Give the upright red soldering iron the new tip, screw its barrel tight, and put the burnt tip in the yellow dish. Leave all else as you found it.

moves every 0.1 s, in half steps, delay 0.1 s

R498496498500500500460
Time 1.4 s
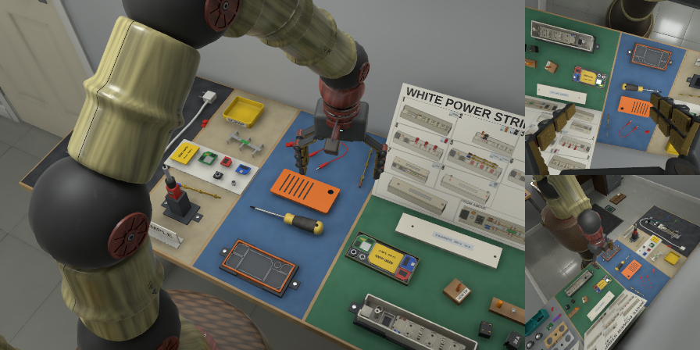C552 R520714412500600500403500523132e477569353

R486496502500508500460
R469498508500518500460
R443498515500534500500
R418498522502548500460
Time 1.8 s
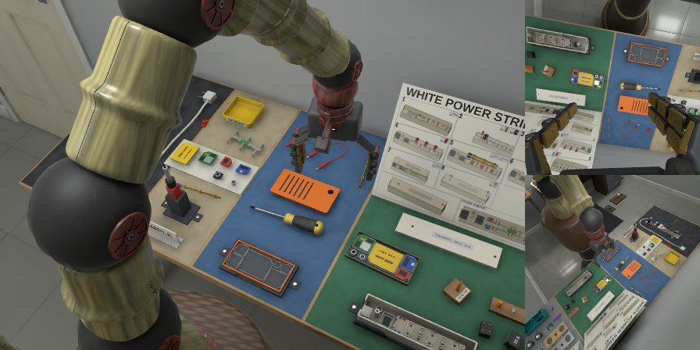C552 R516714413500600499405500532124e475569354

R401498528502558500460
R393500529500564500460
R391500531500566502460
R391502531502566502460
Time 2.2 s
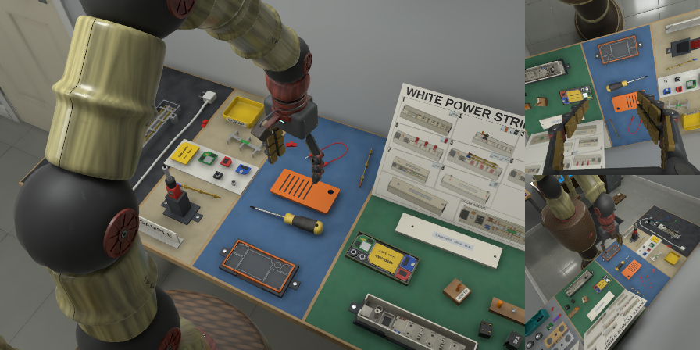C552 R495715420501600499428501569088e467567355

R393504531502564502462
R395506531500564502500
R395508531500566504500
R395510531502566504500
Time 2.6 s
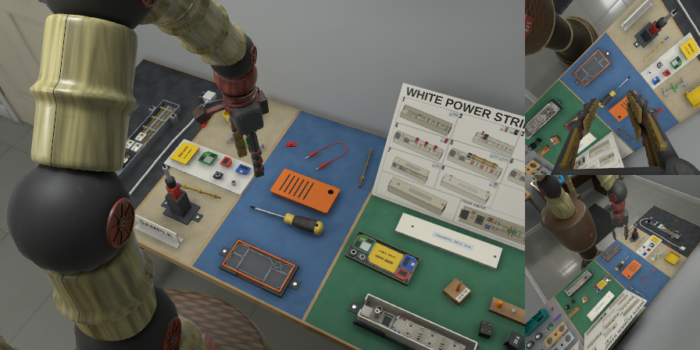C552 R473716427501600499468501595052e457568359

R395512531502566502500
R395514529502566502500
R395516531502566502500
R397516531502566504500
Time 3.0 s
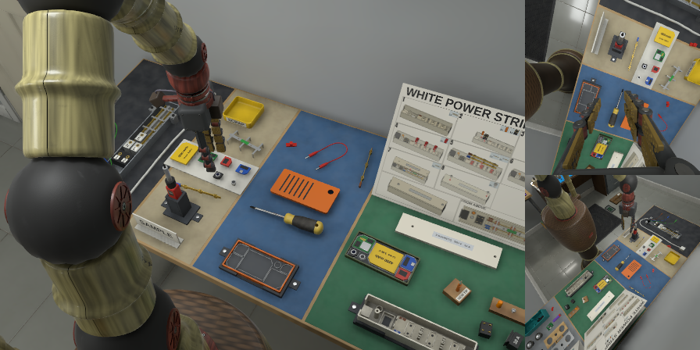C552 R450719433501600500517500599046e448570364

R399516530500566504500
R403514528500562504500
R414510525502554502500
R430506521502546502500
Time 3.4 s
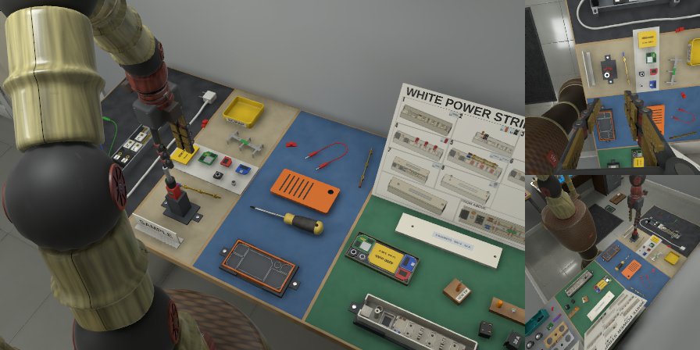C552 R428723440501600499559500581046e438574371

R447502514502536502500
R465502508500524502500
R480500504500514502500
hold
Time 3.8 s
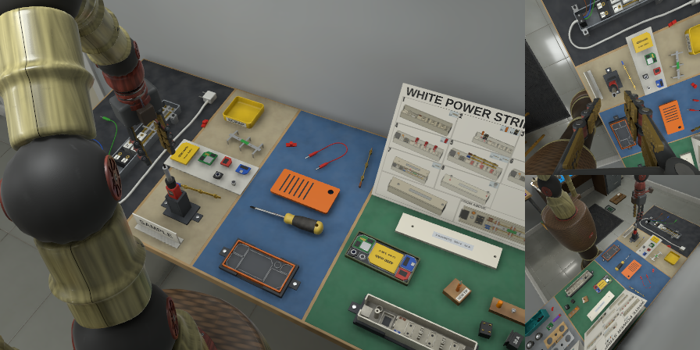C552 R418725443501600499576500565046e432577374

hold
hold
hold
hold
hold
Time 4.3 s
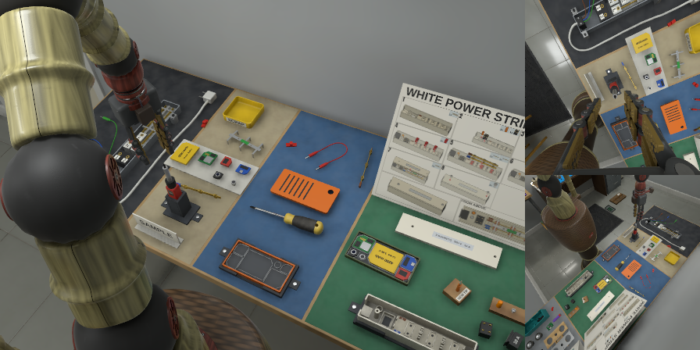C552 R417725443500600500577500564046e432577374

R502494496
R503492496
hold
hold
hold
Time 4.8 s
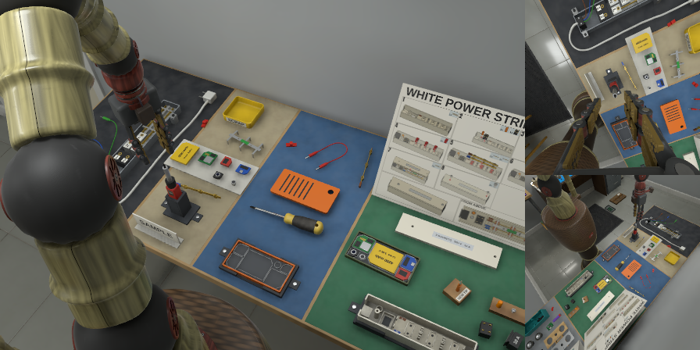C552 R418724443500600500577500564046e432577374

R504514498500506500492
R508532497500510500500
R510550497500516500500
R508558501502520500500
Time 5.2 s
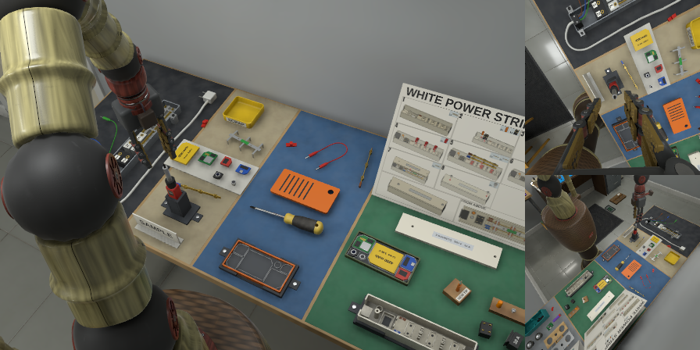C552 R419729443500600499580500560046e432579376

R506564497502522500500
R503560496502520502500
R502554498502518502500
R502548498502516500500
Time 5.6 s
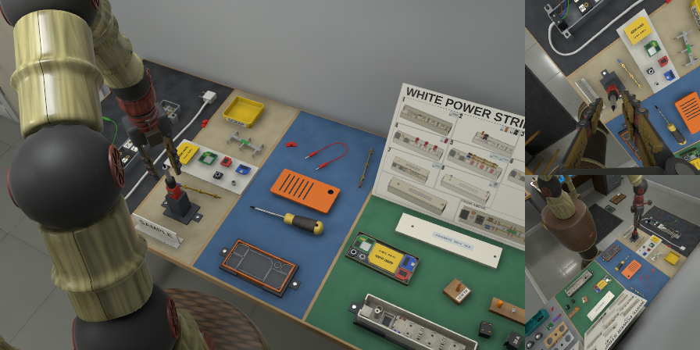C552 R419743443500600500588500547038e431587383

R502536496500510500500
R502524496
R502510498502502500500
hold
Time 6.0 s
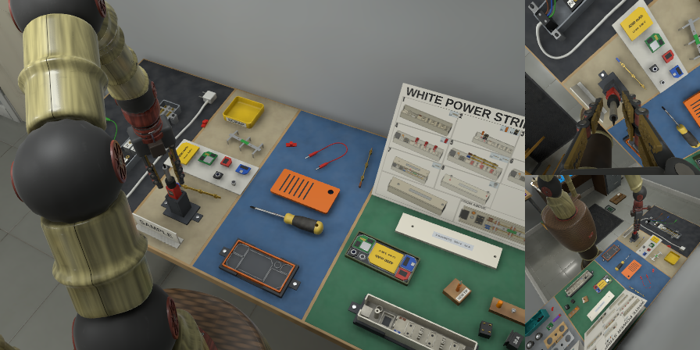C552 R419751443500600500591500541038e430592387

hold
R502496498500500500462
hold
hold
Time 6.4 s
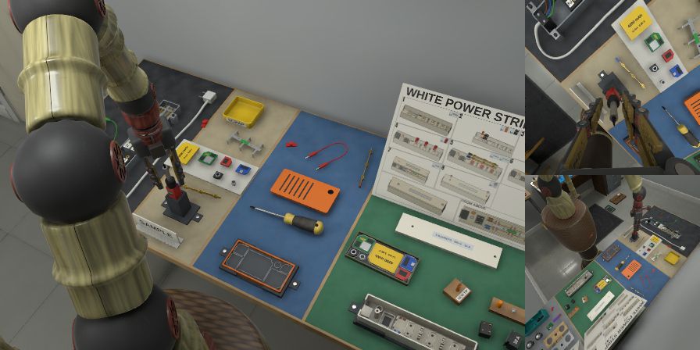C552 R419751443500600500591500541038e430593387

hold
hold
hold
hold
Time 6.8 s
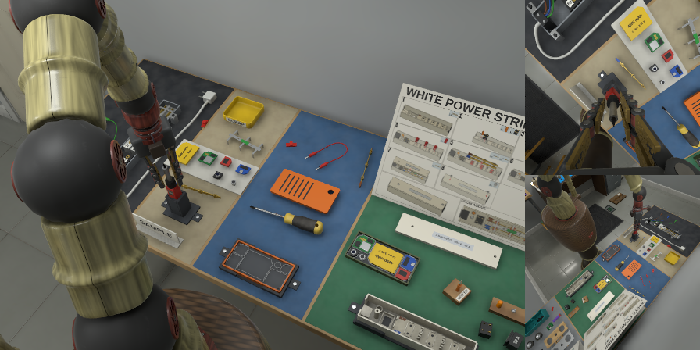C552 R419751443500600500591500541025e430593387

hold
hold
hold
hold
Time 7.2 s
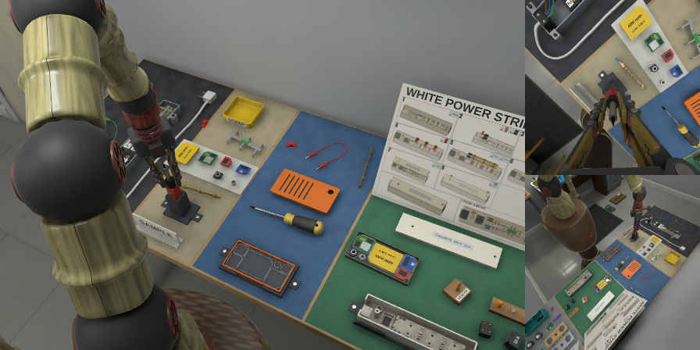C552 R419751443500600500591500541021e430593387

hold
R502496498500452500500
R502496498500406500500
R500496498500388500500
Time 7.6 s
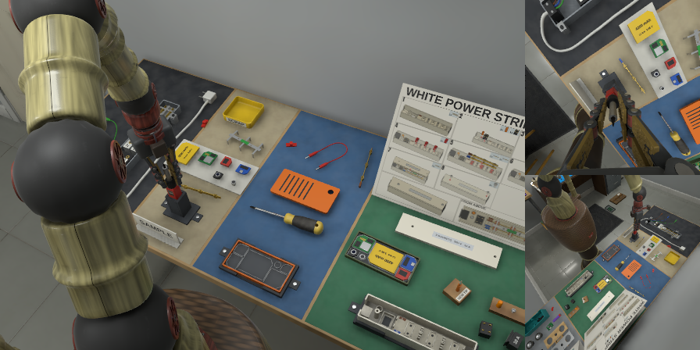C552 R419751443500600500580500560021e430593387

R500496498500386500500
R500496498500386500500
R502496498500386500500
R502496498500386500500
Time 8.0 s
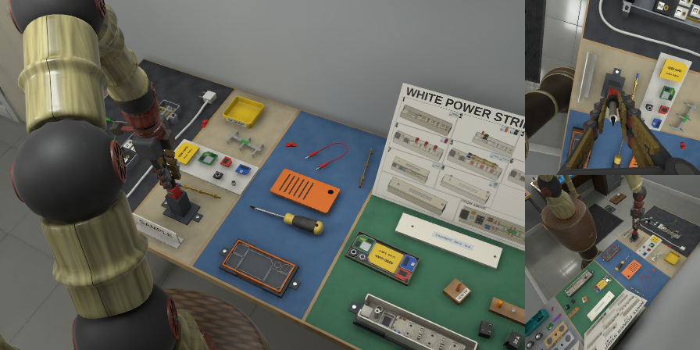C552 R419751443501600500509500600021e430593387

R502496498500386502500
R502496498500386502500
R500496498502386500500
R500496498502388500500
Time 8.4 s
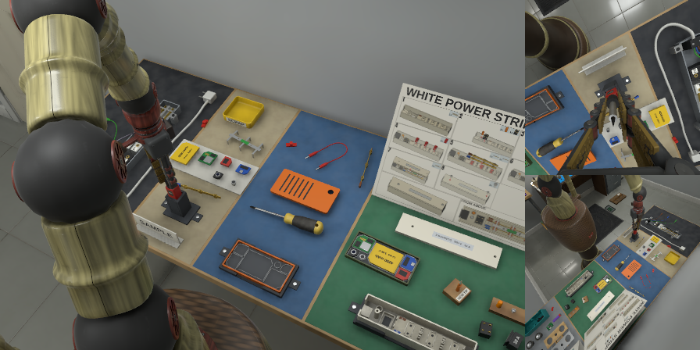C552 R420751443500600500432500573021e430593387

R500496498500386500500
R500496498500386500500
R500496498500386502500
R500496498500386502500
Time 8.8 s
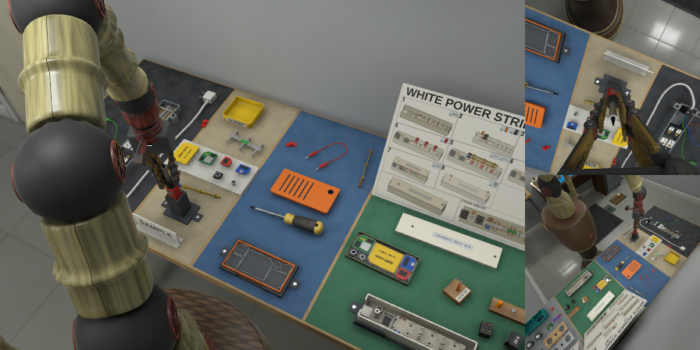C552 R419751443501600500400501499021e430593387

R500496498500386500500
R500496498500386500500
R500496498500386500500
R502496498500388502500
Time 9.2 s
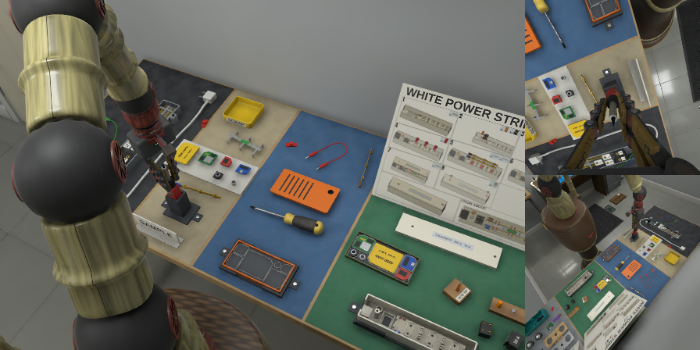C552 R419751443501600500434500425021e430593387

R502496496500386502500
R502496496500386500500
R502496496500386500500
R502496498500386500500
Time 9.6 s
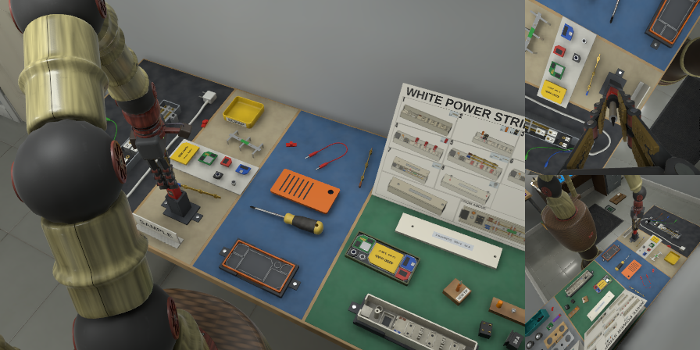C552 R419751443500600500511500401021e430593387

R502496498500386500500
R502496498500386500500
R502496498502386500500
R502496498502388500500
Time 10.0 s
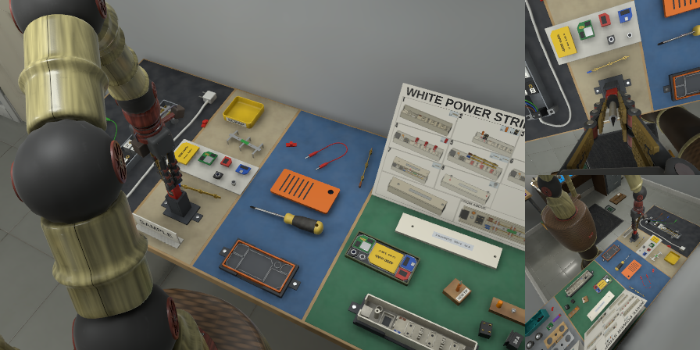C552 R419751443500600499581499442021e430593387

R500496496502394500510
R500496498500432500508
R502496498500474500500
hold
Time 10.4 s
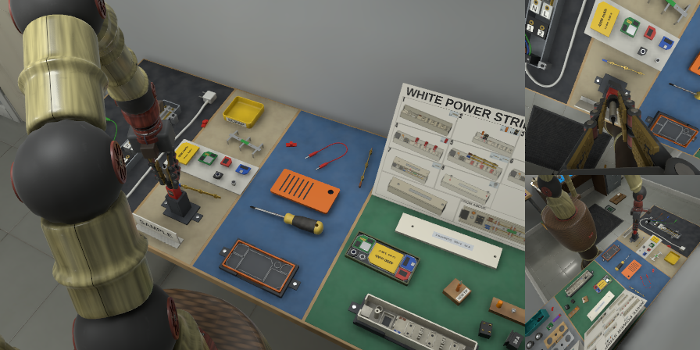C552 R419751443501600500600499499021e430593387

R502496498502506502500
R502496496500544502500
R502496496500586500500
R502496498500606500500
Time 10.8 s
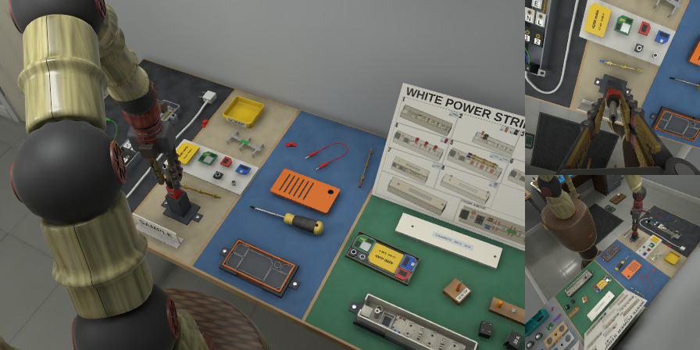C552 R419750443500600500598500478029e430593387

R500498498500608500500
R502496498500610500500
R502496498502610500500
R502496498502610502500
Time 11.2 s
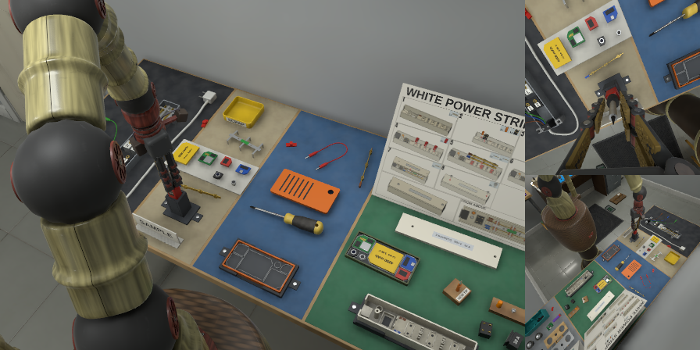C552 R419750443500600500552500415029e430593387

R502498496500610502500
R502496498500610500500
R502496498500610500500
R502496498500608500500
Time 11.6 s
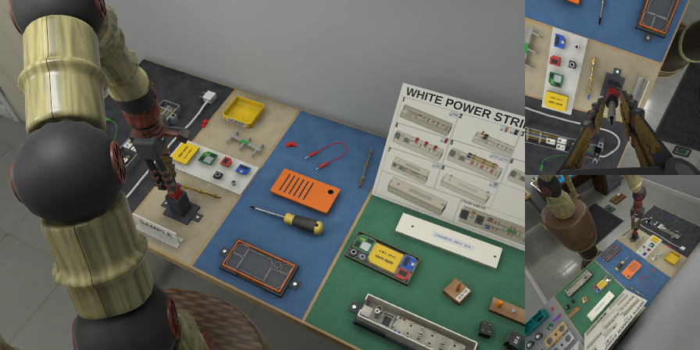C552 R419751443500600500474500403029e430593387

R502496498500608502500
R502496498500610502500
R502496498500610500500
R502496498500610500500
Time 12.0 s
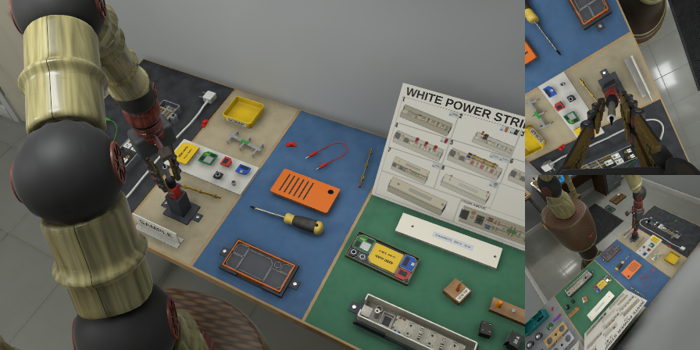C552 R419751443500600500412500452029e430593387

R500496498500610500500
R502496496500610500500
R502496498502610500500
R502496498502610502500
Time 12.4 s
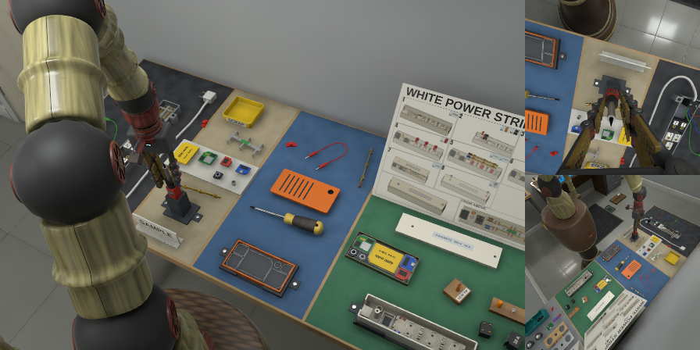C552 R419750443500600500405501530029e430593387

R502496498500608502500
R502496496500608502500
R502498498500610500500
R502498498500610500500
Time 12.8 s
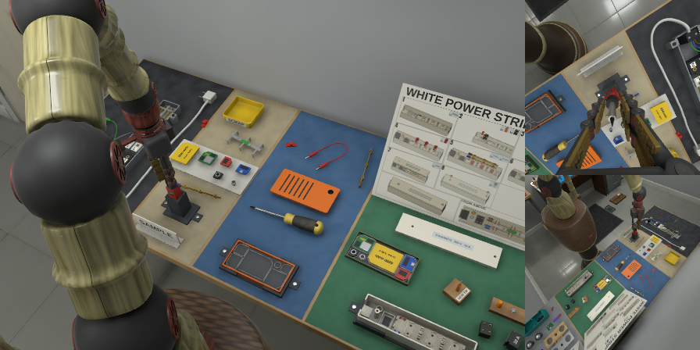C552 R419750443500600500455500589029e430593387

R500496498500610500500
R502496498500610500500
R502496498502602502500
R502496498502564502500
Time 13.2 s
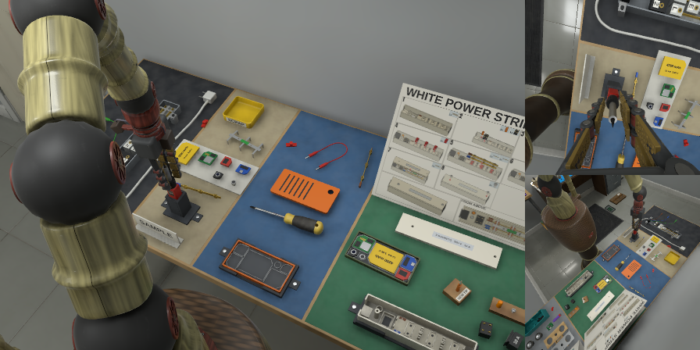C552 R419751443500600500533500594029e430593387

R502496496500524500500
hold
R500498498500500500487
hold
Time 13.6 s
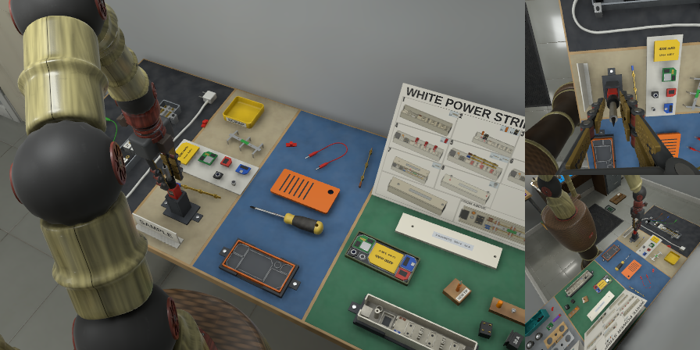C552 R419751443500600500551500586029e430593387

R502496498
hold
hold
hold
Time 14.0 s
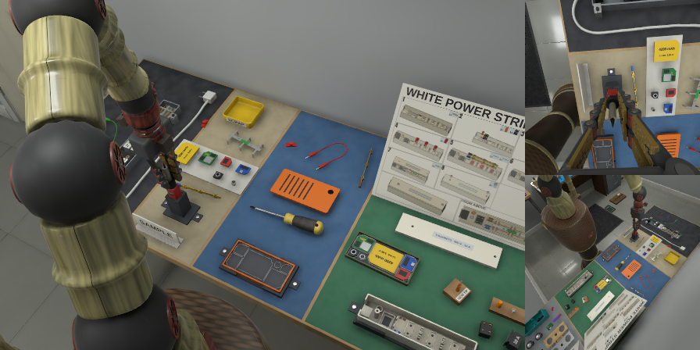C552 R419751443500600500551500586022e430593387

hold
R502496496500500500494
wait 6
R502496498500456500500
R502496498500410500500
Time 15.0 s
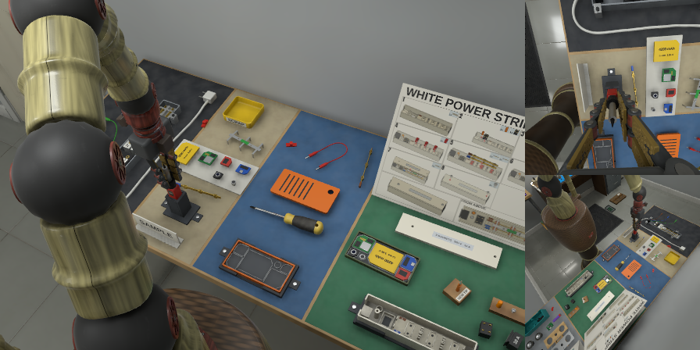C552 R419751443500600500548500588022e430593387

R502496498500392500500
R502496498500392500500
R502496498500392500500
R502496498500390500500
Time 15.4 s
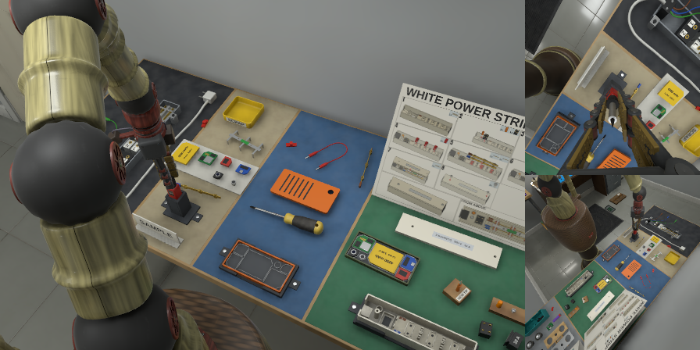C552 R419751443500600500472500596022e430593387

R502496498502390500500
R502496500502392500500
R502496500500392500500
R500496500500390500500
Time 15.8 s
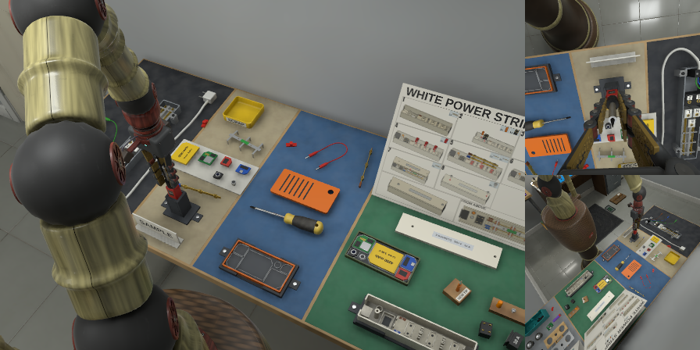C552 R419751443500600500412500547022e430593387

R500496500502390500500
R500496500502392500500
R500496500500392500500
R500496498500390500500
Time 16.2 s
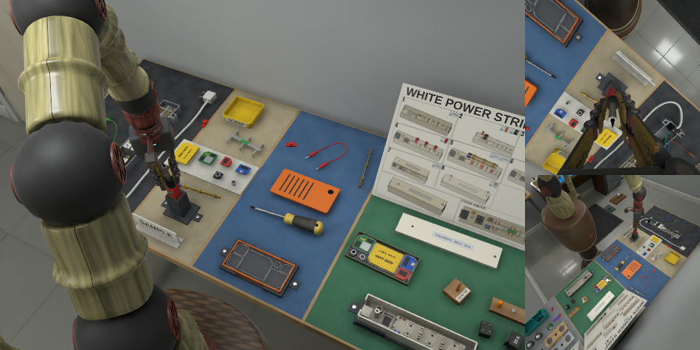C552 R420750443500600500405500470022e430593387

R500496498502390500500
R500496498502392500500
R498496498500392500500
R498496498500390500500
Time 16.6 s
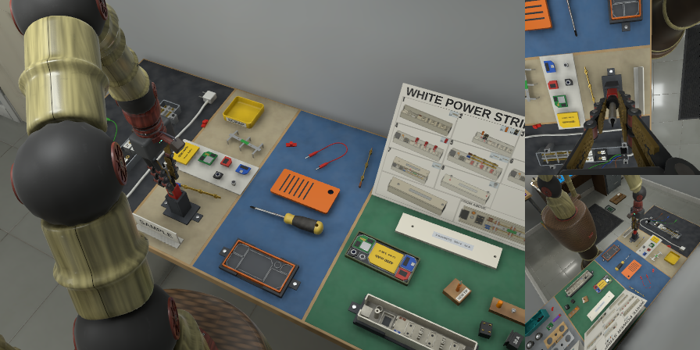C552 R420750443500600500455500410022e430593387

R498496498500390500500
R498496498500392500500
R498496498500392500500
R500496496500390502500
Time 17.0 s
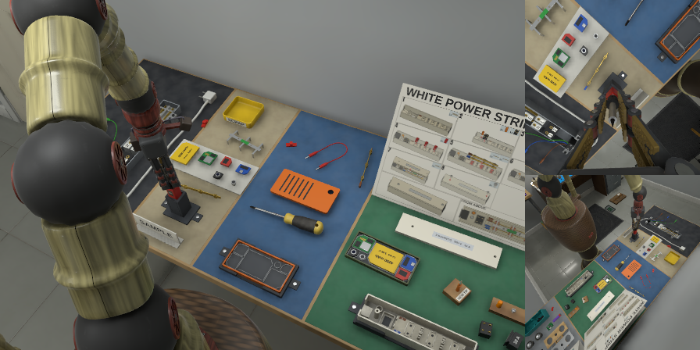C552 R420750443501600500533499406021e430593387

R500496496500390502500
R500496496500390500500
R500496496502390500500
R499496494500398502510
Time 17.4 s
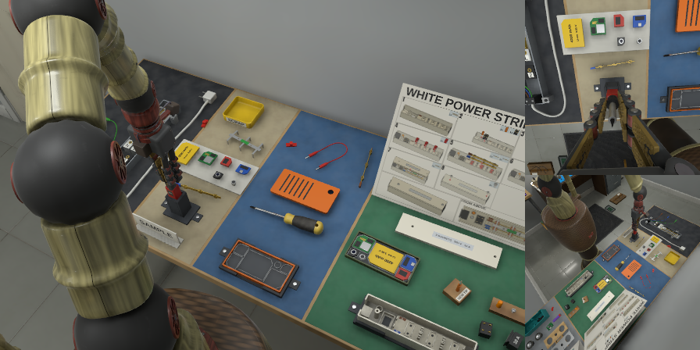C552 R419750444501600500591499459022e430593387

R501496494500436502507
R501496494500474500500
hold
R502496496500506500500
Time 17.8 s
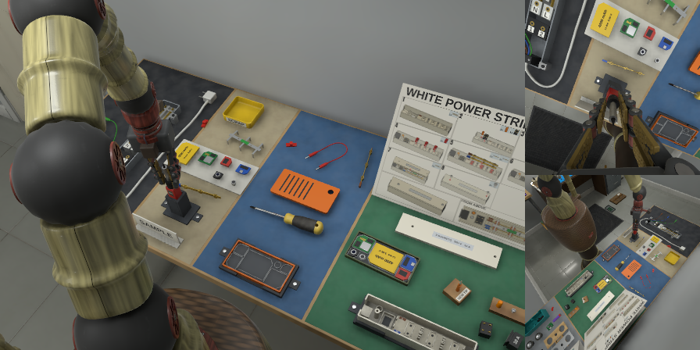C552 R419750443501600500600499498027e430593386

R502498498500546502500
R502498500500586502500
R502498498500606502500
R502496498500610500500
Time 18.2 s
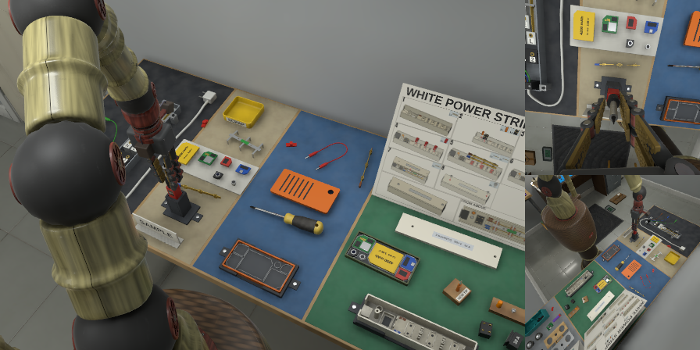C552 R419750443500600500590500457029e430593386

R502496496500610500500
R502496498500610500500
R502496498500610500500
R502496498500610500500
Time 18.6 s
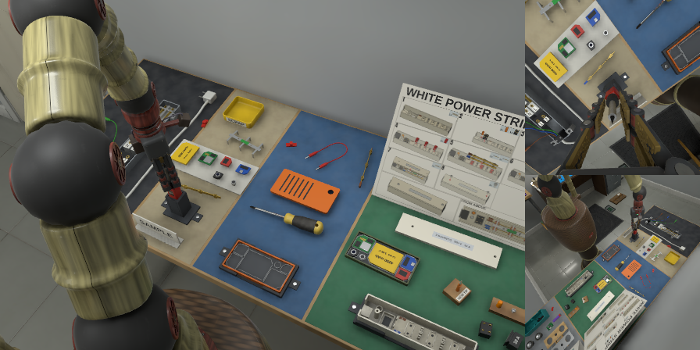C552 R419750443500600500531500405029e430593386

R502496498502610502500
R502496498502610502500
R502496496500610500500
R502498496500610500500
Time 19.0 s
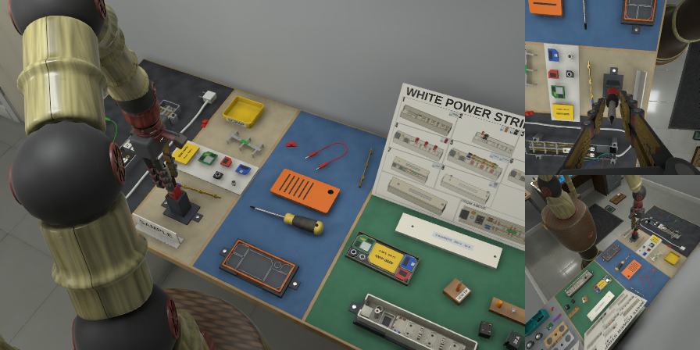C552 R419750443500600500453500412029e430593386

R500498498500610500500
R502496498500608502500
R502496498500608502500
R502496498500610500500
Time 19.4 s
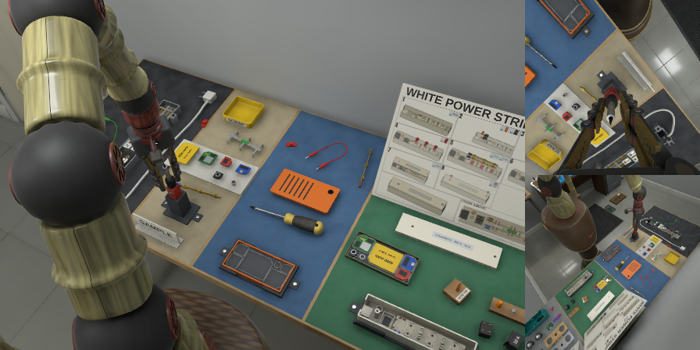C552 R419750443500600500404500473029e430593386

R502496498500610500500
R502496498500610500500
R502496498500610502500
R502496498502610502500
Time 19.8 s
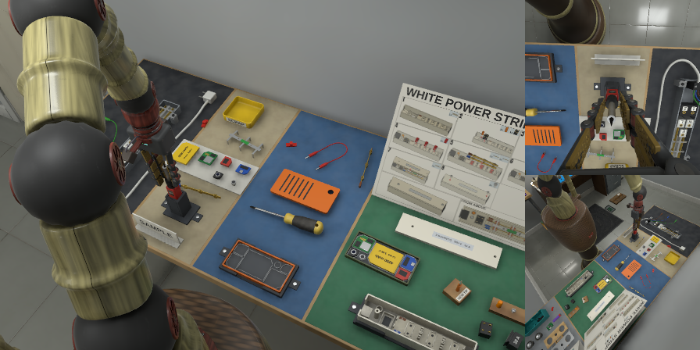C552 R419750443500600500414501551029e430593386

R502496498502610500500
R502498496500610500500
R500498498500610502500
R502496498500610502500
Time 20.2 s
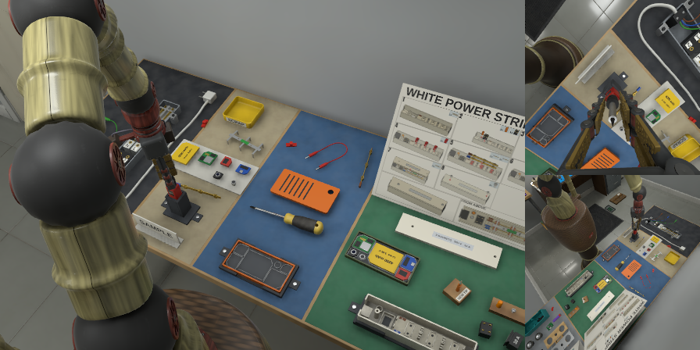C552 R419750443500600500478500597029e430593386

R502496498500610500500
R502496498500602500500
R500496496500564500500
R502496498502524500500
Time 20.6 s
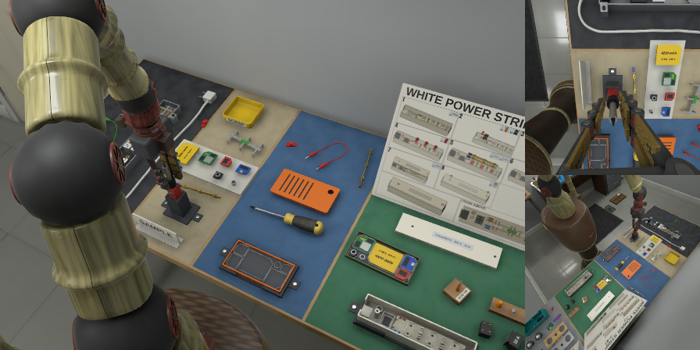C552 R419750443500600500550500587029e430593386

hold
R502496498500500500487
hold
hold
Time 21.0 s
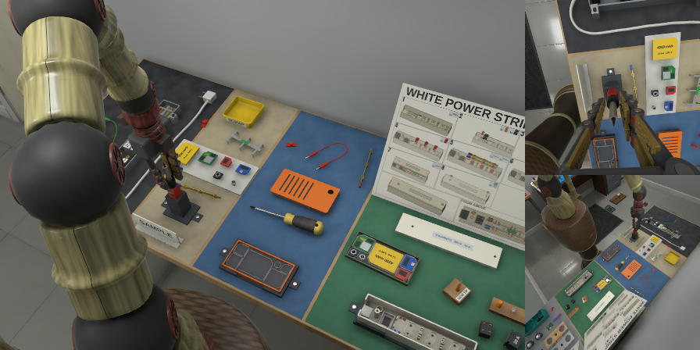C552 R419750443500600500554500584029e430593386

hold
hold
hold
hold
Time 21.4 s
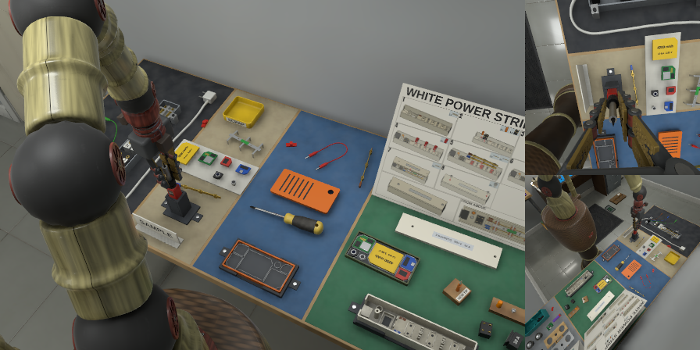C552 R419750443500600500554500584022e430593386

hold
hold
hold
R502496496500456500500
R502496496500410500500
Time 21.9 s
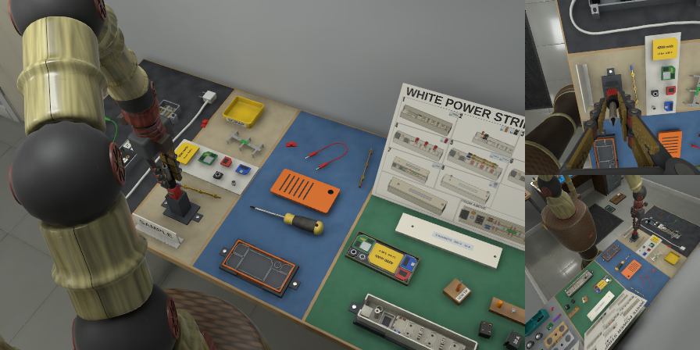C552 R419750443500600500554500584022e430593386

R502496498500392500500
R502496498500390500500
R502496498500390500500
R502496498500390500500
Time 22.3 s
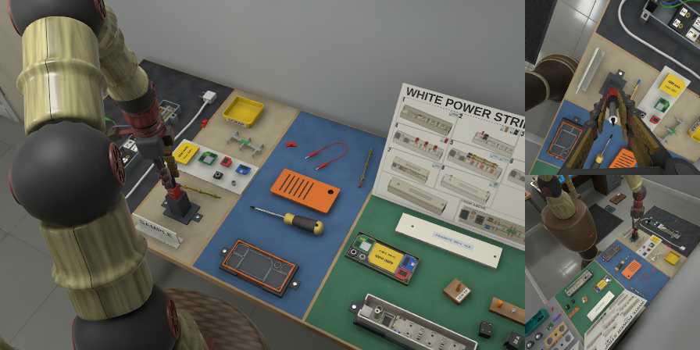C552 R419750443500600500485500599022e430593386

R502496500500390500500
R502496500500390500500
R500496500500390500500
R500496498500390500500
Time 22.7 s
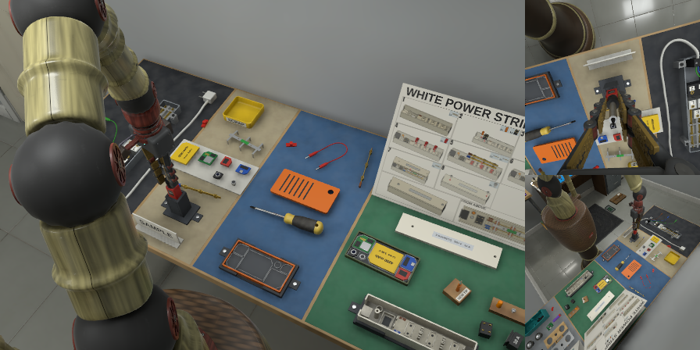C552 R419750443500600500418500557022e430593386

R500496498502390500500
R500496498502390500500
R500496498500390500500
R500496498500390500500
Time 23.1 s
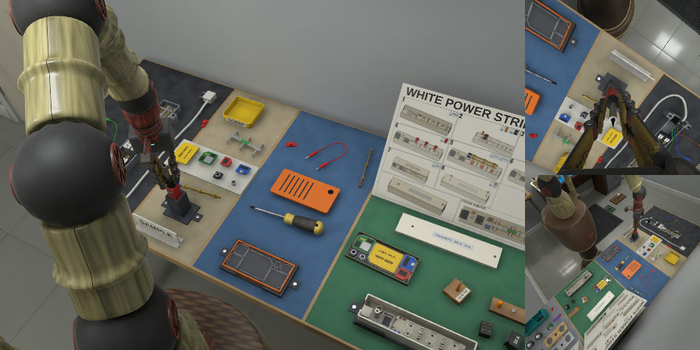C552 R420750443500600500402500481022e430593386

R500496498500390500500
R500496498500390500500
R500496498500390500500
R500496496500390500500
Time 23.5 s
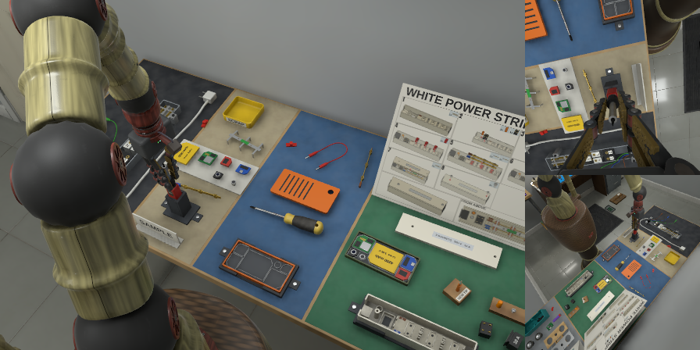C552 R420750443500600500446500416022e430593386

R500496496500390500500
R500496496500390500500
R500496496500392500500
R502496496500392500500
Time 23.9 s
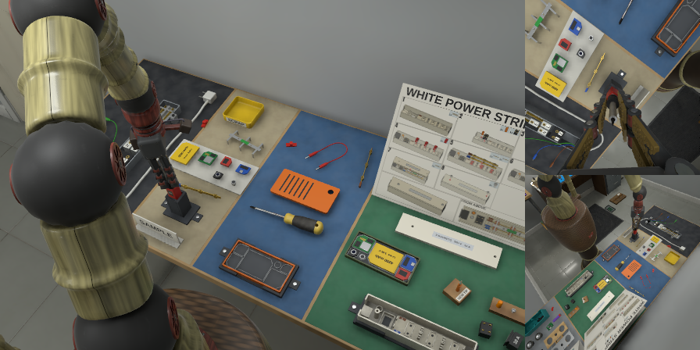C552 R419750444500600500524500403022e430593386

R502496496500390500500
R502496496500390500500
R502496496500390500500
R502496496500396500510
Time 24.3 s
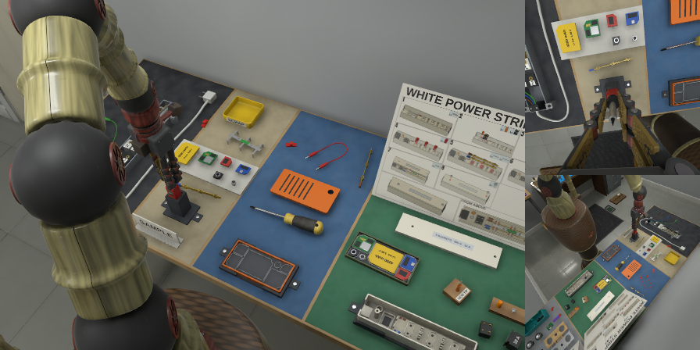C552 R419750444500600500586500450022e430593386

R502496496500434500507
R502496498500474500500
hold
R502496498500506500500
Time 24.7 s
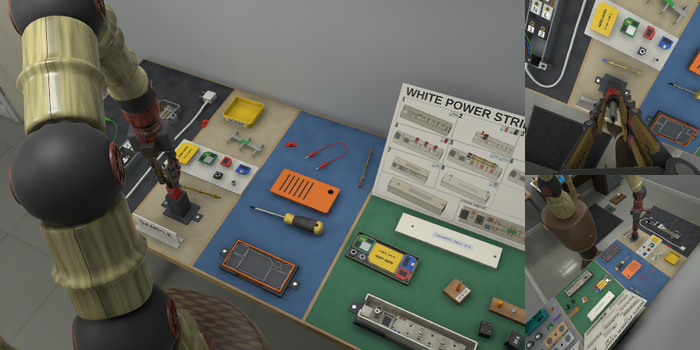C552 R419750443500600500600500497026e430593386

R502498498500544500500
R502498498500586502500
R502496498502606502500
R502496498502610500500
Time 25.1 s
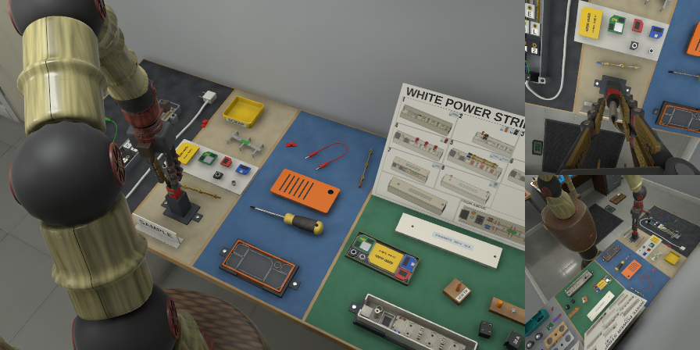C552 R419750443500600500594500467029e430593386

R502496496500610500500
R500496496500610500500
R502496498500610500500
R502496498500610502500
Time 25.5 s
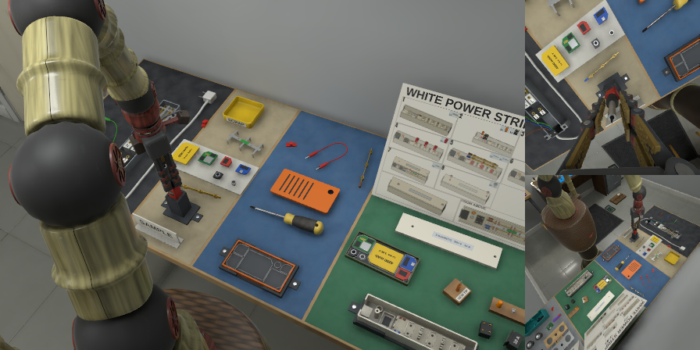C552 R419750443500600500541500409029e430593386

R502496498500610502500
R502496498500610500500
R502496498500610500500
R502498498500610500500
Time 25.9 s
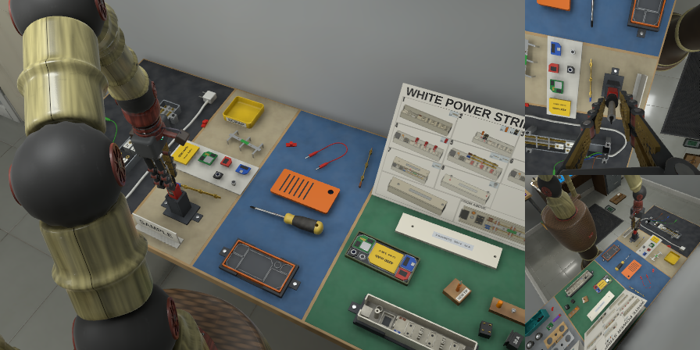C552 R419750443500600500462500407029e430593386

R502498498500610500500
R502496498500610500500
R502496498502610500500
R502496498502610502500
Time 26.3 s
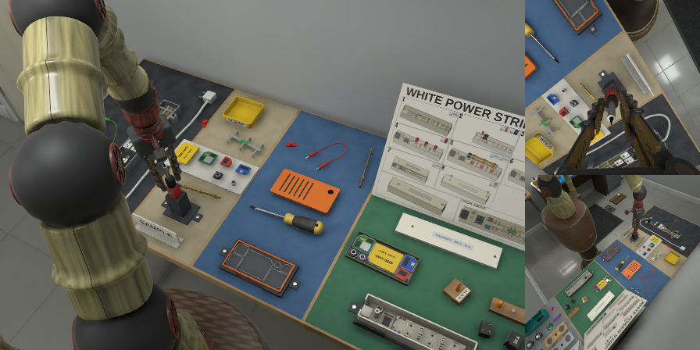C552 R419750443500600500407500463029e430593386

R502496496500608502500
R502496498500608502500
R500496498500610500500
R500496498500610500500
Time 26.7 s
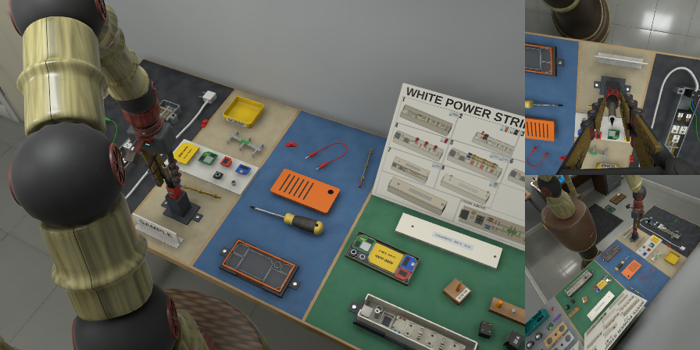C552 R419750443500600500409500541029e430593386

R502496498500610500500
R502496498500610500500
R502496498502610500500
R502496498502610502500
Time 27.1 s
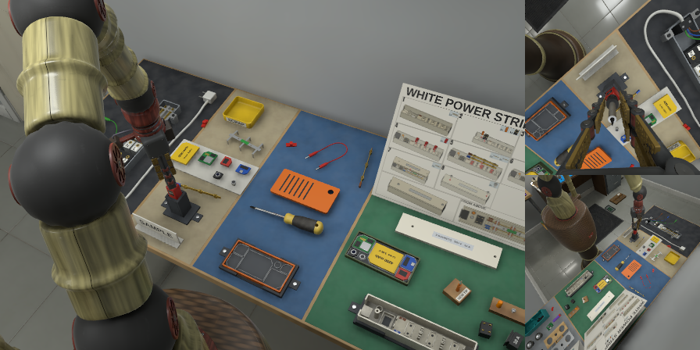C552 R419750443500600500467501594029e430593386

R502498496500610502500
R502496496500602500500
R502496498500564500500
R502496498500524500500
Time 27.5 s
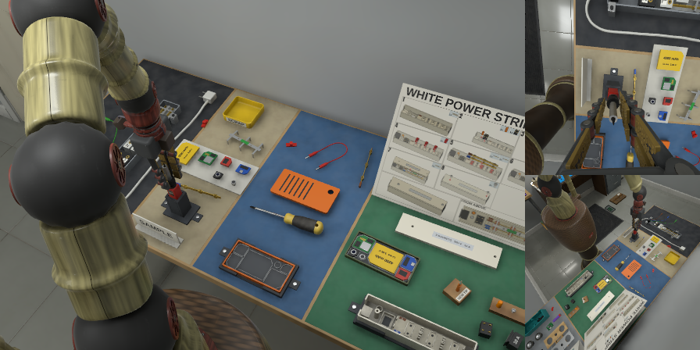C552 R419750443500600500544500590029e430593386

hold
R502496498502500500487
hold
hold
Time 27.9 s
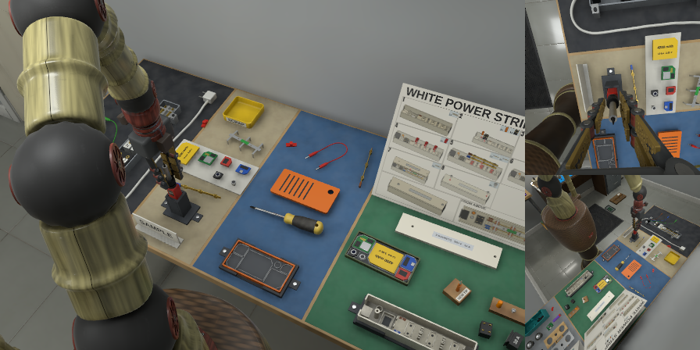C552 R419750443500600500554500584029e430593386

Re498502520
hold
hold
hold
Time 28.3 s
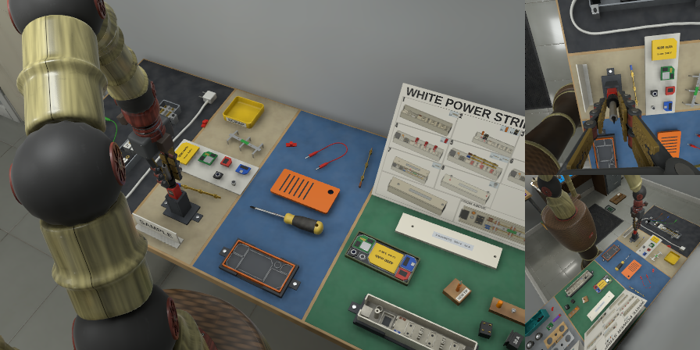C552 R419750443500600500553500585022e430592386

hold
hold
hold
R502498496500456500500
R500498496500410500500
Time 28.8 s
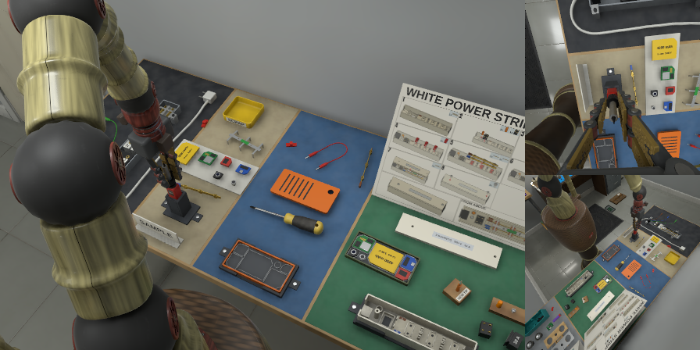C552 R419750443500600500551500586022e430592386

R502498498500392500500
R502498498498390500500
R502498498498390500500
R500498498500390500500
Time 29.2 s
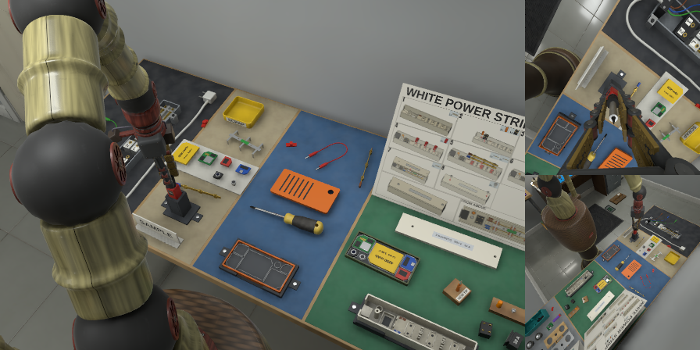C552 R420750443500600500474500597022e430592386

R500498498500390500500
R500498498500390500500
R500498498500392500500
R502498498502392500500
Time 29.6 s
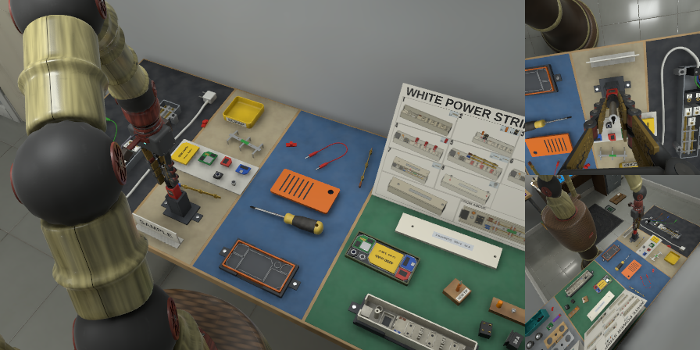C552 R419750443500600500413500548022e430592387

R500498498502390500500
R500498498500390500500
R500498498500390500500
R502498498500390500500
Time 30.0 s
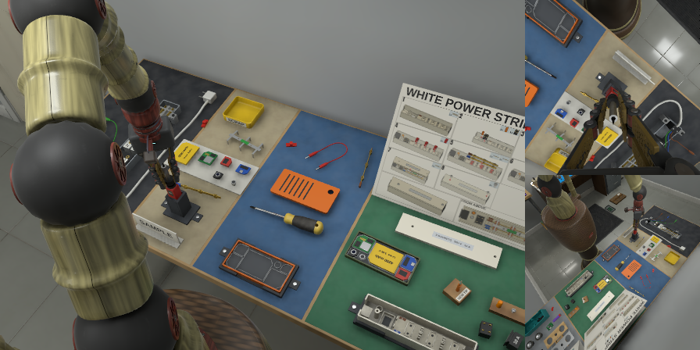C552 R419750443500600500404500471022e430592386

R502498496500390500500
R502498496500390500500
R502498496502390500500
R502498496502390500500
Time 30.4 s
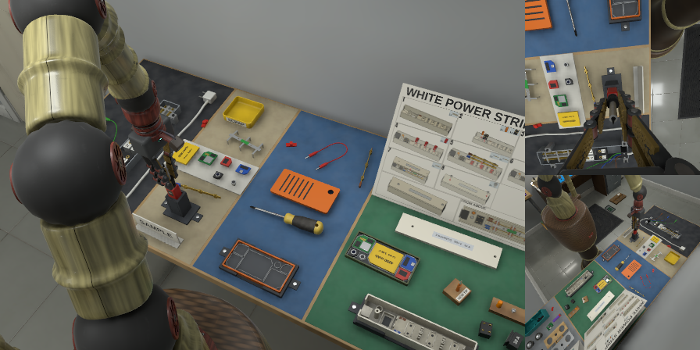C552 R419749443500600500455500411022e430592386

R502498498500390498500
R502498498500390498500
R500498498500392500500
R502498498500392500500
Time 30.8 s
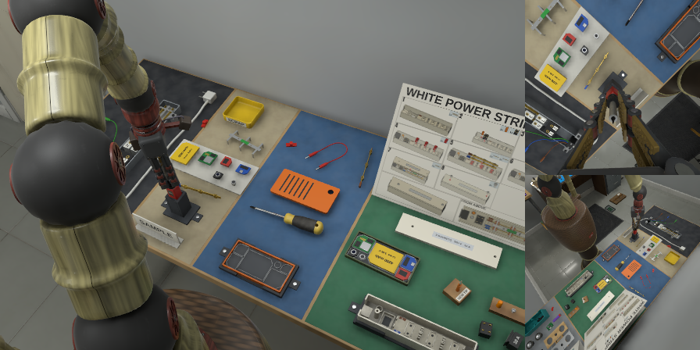C552 R419749443500600500534500406022e430592386

R502498498500390500500
R502498498500390500500
R502498498500390500500
R502498496502398500510
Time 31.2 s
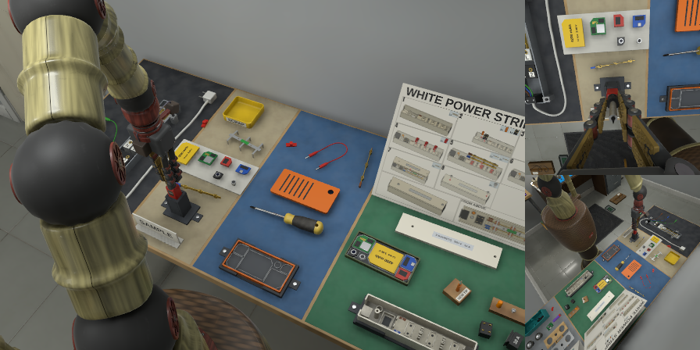C552 R419749443500600499591499459022e430592386

R502498496502434500507
R502498498500474500500
R502498498500494500500
R502498498500506502500
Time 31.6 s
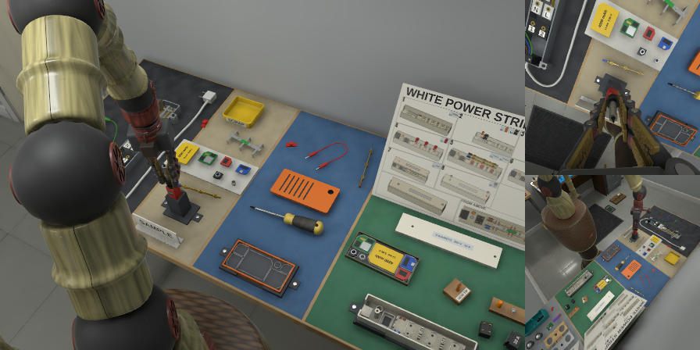C552 R419750443501600500600499498023e430592386

R502496498500544502500
R502494498500586500500
R502494498502606500500
R500496498502610500500
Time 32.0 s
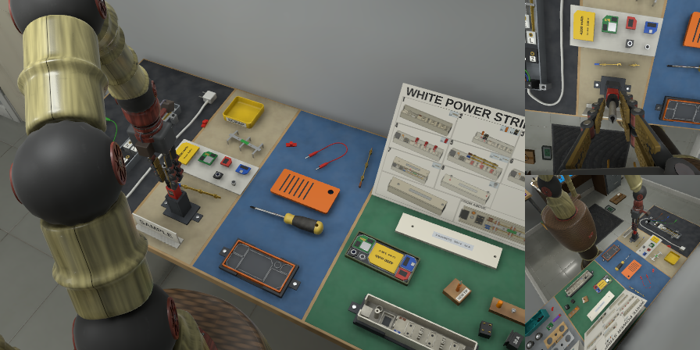C552 R419749443500600500591500458029e430592386

R502498496500610500500
R502498498500610500500
R502496498500610502500
R502496498500610502500
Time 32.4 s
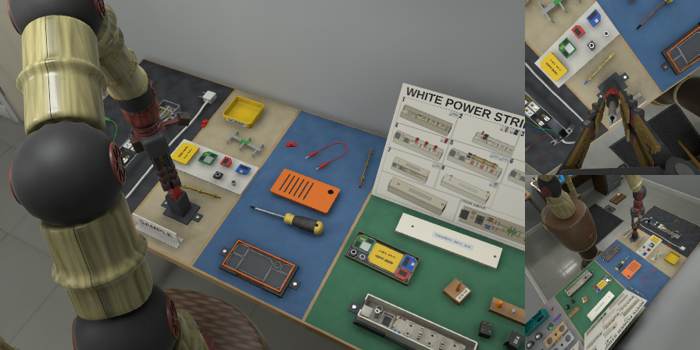C552 R419750443500600500532500405029e430592386

R502496498500610500500
R502496498500610500500
R500496498500610500500
R502496498500610500500
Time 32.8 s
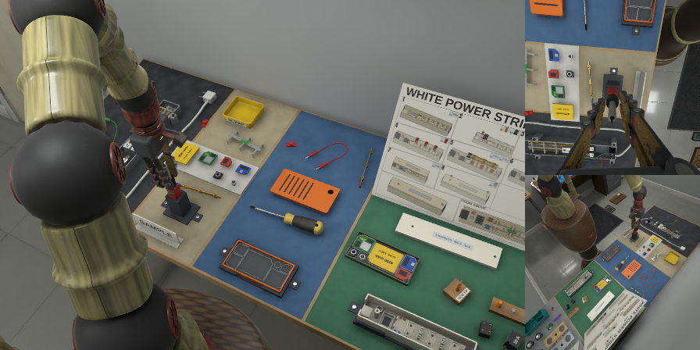C552 R419749443500600500453500412029e430592386

R502498498502610500500
R502498498502610502500
R502496496500608502500
R502496496500608500500
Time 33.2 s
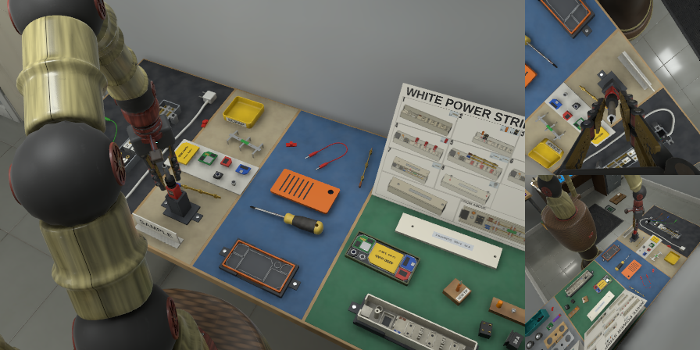C552 R419750444500600500404500473029e430592386

R502496498500610500500
R502498498500610502500
R502496498500610502500
R502496496500610500500
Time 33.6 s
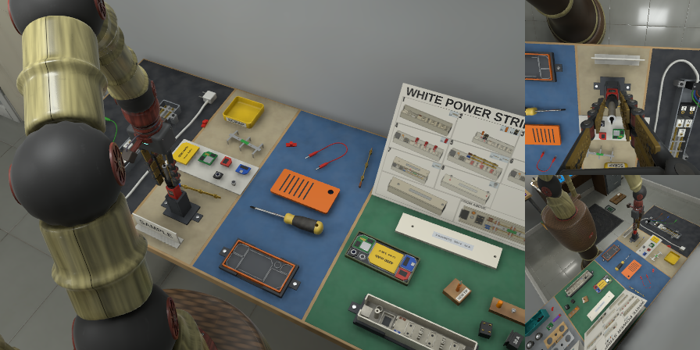C552 R419750443500600500414500550029e430592386

R502496496500610500500
R502496498500610500500
R502496498502610500500
R502496498502610500500
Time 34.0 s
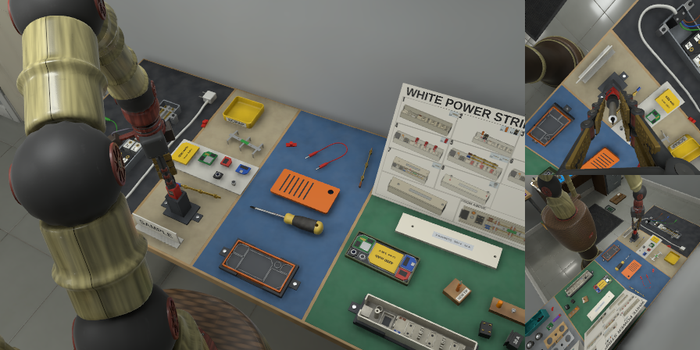C552 R419749443500600500477500597029e430592386

R500498498500610502500
R502496498500602502500
R502496498500564500500
R502496498500524500500
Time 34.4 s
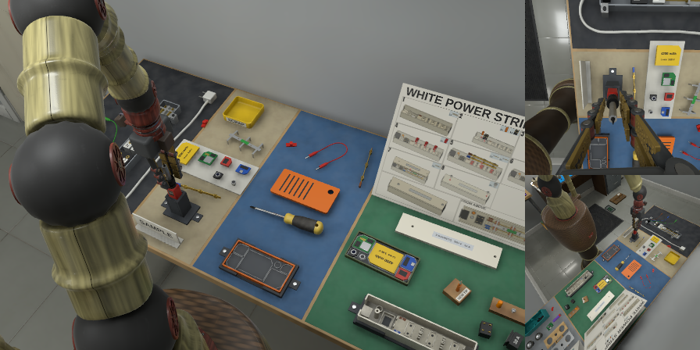C552 R419749443500600500549500587029e430593386

hold
R502496498502500500471
hold
hold
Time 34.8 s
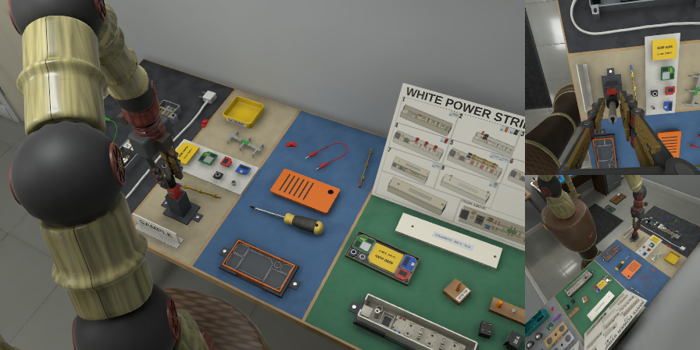C552 R419749444500600500554500584029e430592386

R502498496
hold
hold
hold
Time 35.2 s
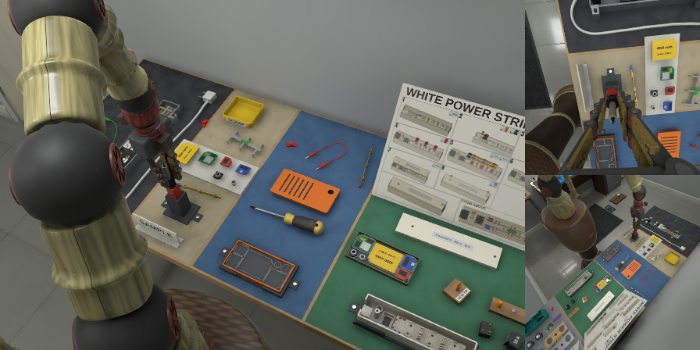C552 R419749443500600500553499585022e430592386

hold
hold
hold
R502498498500454500500
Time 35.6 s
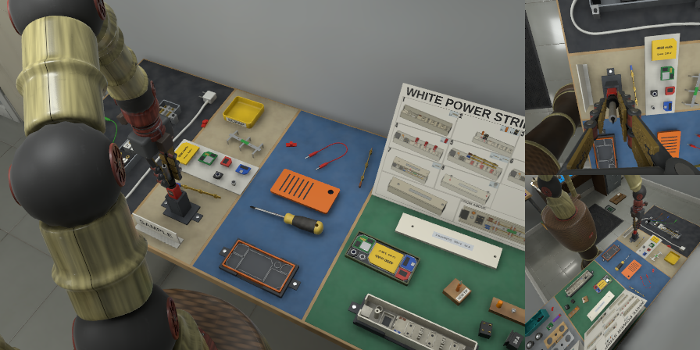C552 R419749443500600500553499585021e430592386

R502498498498410500500
R502496498500392500500
R502496498500390500500
R502496498500390500500
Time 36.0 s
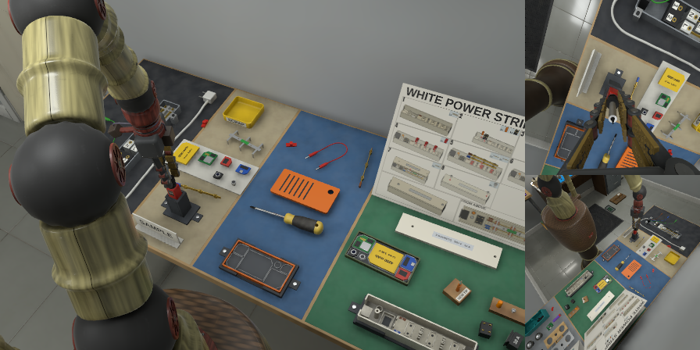C552 R419749443500600500494500600021e430592386

R502496498500392500500
R502496498500392500500
R502496498500390498500
R500496498500390498500
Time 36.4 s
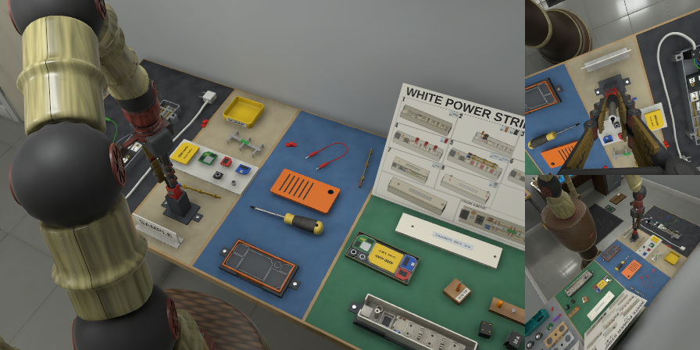C552 R419749443500600500424500565021e430592386

R500496498500390500500
R502496498500390500500
R502496498500390500500
R502496498500390500500
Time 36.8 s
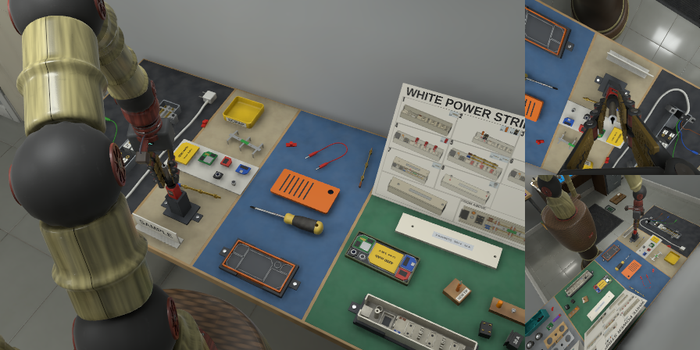C552 R419749443500600500400500490021e430592386

R500496498500390500500
R500496498500390500500
R500496498500390500500
R502496498500390500500
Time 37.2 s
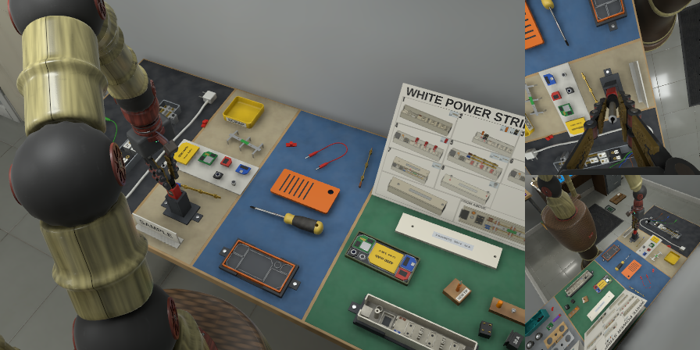C552 R419749443500600499438500421021e430592386

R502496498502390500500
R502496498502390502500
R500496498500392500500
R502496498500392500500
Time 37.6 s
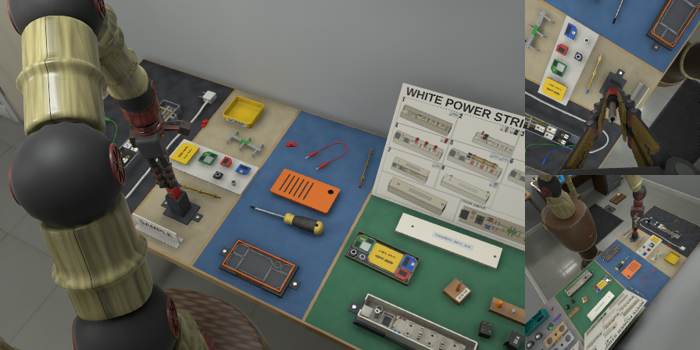C552 R419749443500600500514500401021e430592386

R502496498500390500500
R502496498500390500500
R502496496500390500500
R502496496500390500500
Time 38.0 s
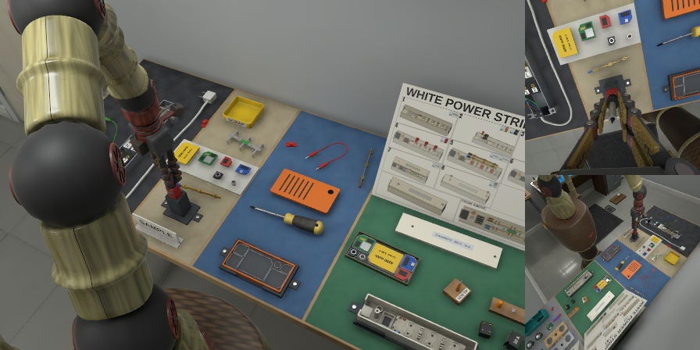C552 R419749444500600500581500442021e430592386

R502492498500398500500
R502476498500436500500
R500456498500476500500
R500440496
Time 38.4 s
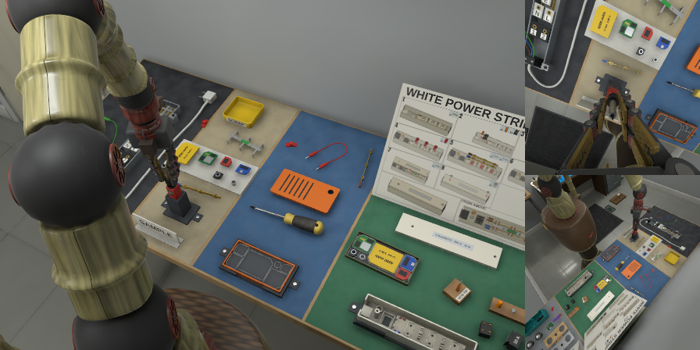C552 R419746444500600500600500496022e430591385

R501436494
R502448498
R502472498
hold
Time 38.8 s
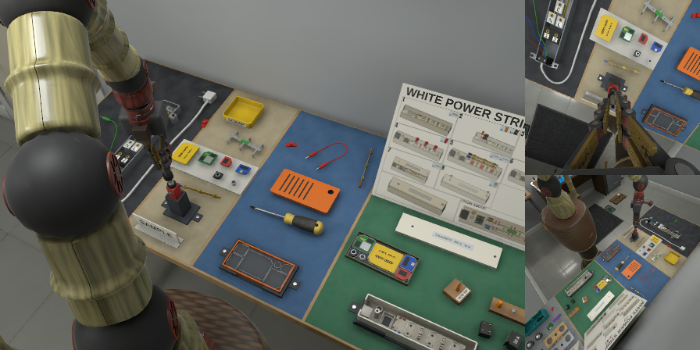C552 R419735443500600500600500497009e431584379

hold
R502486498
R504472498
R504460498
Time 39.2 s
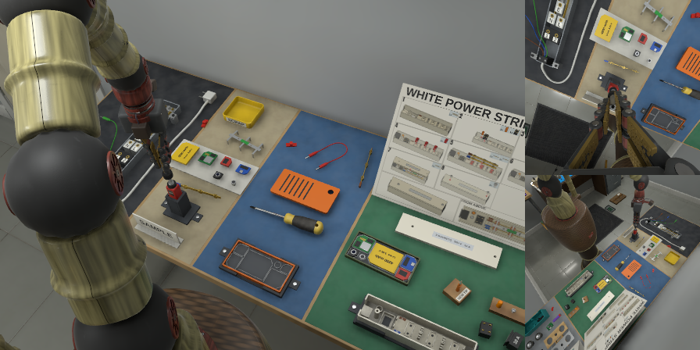C552 R419734443500600500600500497009e432583378

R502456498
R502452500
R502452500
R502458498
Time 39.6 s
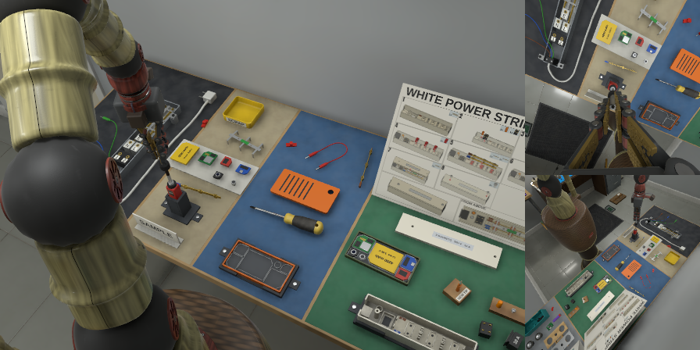C552 R419725444500600500600500497009e433579374

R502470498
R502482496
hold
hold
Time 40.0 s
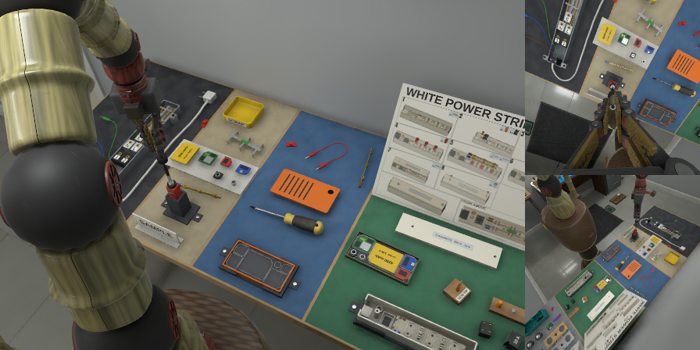C552 R419720443500600500600500497009e433576371

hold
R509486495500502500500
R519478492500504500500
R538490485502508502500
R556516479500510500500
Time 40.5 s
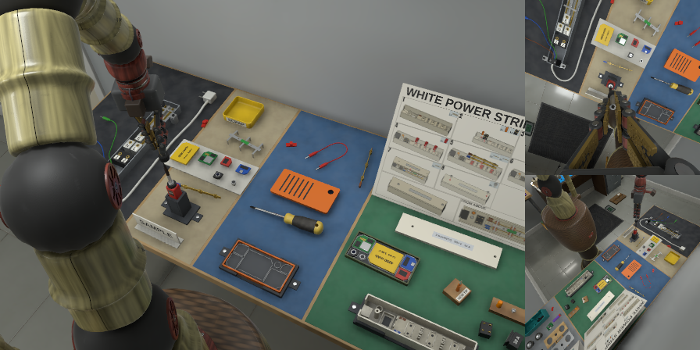C552 R422718443500600500600500495009e434574369

R570544477500512500500
R576564477500516500500
R574578475500518500500
R568584478502516498500
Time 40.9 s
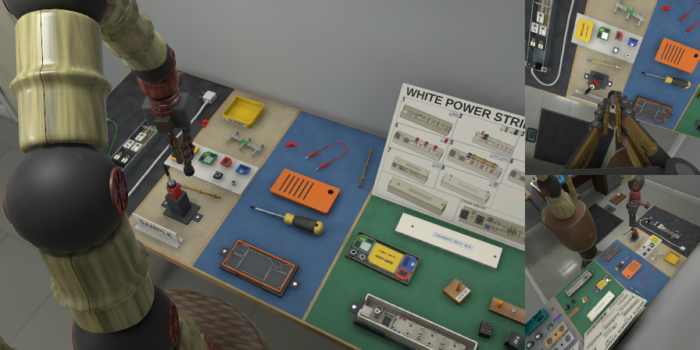C552 R437729438499600500599501484009e440577372

R560590479502516498500
R554594481502516498500
R544596485502516500500
R535596486502516500500
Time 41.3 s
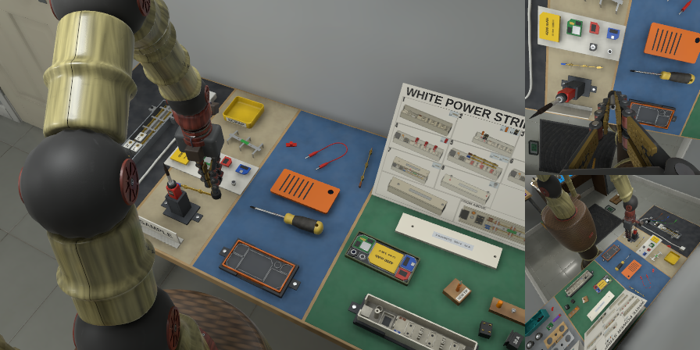C552 R449749435500600500596500473009e447587381

R523586491502514498500
R513572492502512498500
R506552497502508500500
R502538496
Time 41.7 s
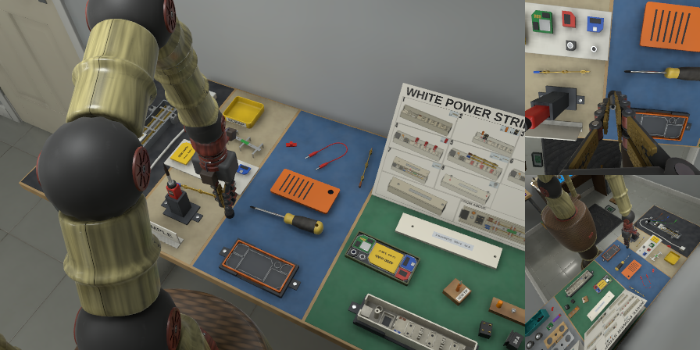C552 R453767433500600500593500463009e450600390

R502526498500502500500
R502518498
hold
R500500498
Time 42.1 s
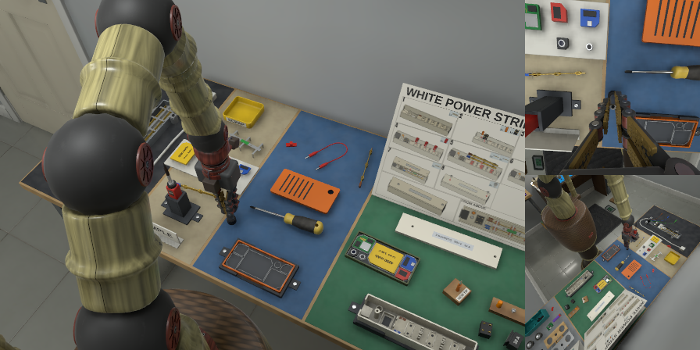C552 R453772433500600500593500462009e451606394

hold
hold
R502498498
hold
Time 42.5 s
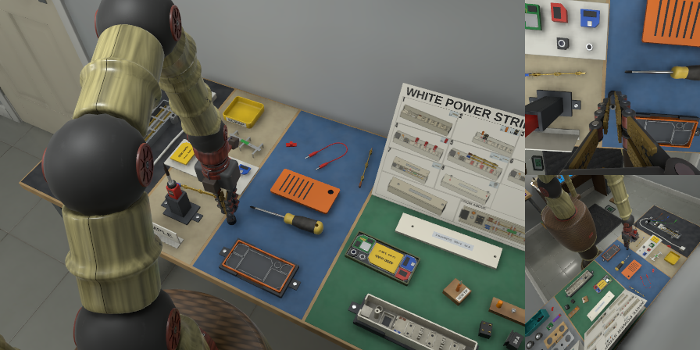C552 R453772433500600500593500462009e450606394

hold
hold
R502496498
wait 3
R500496498500500500527
hold
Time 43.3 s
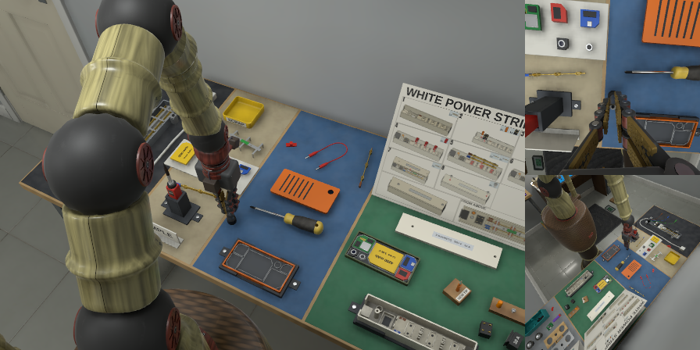C552 R453772433500600500593500462009e451606394

hold
hold
hold
hold
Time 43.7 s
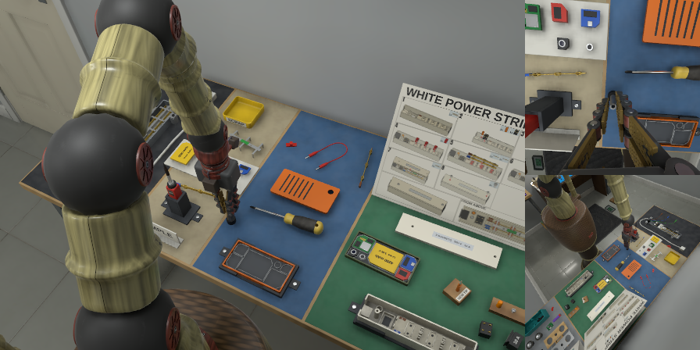C552 R453772433500600500593500462017e450606394

hold
hold
hold
hold
R502478496
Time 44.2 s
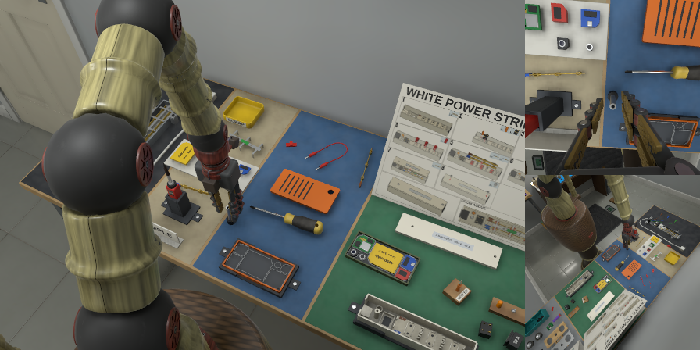C552 R453772433500600500593500462036e450606394

R502460496502502500492
R500442498502518500500
R496434498500540500500
R484420504500562502500
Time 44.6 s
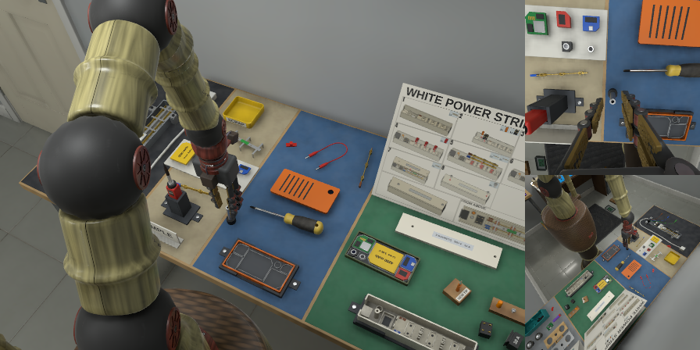C552 R453765433500600500590500457036e450600390

R473410507498578502500
R457406513498588502500
R444410517498590500500
R430422519498590500500
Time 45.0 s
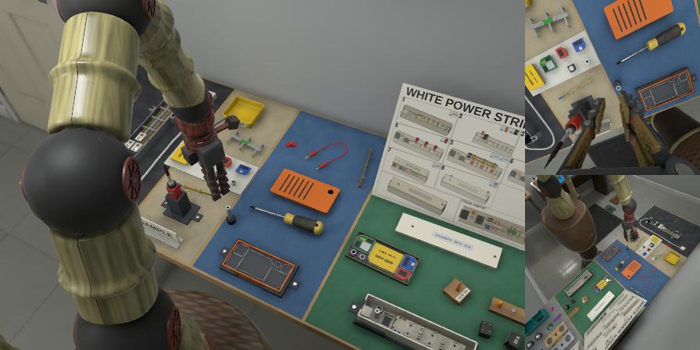C552 R447748435500600501556501417028e446588381

R424430523500590502500
R422444524500586502500
R426456521498576502500
R436472518498564502500
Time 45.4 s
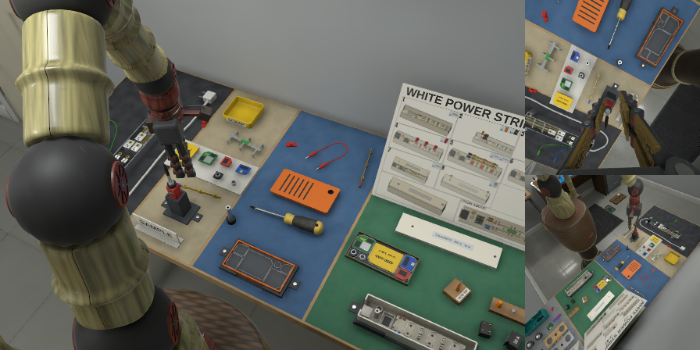C552 R432733440500600501494501400028e438580375

R448480516500552502500
R461488511500538502500
R475492507500524502500
R488496501500512502500
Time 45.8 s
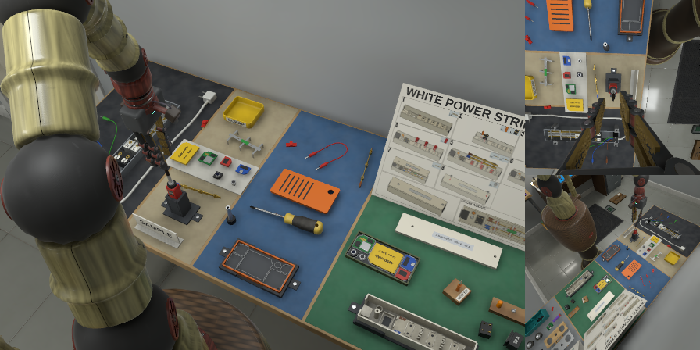C552 R420729444500600500456500410028e432580375

hold
hold
hold
R502512498500500500492
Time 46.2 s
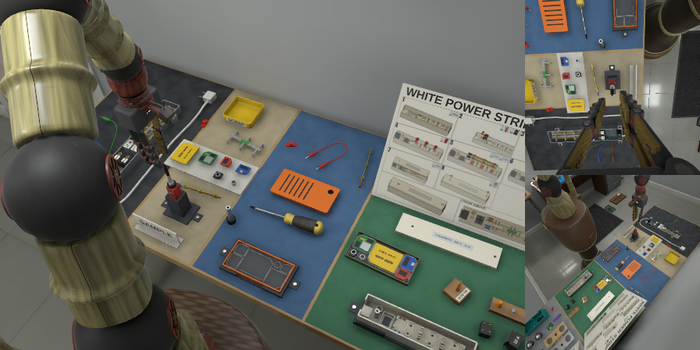C552 R418729444500600500451500413028e432580376

R502528498
R502540498
R502538500
R502530498
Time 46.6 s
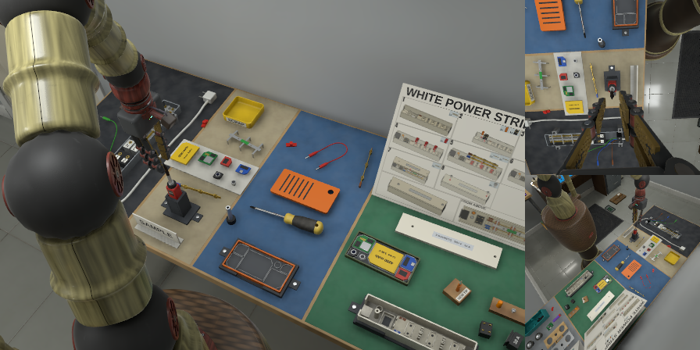C552 R418734444500600500451500413024e431584379

R502520496
R502510496
R502502496
hold
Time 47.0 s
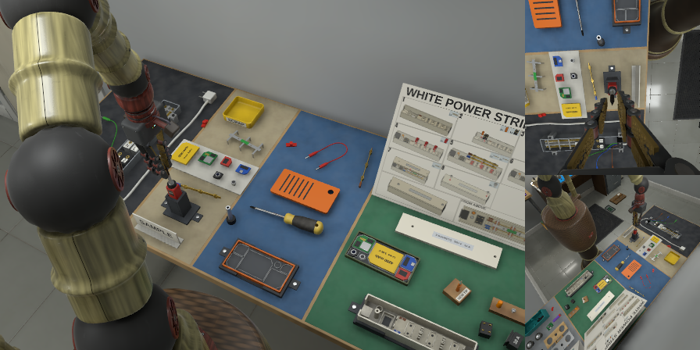C552 R418740444500600500451500413020e431587382

R502496498502500500480
hold
R502496498500500500500
hold
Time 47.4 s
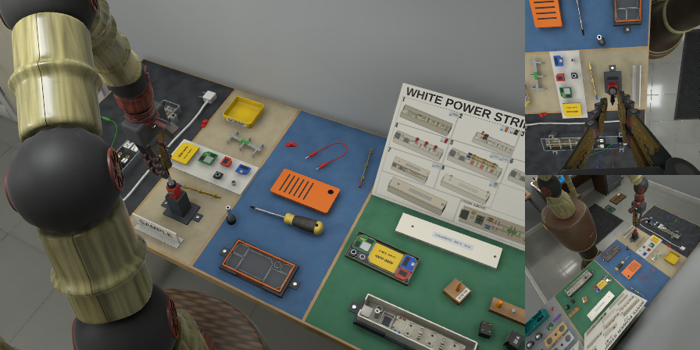C552 R418740445500600501451500413020e431587381

hold
hold
hold
hold
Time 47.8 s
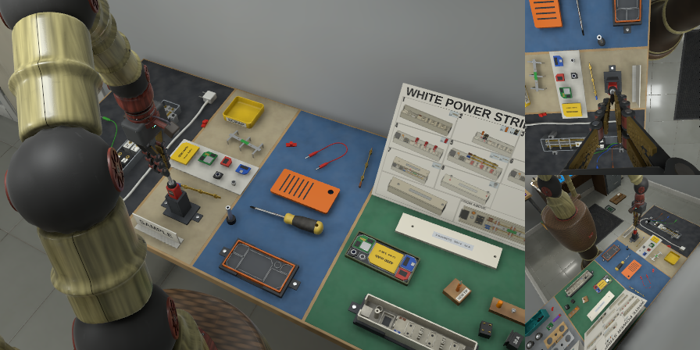C552 R418740445500600500451500413008e431587382

hold
hold
R502476496
R502456496
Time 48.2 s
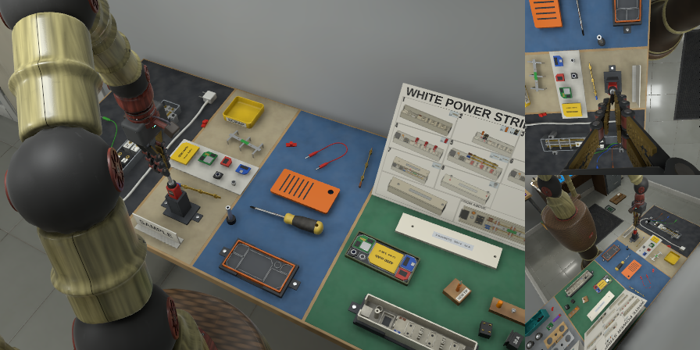C552 R418740445500600500451500413007e431587382

R502448498
R502456496
R502474498
hold
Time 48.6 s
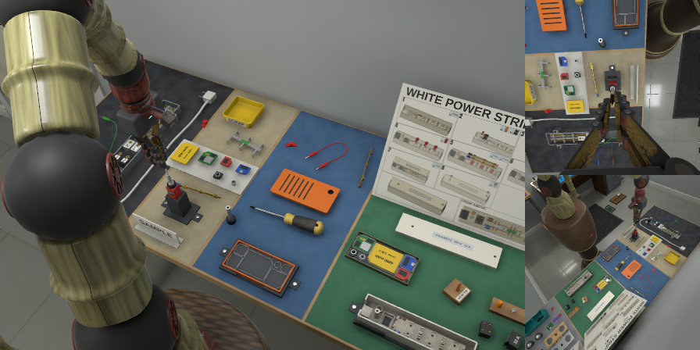C552 R418732444500600500451500413007e432582377

hold
hold
hold
R510496513502506502500
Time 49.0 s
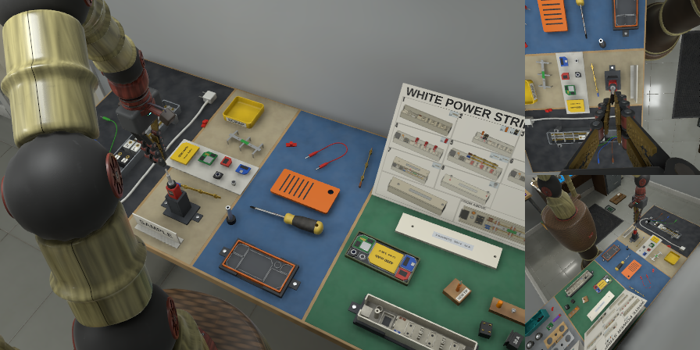C552 R418731445500600500451500413007e432581377

R518498534502514504500
R531502559505522507500
R539510576507526509500
R545516585509530511500
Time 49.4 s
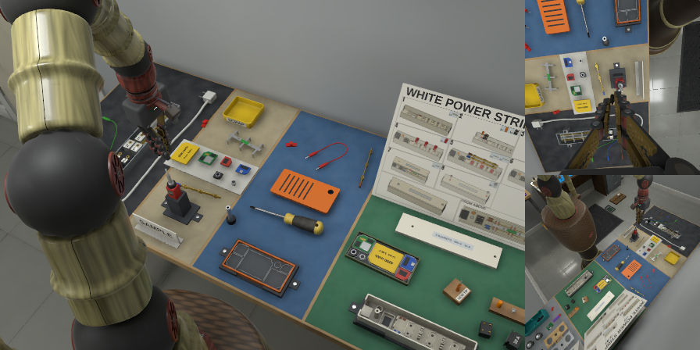C552 R421731452497600502443500418007e434584380

R545520587509532509500
R543524587511534509500
R541528586513534508500
R542532583513534508500
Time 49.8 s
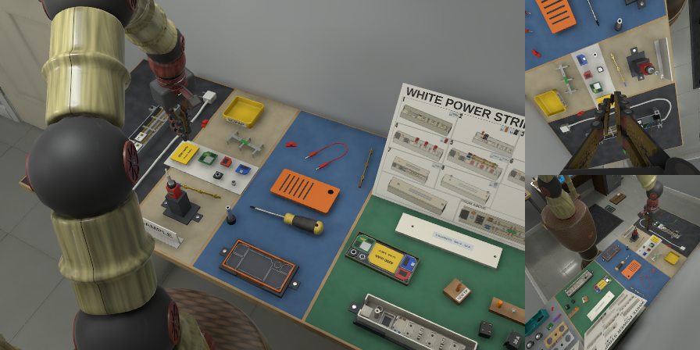C552 R430736471491599508426499433007e440593390

R543534585513534506500
R542538583513534506500
R542540583515532504500
R542542583515534504500
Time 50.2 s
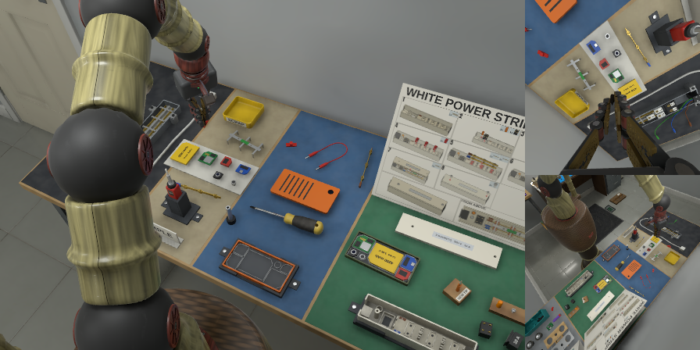C552 R439744490489598518412499453007e446604400

R542540582515534504500
R542540582517534504500
R542540582516534502500
R540536580514532500500
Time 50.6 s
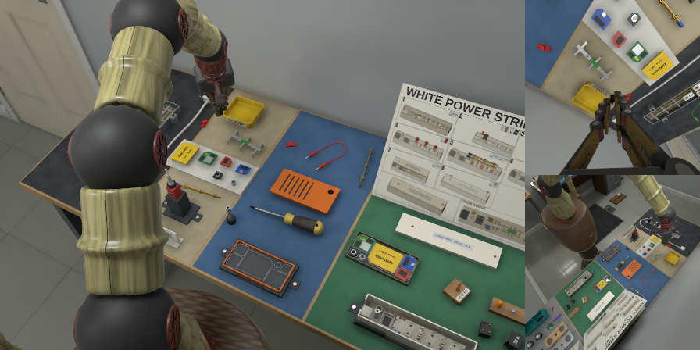C552 R448754508492595529403499476007e450618408

R537534576514530500500
R532526567514526500500
R529520553512522501500
R521510538508516499500
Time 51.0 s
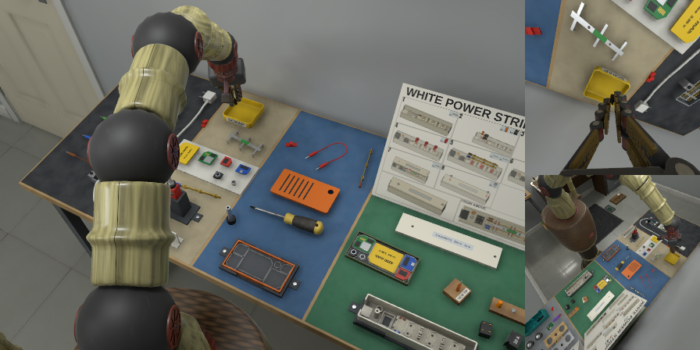C552 R456763524499592538400500498007e451633414

R515506522506512499500
R507500509
hold
hold
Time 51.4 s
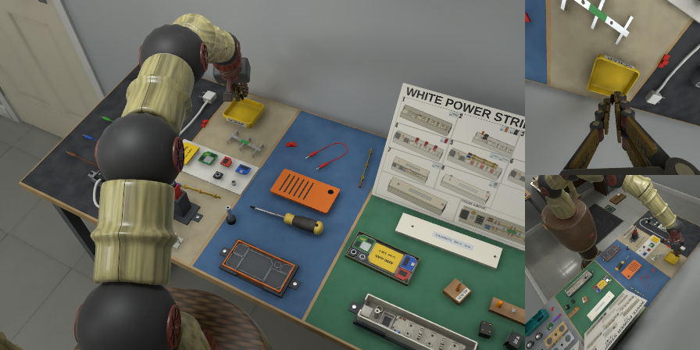C552 R459765531502591542400500507007e452639416

R500496498
R500500498
R500516500
R502532502
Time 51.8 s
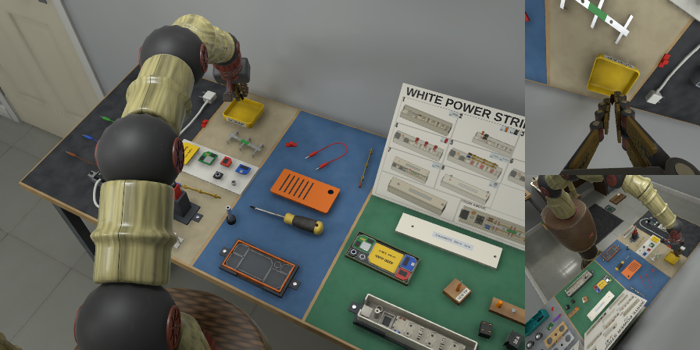C552 R459765531503591542400500507007e452639416

R502544502
R502542500
R502534496
R502522496502500500515
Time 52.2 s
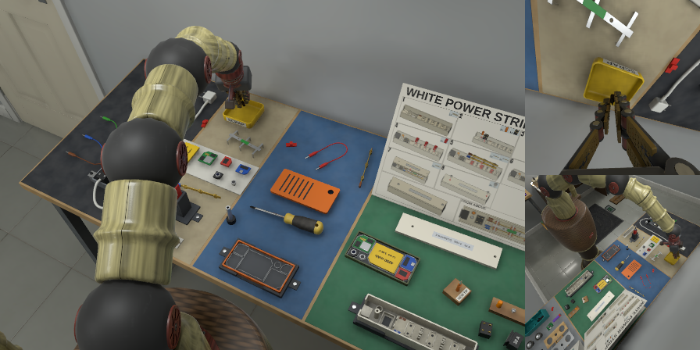C552 R459774532503591542400500507007e452648418

hold
hold
R500496496
hold
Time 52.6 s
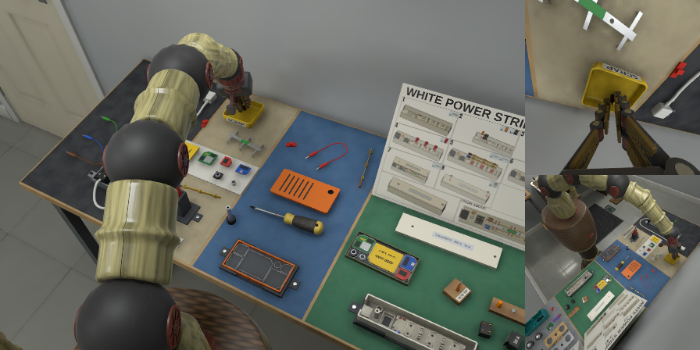C552 R459777532503590542400500507007e452650418

hold
hold
hold
hold
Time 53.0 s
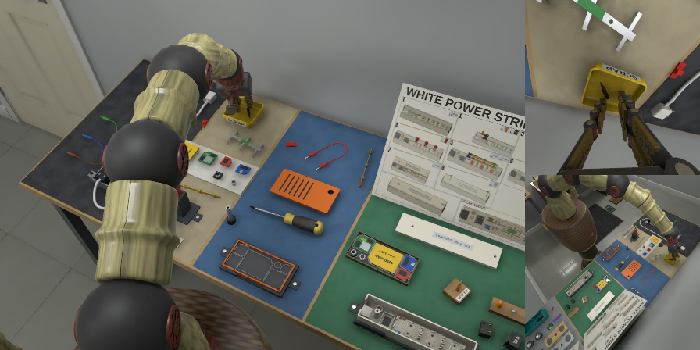C552 R459778532503591542400500507022e452650418

hold
hold
hold
hold
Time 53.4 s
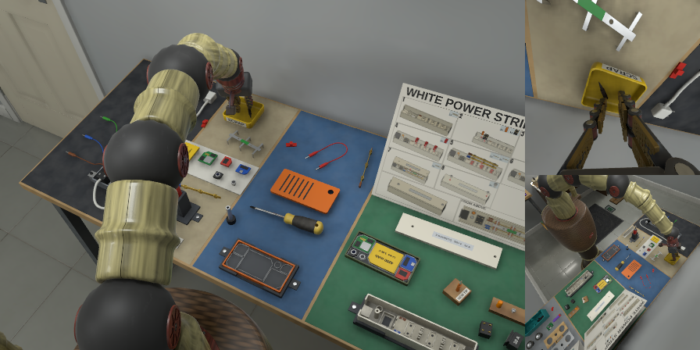C552 R459778532503591542400500507022e452650418

R502476498
R503456496500500500508
R505446493500502500500
R512454482498504500500
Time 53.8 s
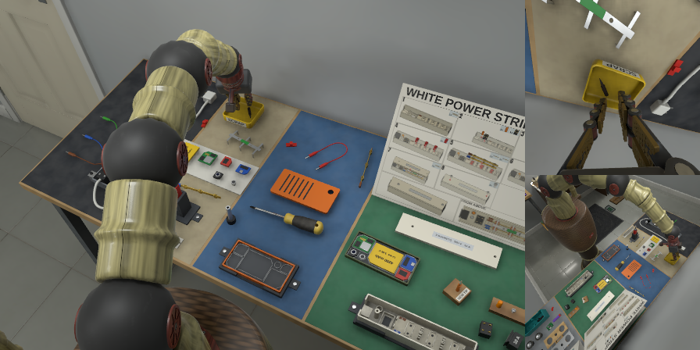C552 R459774532503590543400500507022e452647417

R528460464496508500500
R548466444494512501500
R562474426494514501500
R568478417492516501500
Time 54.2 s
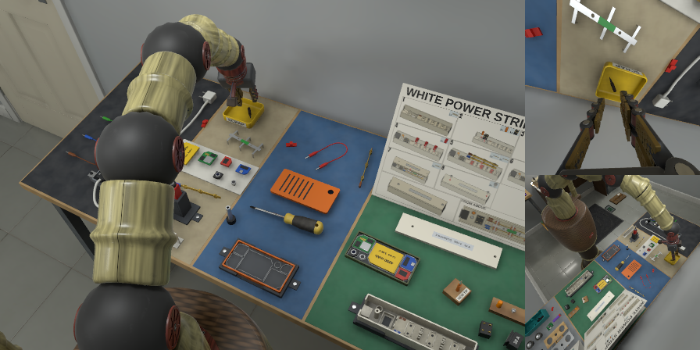C552 R465766525505591540401500512030e454636415

R572482413492518501500
R572486413492518501500
R572490411492516503500
R572490411492516503500
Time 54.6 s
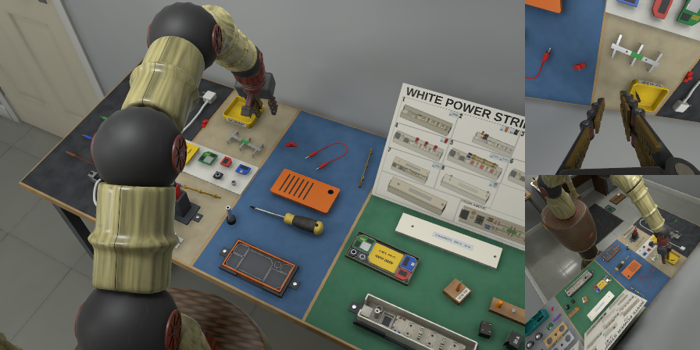C552 R479763507509593535403500524030e461624408

R572492411492518501500
R572494413492518501500
R572494413492518503500
R572494413492518503500
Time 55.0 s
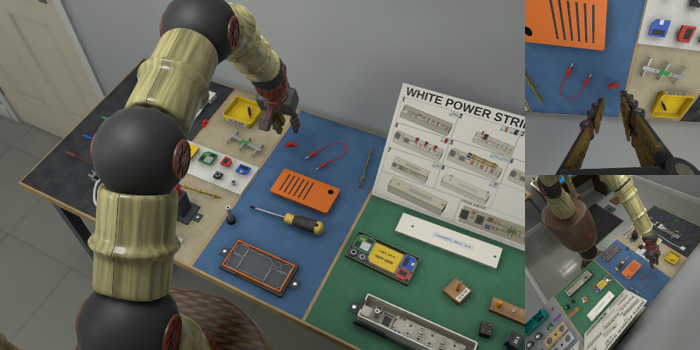C552 R494761489511595530407500536030e469615402

R572496411492516503500
R572496411492516503500
R572496411492518503500
R572496413492518503500
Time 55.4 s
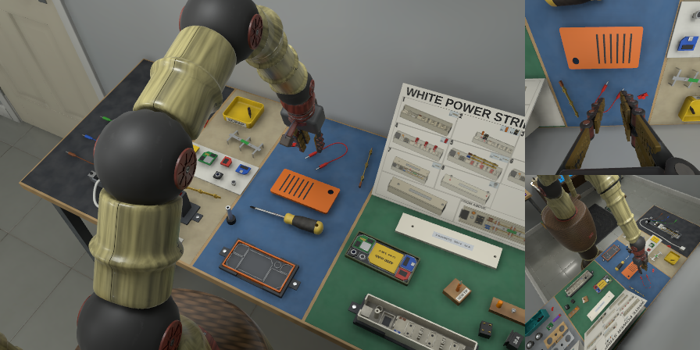C552 R509761470512596524412499547030e478610395

R570498413492518503500
R570498413492516503500
R570498413492516503500
R570498413493518505500
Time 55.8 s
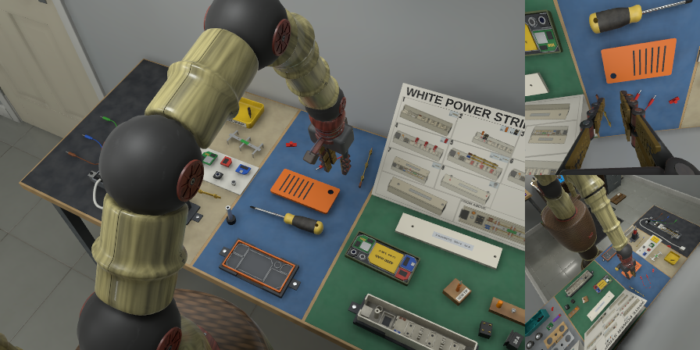C552 R525761452512598517419499558030e488606387

R570500411495518505500
R570498413494518503500
R568498411494516503500
R568498413494516503500
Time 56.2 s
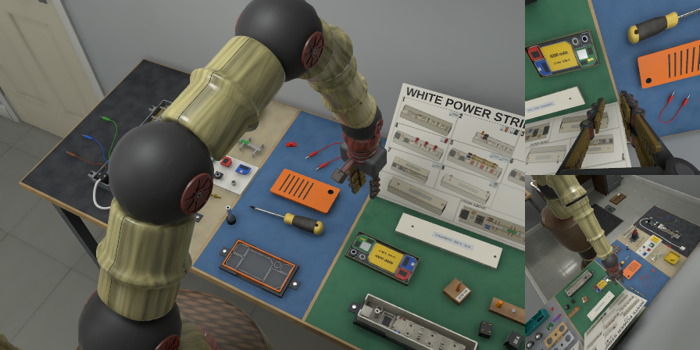C552 R540761434510599512427499568030e498605379

R568498413495518505500
R568498413495518505500
R568500413495516505500
R568500413495516505500
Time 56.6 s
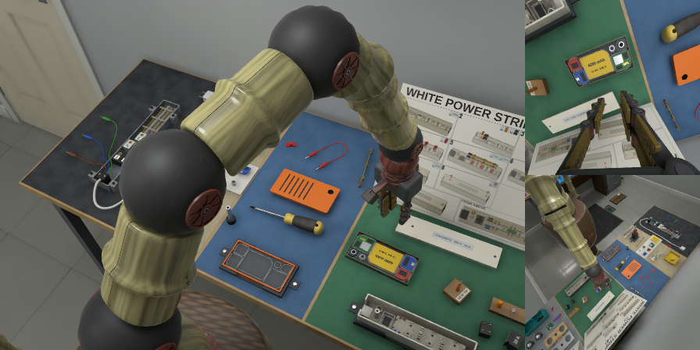C552 R555762415507599508436499577030e508605370

R568500413495518505500
R566498413495518505500
R564500416495516505500
R563498418494516503500
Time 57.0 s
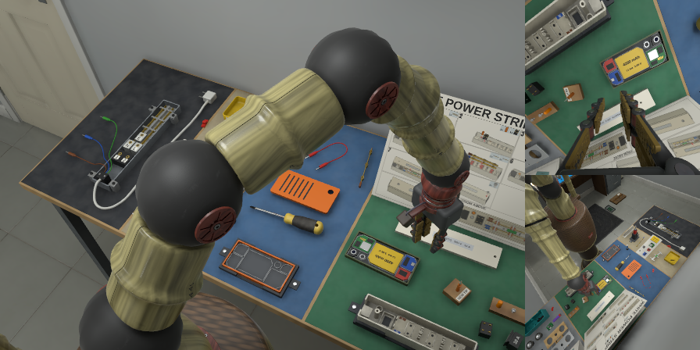C552 R570762397503600504446499584030e518607360

R554498429496514502500
R543498442496510502500
R531498458496508502500
R521498471498506500500
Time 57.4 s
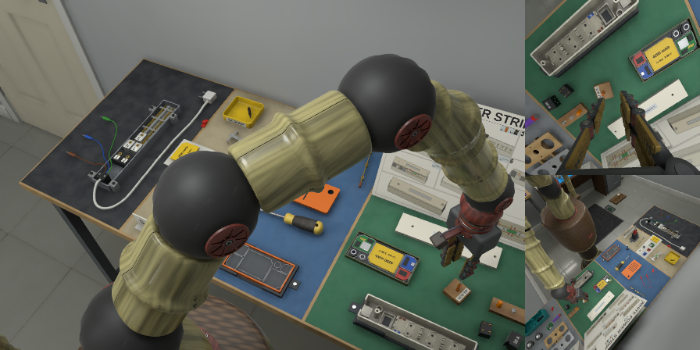C552 R582763382500600501455499589030e526609352

R510498483
R501496494
hold
hold
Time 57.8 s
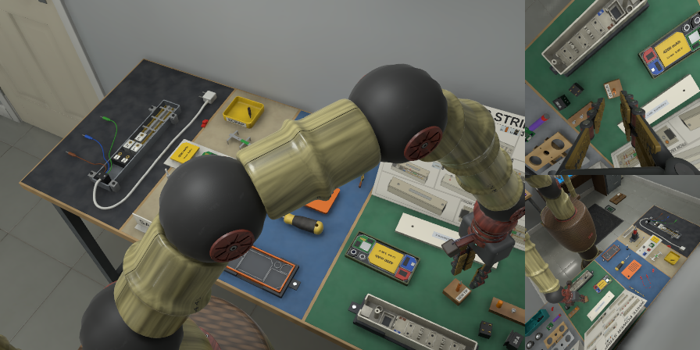C552 R585763378500600500457500590030e528610350

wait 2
R496496498
hold
R496496500
R496496500
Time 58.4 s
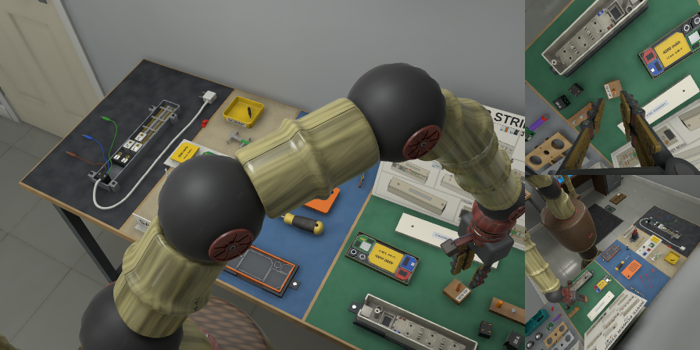C552 R585763378500600500457500590030e527610350

hold
hold
R496514500500500500490
R496534502
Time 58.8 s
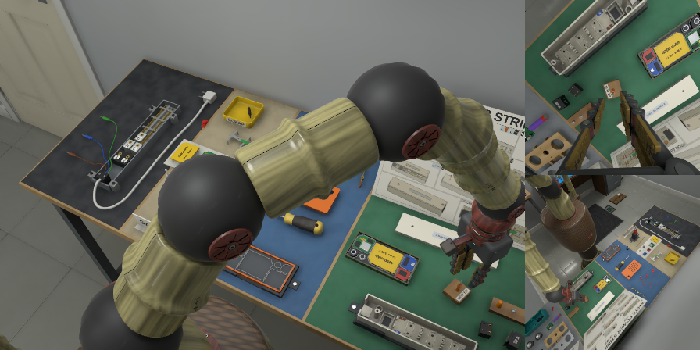C552 R585763379500600500457500590030e527610350

R496548502
R498546500
R496538498
R498526498
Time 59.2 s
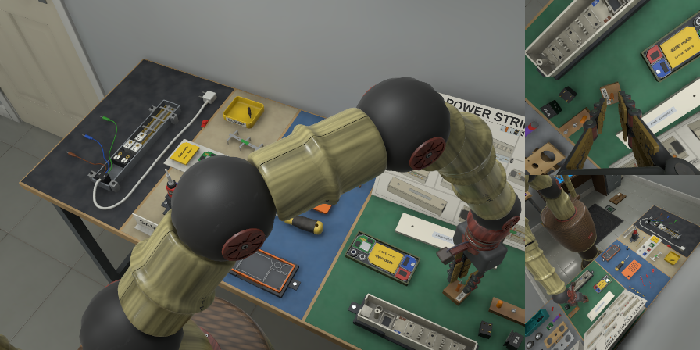C552 R585774379499600500457500590020e530617352

R498512498
hold
R498496498
R498496498500500500480
hold
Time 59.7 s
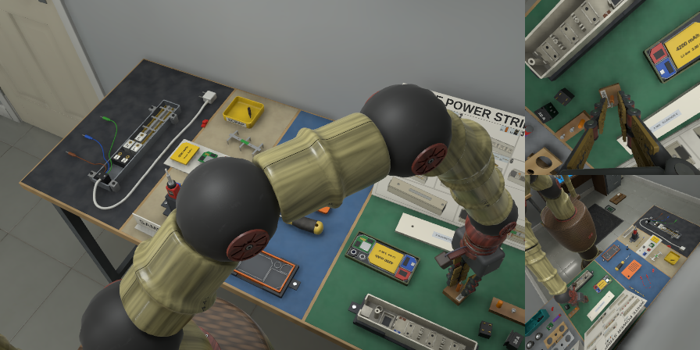C552 R585777379500600500457500590020e531620353

hold
hold
hold
hold
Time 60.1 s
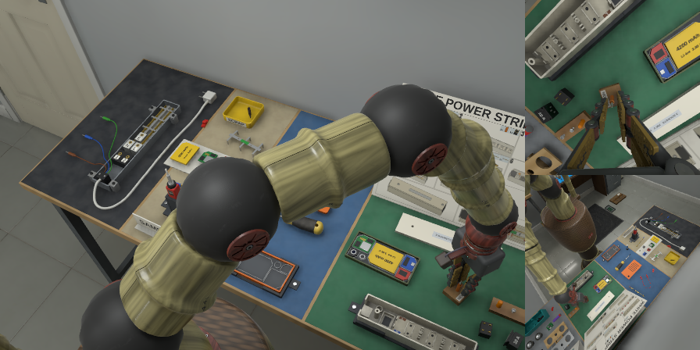C552 R585777379500600500457500590015e531620353

hold
hold
hold
hold
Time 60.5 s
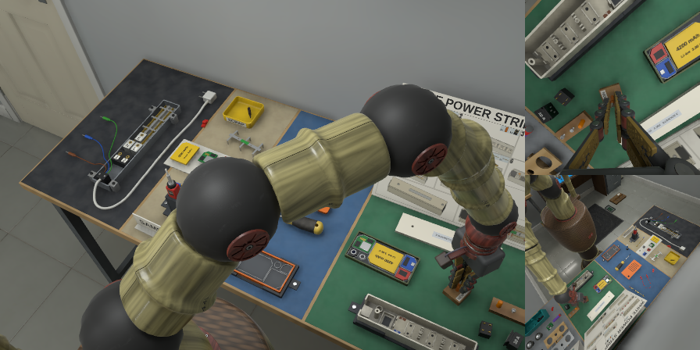C552 R585777379500600500457500590007e531620353

hold
hold
R498476498
R498458498
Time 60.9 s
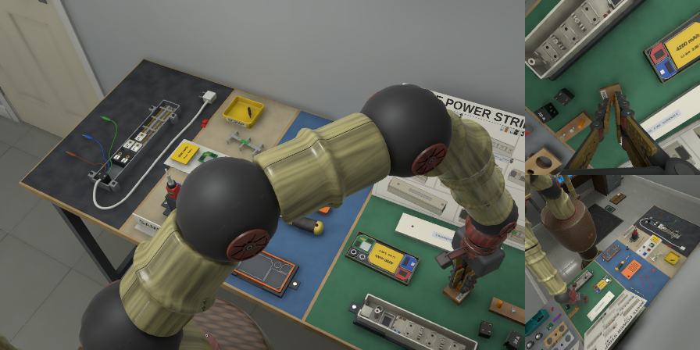C552 R585776379500600500457500590007e531620353

R498450498
R496460498
R498474500
hold
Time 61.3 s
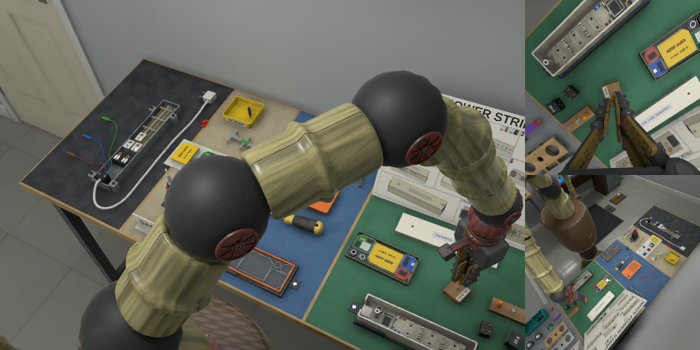C552 R585768379500600500457500590007e529614351

hold
hold
R486482502500494500500
R471466508500484500500
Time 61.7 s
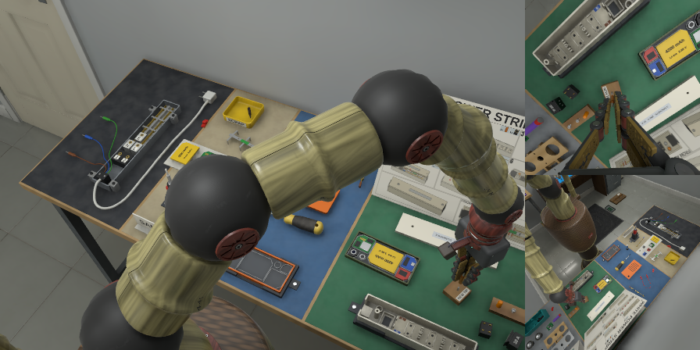C552 R585768379500600500457500590007e529614351

R446456519500474500500
R421458528500464500500
R406462536500458500500
R400466536500458502500
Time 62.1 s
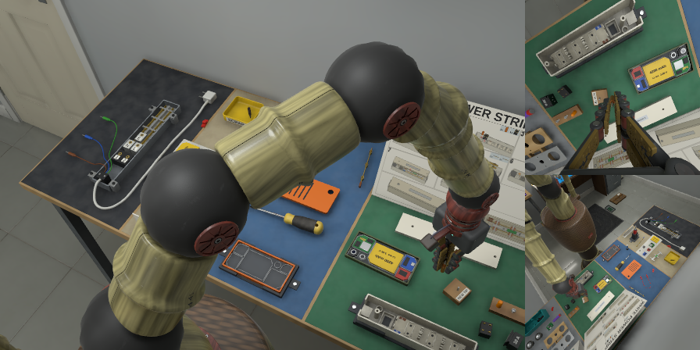C552 R572760384501600500438500579007e521605353

R400468538500456502500
R400470536500456502500
R400472536500456502500
R398474537500456502500
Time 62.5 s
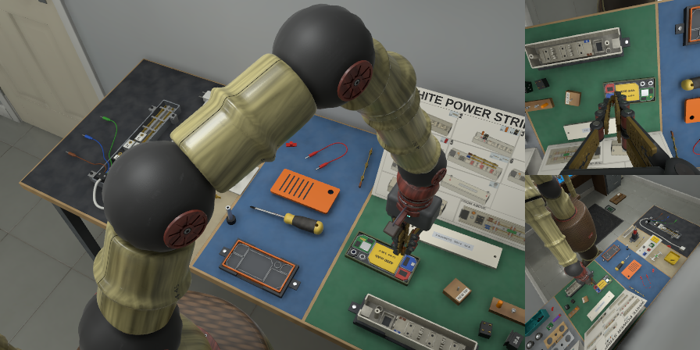C552 R551753392501600500417501555007e509595358

R396474539500456502500
R396474541500456502500
R396476539500456502500
R396476539500456502500
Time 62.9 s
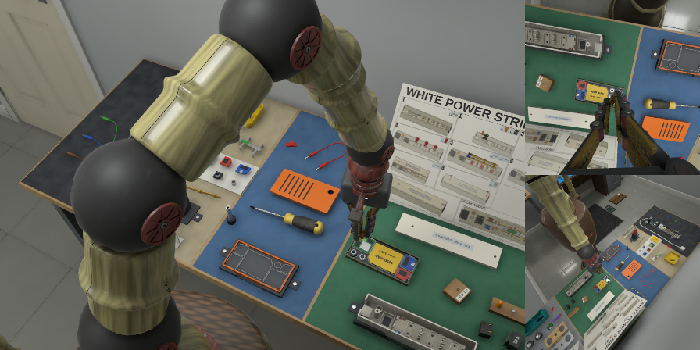C552 R529748401501600500403501526007e495588362

R398476539500456502500
R398478539500456502500
R396478539500454502500
R396478541500454502500
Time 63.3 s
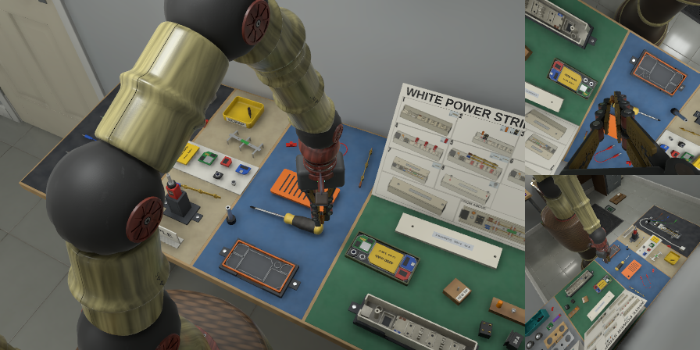C552 R508744409501600500400501493007e482584366

R396478539500456502500
R396480541502456502500
R396480539500456502500
R396480539500456502500
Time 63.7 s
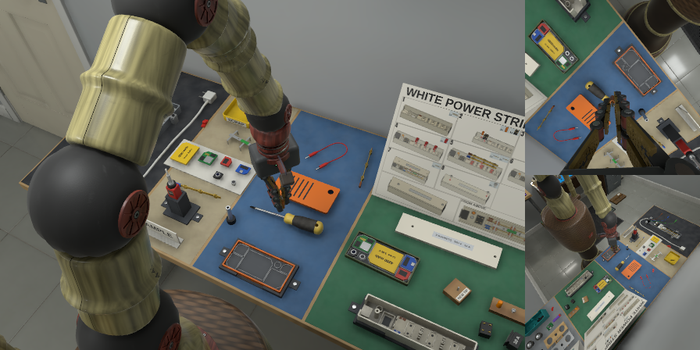C552 R486740417501600500408501461007e468580368

R398480541500456504500
R398480541500456504500
R398480541500456502500
R398482539500456502500
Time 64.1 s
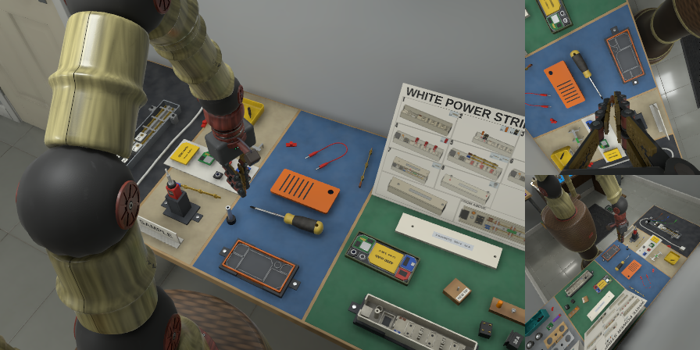C552 R464737426501600500425500434007e456578371

R398482541500456502500
R398482541500456502500
R398482541500456502500
R400484538500456504500
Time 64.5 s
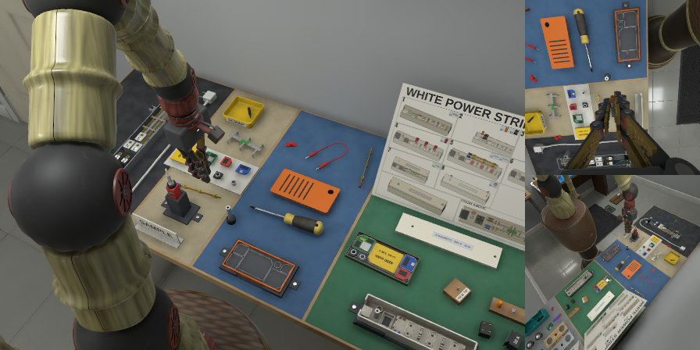C552 R442733434501600499450500413007e444578373

R408486535500460504500
R419488532500464502500
R435492526502472502500
R452494520502478502500
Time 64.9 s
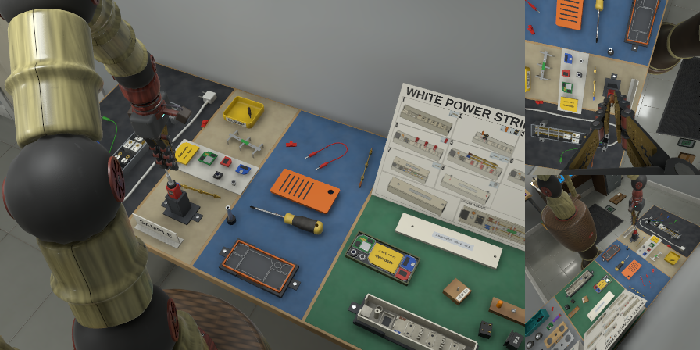C552 R423731442501600499477500403007e434580376

R473504509500486502500
R490510503
hold
R502500498
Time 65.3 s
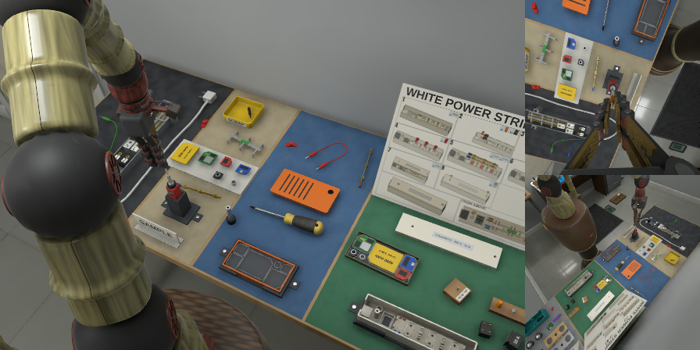C552 R418733444500600500485500401007e431582378

hold
hold
hold
hold
R504498498
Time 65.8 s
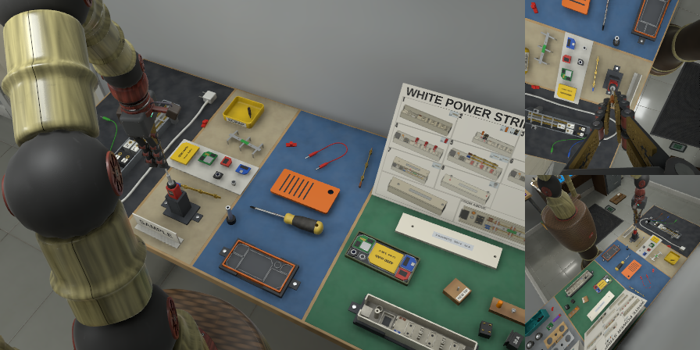C552 R417733444500600500485500401007e431582378

hold
hold
hold
R502498496
R502502496
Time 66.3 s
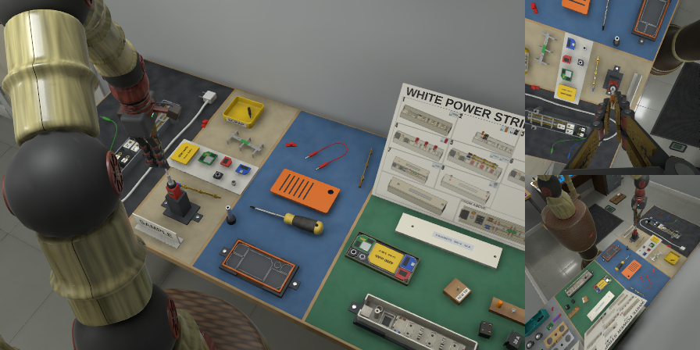C552 R418733444500600500485500401007e431583378

R502506496
R502508496
R502506496
R502506496
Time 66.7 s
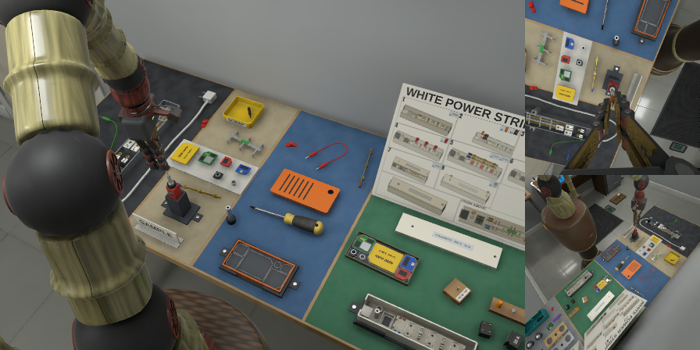C552 R418735444500600500485500401007e431583379

R502506498
R502506498
R502506498
R502508498
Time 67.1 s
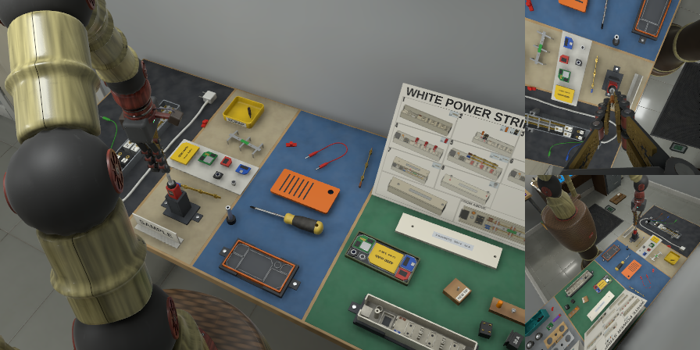C552 R418737444500600500485500401007e431585380

R502508498
R502506498
R502506498
R502506496
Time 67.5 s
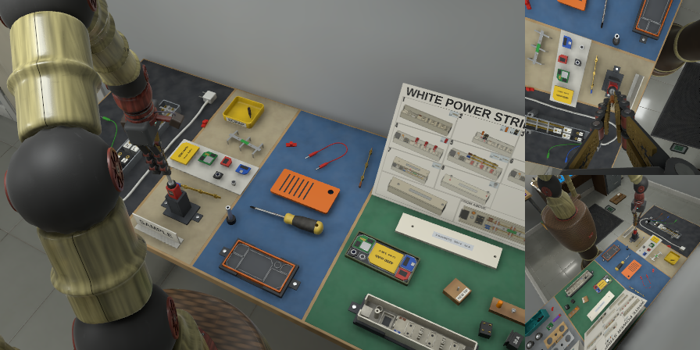C552 R418740444500600500485500401007e430586381

R502508496
R502508498
R502504498
hold
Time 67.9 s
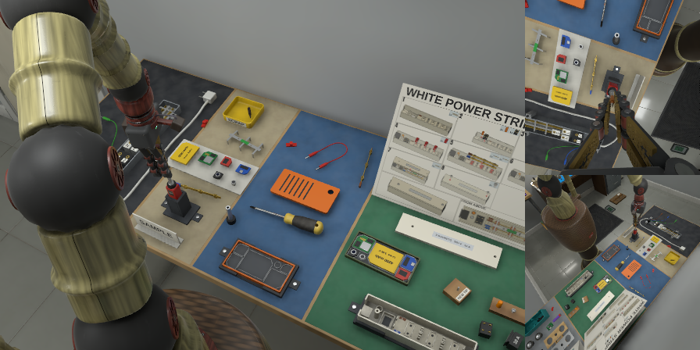C552 R418742444500600500485500401007e430587382

R502496498
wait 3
R502496496
hold
R502496496500500500513
hold
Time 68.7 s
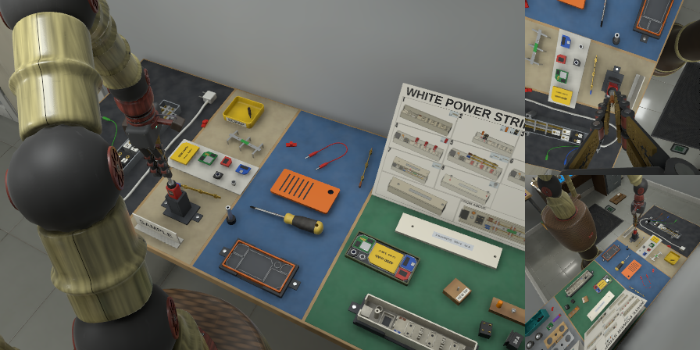C552 R418742444500600500485500401007e430587382

hold
hold
hold
hold
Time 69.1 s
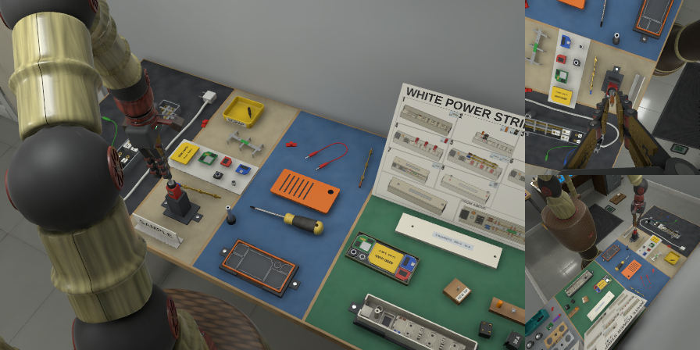C552 R418742443500600500485500401017e430587382

hold
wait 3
R502476498
R502456498502500500520
R502448498
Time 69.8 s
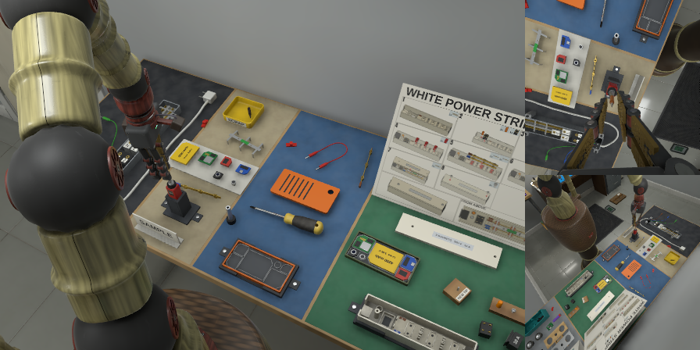C552 R418740443500600500485500401020e430587382

R505456493500496500500
R517464494498486500500
R537472489498474500500
R566482480500458500500
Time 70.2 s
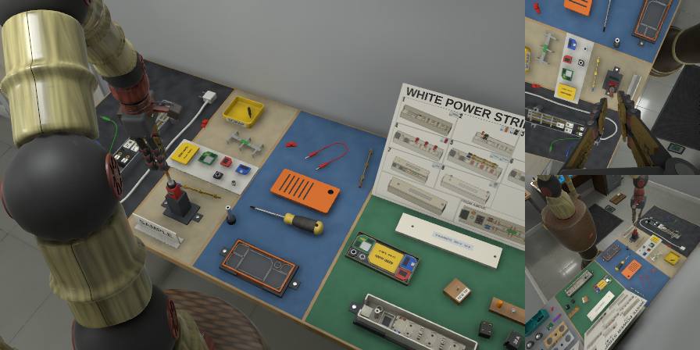C552 R419731443500600500489500401022e432581377

R589490471500444500500
R601510468500436500500
R599532468500432500500
R585560472500432498500
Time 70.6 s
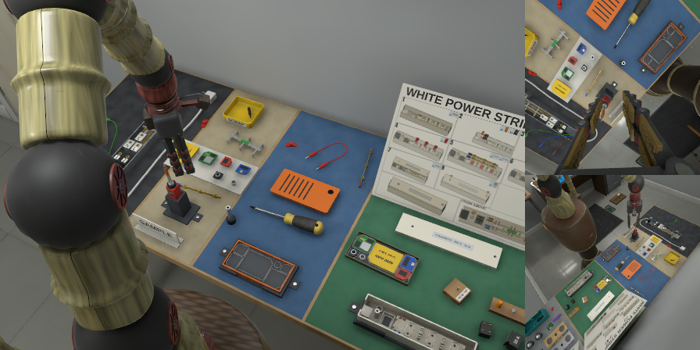C552 R436730438499600500526500404040e441578373

R568580478502432498500
R546590484502434498500
R533592488500438498500
R519582492500446498500
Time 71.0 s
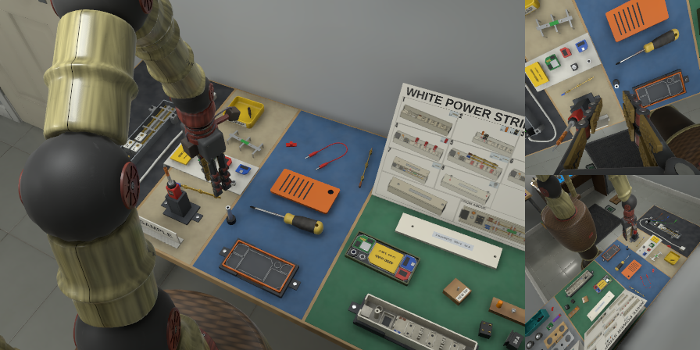C552 R451746434499600500569501428040e448586380

R509568495502456498500
R503548496502468498500
R501532494502478500500
R502514498
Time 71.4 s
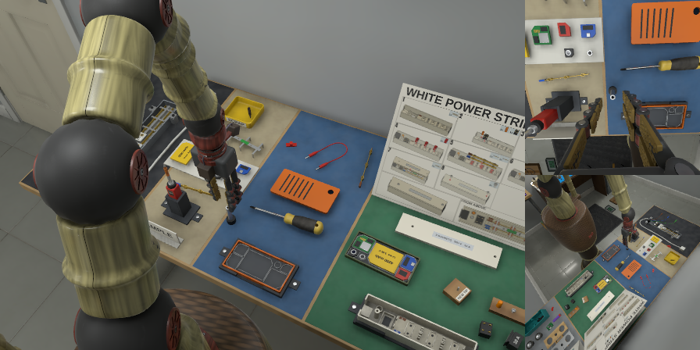C552 R453761433500600499589500455040e450597388

hold
hold
hold
R500512498500500500497
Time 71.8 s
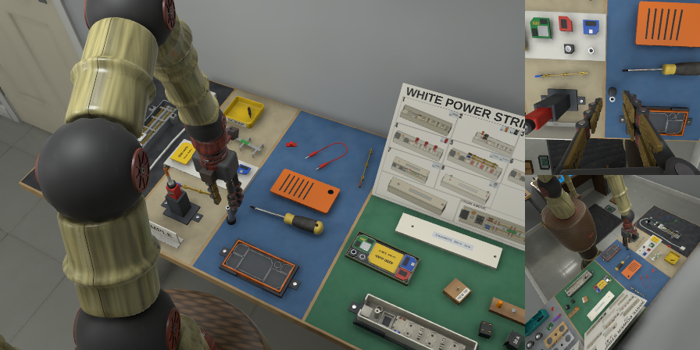C552 R453763433500600500591500459040e450598389

R500530500
R500546498
R502554498
R502554498
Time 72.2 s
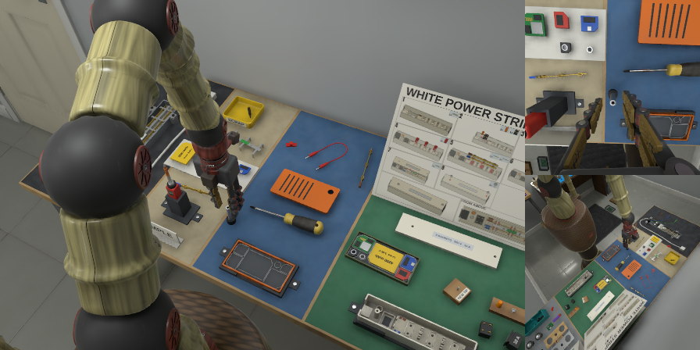C552 R453769433500600500591500459038e451603393

R502546496
R502534498
R502522496
R502510498
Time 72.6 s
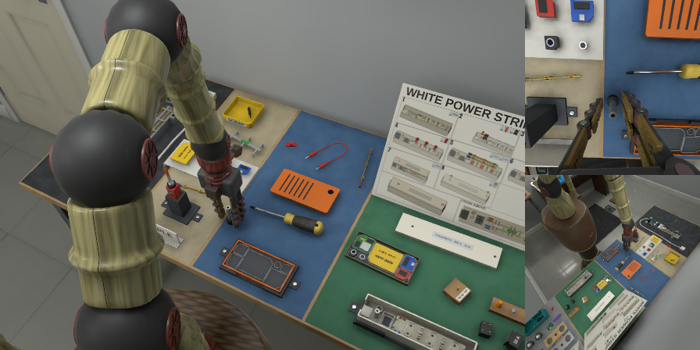C552 R453780433500600500591500459037e451612397

hold
hold
R500496498500500500463
hold
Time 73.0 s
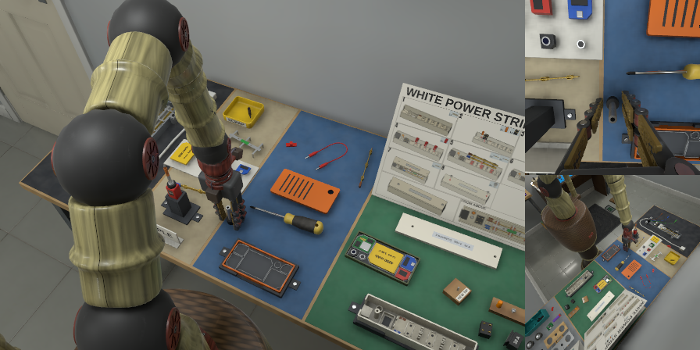C552 R453782433500600500591500459037e451614398

hold
hold
hold
hold
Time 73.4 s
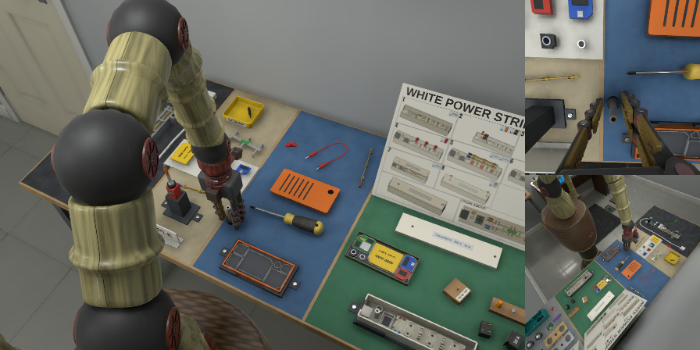C552 R453782433500600500591500459034e451614398

hold
hold
hold
hold
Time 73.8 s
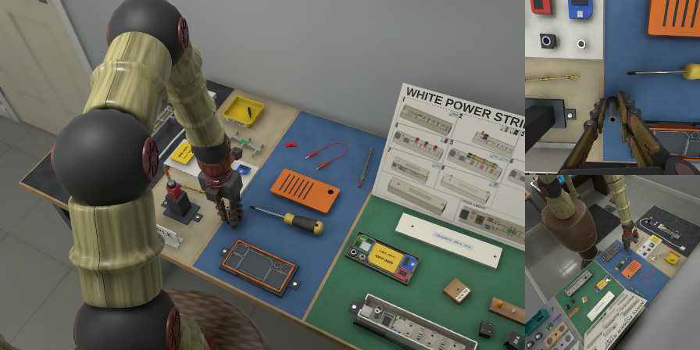C552 R453782433500600500591500459022e451614398

hold
hold
R502478498502498500500
R500456498502496500500
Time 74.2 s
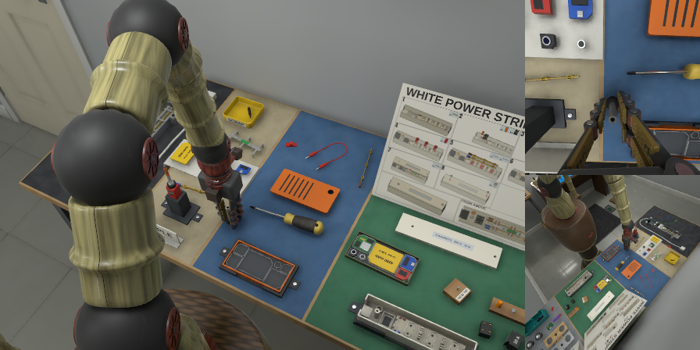C552 R453782433500600500591500459021e451614398

R496428500500492500500
R488410499498488500500
R478400505498486500500
R471400508498486500500
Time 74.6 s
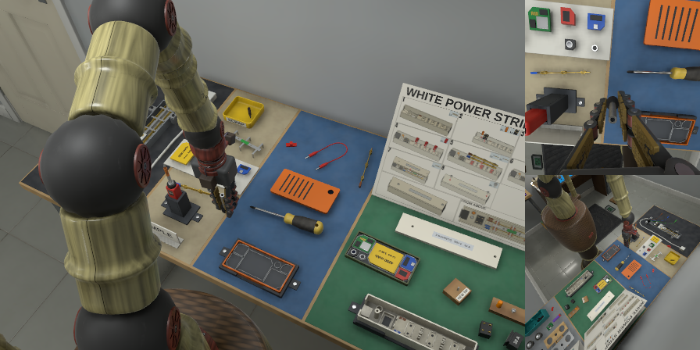C552 R451766434500600501594500465021e449603392

R461404511498486500500
R453406514500486500500
R445410513498486500500
R441412515498484502500
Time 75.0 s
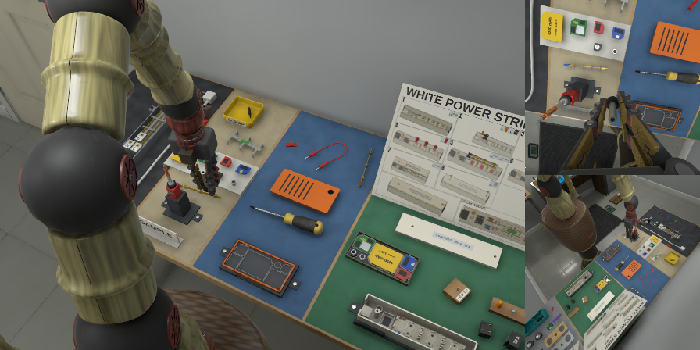C552 R442746437501600501597500475021e444589383

R437420516498484502500
R436428518500486502500
R438442518500488500500
R444456517500490500500
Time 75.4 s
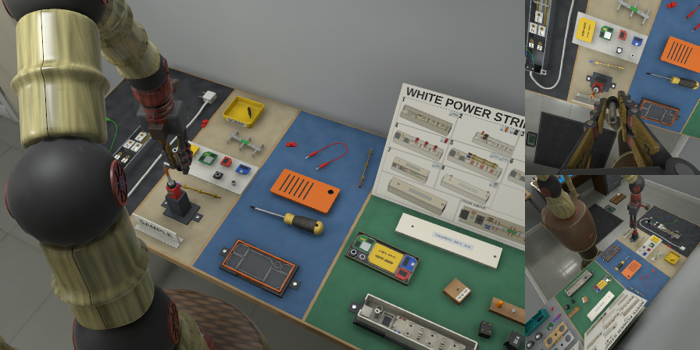C552 R429731441500600501599500485021e438580375

R455476512500492502500
R469492508500494502500
R484508502
R494512501
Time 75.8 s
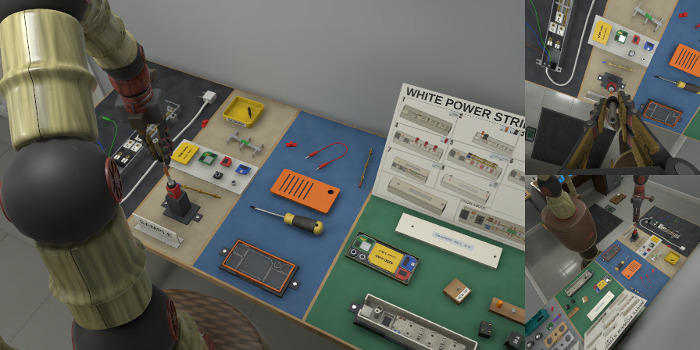C552 R420727443500600500600500491021e433579374

R500508498
hold
hold
hold
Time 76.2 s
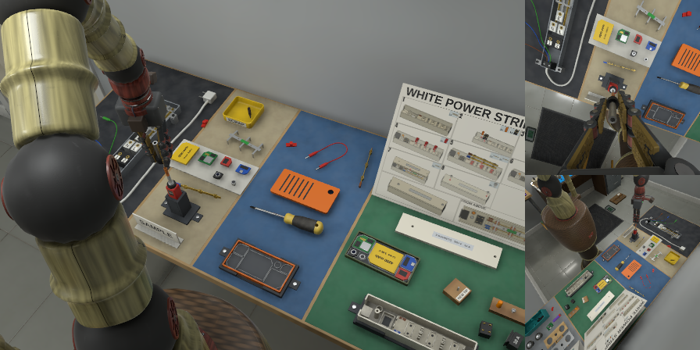C552 R419729444500600500600500491021e432580375

R502500498
R504504498
R504508498
R504508498
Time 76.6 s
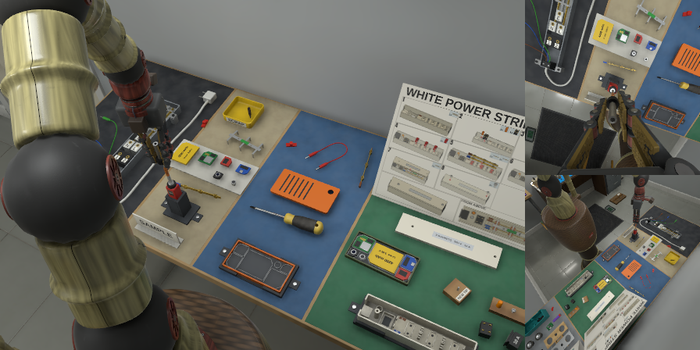C552 R420730444500600500600500491021e432580376

R502508498
R502506498
R502506498
R502506498
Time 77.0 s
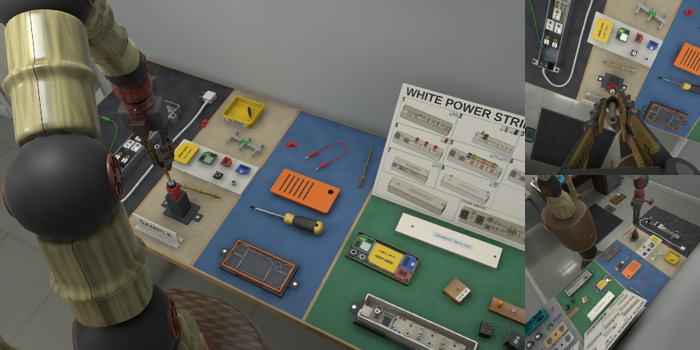C552 R420733444500600500600500491021e432582377

R502506498
R502508498
R502508498
R502508498
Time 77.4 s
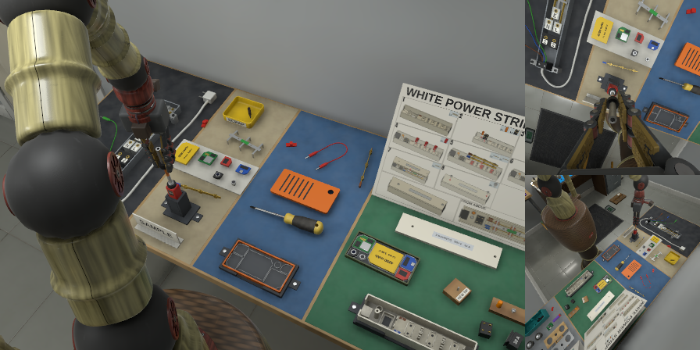C552 R420735444500600500600500491021e432583378

R502506496
R502508496
R502506496
R502504498
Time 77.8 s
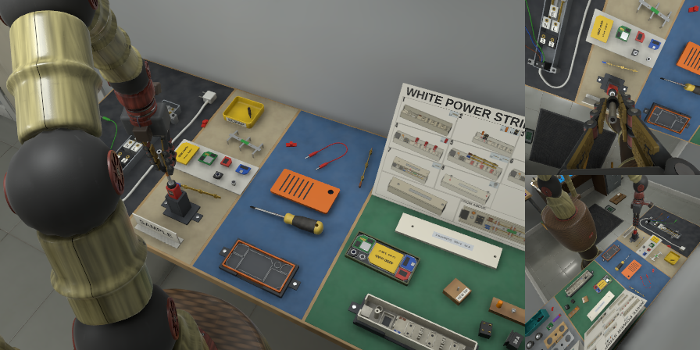C552 R420737444500600500600500490021e432584380

hold
R502500498
R502500498
R502500496
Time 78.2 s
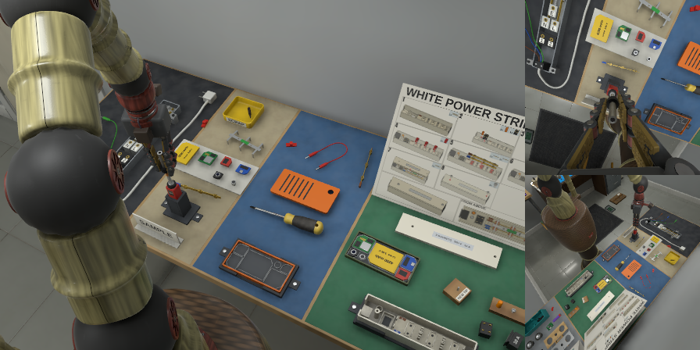C552 R420738444500600500600500491021e432585380

R502502496
R502496498
hold
hold
hold
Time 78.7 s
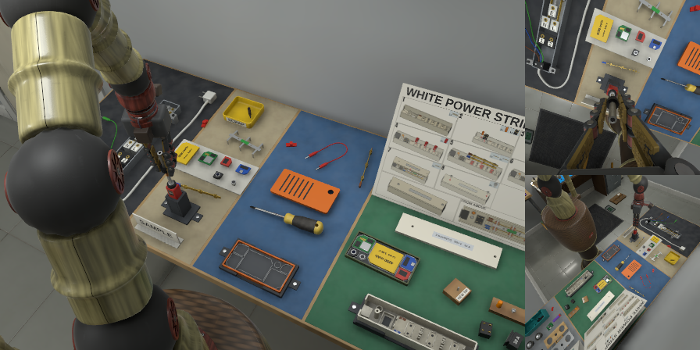C552 R420738444500600500600500491021e432585380

hold
hold
hold
R502498500
R500498504
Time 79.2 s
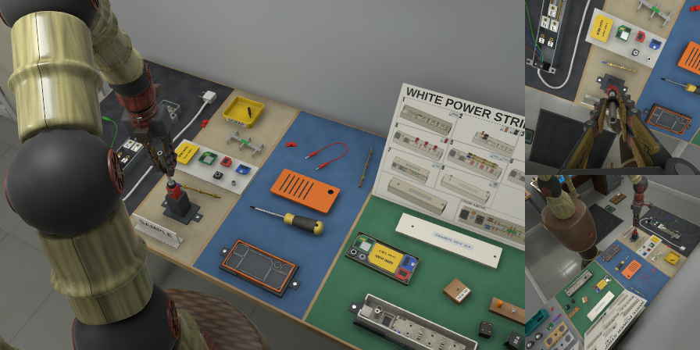C552 R420738444500600500600500491021e432585380

R496500502
R494500497
R495500491
R500500486
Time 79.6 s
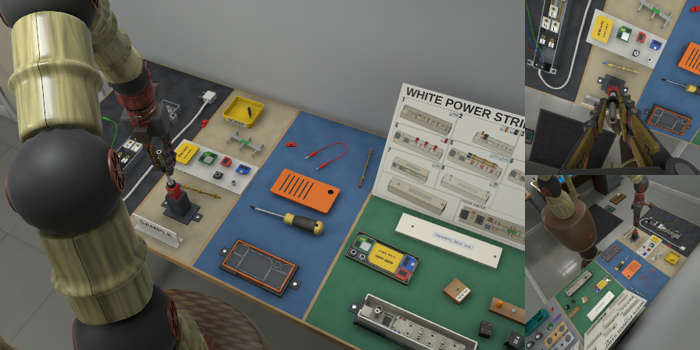C552 R419738444500600500600500490021e431586381

R506500487
R511500491
R512500497
R510500503
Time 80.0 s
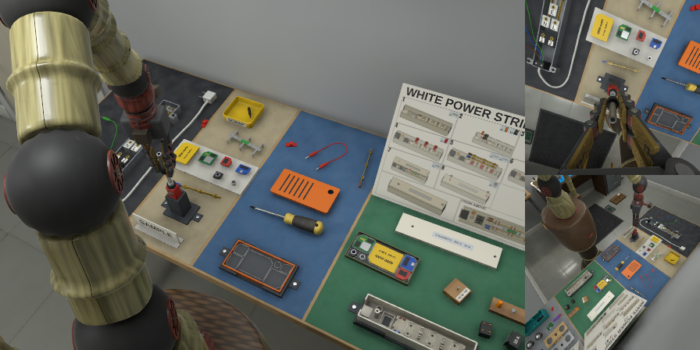C552 R420738443500600501600500491021e432585380

R503496508
R497496506
R496496500
R497496494
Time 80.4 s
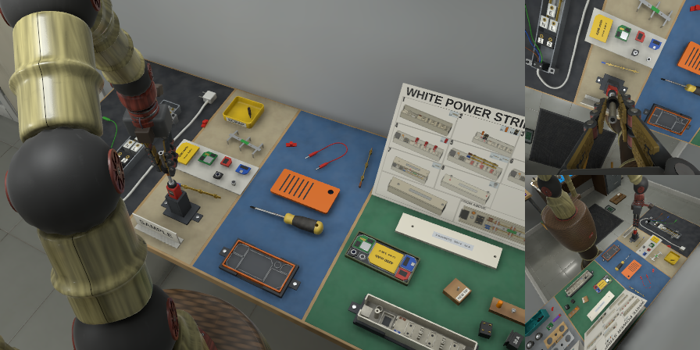C552 R420739444500600500600500491021e432586381

hold
R501496494
hold
hold
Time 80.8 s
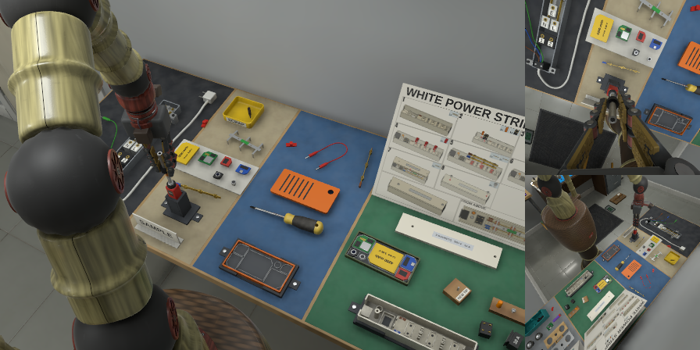C552 R420739444500600501600500491021e431585380

hold
hold
R502500498
R502506498
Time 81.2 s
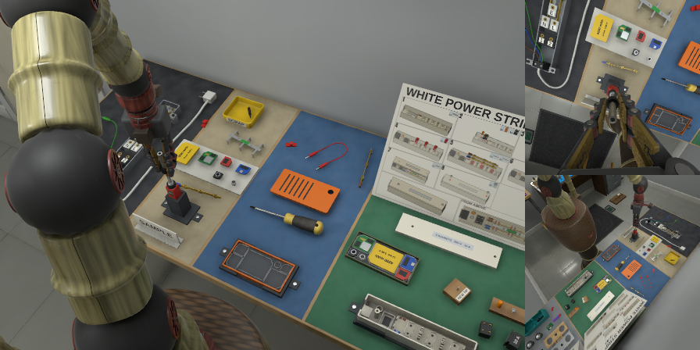C552 R420739444500600500600500490021e431585380

R502510498
R502508498
R502508496
R502508496
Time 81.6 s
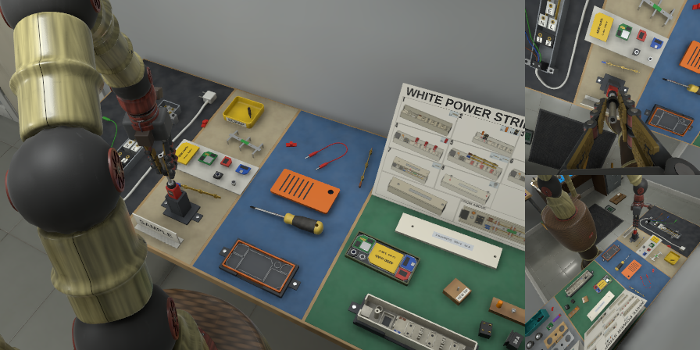C552 R420741444500600500600500491021e431587382

R502508498
R500506500
R500506498
R502508498
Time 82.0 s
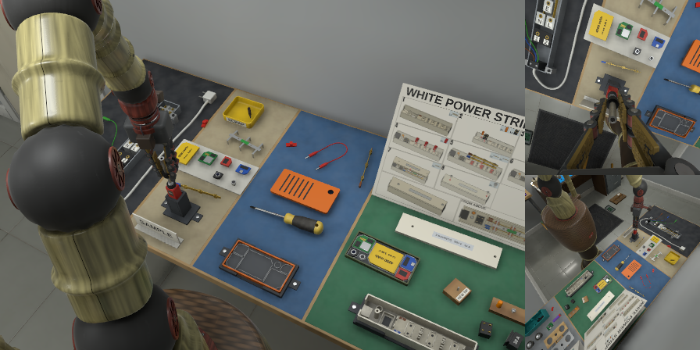C552 R420743444500600500600500491021e431588383

R502508498
R502508498
R502496496
hold
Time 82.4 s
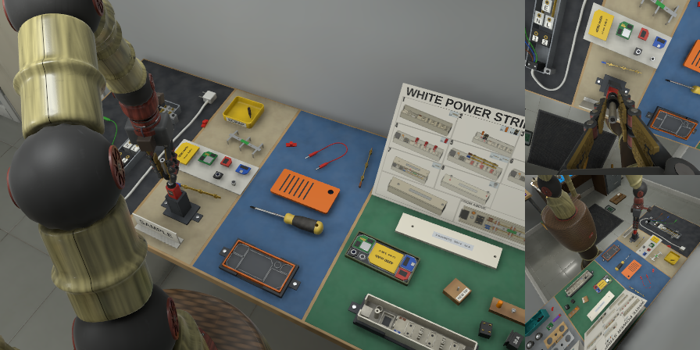C552 R420745444500600501600500491021e431590384

hold
hold
hold
hold
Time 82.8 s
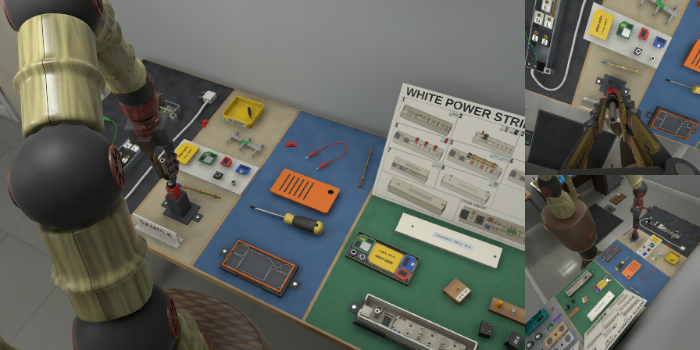C552 R420745444500600500600500491021e431589384

R500498496
R496498497
R499498494
R505500491
R509500493
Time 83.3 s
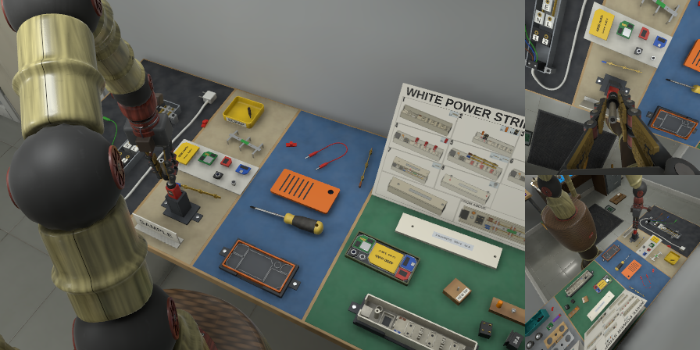C552 R419745443500600501600500491021e430589384

R510500497
R506500501
R503496506
R498496504
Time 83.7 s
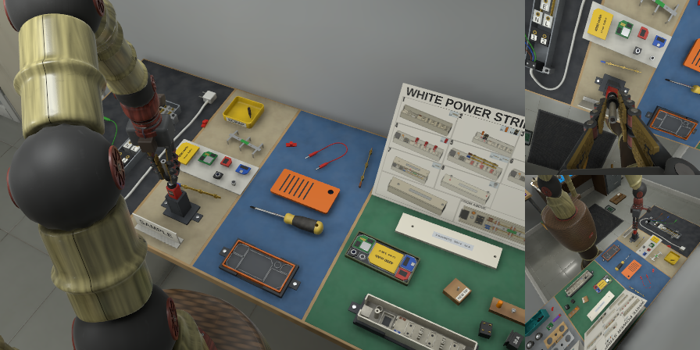C552 R420745444500600500600500491021e431590384

R494496503
R494496499
R495494495
R501494494
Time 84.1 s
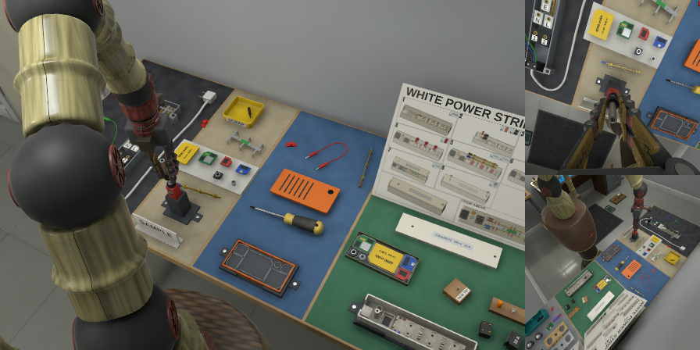C552 R419745444500600500600500490021e431590384

R503496496
R506496497
hold
hold
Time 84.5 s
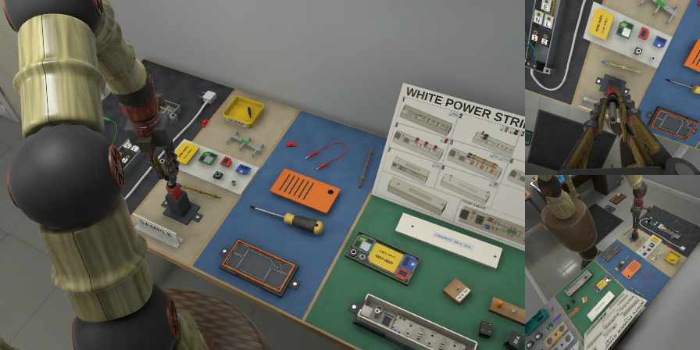C552 R420745444500600500600500491021e431590384

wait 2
R502500496
R502506496
R502508498
R500508498
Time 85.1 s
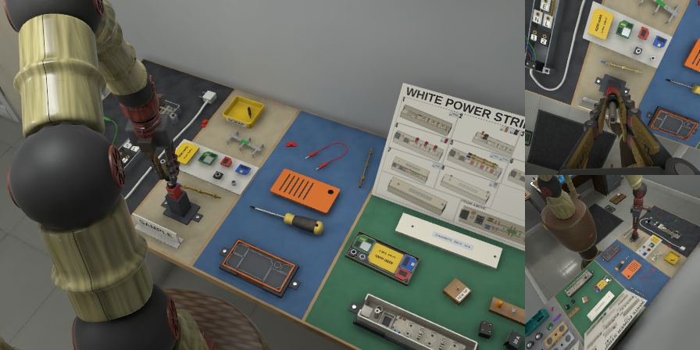C552 R420746444500600500600500491021e431590384

R500506498
R502506498
R502506498
R502506498
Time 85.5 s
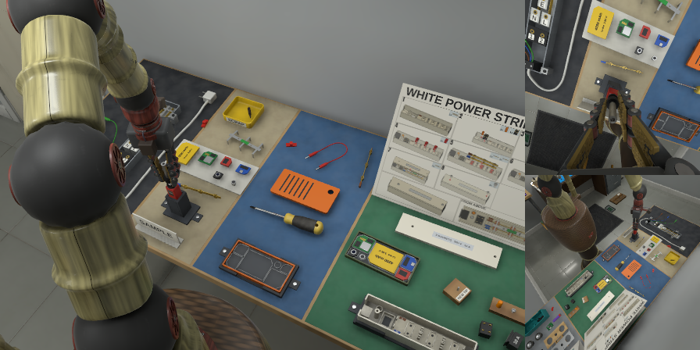C552 R419748444500600500600500491021e430592385

R502506498
R502506498
R502496498
hold
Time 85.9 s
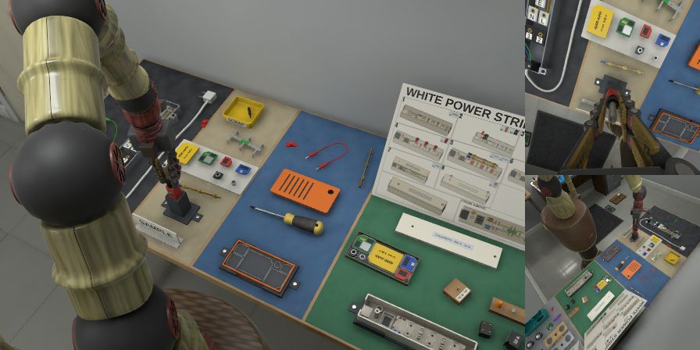C552 R420750444500600500600500490021e430593386

hold
hold
hold
hold
R502496498500506500500
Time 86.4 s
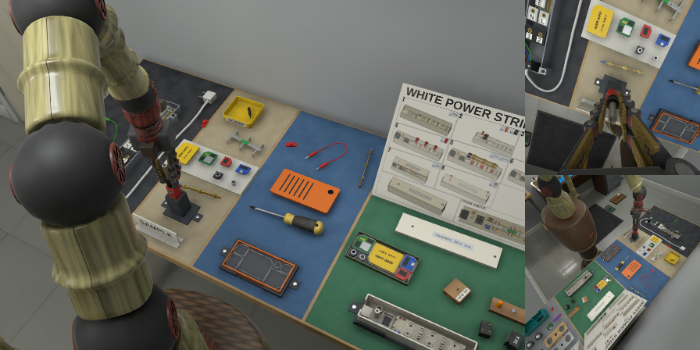C552 R420750444500600500600500490021e430593386

R502496498500544500500
R502496498500588500500
R502496496500608500500
R502496496500612502500
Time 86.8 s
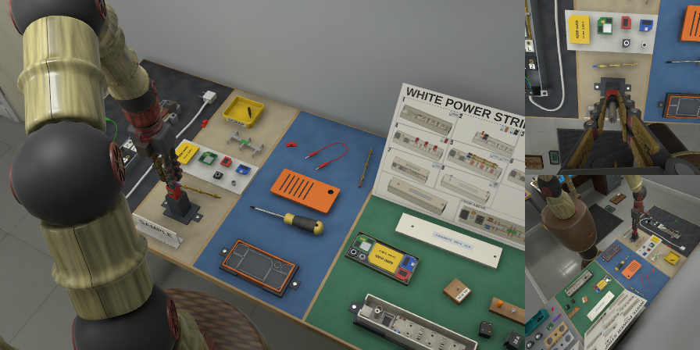C552 R420750444500600500587500450021e430593386

R502496498500612502500
R500496498500612502500
R500496498500612502500
R500496498500612502500
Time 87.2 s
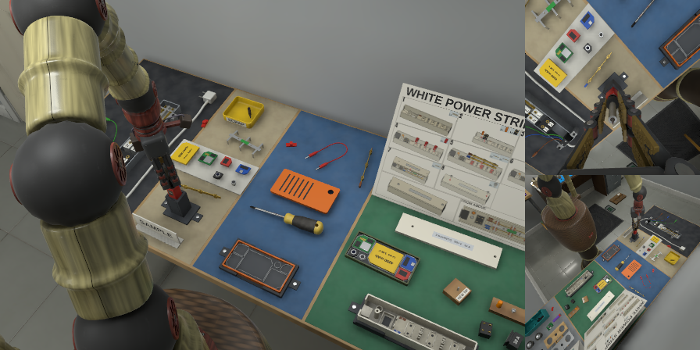C552 R420750444500600500523500403021e430593386

R502496498500612502500
R502496498500612500500
R500496498500612500500
R500496498502612500500
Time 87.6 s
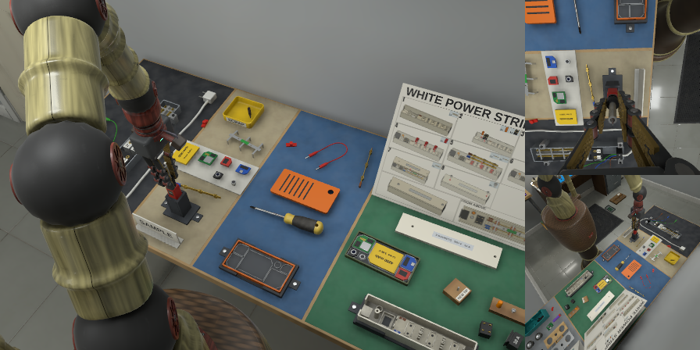C552 R420750444500600500444500417021e430593386

R502496498502612502500
R502496498500612502500
R502496498500612502500
R502496498500614502500
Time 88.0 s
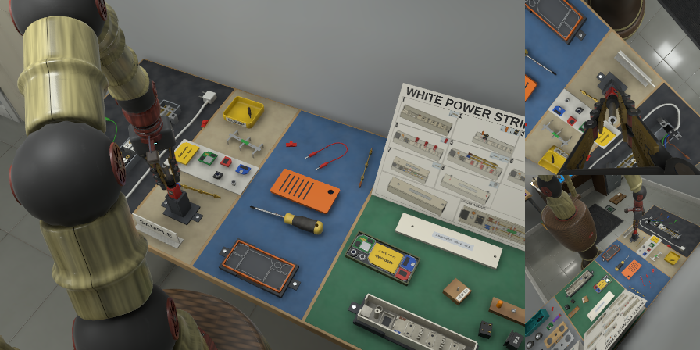C552 R420750443500600500401500485021e430593386

R502496498502614502500
R500496498502612500500
R500496498500612500500
R502496498500612502500
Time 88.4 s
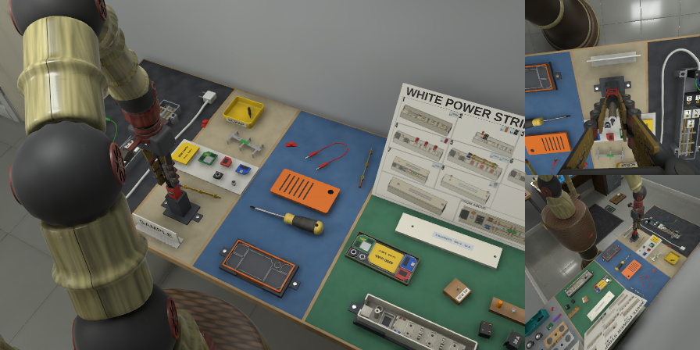C552 R420750443501600500422501562021e430593386

R502496498502612502500
R502496498502612502500
R500496498502612502500
R500496498500612502500
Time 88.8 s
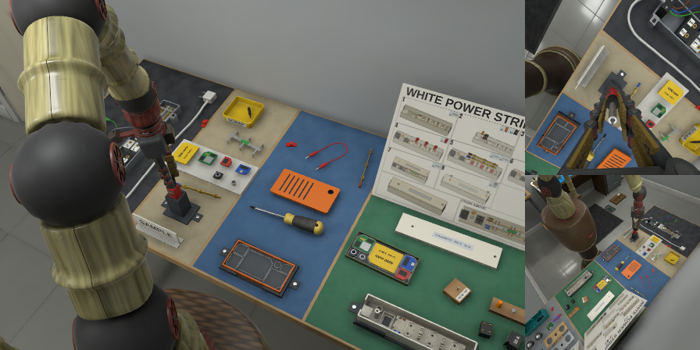C552 R420750443500600500493500600021e430593386

R502496498500612500500
R502496498500612500500
R502496498502612500500
R502496496502606500510
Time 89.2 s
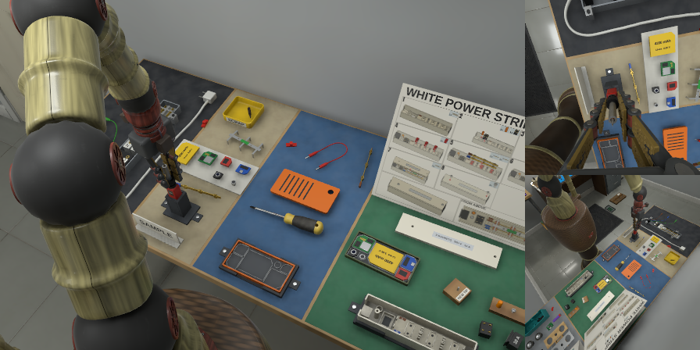C552 R419750444500600499568500573021e430593386

R502496496500568500508
R502496498500526500500
hold
R502496496500494500500
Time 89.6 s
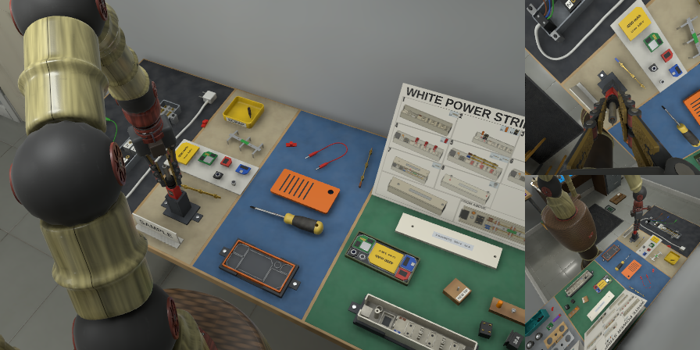C552 R420750444500600500592500540024e430593386

R502498496500458500500
R502498498500418500500
R502496498500396500500
R502496498500394500500
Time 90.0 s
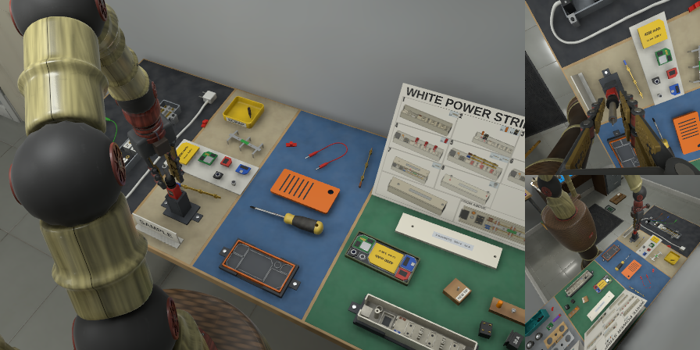C552 R420750443500600500569500572029e430593386

R502496498500394500500
R502496498500394500500
R502496498500394500500
R502496496500394500500
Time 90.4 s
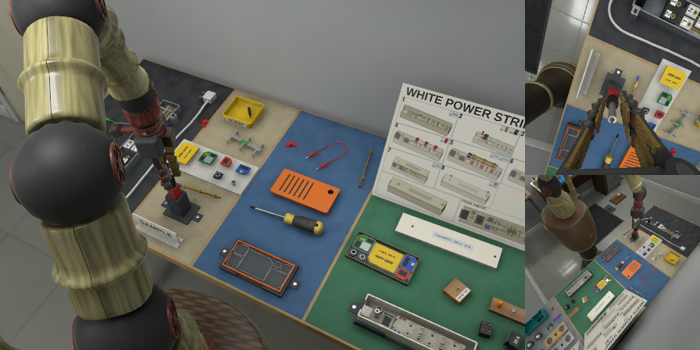C552 R420750444500600500498500600029e430593386

R502498496500394500500
R502498498500394500500
R502496498500392500500
R502496498500392500500
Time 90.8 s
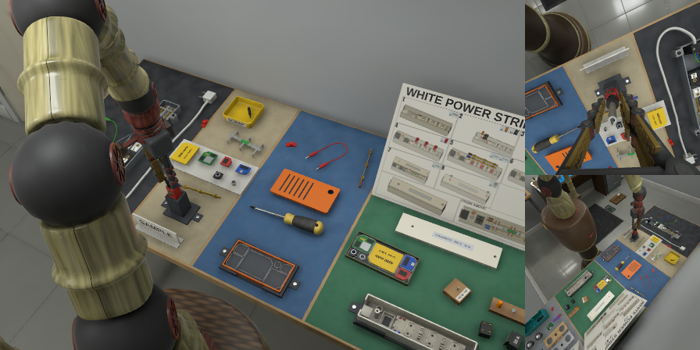C552 R420750443500600500428500570029e430593386

R502496498500394500500
R502496498500394500500
R502496498500394500500
R502496498500394500500
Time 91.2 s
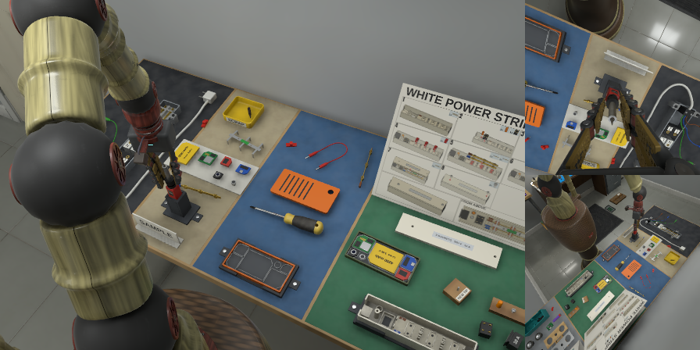C552 R420750443500600500400500498029e430593386

R502496498500394500500
R500496498500394500500
R500498498502394500500
R502498498502394500500
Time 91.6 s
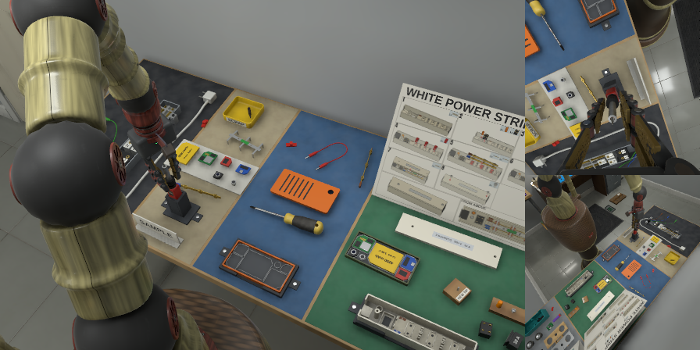C552 R419750444500600500430500428029e430593386

R502496496500394500500
R502496496500394500500
R502496498500394500500
R502496498500394500500
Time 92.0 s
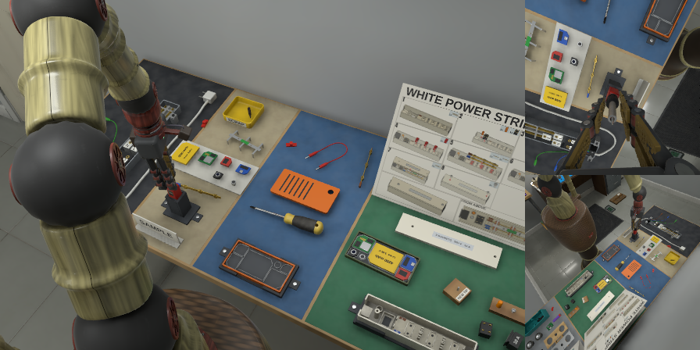C552 R419750443500600500501500400029e430593386

R502496498502392500500
R502498498502400500500
R502496498500438500500
R502496498500476500500
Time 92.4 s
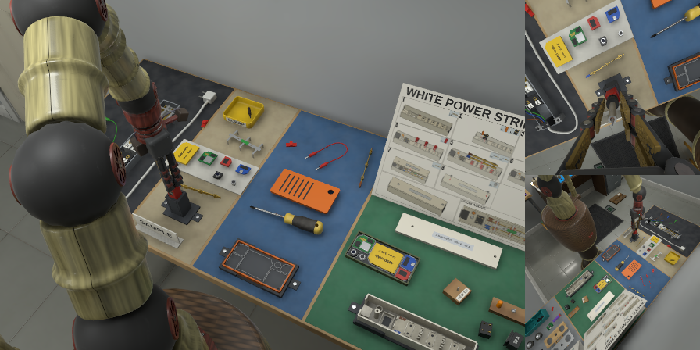C552 R420750443500600500567500426029e430593386

hold
R502496496500500500487
hold
hold
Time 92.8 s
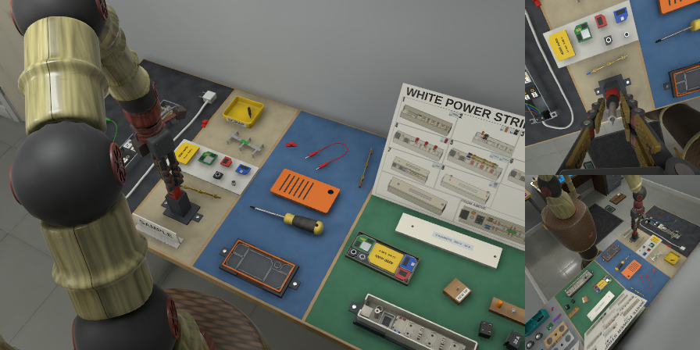C552 R420750443500600500571500429029e431593386

hold
hold
hold
hold
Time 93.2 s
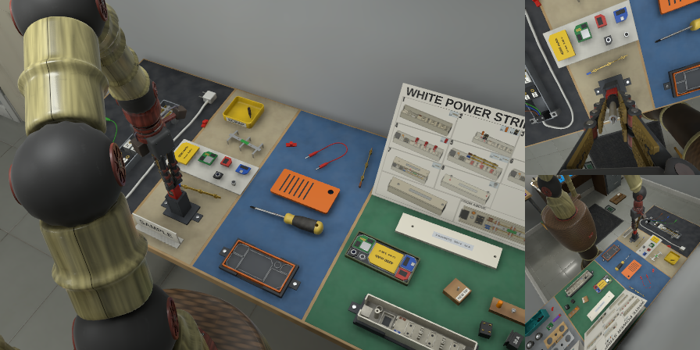C552 R420750443500600500571500429022e430593386

R502498498500500500494
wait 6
R502498498502544500500
R502498498502588500500
R502498498500606500500
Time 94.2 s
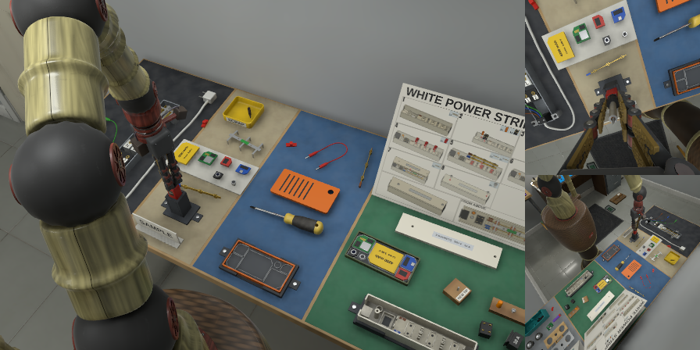C552 R420750443500600500562500421022e430593386

R502498498500606502500
R502498498500606502500
R502498496500606500500
R500498496500608500500
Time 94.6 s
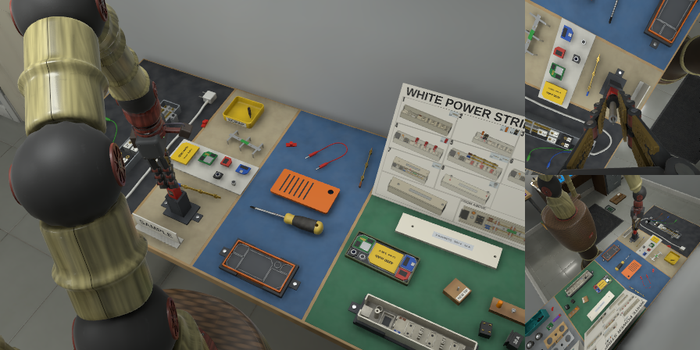C552 R420750444500600500489500401022e430593386

R500498496500608500500
R502498498500606502500
R502498498500606502500
R502498498500606502500
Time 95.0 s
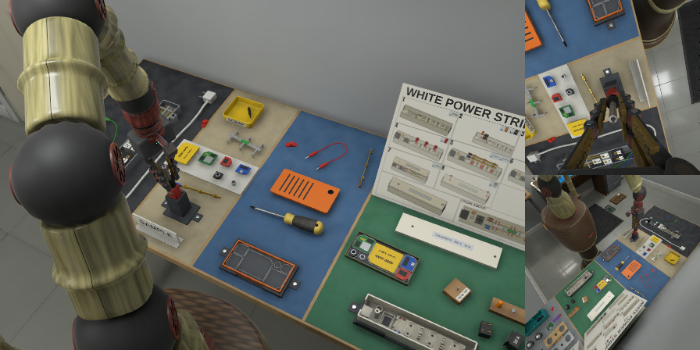C552 R420750443500600500422500437022e430593386

R500498498500606502500
R500498498500608502500
R500498498500608502500
R500498498500606502500
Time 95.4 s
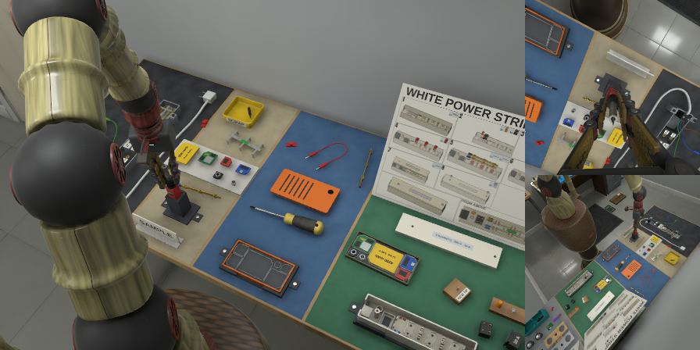C552 R420750443500600500401500511022e430593386

R500498498500606502500
R500498498500606502500
R500498498500606500500
R500498498500608500500
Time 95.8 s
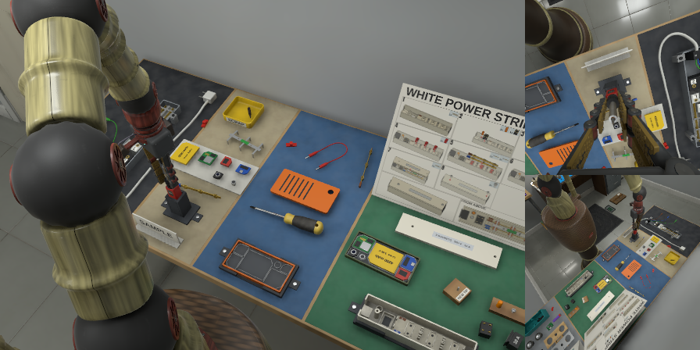C552 R420750443500600500437500578022e430593386

R500498498502608502500
R502498498502606502500
R502498498500606502500
R502498500500606502500
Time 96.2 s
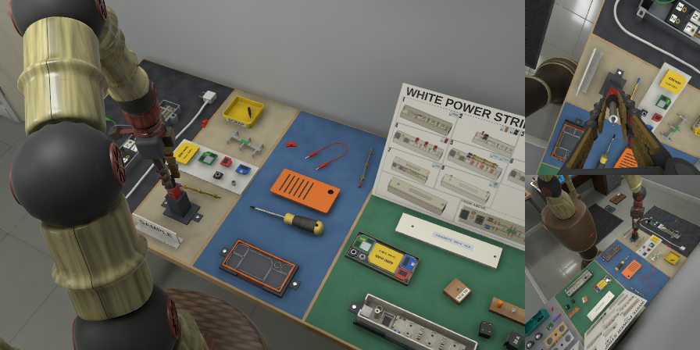C552 R420750443500600500511500599022e430593386

R502498498500606500500
R500498498500608500500
R500498498502600500510
R502498498502564500507
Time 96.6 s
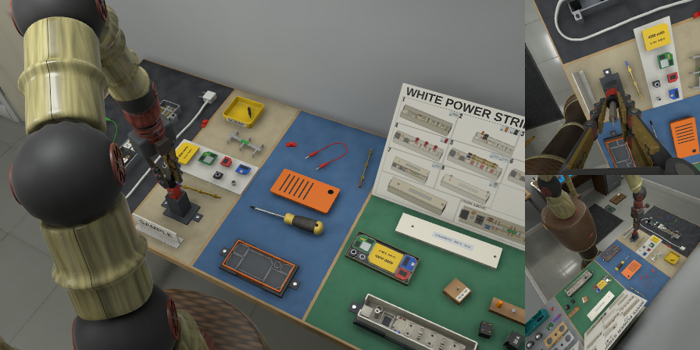C552 R419750443500600500578500563022e430593386

R502498498500524500500
hold
R502498498500494500500
R502496498500458500500
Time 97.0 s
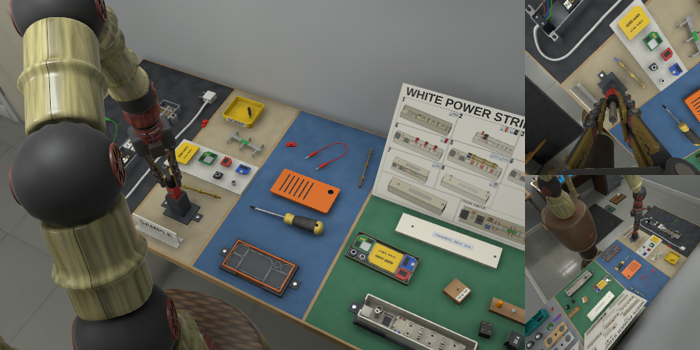C552 R419751443500600500592500538024e430593386

R502494498500418500500
R502494498500398500500
R502496496500394500500
R502498496500394500500
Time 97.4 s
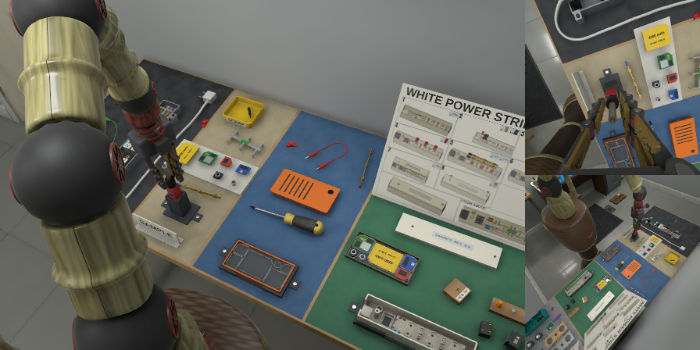C552 R420750444500600500563500577029e430593386

R502498498500394500500
R502496498500392500500
R502496498500392500500
R502496498500394500500
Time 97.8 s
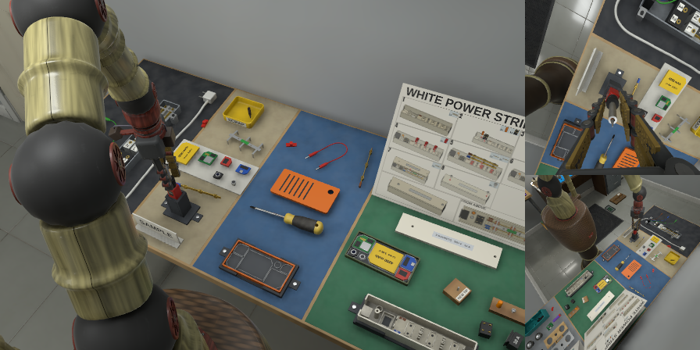C552 R420751443500600500490500599029e430593386

R502496498500394500500
R502496498500394500500
R502496498500394500500
R502496498500394500500
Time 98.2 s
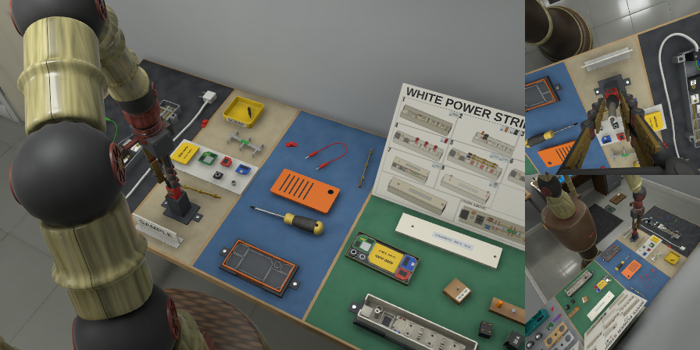C552 R420751443500600500423500563029e430593386

R502496498500394500500
R502498498500394500500
R502498498500394500500
R502496496500394500500
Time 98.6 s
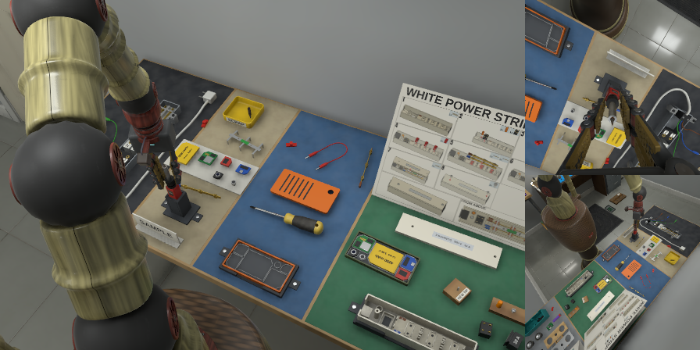C552 R420751444500600500400500491029e430593386

R502496498500394500500
R502496498502394500500
R500496498502394500500
R500496496500394498500
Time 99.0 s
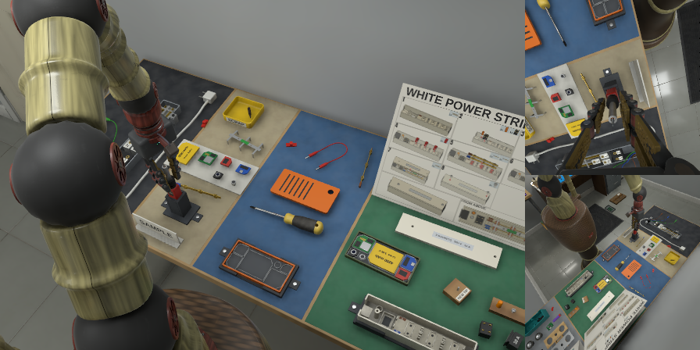C552 R420751444500600500436500423029e431593386

R502496498500394498500
R502498498500394500500
R502498498500394500500
R502496498500394500500
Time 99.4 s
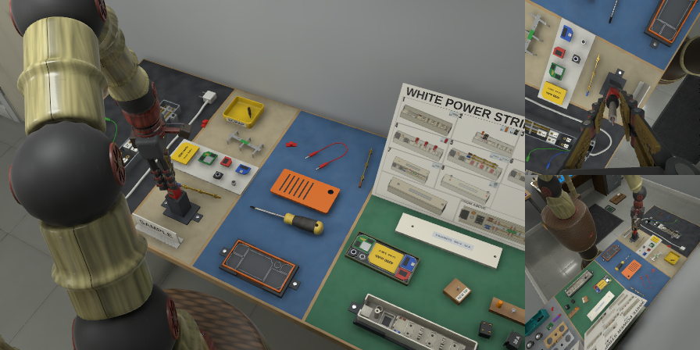C552 R419751443500600500509500400029e430593386

R502496498500400500500
R502496498502436500500
hold
hold
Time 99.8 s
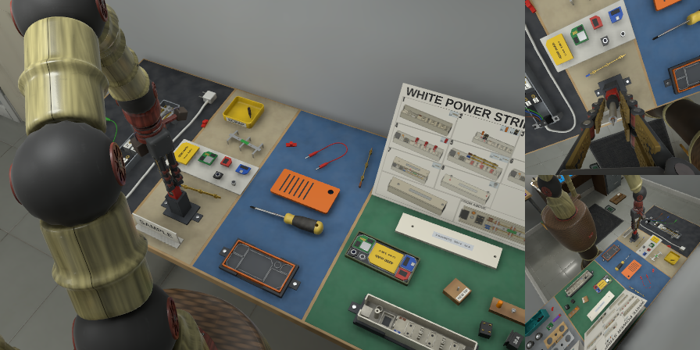C552 R420751444500600500568500427029e430593386

R502496496500500500487
hold
hold
hold
hold
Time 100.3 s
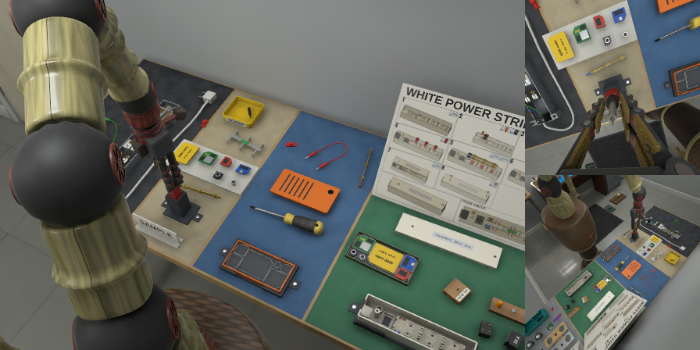C552 R420751443500600500569500428029e430593386

hold
hold
hold
hold
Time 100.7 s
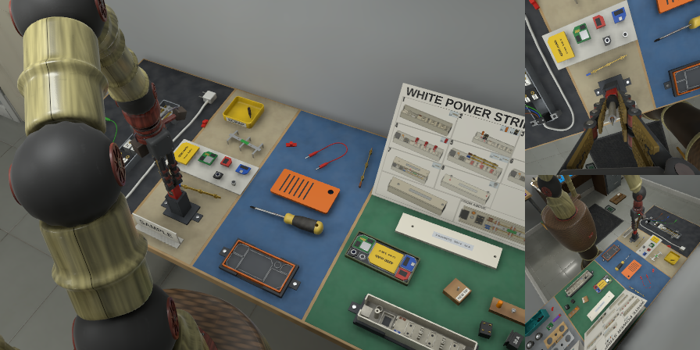C552 R420751443500600500569500428022e430593386

hold
R502496498500546502500
R502496498500594502500
R502496498500612502500
R500496498500612500500
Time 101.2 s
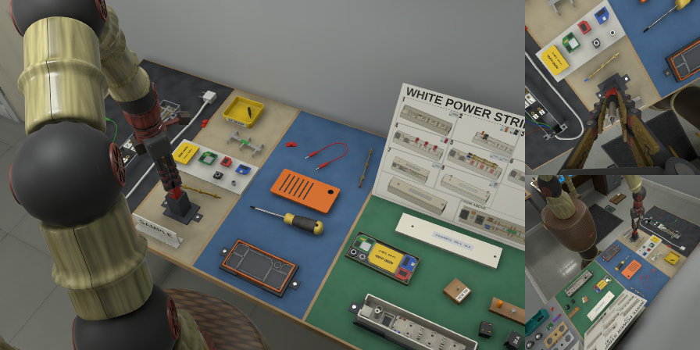C552 R420751443500600500542500409022e430593386

R500496498500614500500
R502496498500614502500
R502496498500614502500
R502496498500614502500
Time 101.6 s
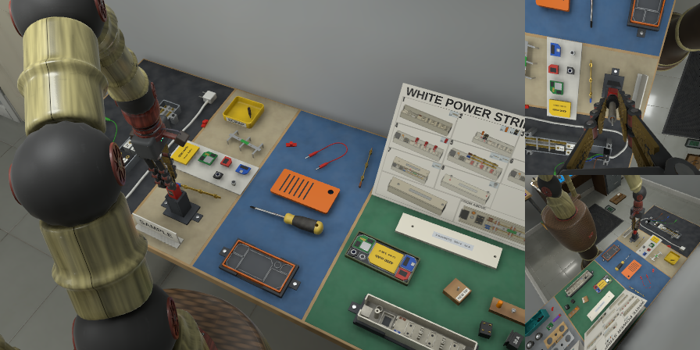C552 R420751443500600500461500408022e430593386

R500496498500614502500
R502496498500614502500
R502496498500614502500
R502496498500614502500
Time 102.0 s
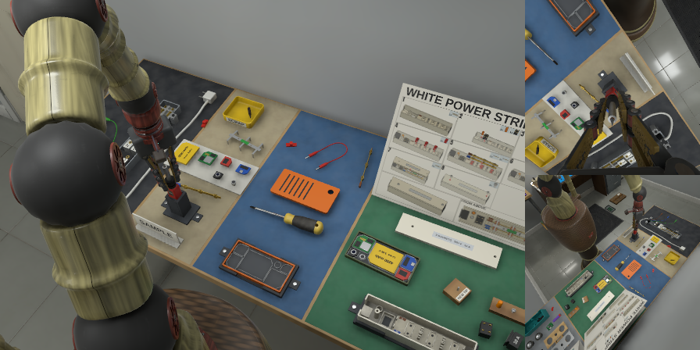C552 R420751443500600500406500467022e430593386

R500496498502614500500
R500496498502614500500
R502496498502614502500
R502496498500614502500
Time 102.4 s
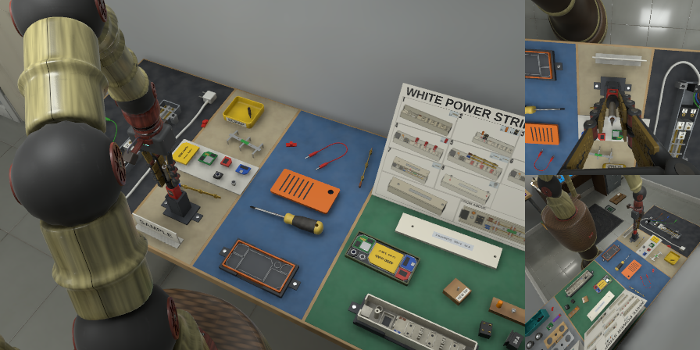C552 R419751443501600500412501548022e430593386

R502496498500612502500
R500496498502612502500
R500496498502614500500
R500496498502614500500
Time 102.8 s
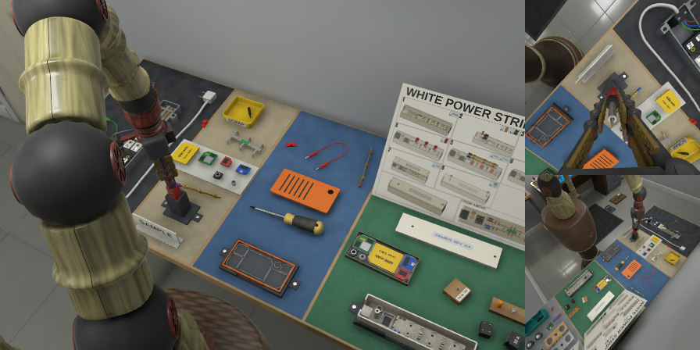C552 R420751443500600500477500597022e430593386

R502496498502614502500
R502496498502614502500
R502496498500614502500
R502496498500606500510
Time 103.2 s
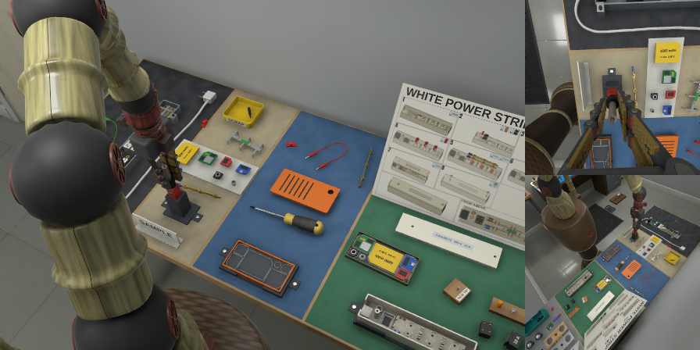C552 R420751443500600500557500582022e430593386

R502496498500568500507
R500496498502526500500
R502496498502506500500
R502496498500494500500
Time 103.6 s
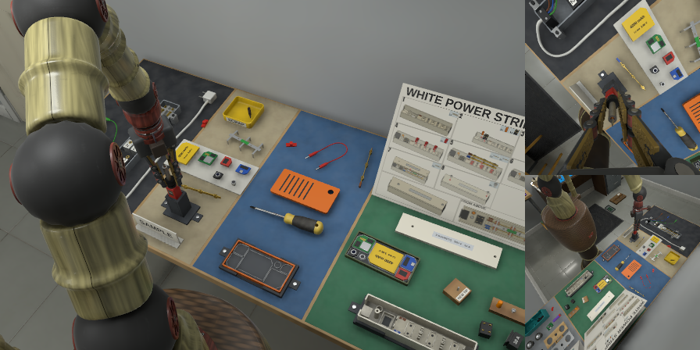C552 R420751443500600500590500544022e430594386

R502498496500456500500
R502498496500416500500
R502496496500396500500
R502496498500394500500
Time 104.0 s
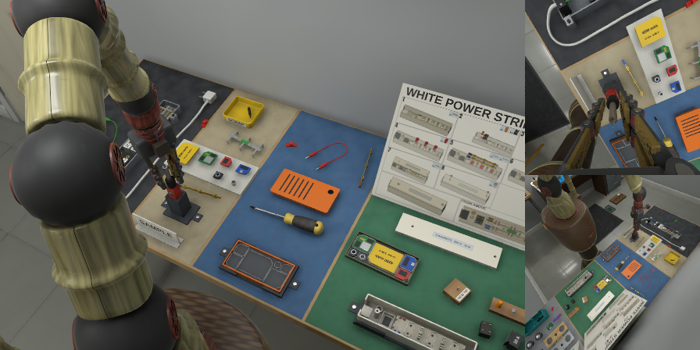C552 R419751443500600500573500569029e430594386

R502496498500394500500
R502496498500394500500
R502496498500392500500
R502498496500392500500
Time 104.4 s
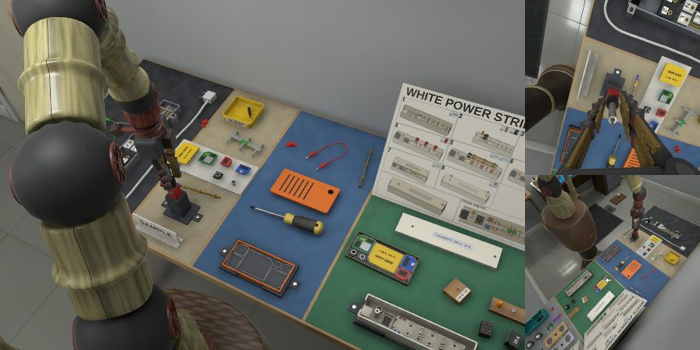C552 R419751444500600500503500600029e430593386

R502498496500394500500
R502496498500394500500
R502496498500394500500
R502496498500392500500
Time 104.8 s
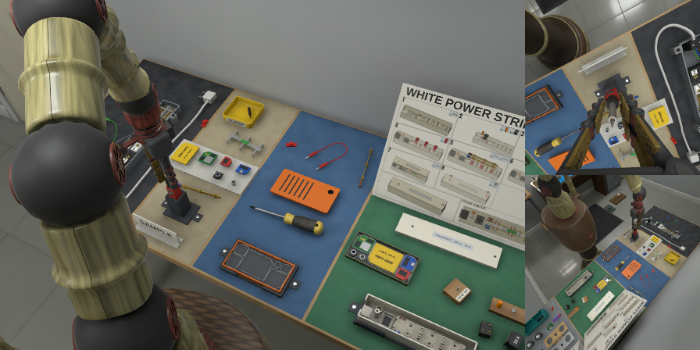C552 R419751443500600500431500573029e430594386

R502496498500392500500
R502496498502394500500
R502496498502394500500
R502498496500392498500
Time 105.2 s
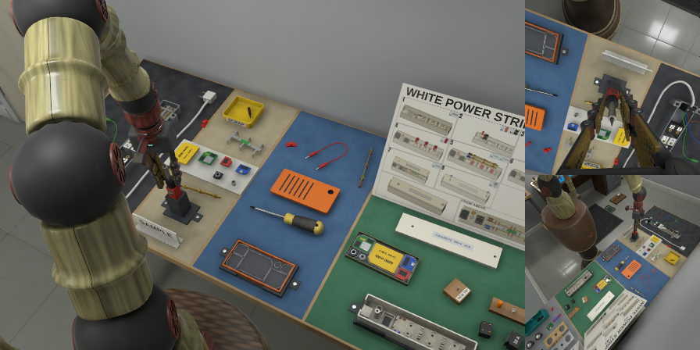C552 R420751444500600500400500503029e430593386

R502496498500392498500
R500496498500394500500
R502496498500394500500
R502498498500394500500
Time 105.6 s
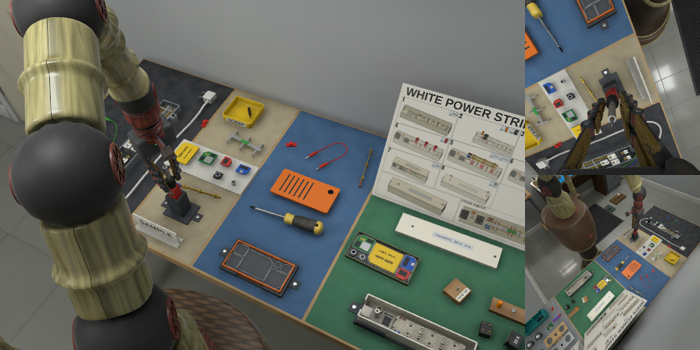C552 R419751443500600500428500431029e430593386

R502498498500394500500
R502496498500392500500
R502496496502392500500
R502496498502394500500
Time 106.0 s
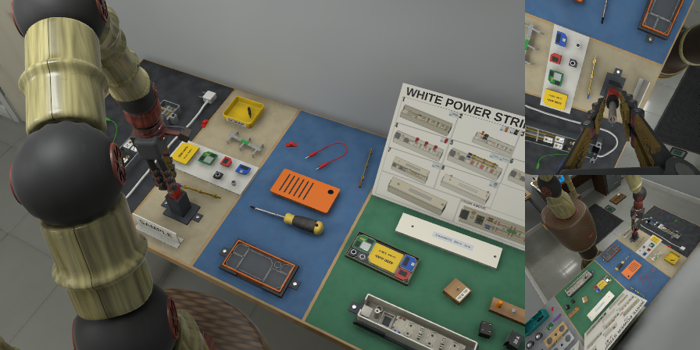C552 R420751443500600500498500400029e430594387

R502496496500394500500
R502496498500400500500
R502496498500436500500
hold
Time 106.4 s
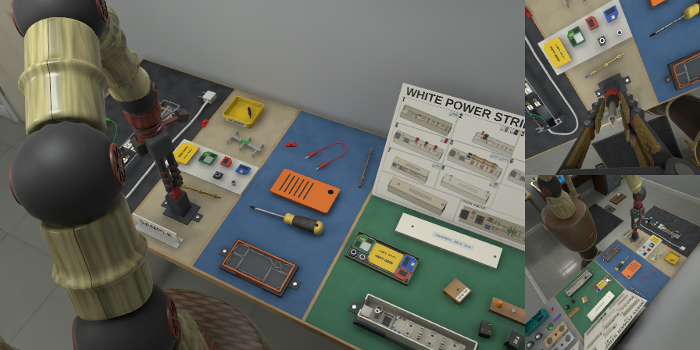C552 R420751443500600500568500426029e431594386

hold
R500498498502500500487
hold
R502496496500500500500
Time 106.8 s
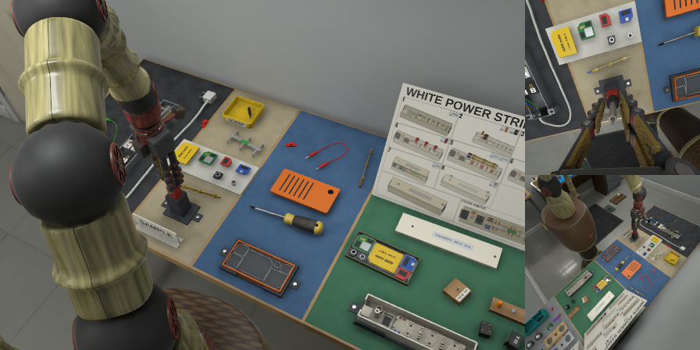C552 R419751444500600500575500434029e430594386

hold
hold
hold
hold
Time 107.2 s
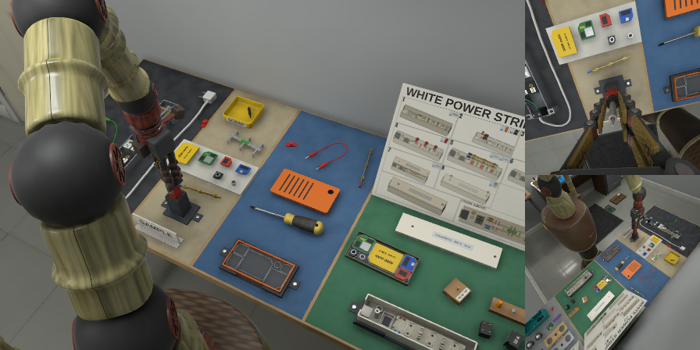C552 R419751443500600500575500434022e430593386

hold
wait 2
R502496498500544500500
R502496498500588500500
R502496498500606500500
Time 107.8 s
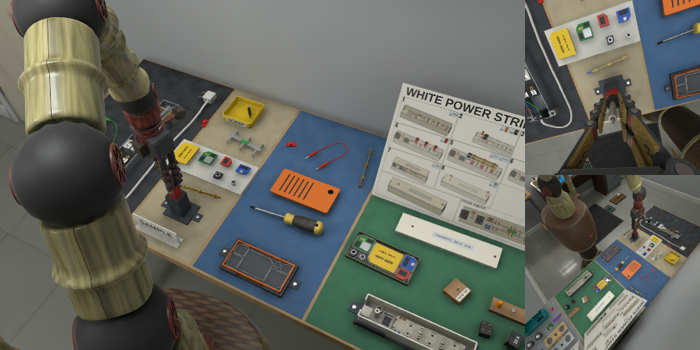C552 R419751443500600500567500426022e430593386

R502496498500608500500
R502496498500608502500
R502498496500608502500
R502498496500608500500
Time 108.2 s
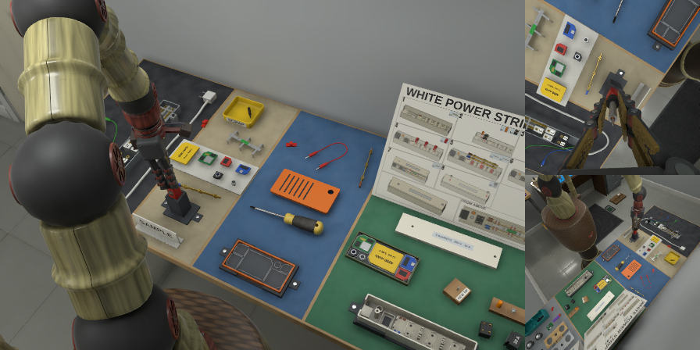C552 R419751444500600500495500400022e430594386

R502498496500608500500
R502498496500608500500
R502498496500608502500
R502498496500608502500
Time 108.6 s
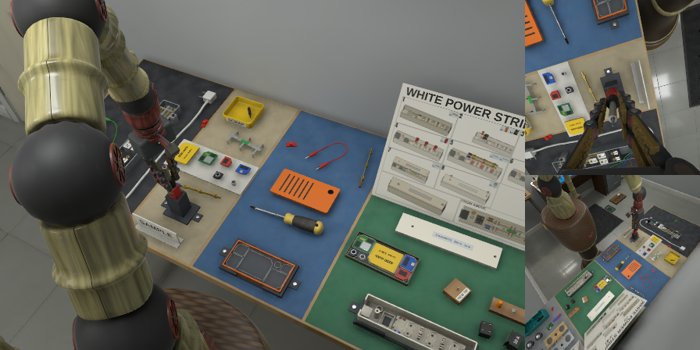C552 R420751444500600500425501434022e430594386

R502498496500608502500
R500498498498608502500
R500498498500608502500
R502498498500608502500
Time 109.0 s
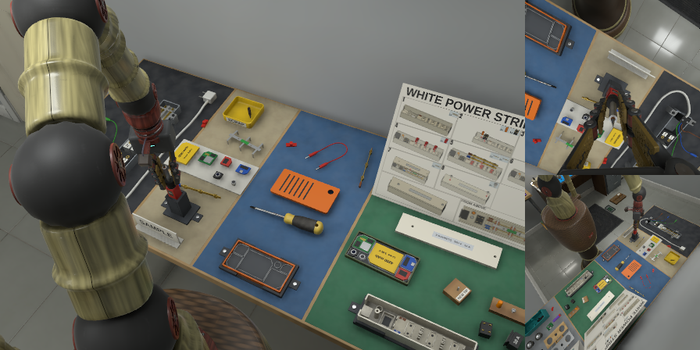C552 R420751443500600500400500507022e430594386

R500498498500608502500
R500498498500608502500
R500496498500608500500
R500498498500608500500
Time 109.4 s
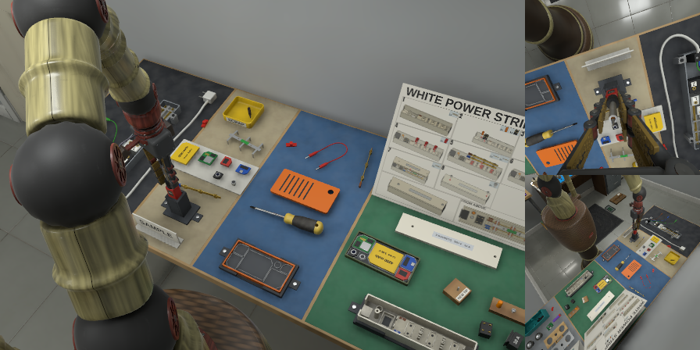C552 R420751443500600500435500576022e430594386

R500498498500608502500
R502498498502608502500
R502498498502608502500
R502498500500608500500
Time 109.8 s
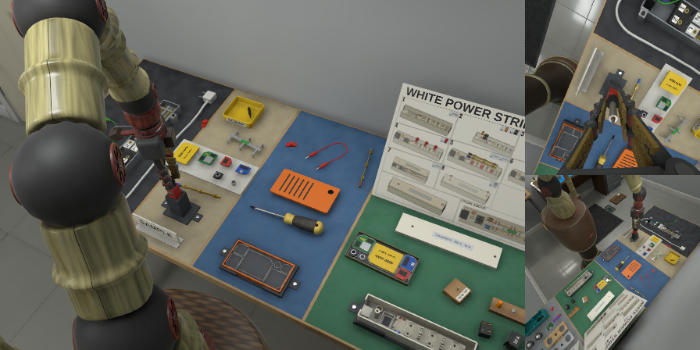C552 R420751443500600500509500600022e430594386

R502496500500608500500
R502498498500608500500
R502498498502600500510
R502498498502564500507
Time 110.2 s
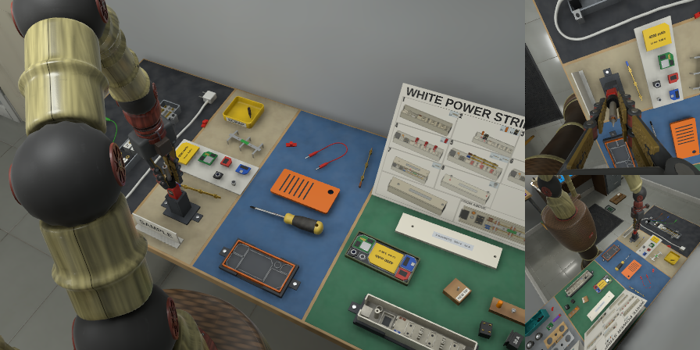C552 R420751443500600500577500563022e430594387

R502496498500526500500
hold
R502496498500492500500
R500498498502456500500
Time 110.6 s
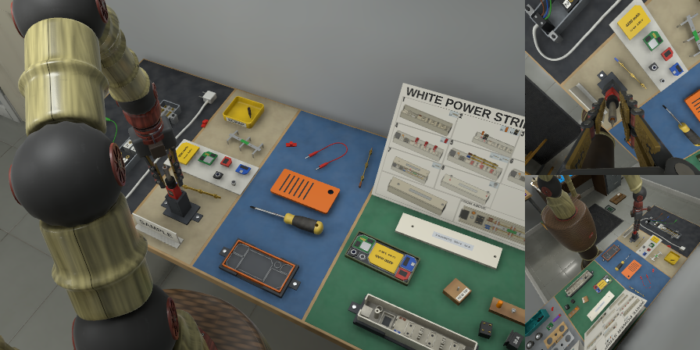C552 R420751443500600500592500538032e430594387

R500496496502418500500
R502496496500398500500
R502496498500394500500
R502498498500394500500
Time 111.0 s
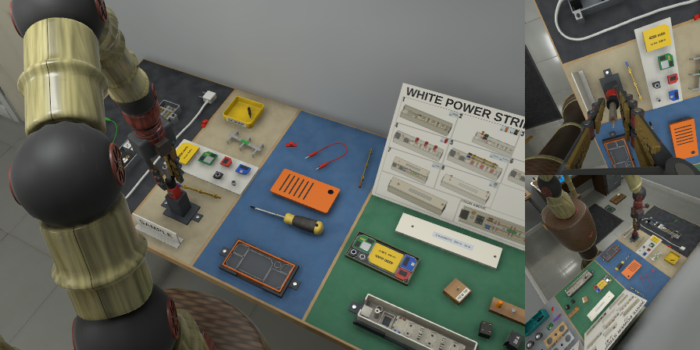C552 R419751443500600500563500578029e430594386

R502496498500394500500
R502496498500394500500
R502496498500396500500
R502496496500396500500
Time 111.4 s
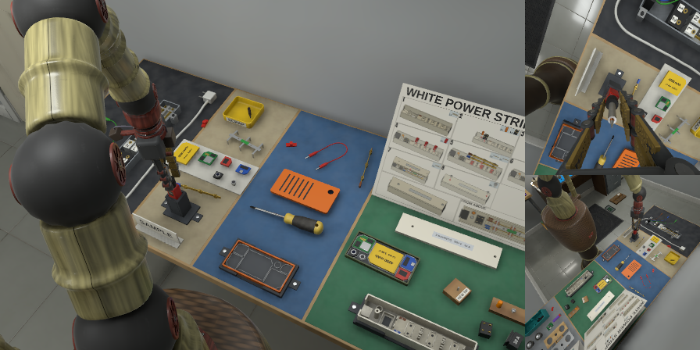C552 R419751444500600500490500599029e430594386

R502496496500394500500
R502496498500394500500
R502498498500394498500
R502498498502394500500
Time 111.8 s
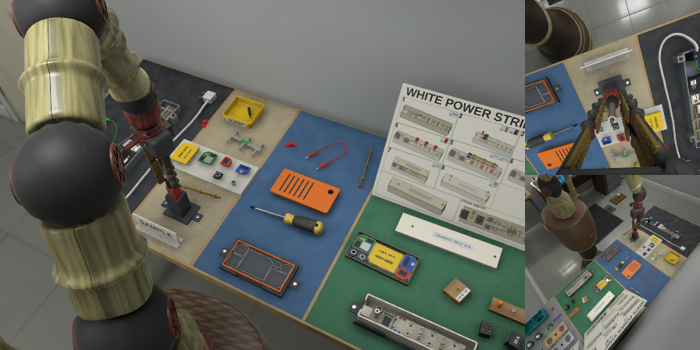C552 R419751443500600500423500564029e430594386

R502496498500394500500
R502496498500394500500
R502496498500394500500
R502496498500394500500
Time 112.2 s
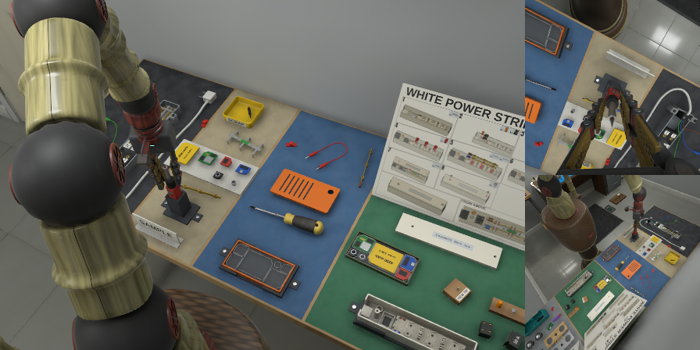C552 R419751444500600500400500491029e430594386

R502496498502394500500
R502496498502396500500
R502498496500396498500
R502496498500394498500
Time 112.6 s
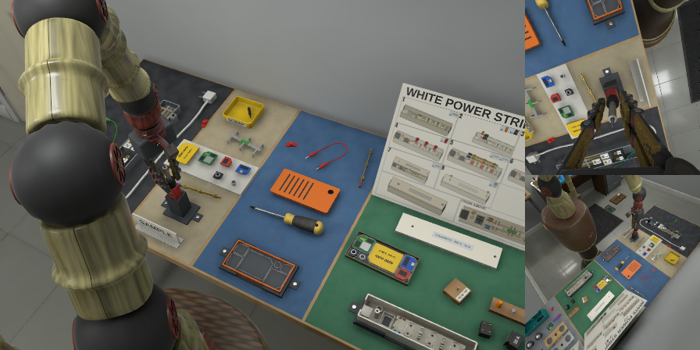C552 R420751443500600500435500424029e430594386

R502496498500394500500
R502496498500394500500
R502498496500394500500
R500496498500394500500
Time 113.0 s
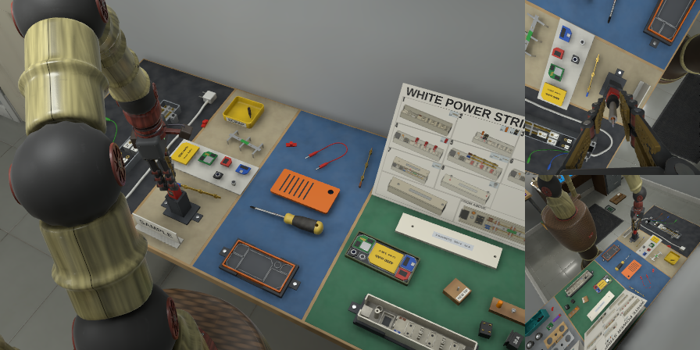C552 R420751443500600500507500400029e430594386

R502496498502402500500
R502496498502438500500
R502498496500476500500
hold
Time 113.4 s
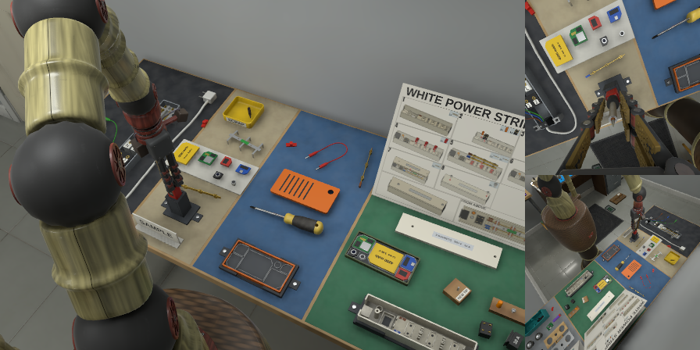C552 R420751443500600500566500425029e430594386

R502496498500502500471
hold
hold
hold
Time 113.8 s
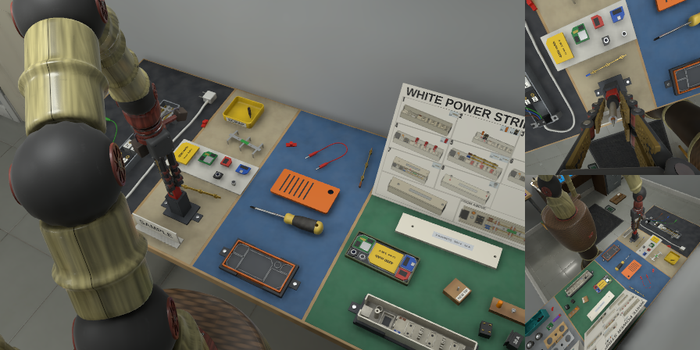C552 R420751444500600500567500426029e430594386

hold
hold
hold
hold
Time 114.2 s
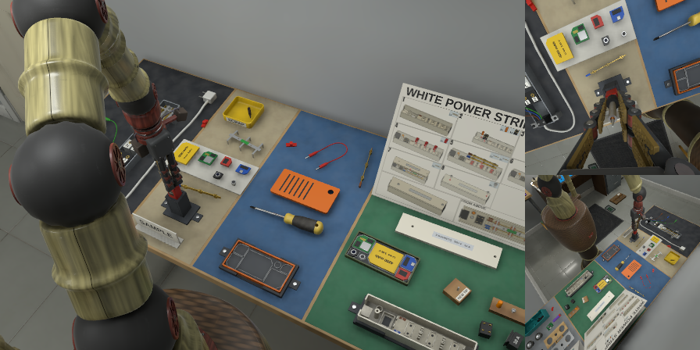C552 R420751443500600500567500426022e430594386

hold
hold
R502496498500542500500
R502498498500584502500
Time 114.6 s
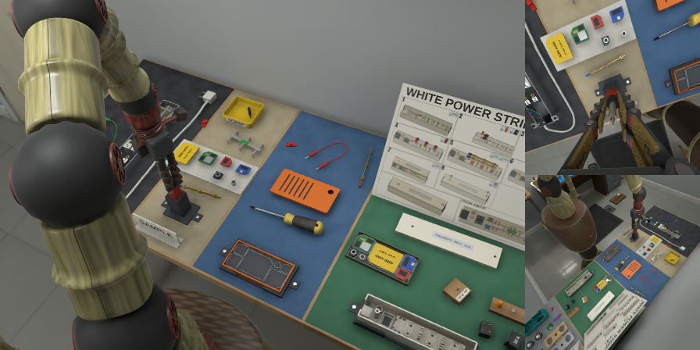C552 R420751443500600500567500426021e430594386

R502498498500602502500
R502498498500604500500
R500498498500604500500
R502498496500604502500
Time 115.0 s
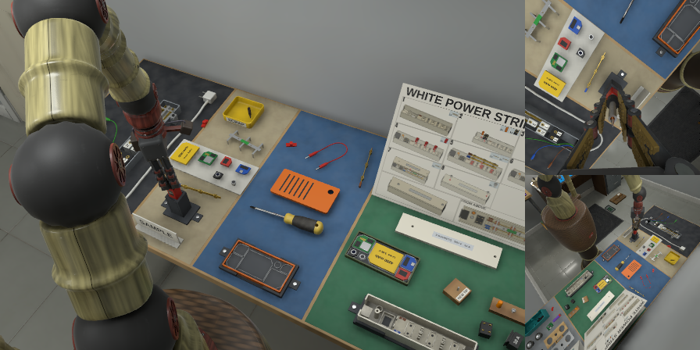C552 R420751443500600500506500400021e430594386

R502498496500604502500
R502498498500604502500
R500498498500604500500
R500498498500604502500
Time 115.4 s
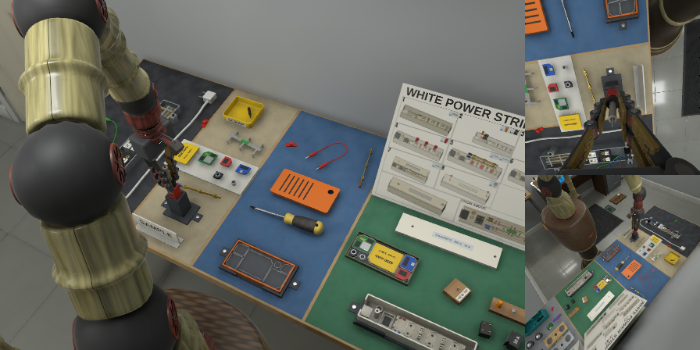C552 R420751443500600500435500424021e430594386

R502498496500604502500
R502498496500604502500
R502498498500604502500
R500498498500604502500
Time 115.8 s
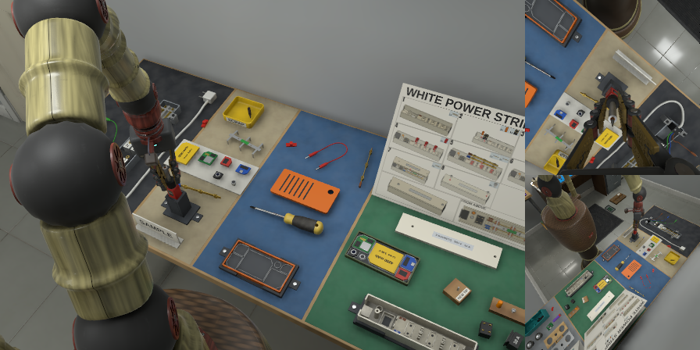C552 R420751443500600500400500490021e430594386

R500498498500604502500
R500498498502604502500
R500498498502604502500
R500498498500604502500
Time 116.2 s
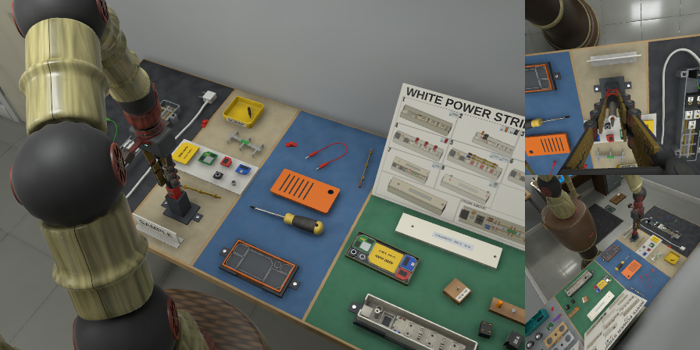C552 R420751443500600500421500562021e430594387

R500498498500604502500
R500498498500600502500
R500498498502576500500
R500496498502550500500
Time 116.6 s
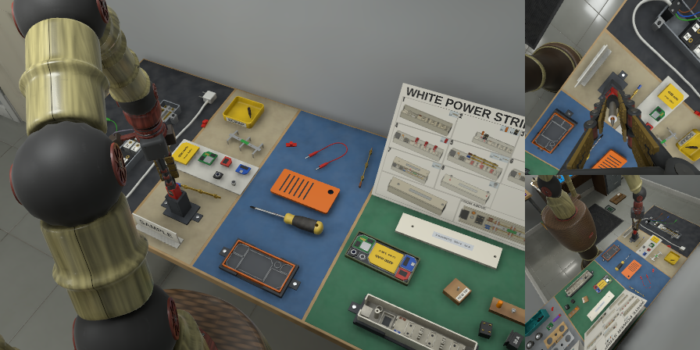C552 R420751443500600500485500599021e430594387

R500496498500538502500
R502496498500536502500
R500496498502536500500
R500496498502536500500
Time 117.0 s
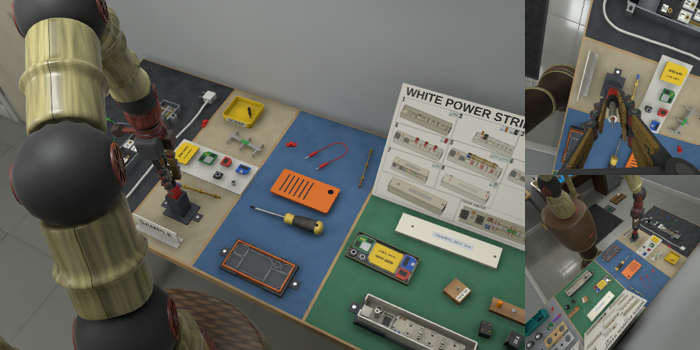C552 R420751443500600500518500598021e430594387

R500496498500536500500
R500496498500536502500
R500496498502536502500
R502496500502538500500
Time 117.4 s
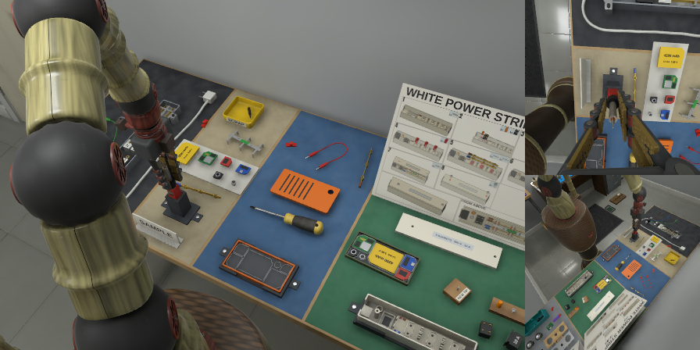C552 R420751443500600500542500591021e430594387

R502496500500538500500
R502496500500536500500
R502496498500536500500
R502496498502536500500
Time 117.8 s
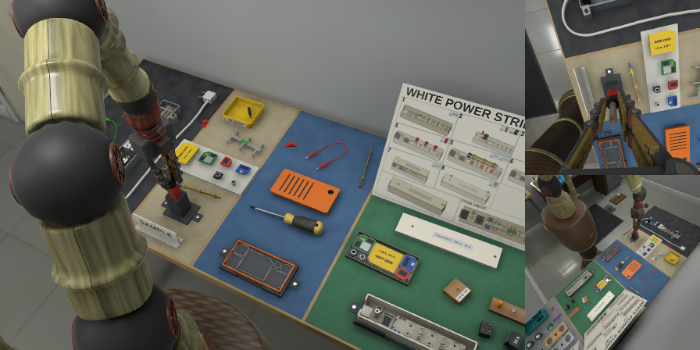C552 R419751443500600500565500576022e430594387

R502496498502538502500
R502496498500538502500
R502496498500536500500
R502496496500534500500
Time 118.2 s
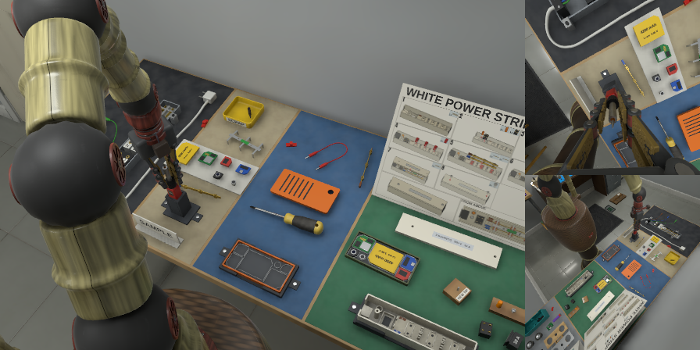C552 R419751444499600500583500556021e430594386

R502496496500524500500
hold
hold
hold
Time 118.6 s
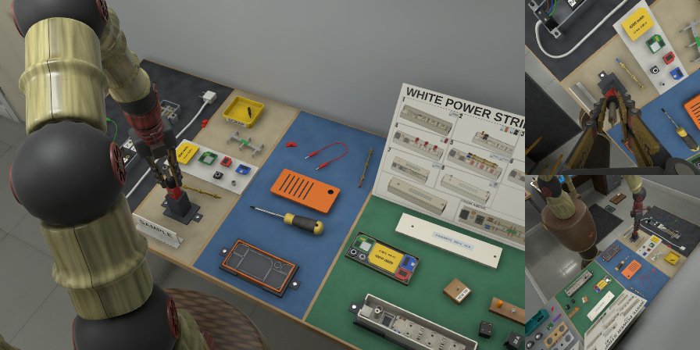C552 R420751443500600500590500543022e430594386

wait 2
R502496498500500500510
R502496498500500500508
hold
R502496498500494500500
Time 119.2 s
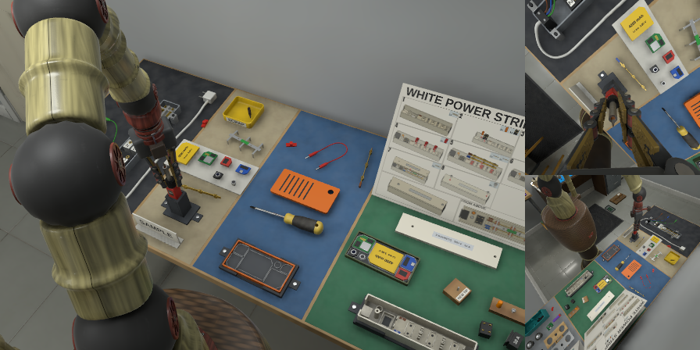C552 R420751443500600500591500542021e430594386

R502496498500456500500
R502498498500414500500
R502498498500392500500
R502496498500386500500
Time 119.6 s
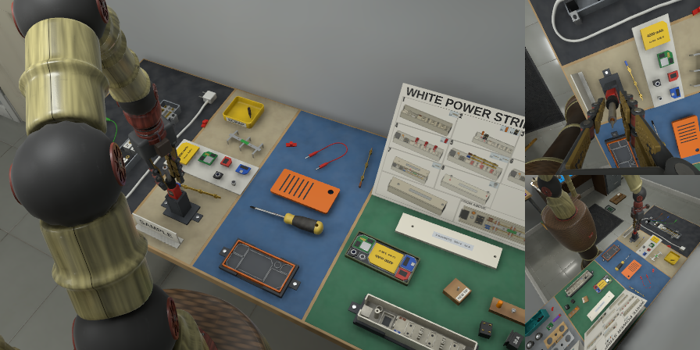C552 R420752443500600500566500575029e430594387

R502496498502386500500
R502496496502388500500
R502496496500388500500
R502496498500386500500
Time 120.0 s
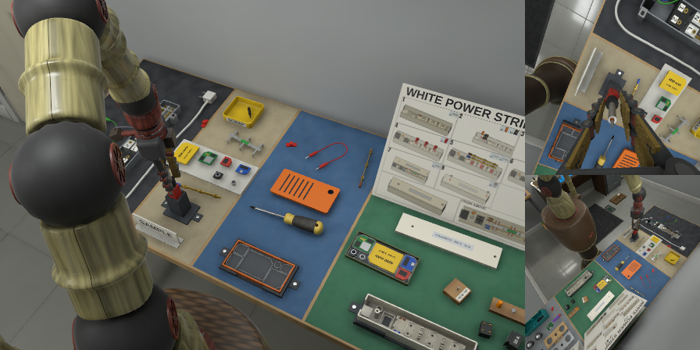C552 R420751443500600500489500599029e430594386

R502496498500386500500
R502498498500396498500
R502496498500434498500
R500496496500474500500
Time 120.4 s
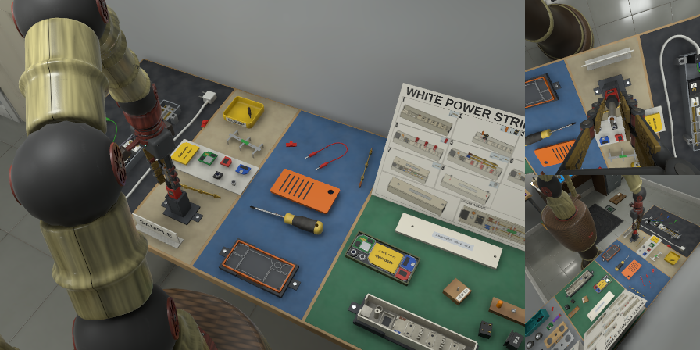C552 R420752444500600500423500563029e430594386

hold
R502498498500502500471
R502496498500502500500
R502496498
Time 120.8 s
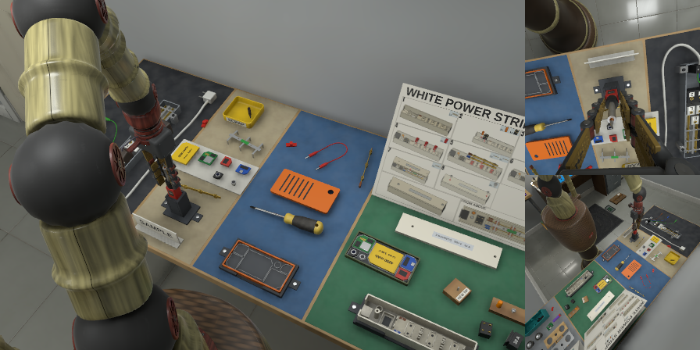C552 R419752443500600500420500560029e430594387

hold
hold
hold
hold
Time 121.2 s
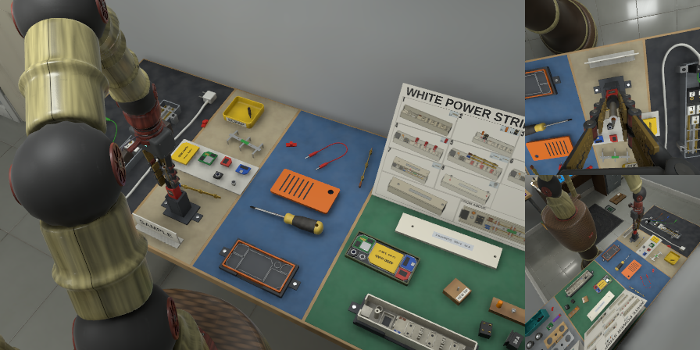C552 R420751443500600500420500560022e430594387

hold
hold
hold
R502496498500516500500
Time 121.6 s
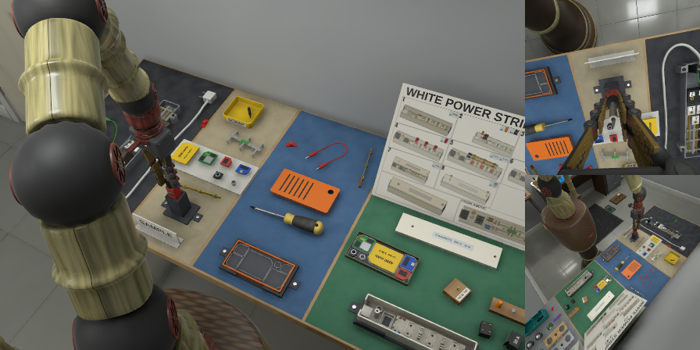C552 R420751443500600500420500560021e430594387

R502496498500530502500
R500496500502538502500
R500496500502540500500
R500496500500540500500
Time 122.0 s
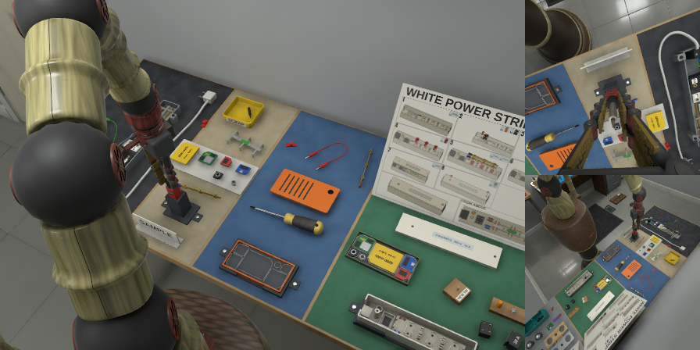C552 R420751443500600500434500575021e430594386

R502496500500540500500
R502496500502540502500
R502496498502540502500
R502496498500540500500
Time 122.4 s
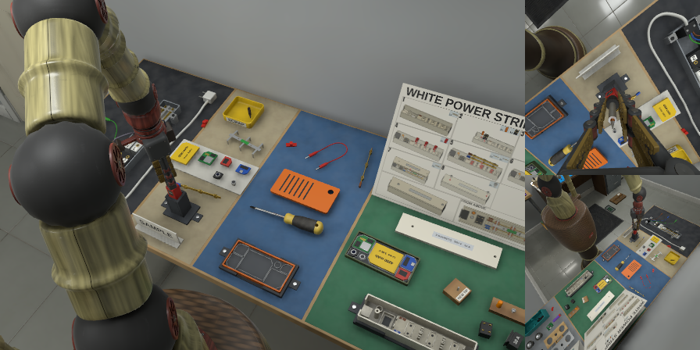C552 R419751443500600500456500590022e430594386

R502496500500540500500
R500496498500540500500
R500496500502540500500
R500496500502540500500
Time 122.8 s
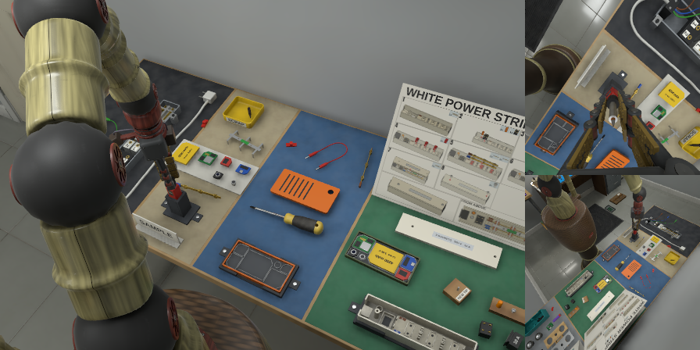C552 R420751443500600500483500599022e430594387

R500496500502540502500
R502496500500538502500
R502496500500538500500
R502496498502540500500
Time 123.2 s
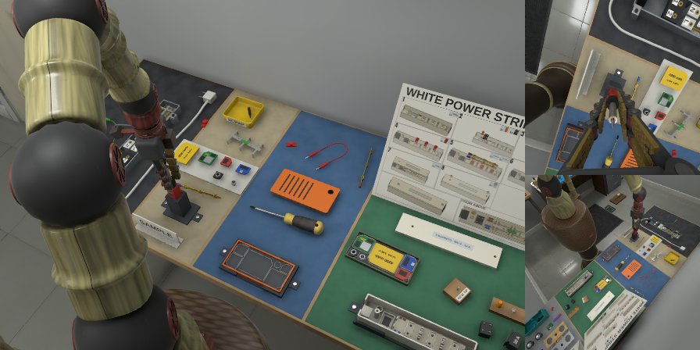C552 R419751443500600499511501599021e430594387

R502496498502540500500
R502496498500538500500
R502496498500538500500
R502496498500530500500
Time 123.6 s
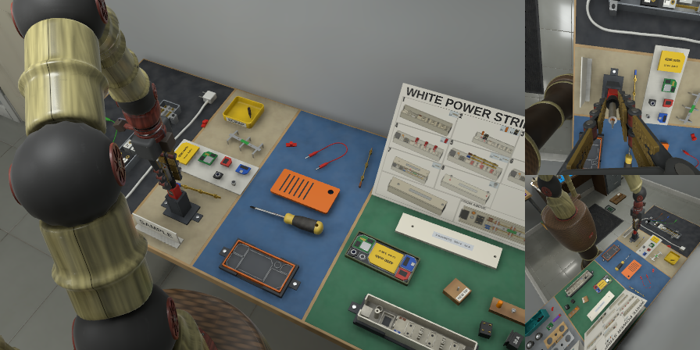C552 R420751443500600499537500593021e430594387

R502496500502520502500
R502496500502516502500
R502496500500514500500
R502496500500514500500
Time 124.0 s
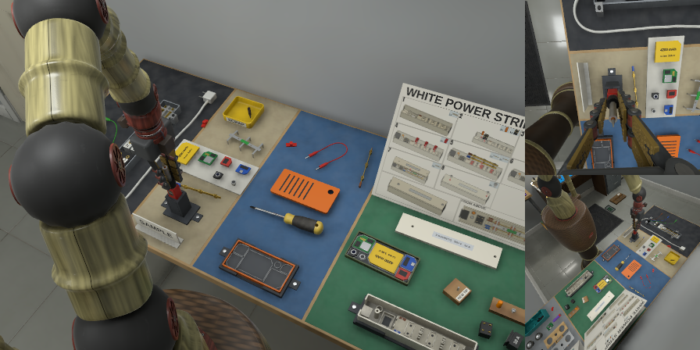C552 R420751443500600500550500586021e430594386

R502496500502516500500
R502496500502524500500
R502496500500532500500
R502496500500538500500
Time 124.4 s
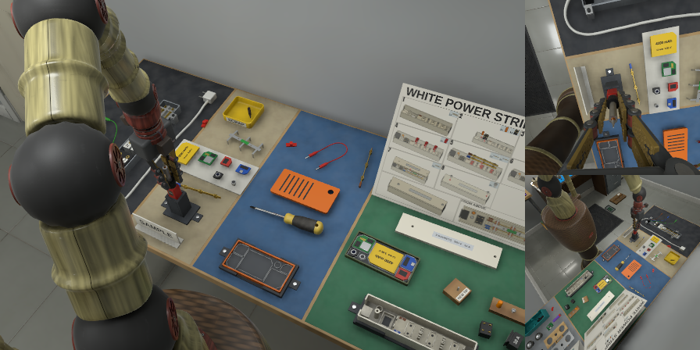C552 R419751443500600500562500578021e430594387

R502496498502540500500
R502496498502538500500
R502496498500538500500
R502496498500540500500
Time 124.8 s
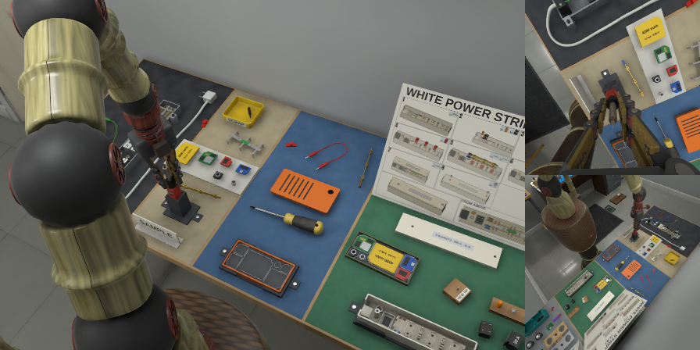C552 R419751444500600500581500558021e430594386

R502496496500536500500
R502496496500524500500
hold
hold
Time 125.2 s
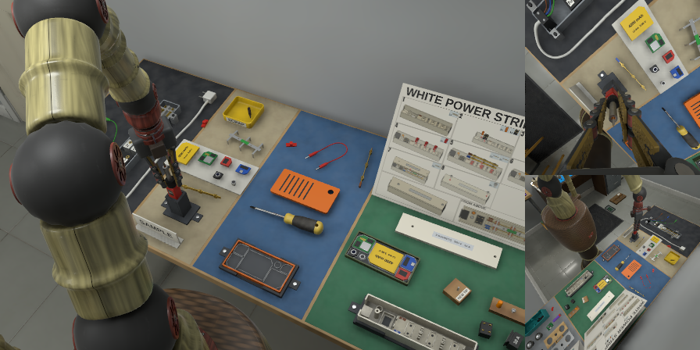C552 R420751443500600500591500541021e430594387

hold
R502496498500502502510
R502496498500502502508
R502496498500502500500
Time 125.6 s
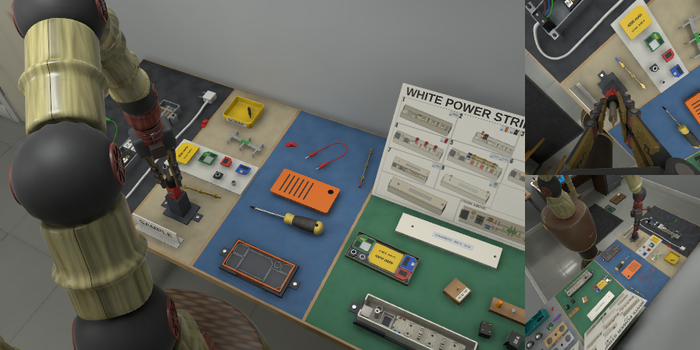C552 R420751443500600500592500540021e430594386

R502496498500494500500
R502496498500460500500
R502496498500422500500
R502496498500402500500
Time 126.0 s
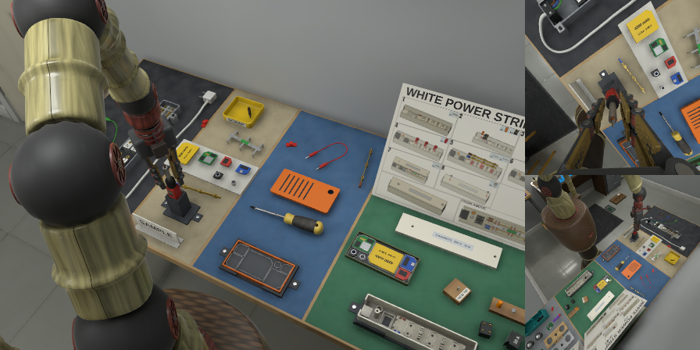C552 R420751443500600500582500557029e430594386

R502496498500398500500
R502498498500398500500
R502498496500404500500
R502496496500440500500
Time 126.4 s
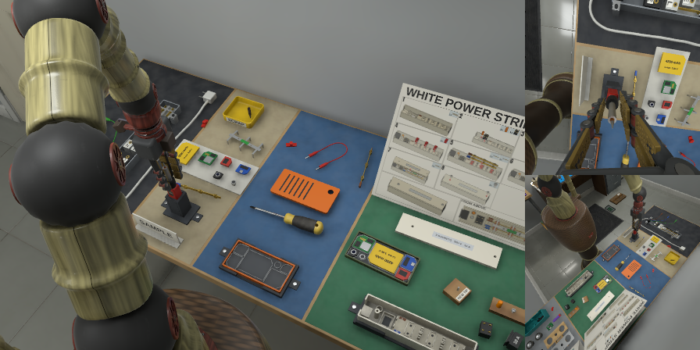C552 R420752444500600500522500598029e430594387

R502496498500478500500
hold
R502496498500500500471
hold
hold
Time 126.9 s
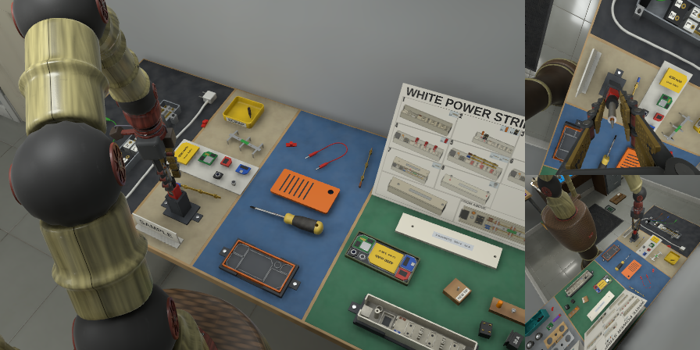C552 R420751444500600500504500600029e430594387

hold
hold
hold
hold
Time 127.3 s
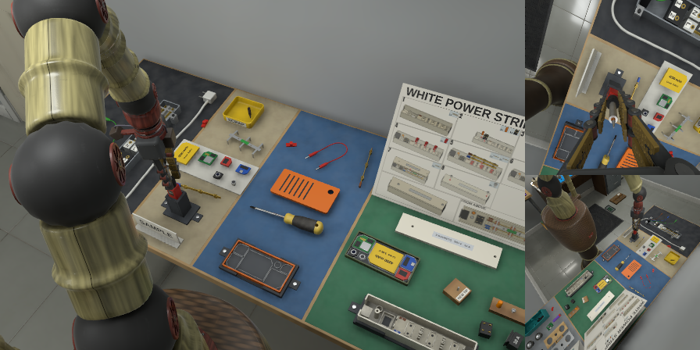C552 R420751443500600500504500600022e430594387

hold
hold
hold
R502498498502514502500
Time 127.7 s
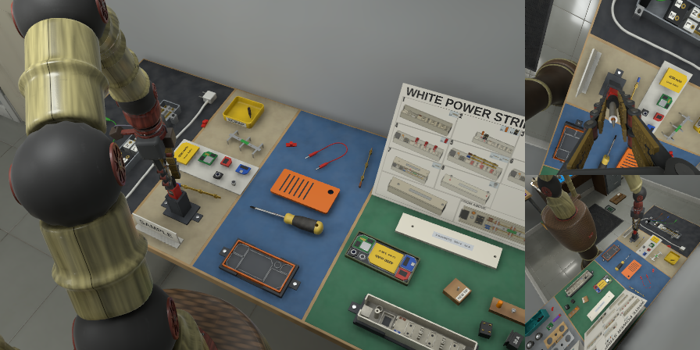C552 R420751443500600500504500600021e430594387

R502498498502528502500
R502498498500534500500
R502498498500534500500
R502498498500534500500
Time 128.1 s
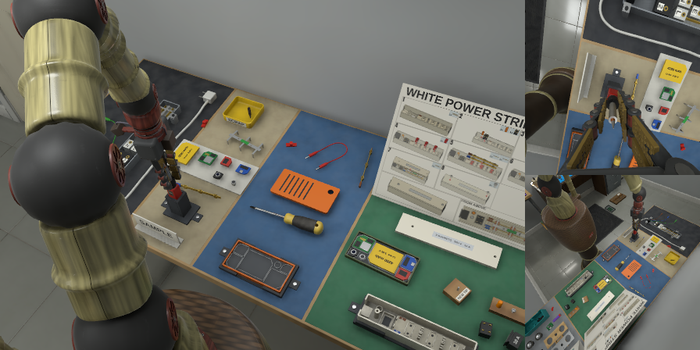C552 R419751443500600500522500598021e430594387

R502496498500538500500
R502496498500538500500
R500496498502536500500
R500496500502536500500
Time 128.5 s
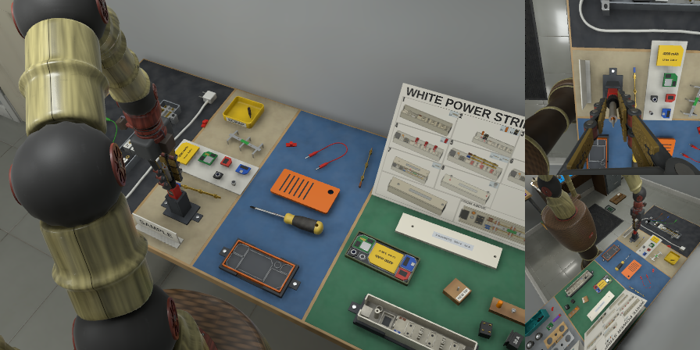C552 R420751443500600500545500589021e430594387

R502496500500534502500
R502496500500534502500
R502496500502536500500
R502496498502536500500
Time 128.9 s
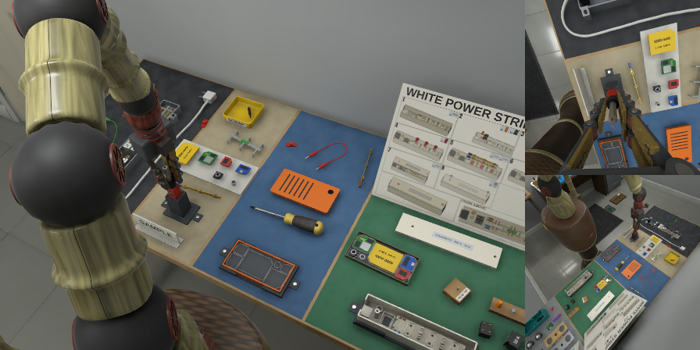C552 R419751443500600500566500575022e430594387

R502496498500534500500
R502496498500534500500
R502496498500534500500
R502496496500534500500
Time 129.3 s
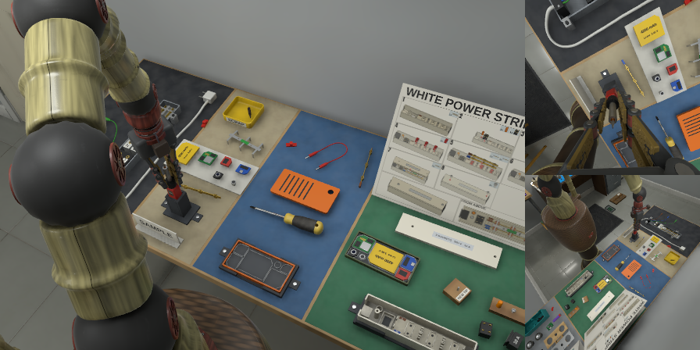C552 R419751444500600500582500557021e430594386

R502496496500534500500
R502496496500524500500
hold
hold
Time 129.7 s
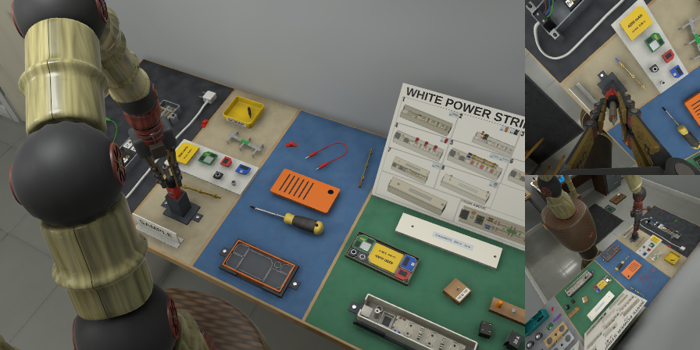C552 R419751443500600500591500540021e430594386

hold
R502496498500500500510
R502494498500502500508
hold
R502494498500494502500
R502494498500454500500
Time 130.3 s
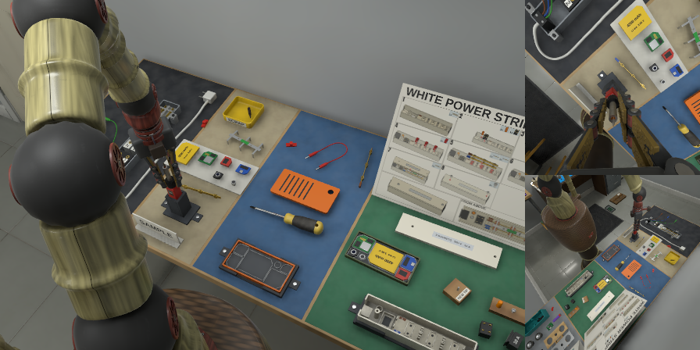C552 R419751443500600500592500540021e430594386

R502496498500412500500
R500498498500390500500
R502498498500388500500
R502496498500388500500
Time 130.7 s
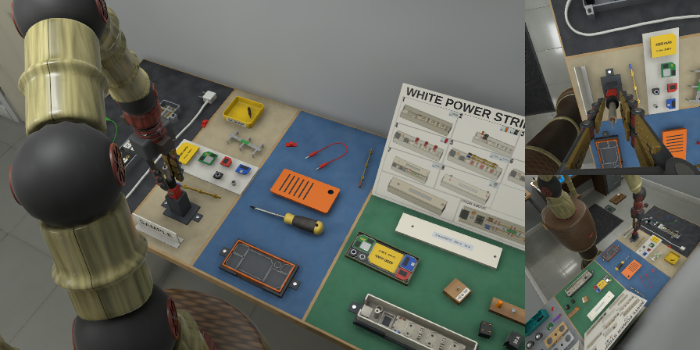C552 R419751444500600500550500587029e430594386

R502496496500386500500
R502496498500386500500
R502496498500394500500
R502496498502432500500
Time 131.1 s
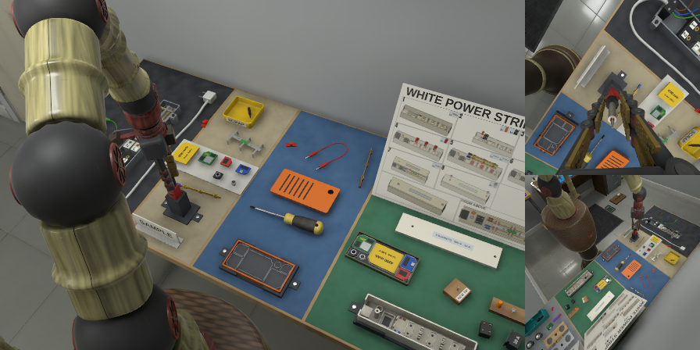C552 R419751444500600500470500595029e430594386

hold
hold
R502496498500500500471
hold
hold
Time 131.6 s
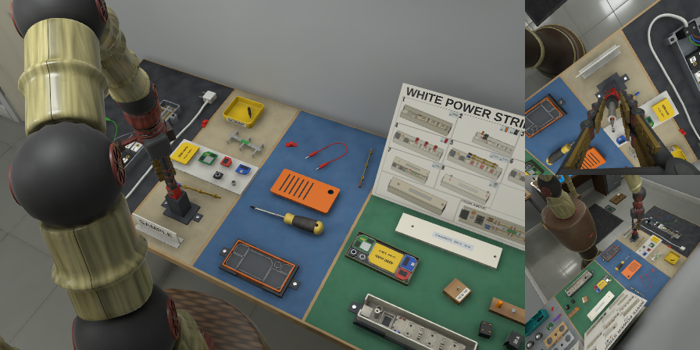C552 R419751444500600500451500587029e430594386

hold
hold
hold
hold
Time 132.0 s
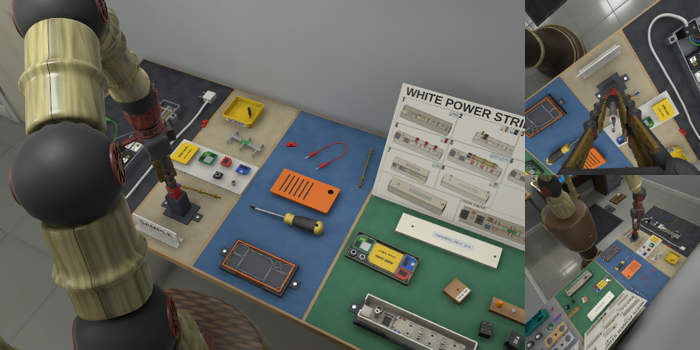C552 R420751444500600500451500587022e430594386

hold
hold
hold
R502496498500512500500
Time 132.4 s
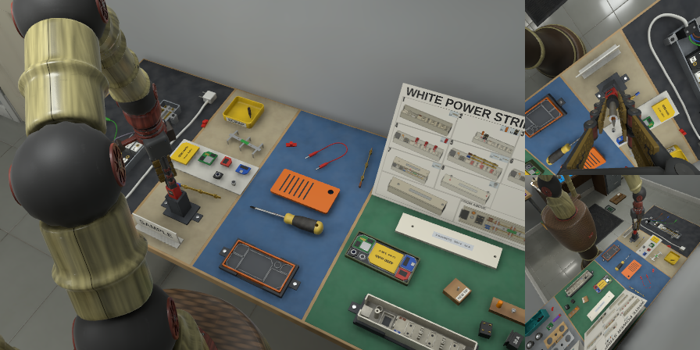C552 R420751444500600500451500587021e430594386

R502496498500524500500
R500496498500530500500
R502496498500498500500
hold
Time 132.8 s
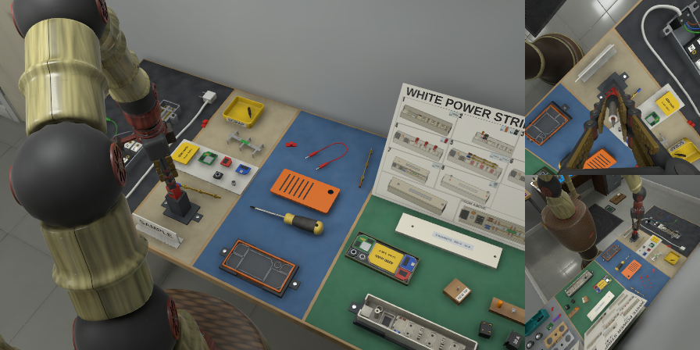C552 R420751443500600500464500593021e430594386

hold
hold
hold
R500496498500508500500
R500496500502518502500
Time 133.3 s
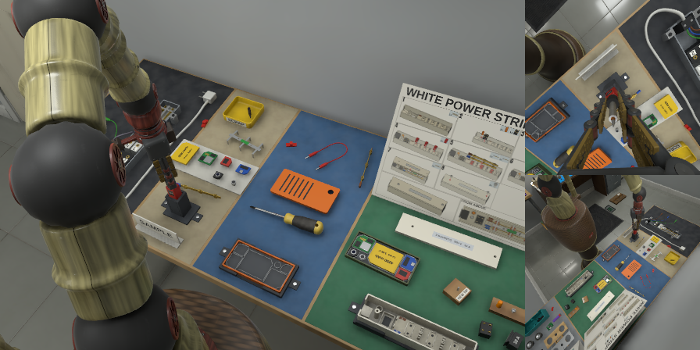C552 R420751443500600500458500591021e430594386

R500496500502524502500
R500496500502524502500
R500496500500524500500
R500496500500522500500
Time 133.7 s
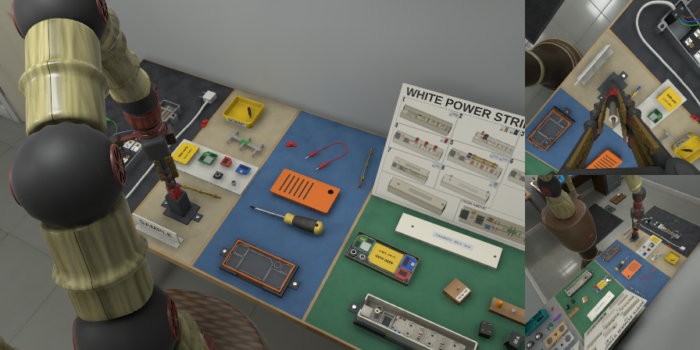C552 R420751443500600500473500596021e430594386

R500496500500518500500
R500496500502514502500
hold
hold
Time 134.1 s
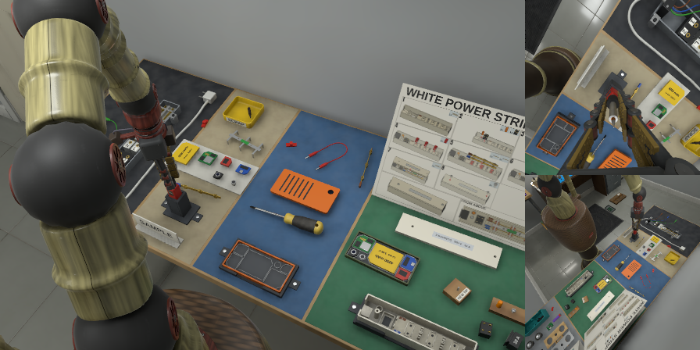C552 R420751443500600500484500599021e430594386

R500496500502502500519
hold
hold
hold
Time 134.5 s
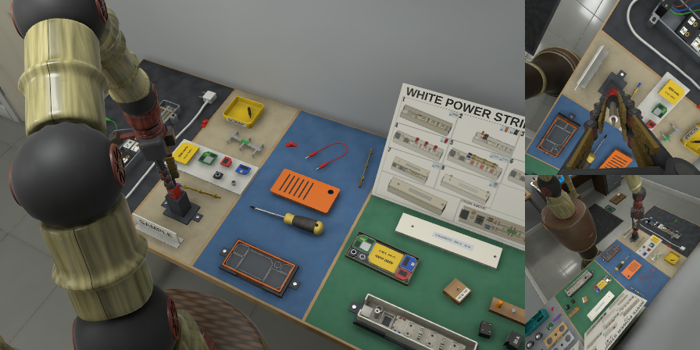C552 R420751443500600500484500599021e430594386

hold
R502498498500502500500
hold
hold
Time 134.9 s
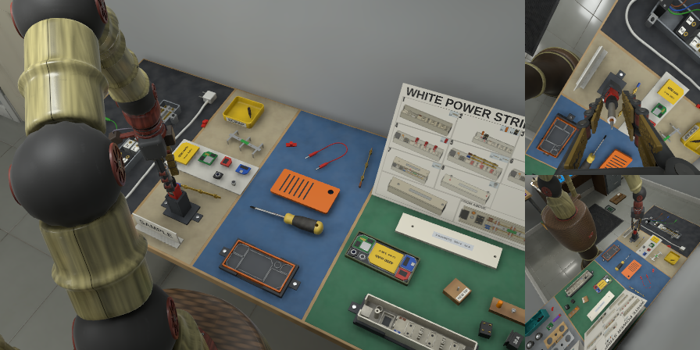C552 R419751444500600500485500599041e430594386

R502492496
R502474496
R502450498
R502422498
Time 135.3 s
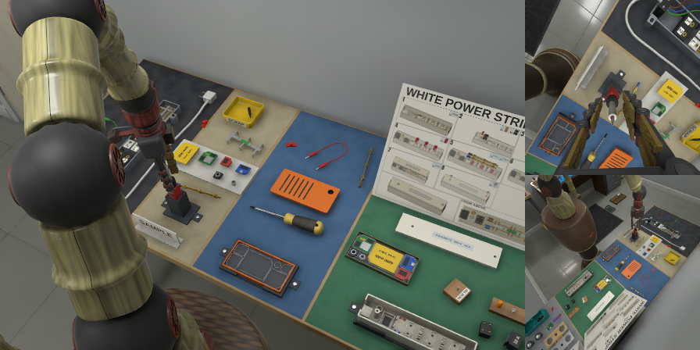C552 R419748444500600500485500599040e430593385

R502408496
R502410498
R502426498
R502446500
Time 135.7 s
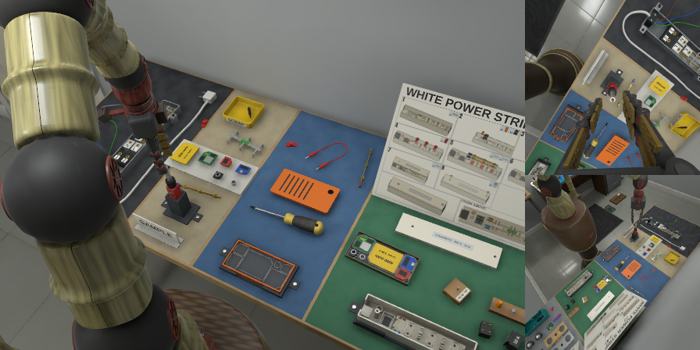C552 R420731443500600501485499599040e432582376

R502464500
R502482498
hold
hold
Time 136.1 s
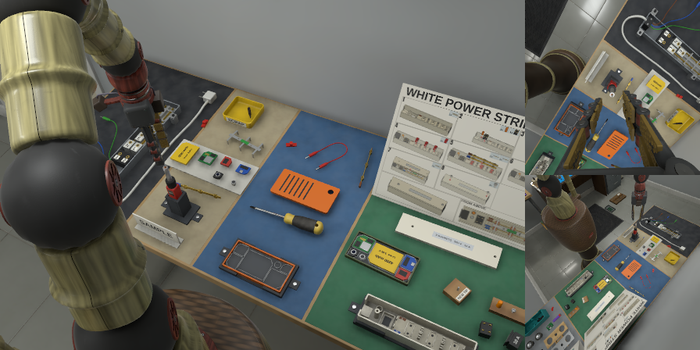C552 R420725444500600500485500599040e433578373

hold
hold
hold
hold
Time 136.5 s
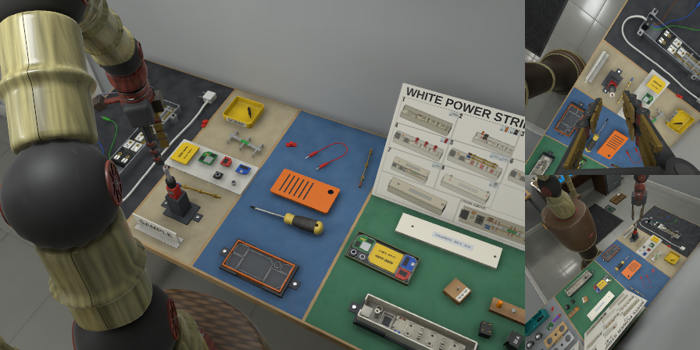C552 R420725444500600500485500599040e433578373

hold
hold
hold
hold
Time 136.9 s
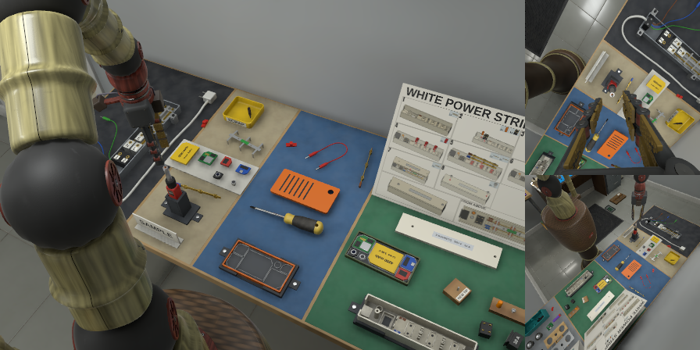C552 R420725444500600500485500599040e433578373

done
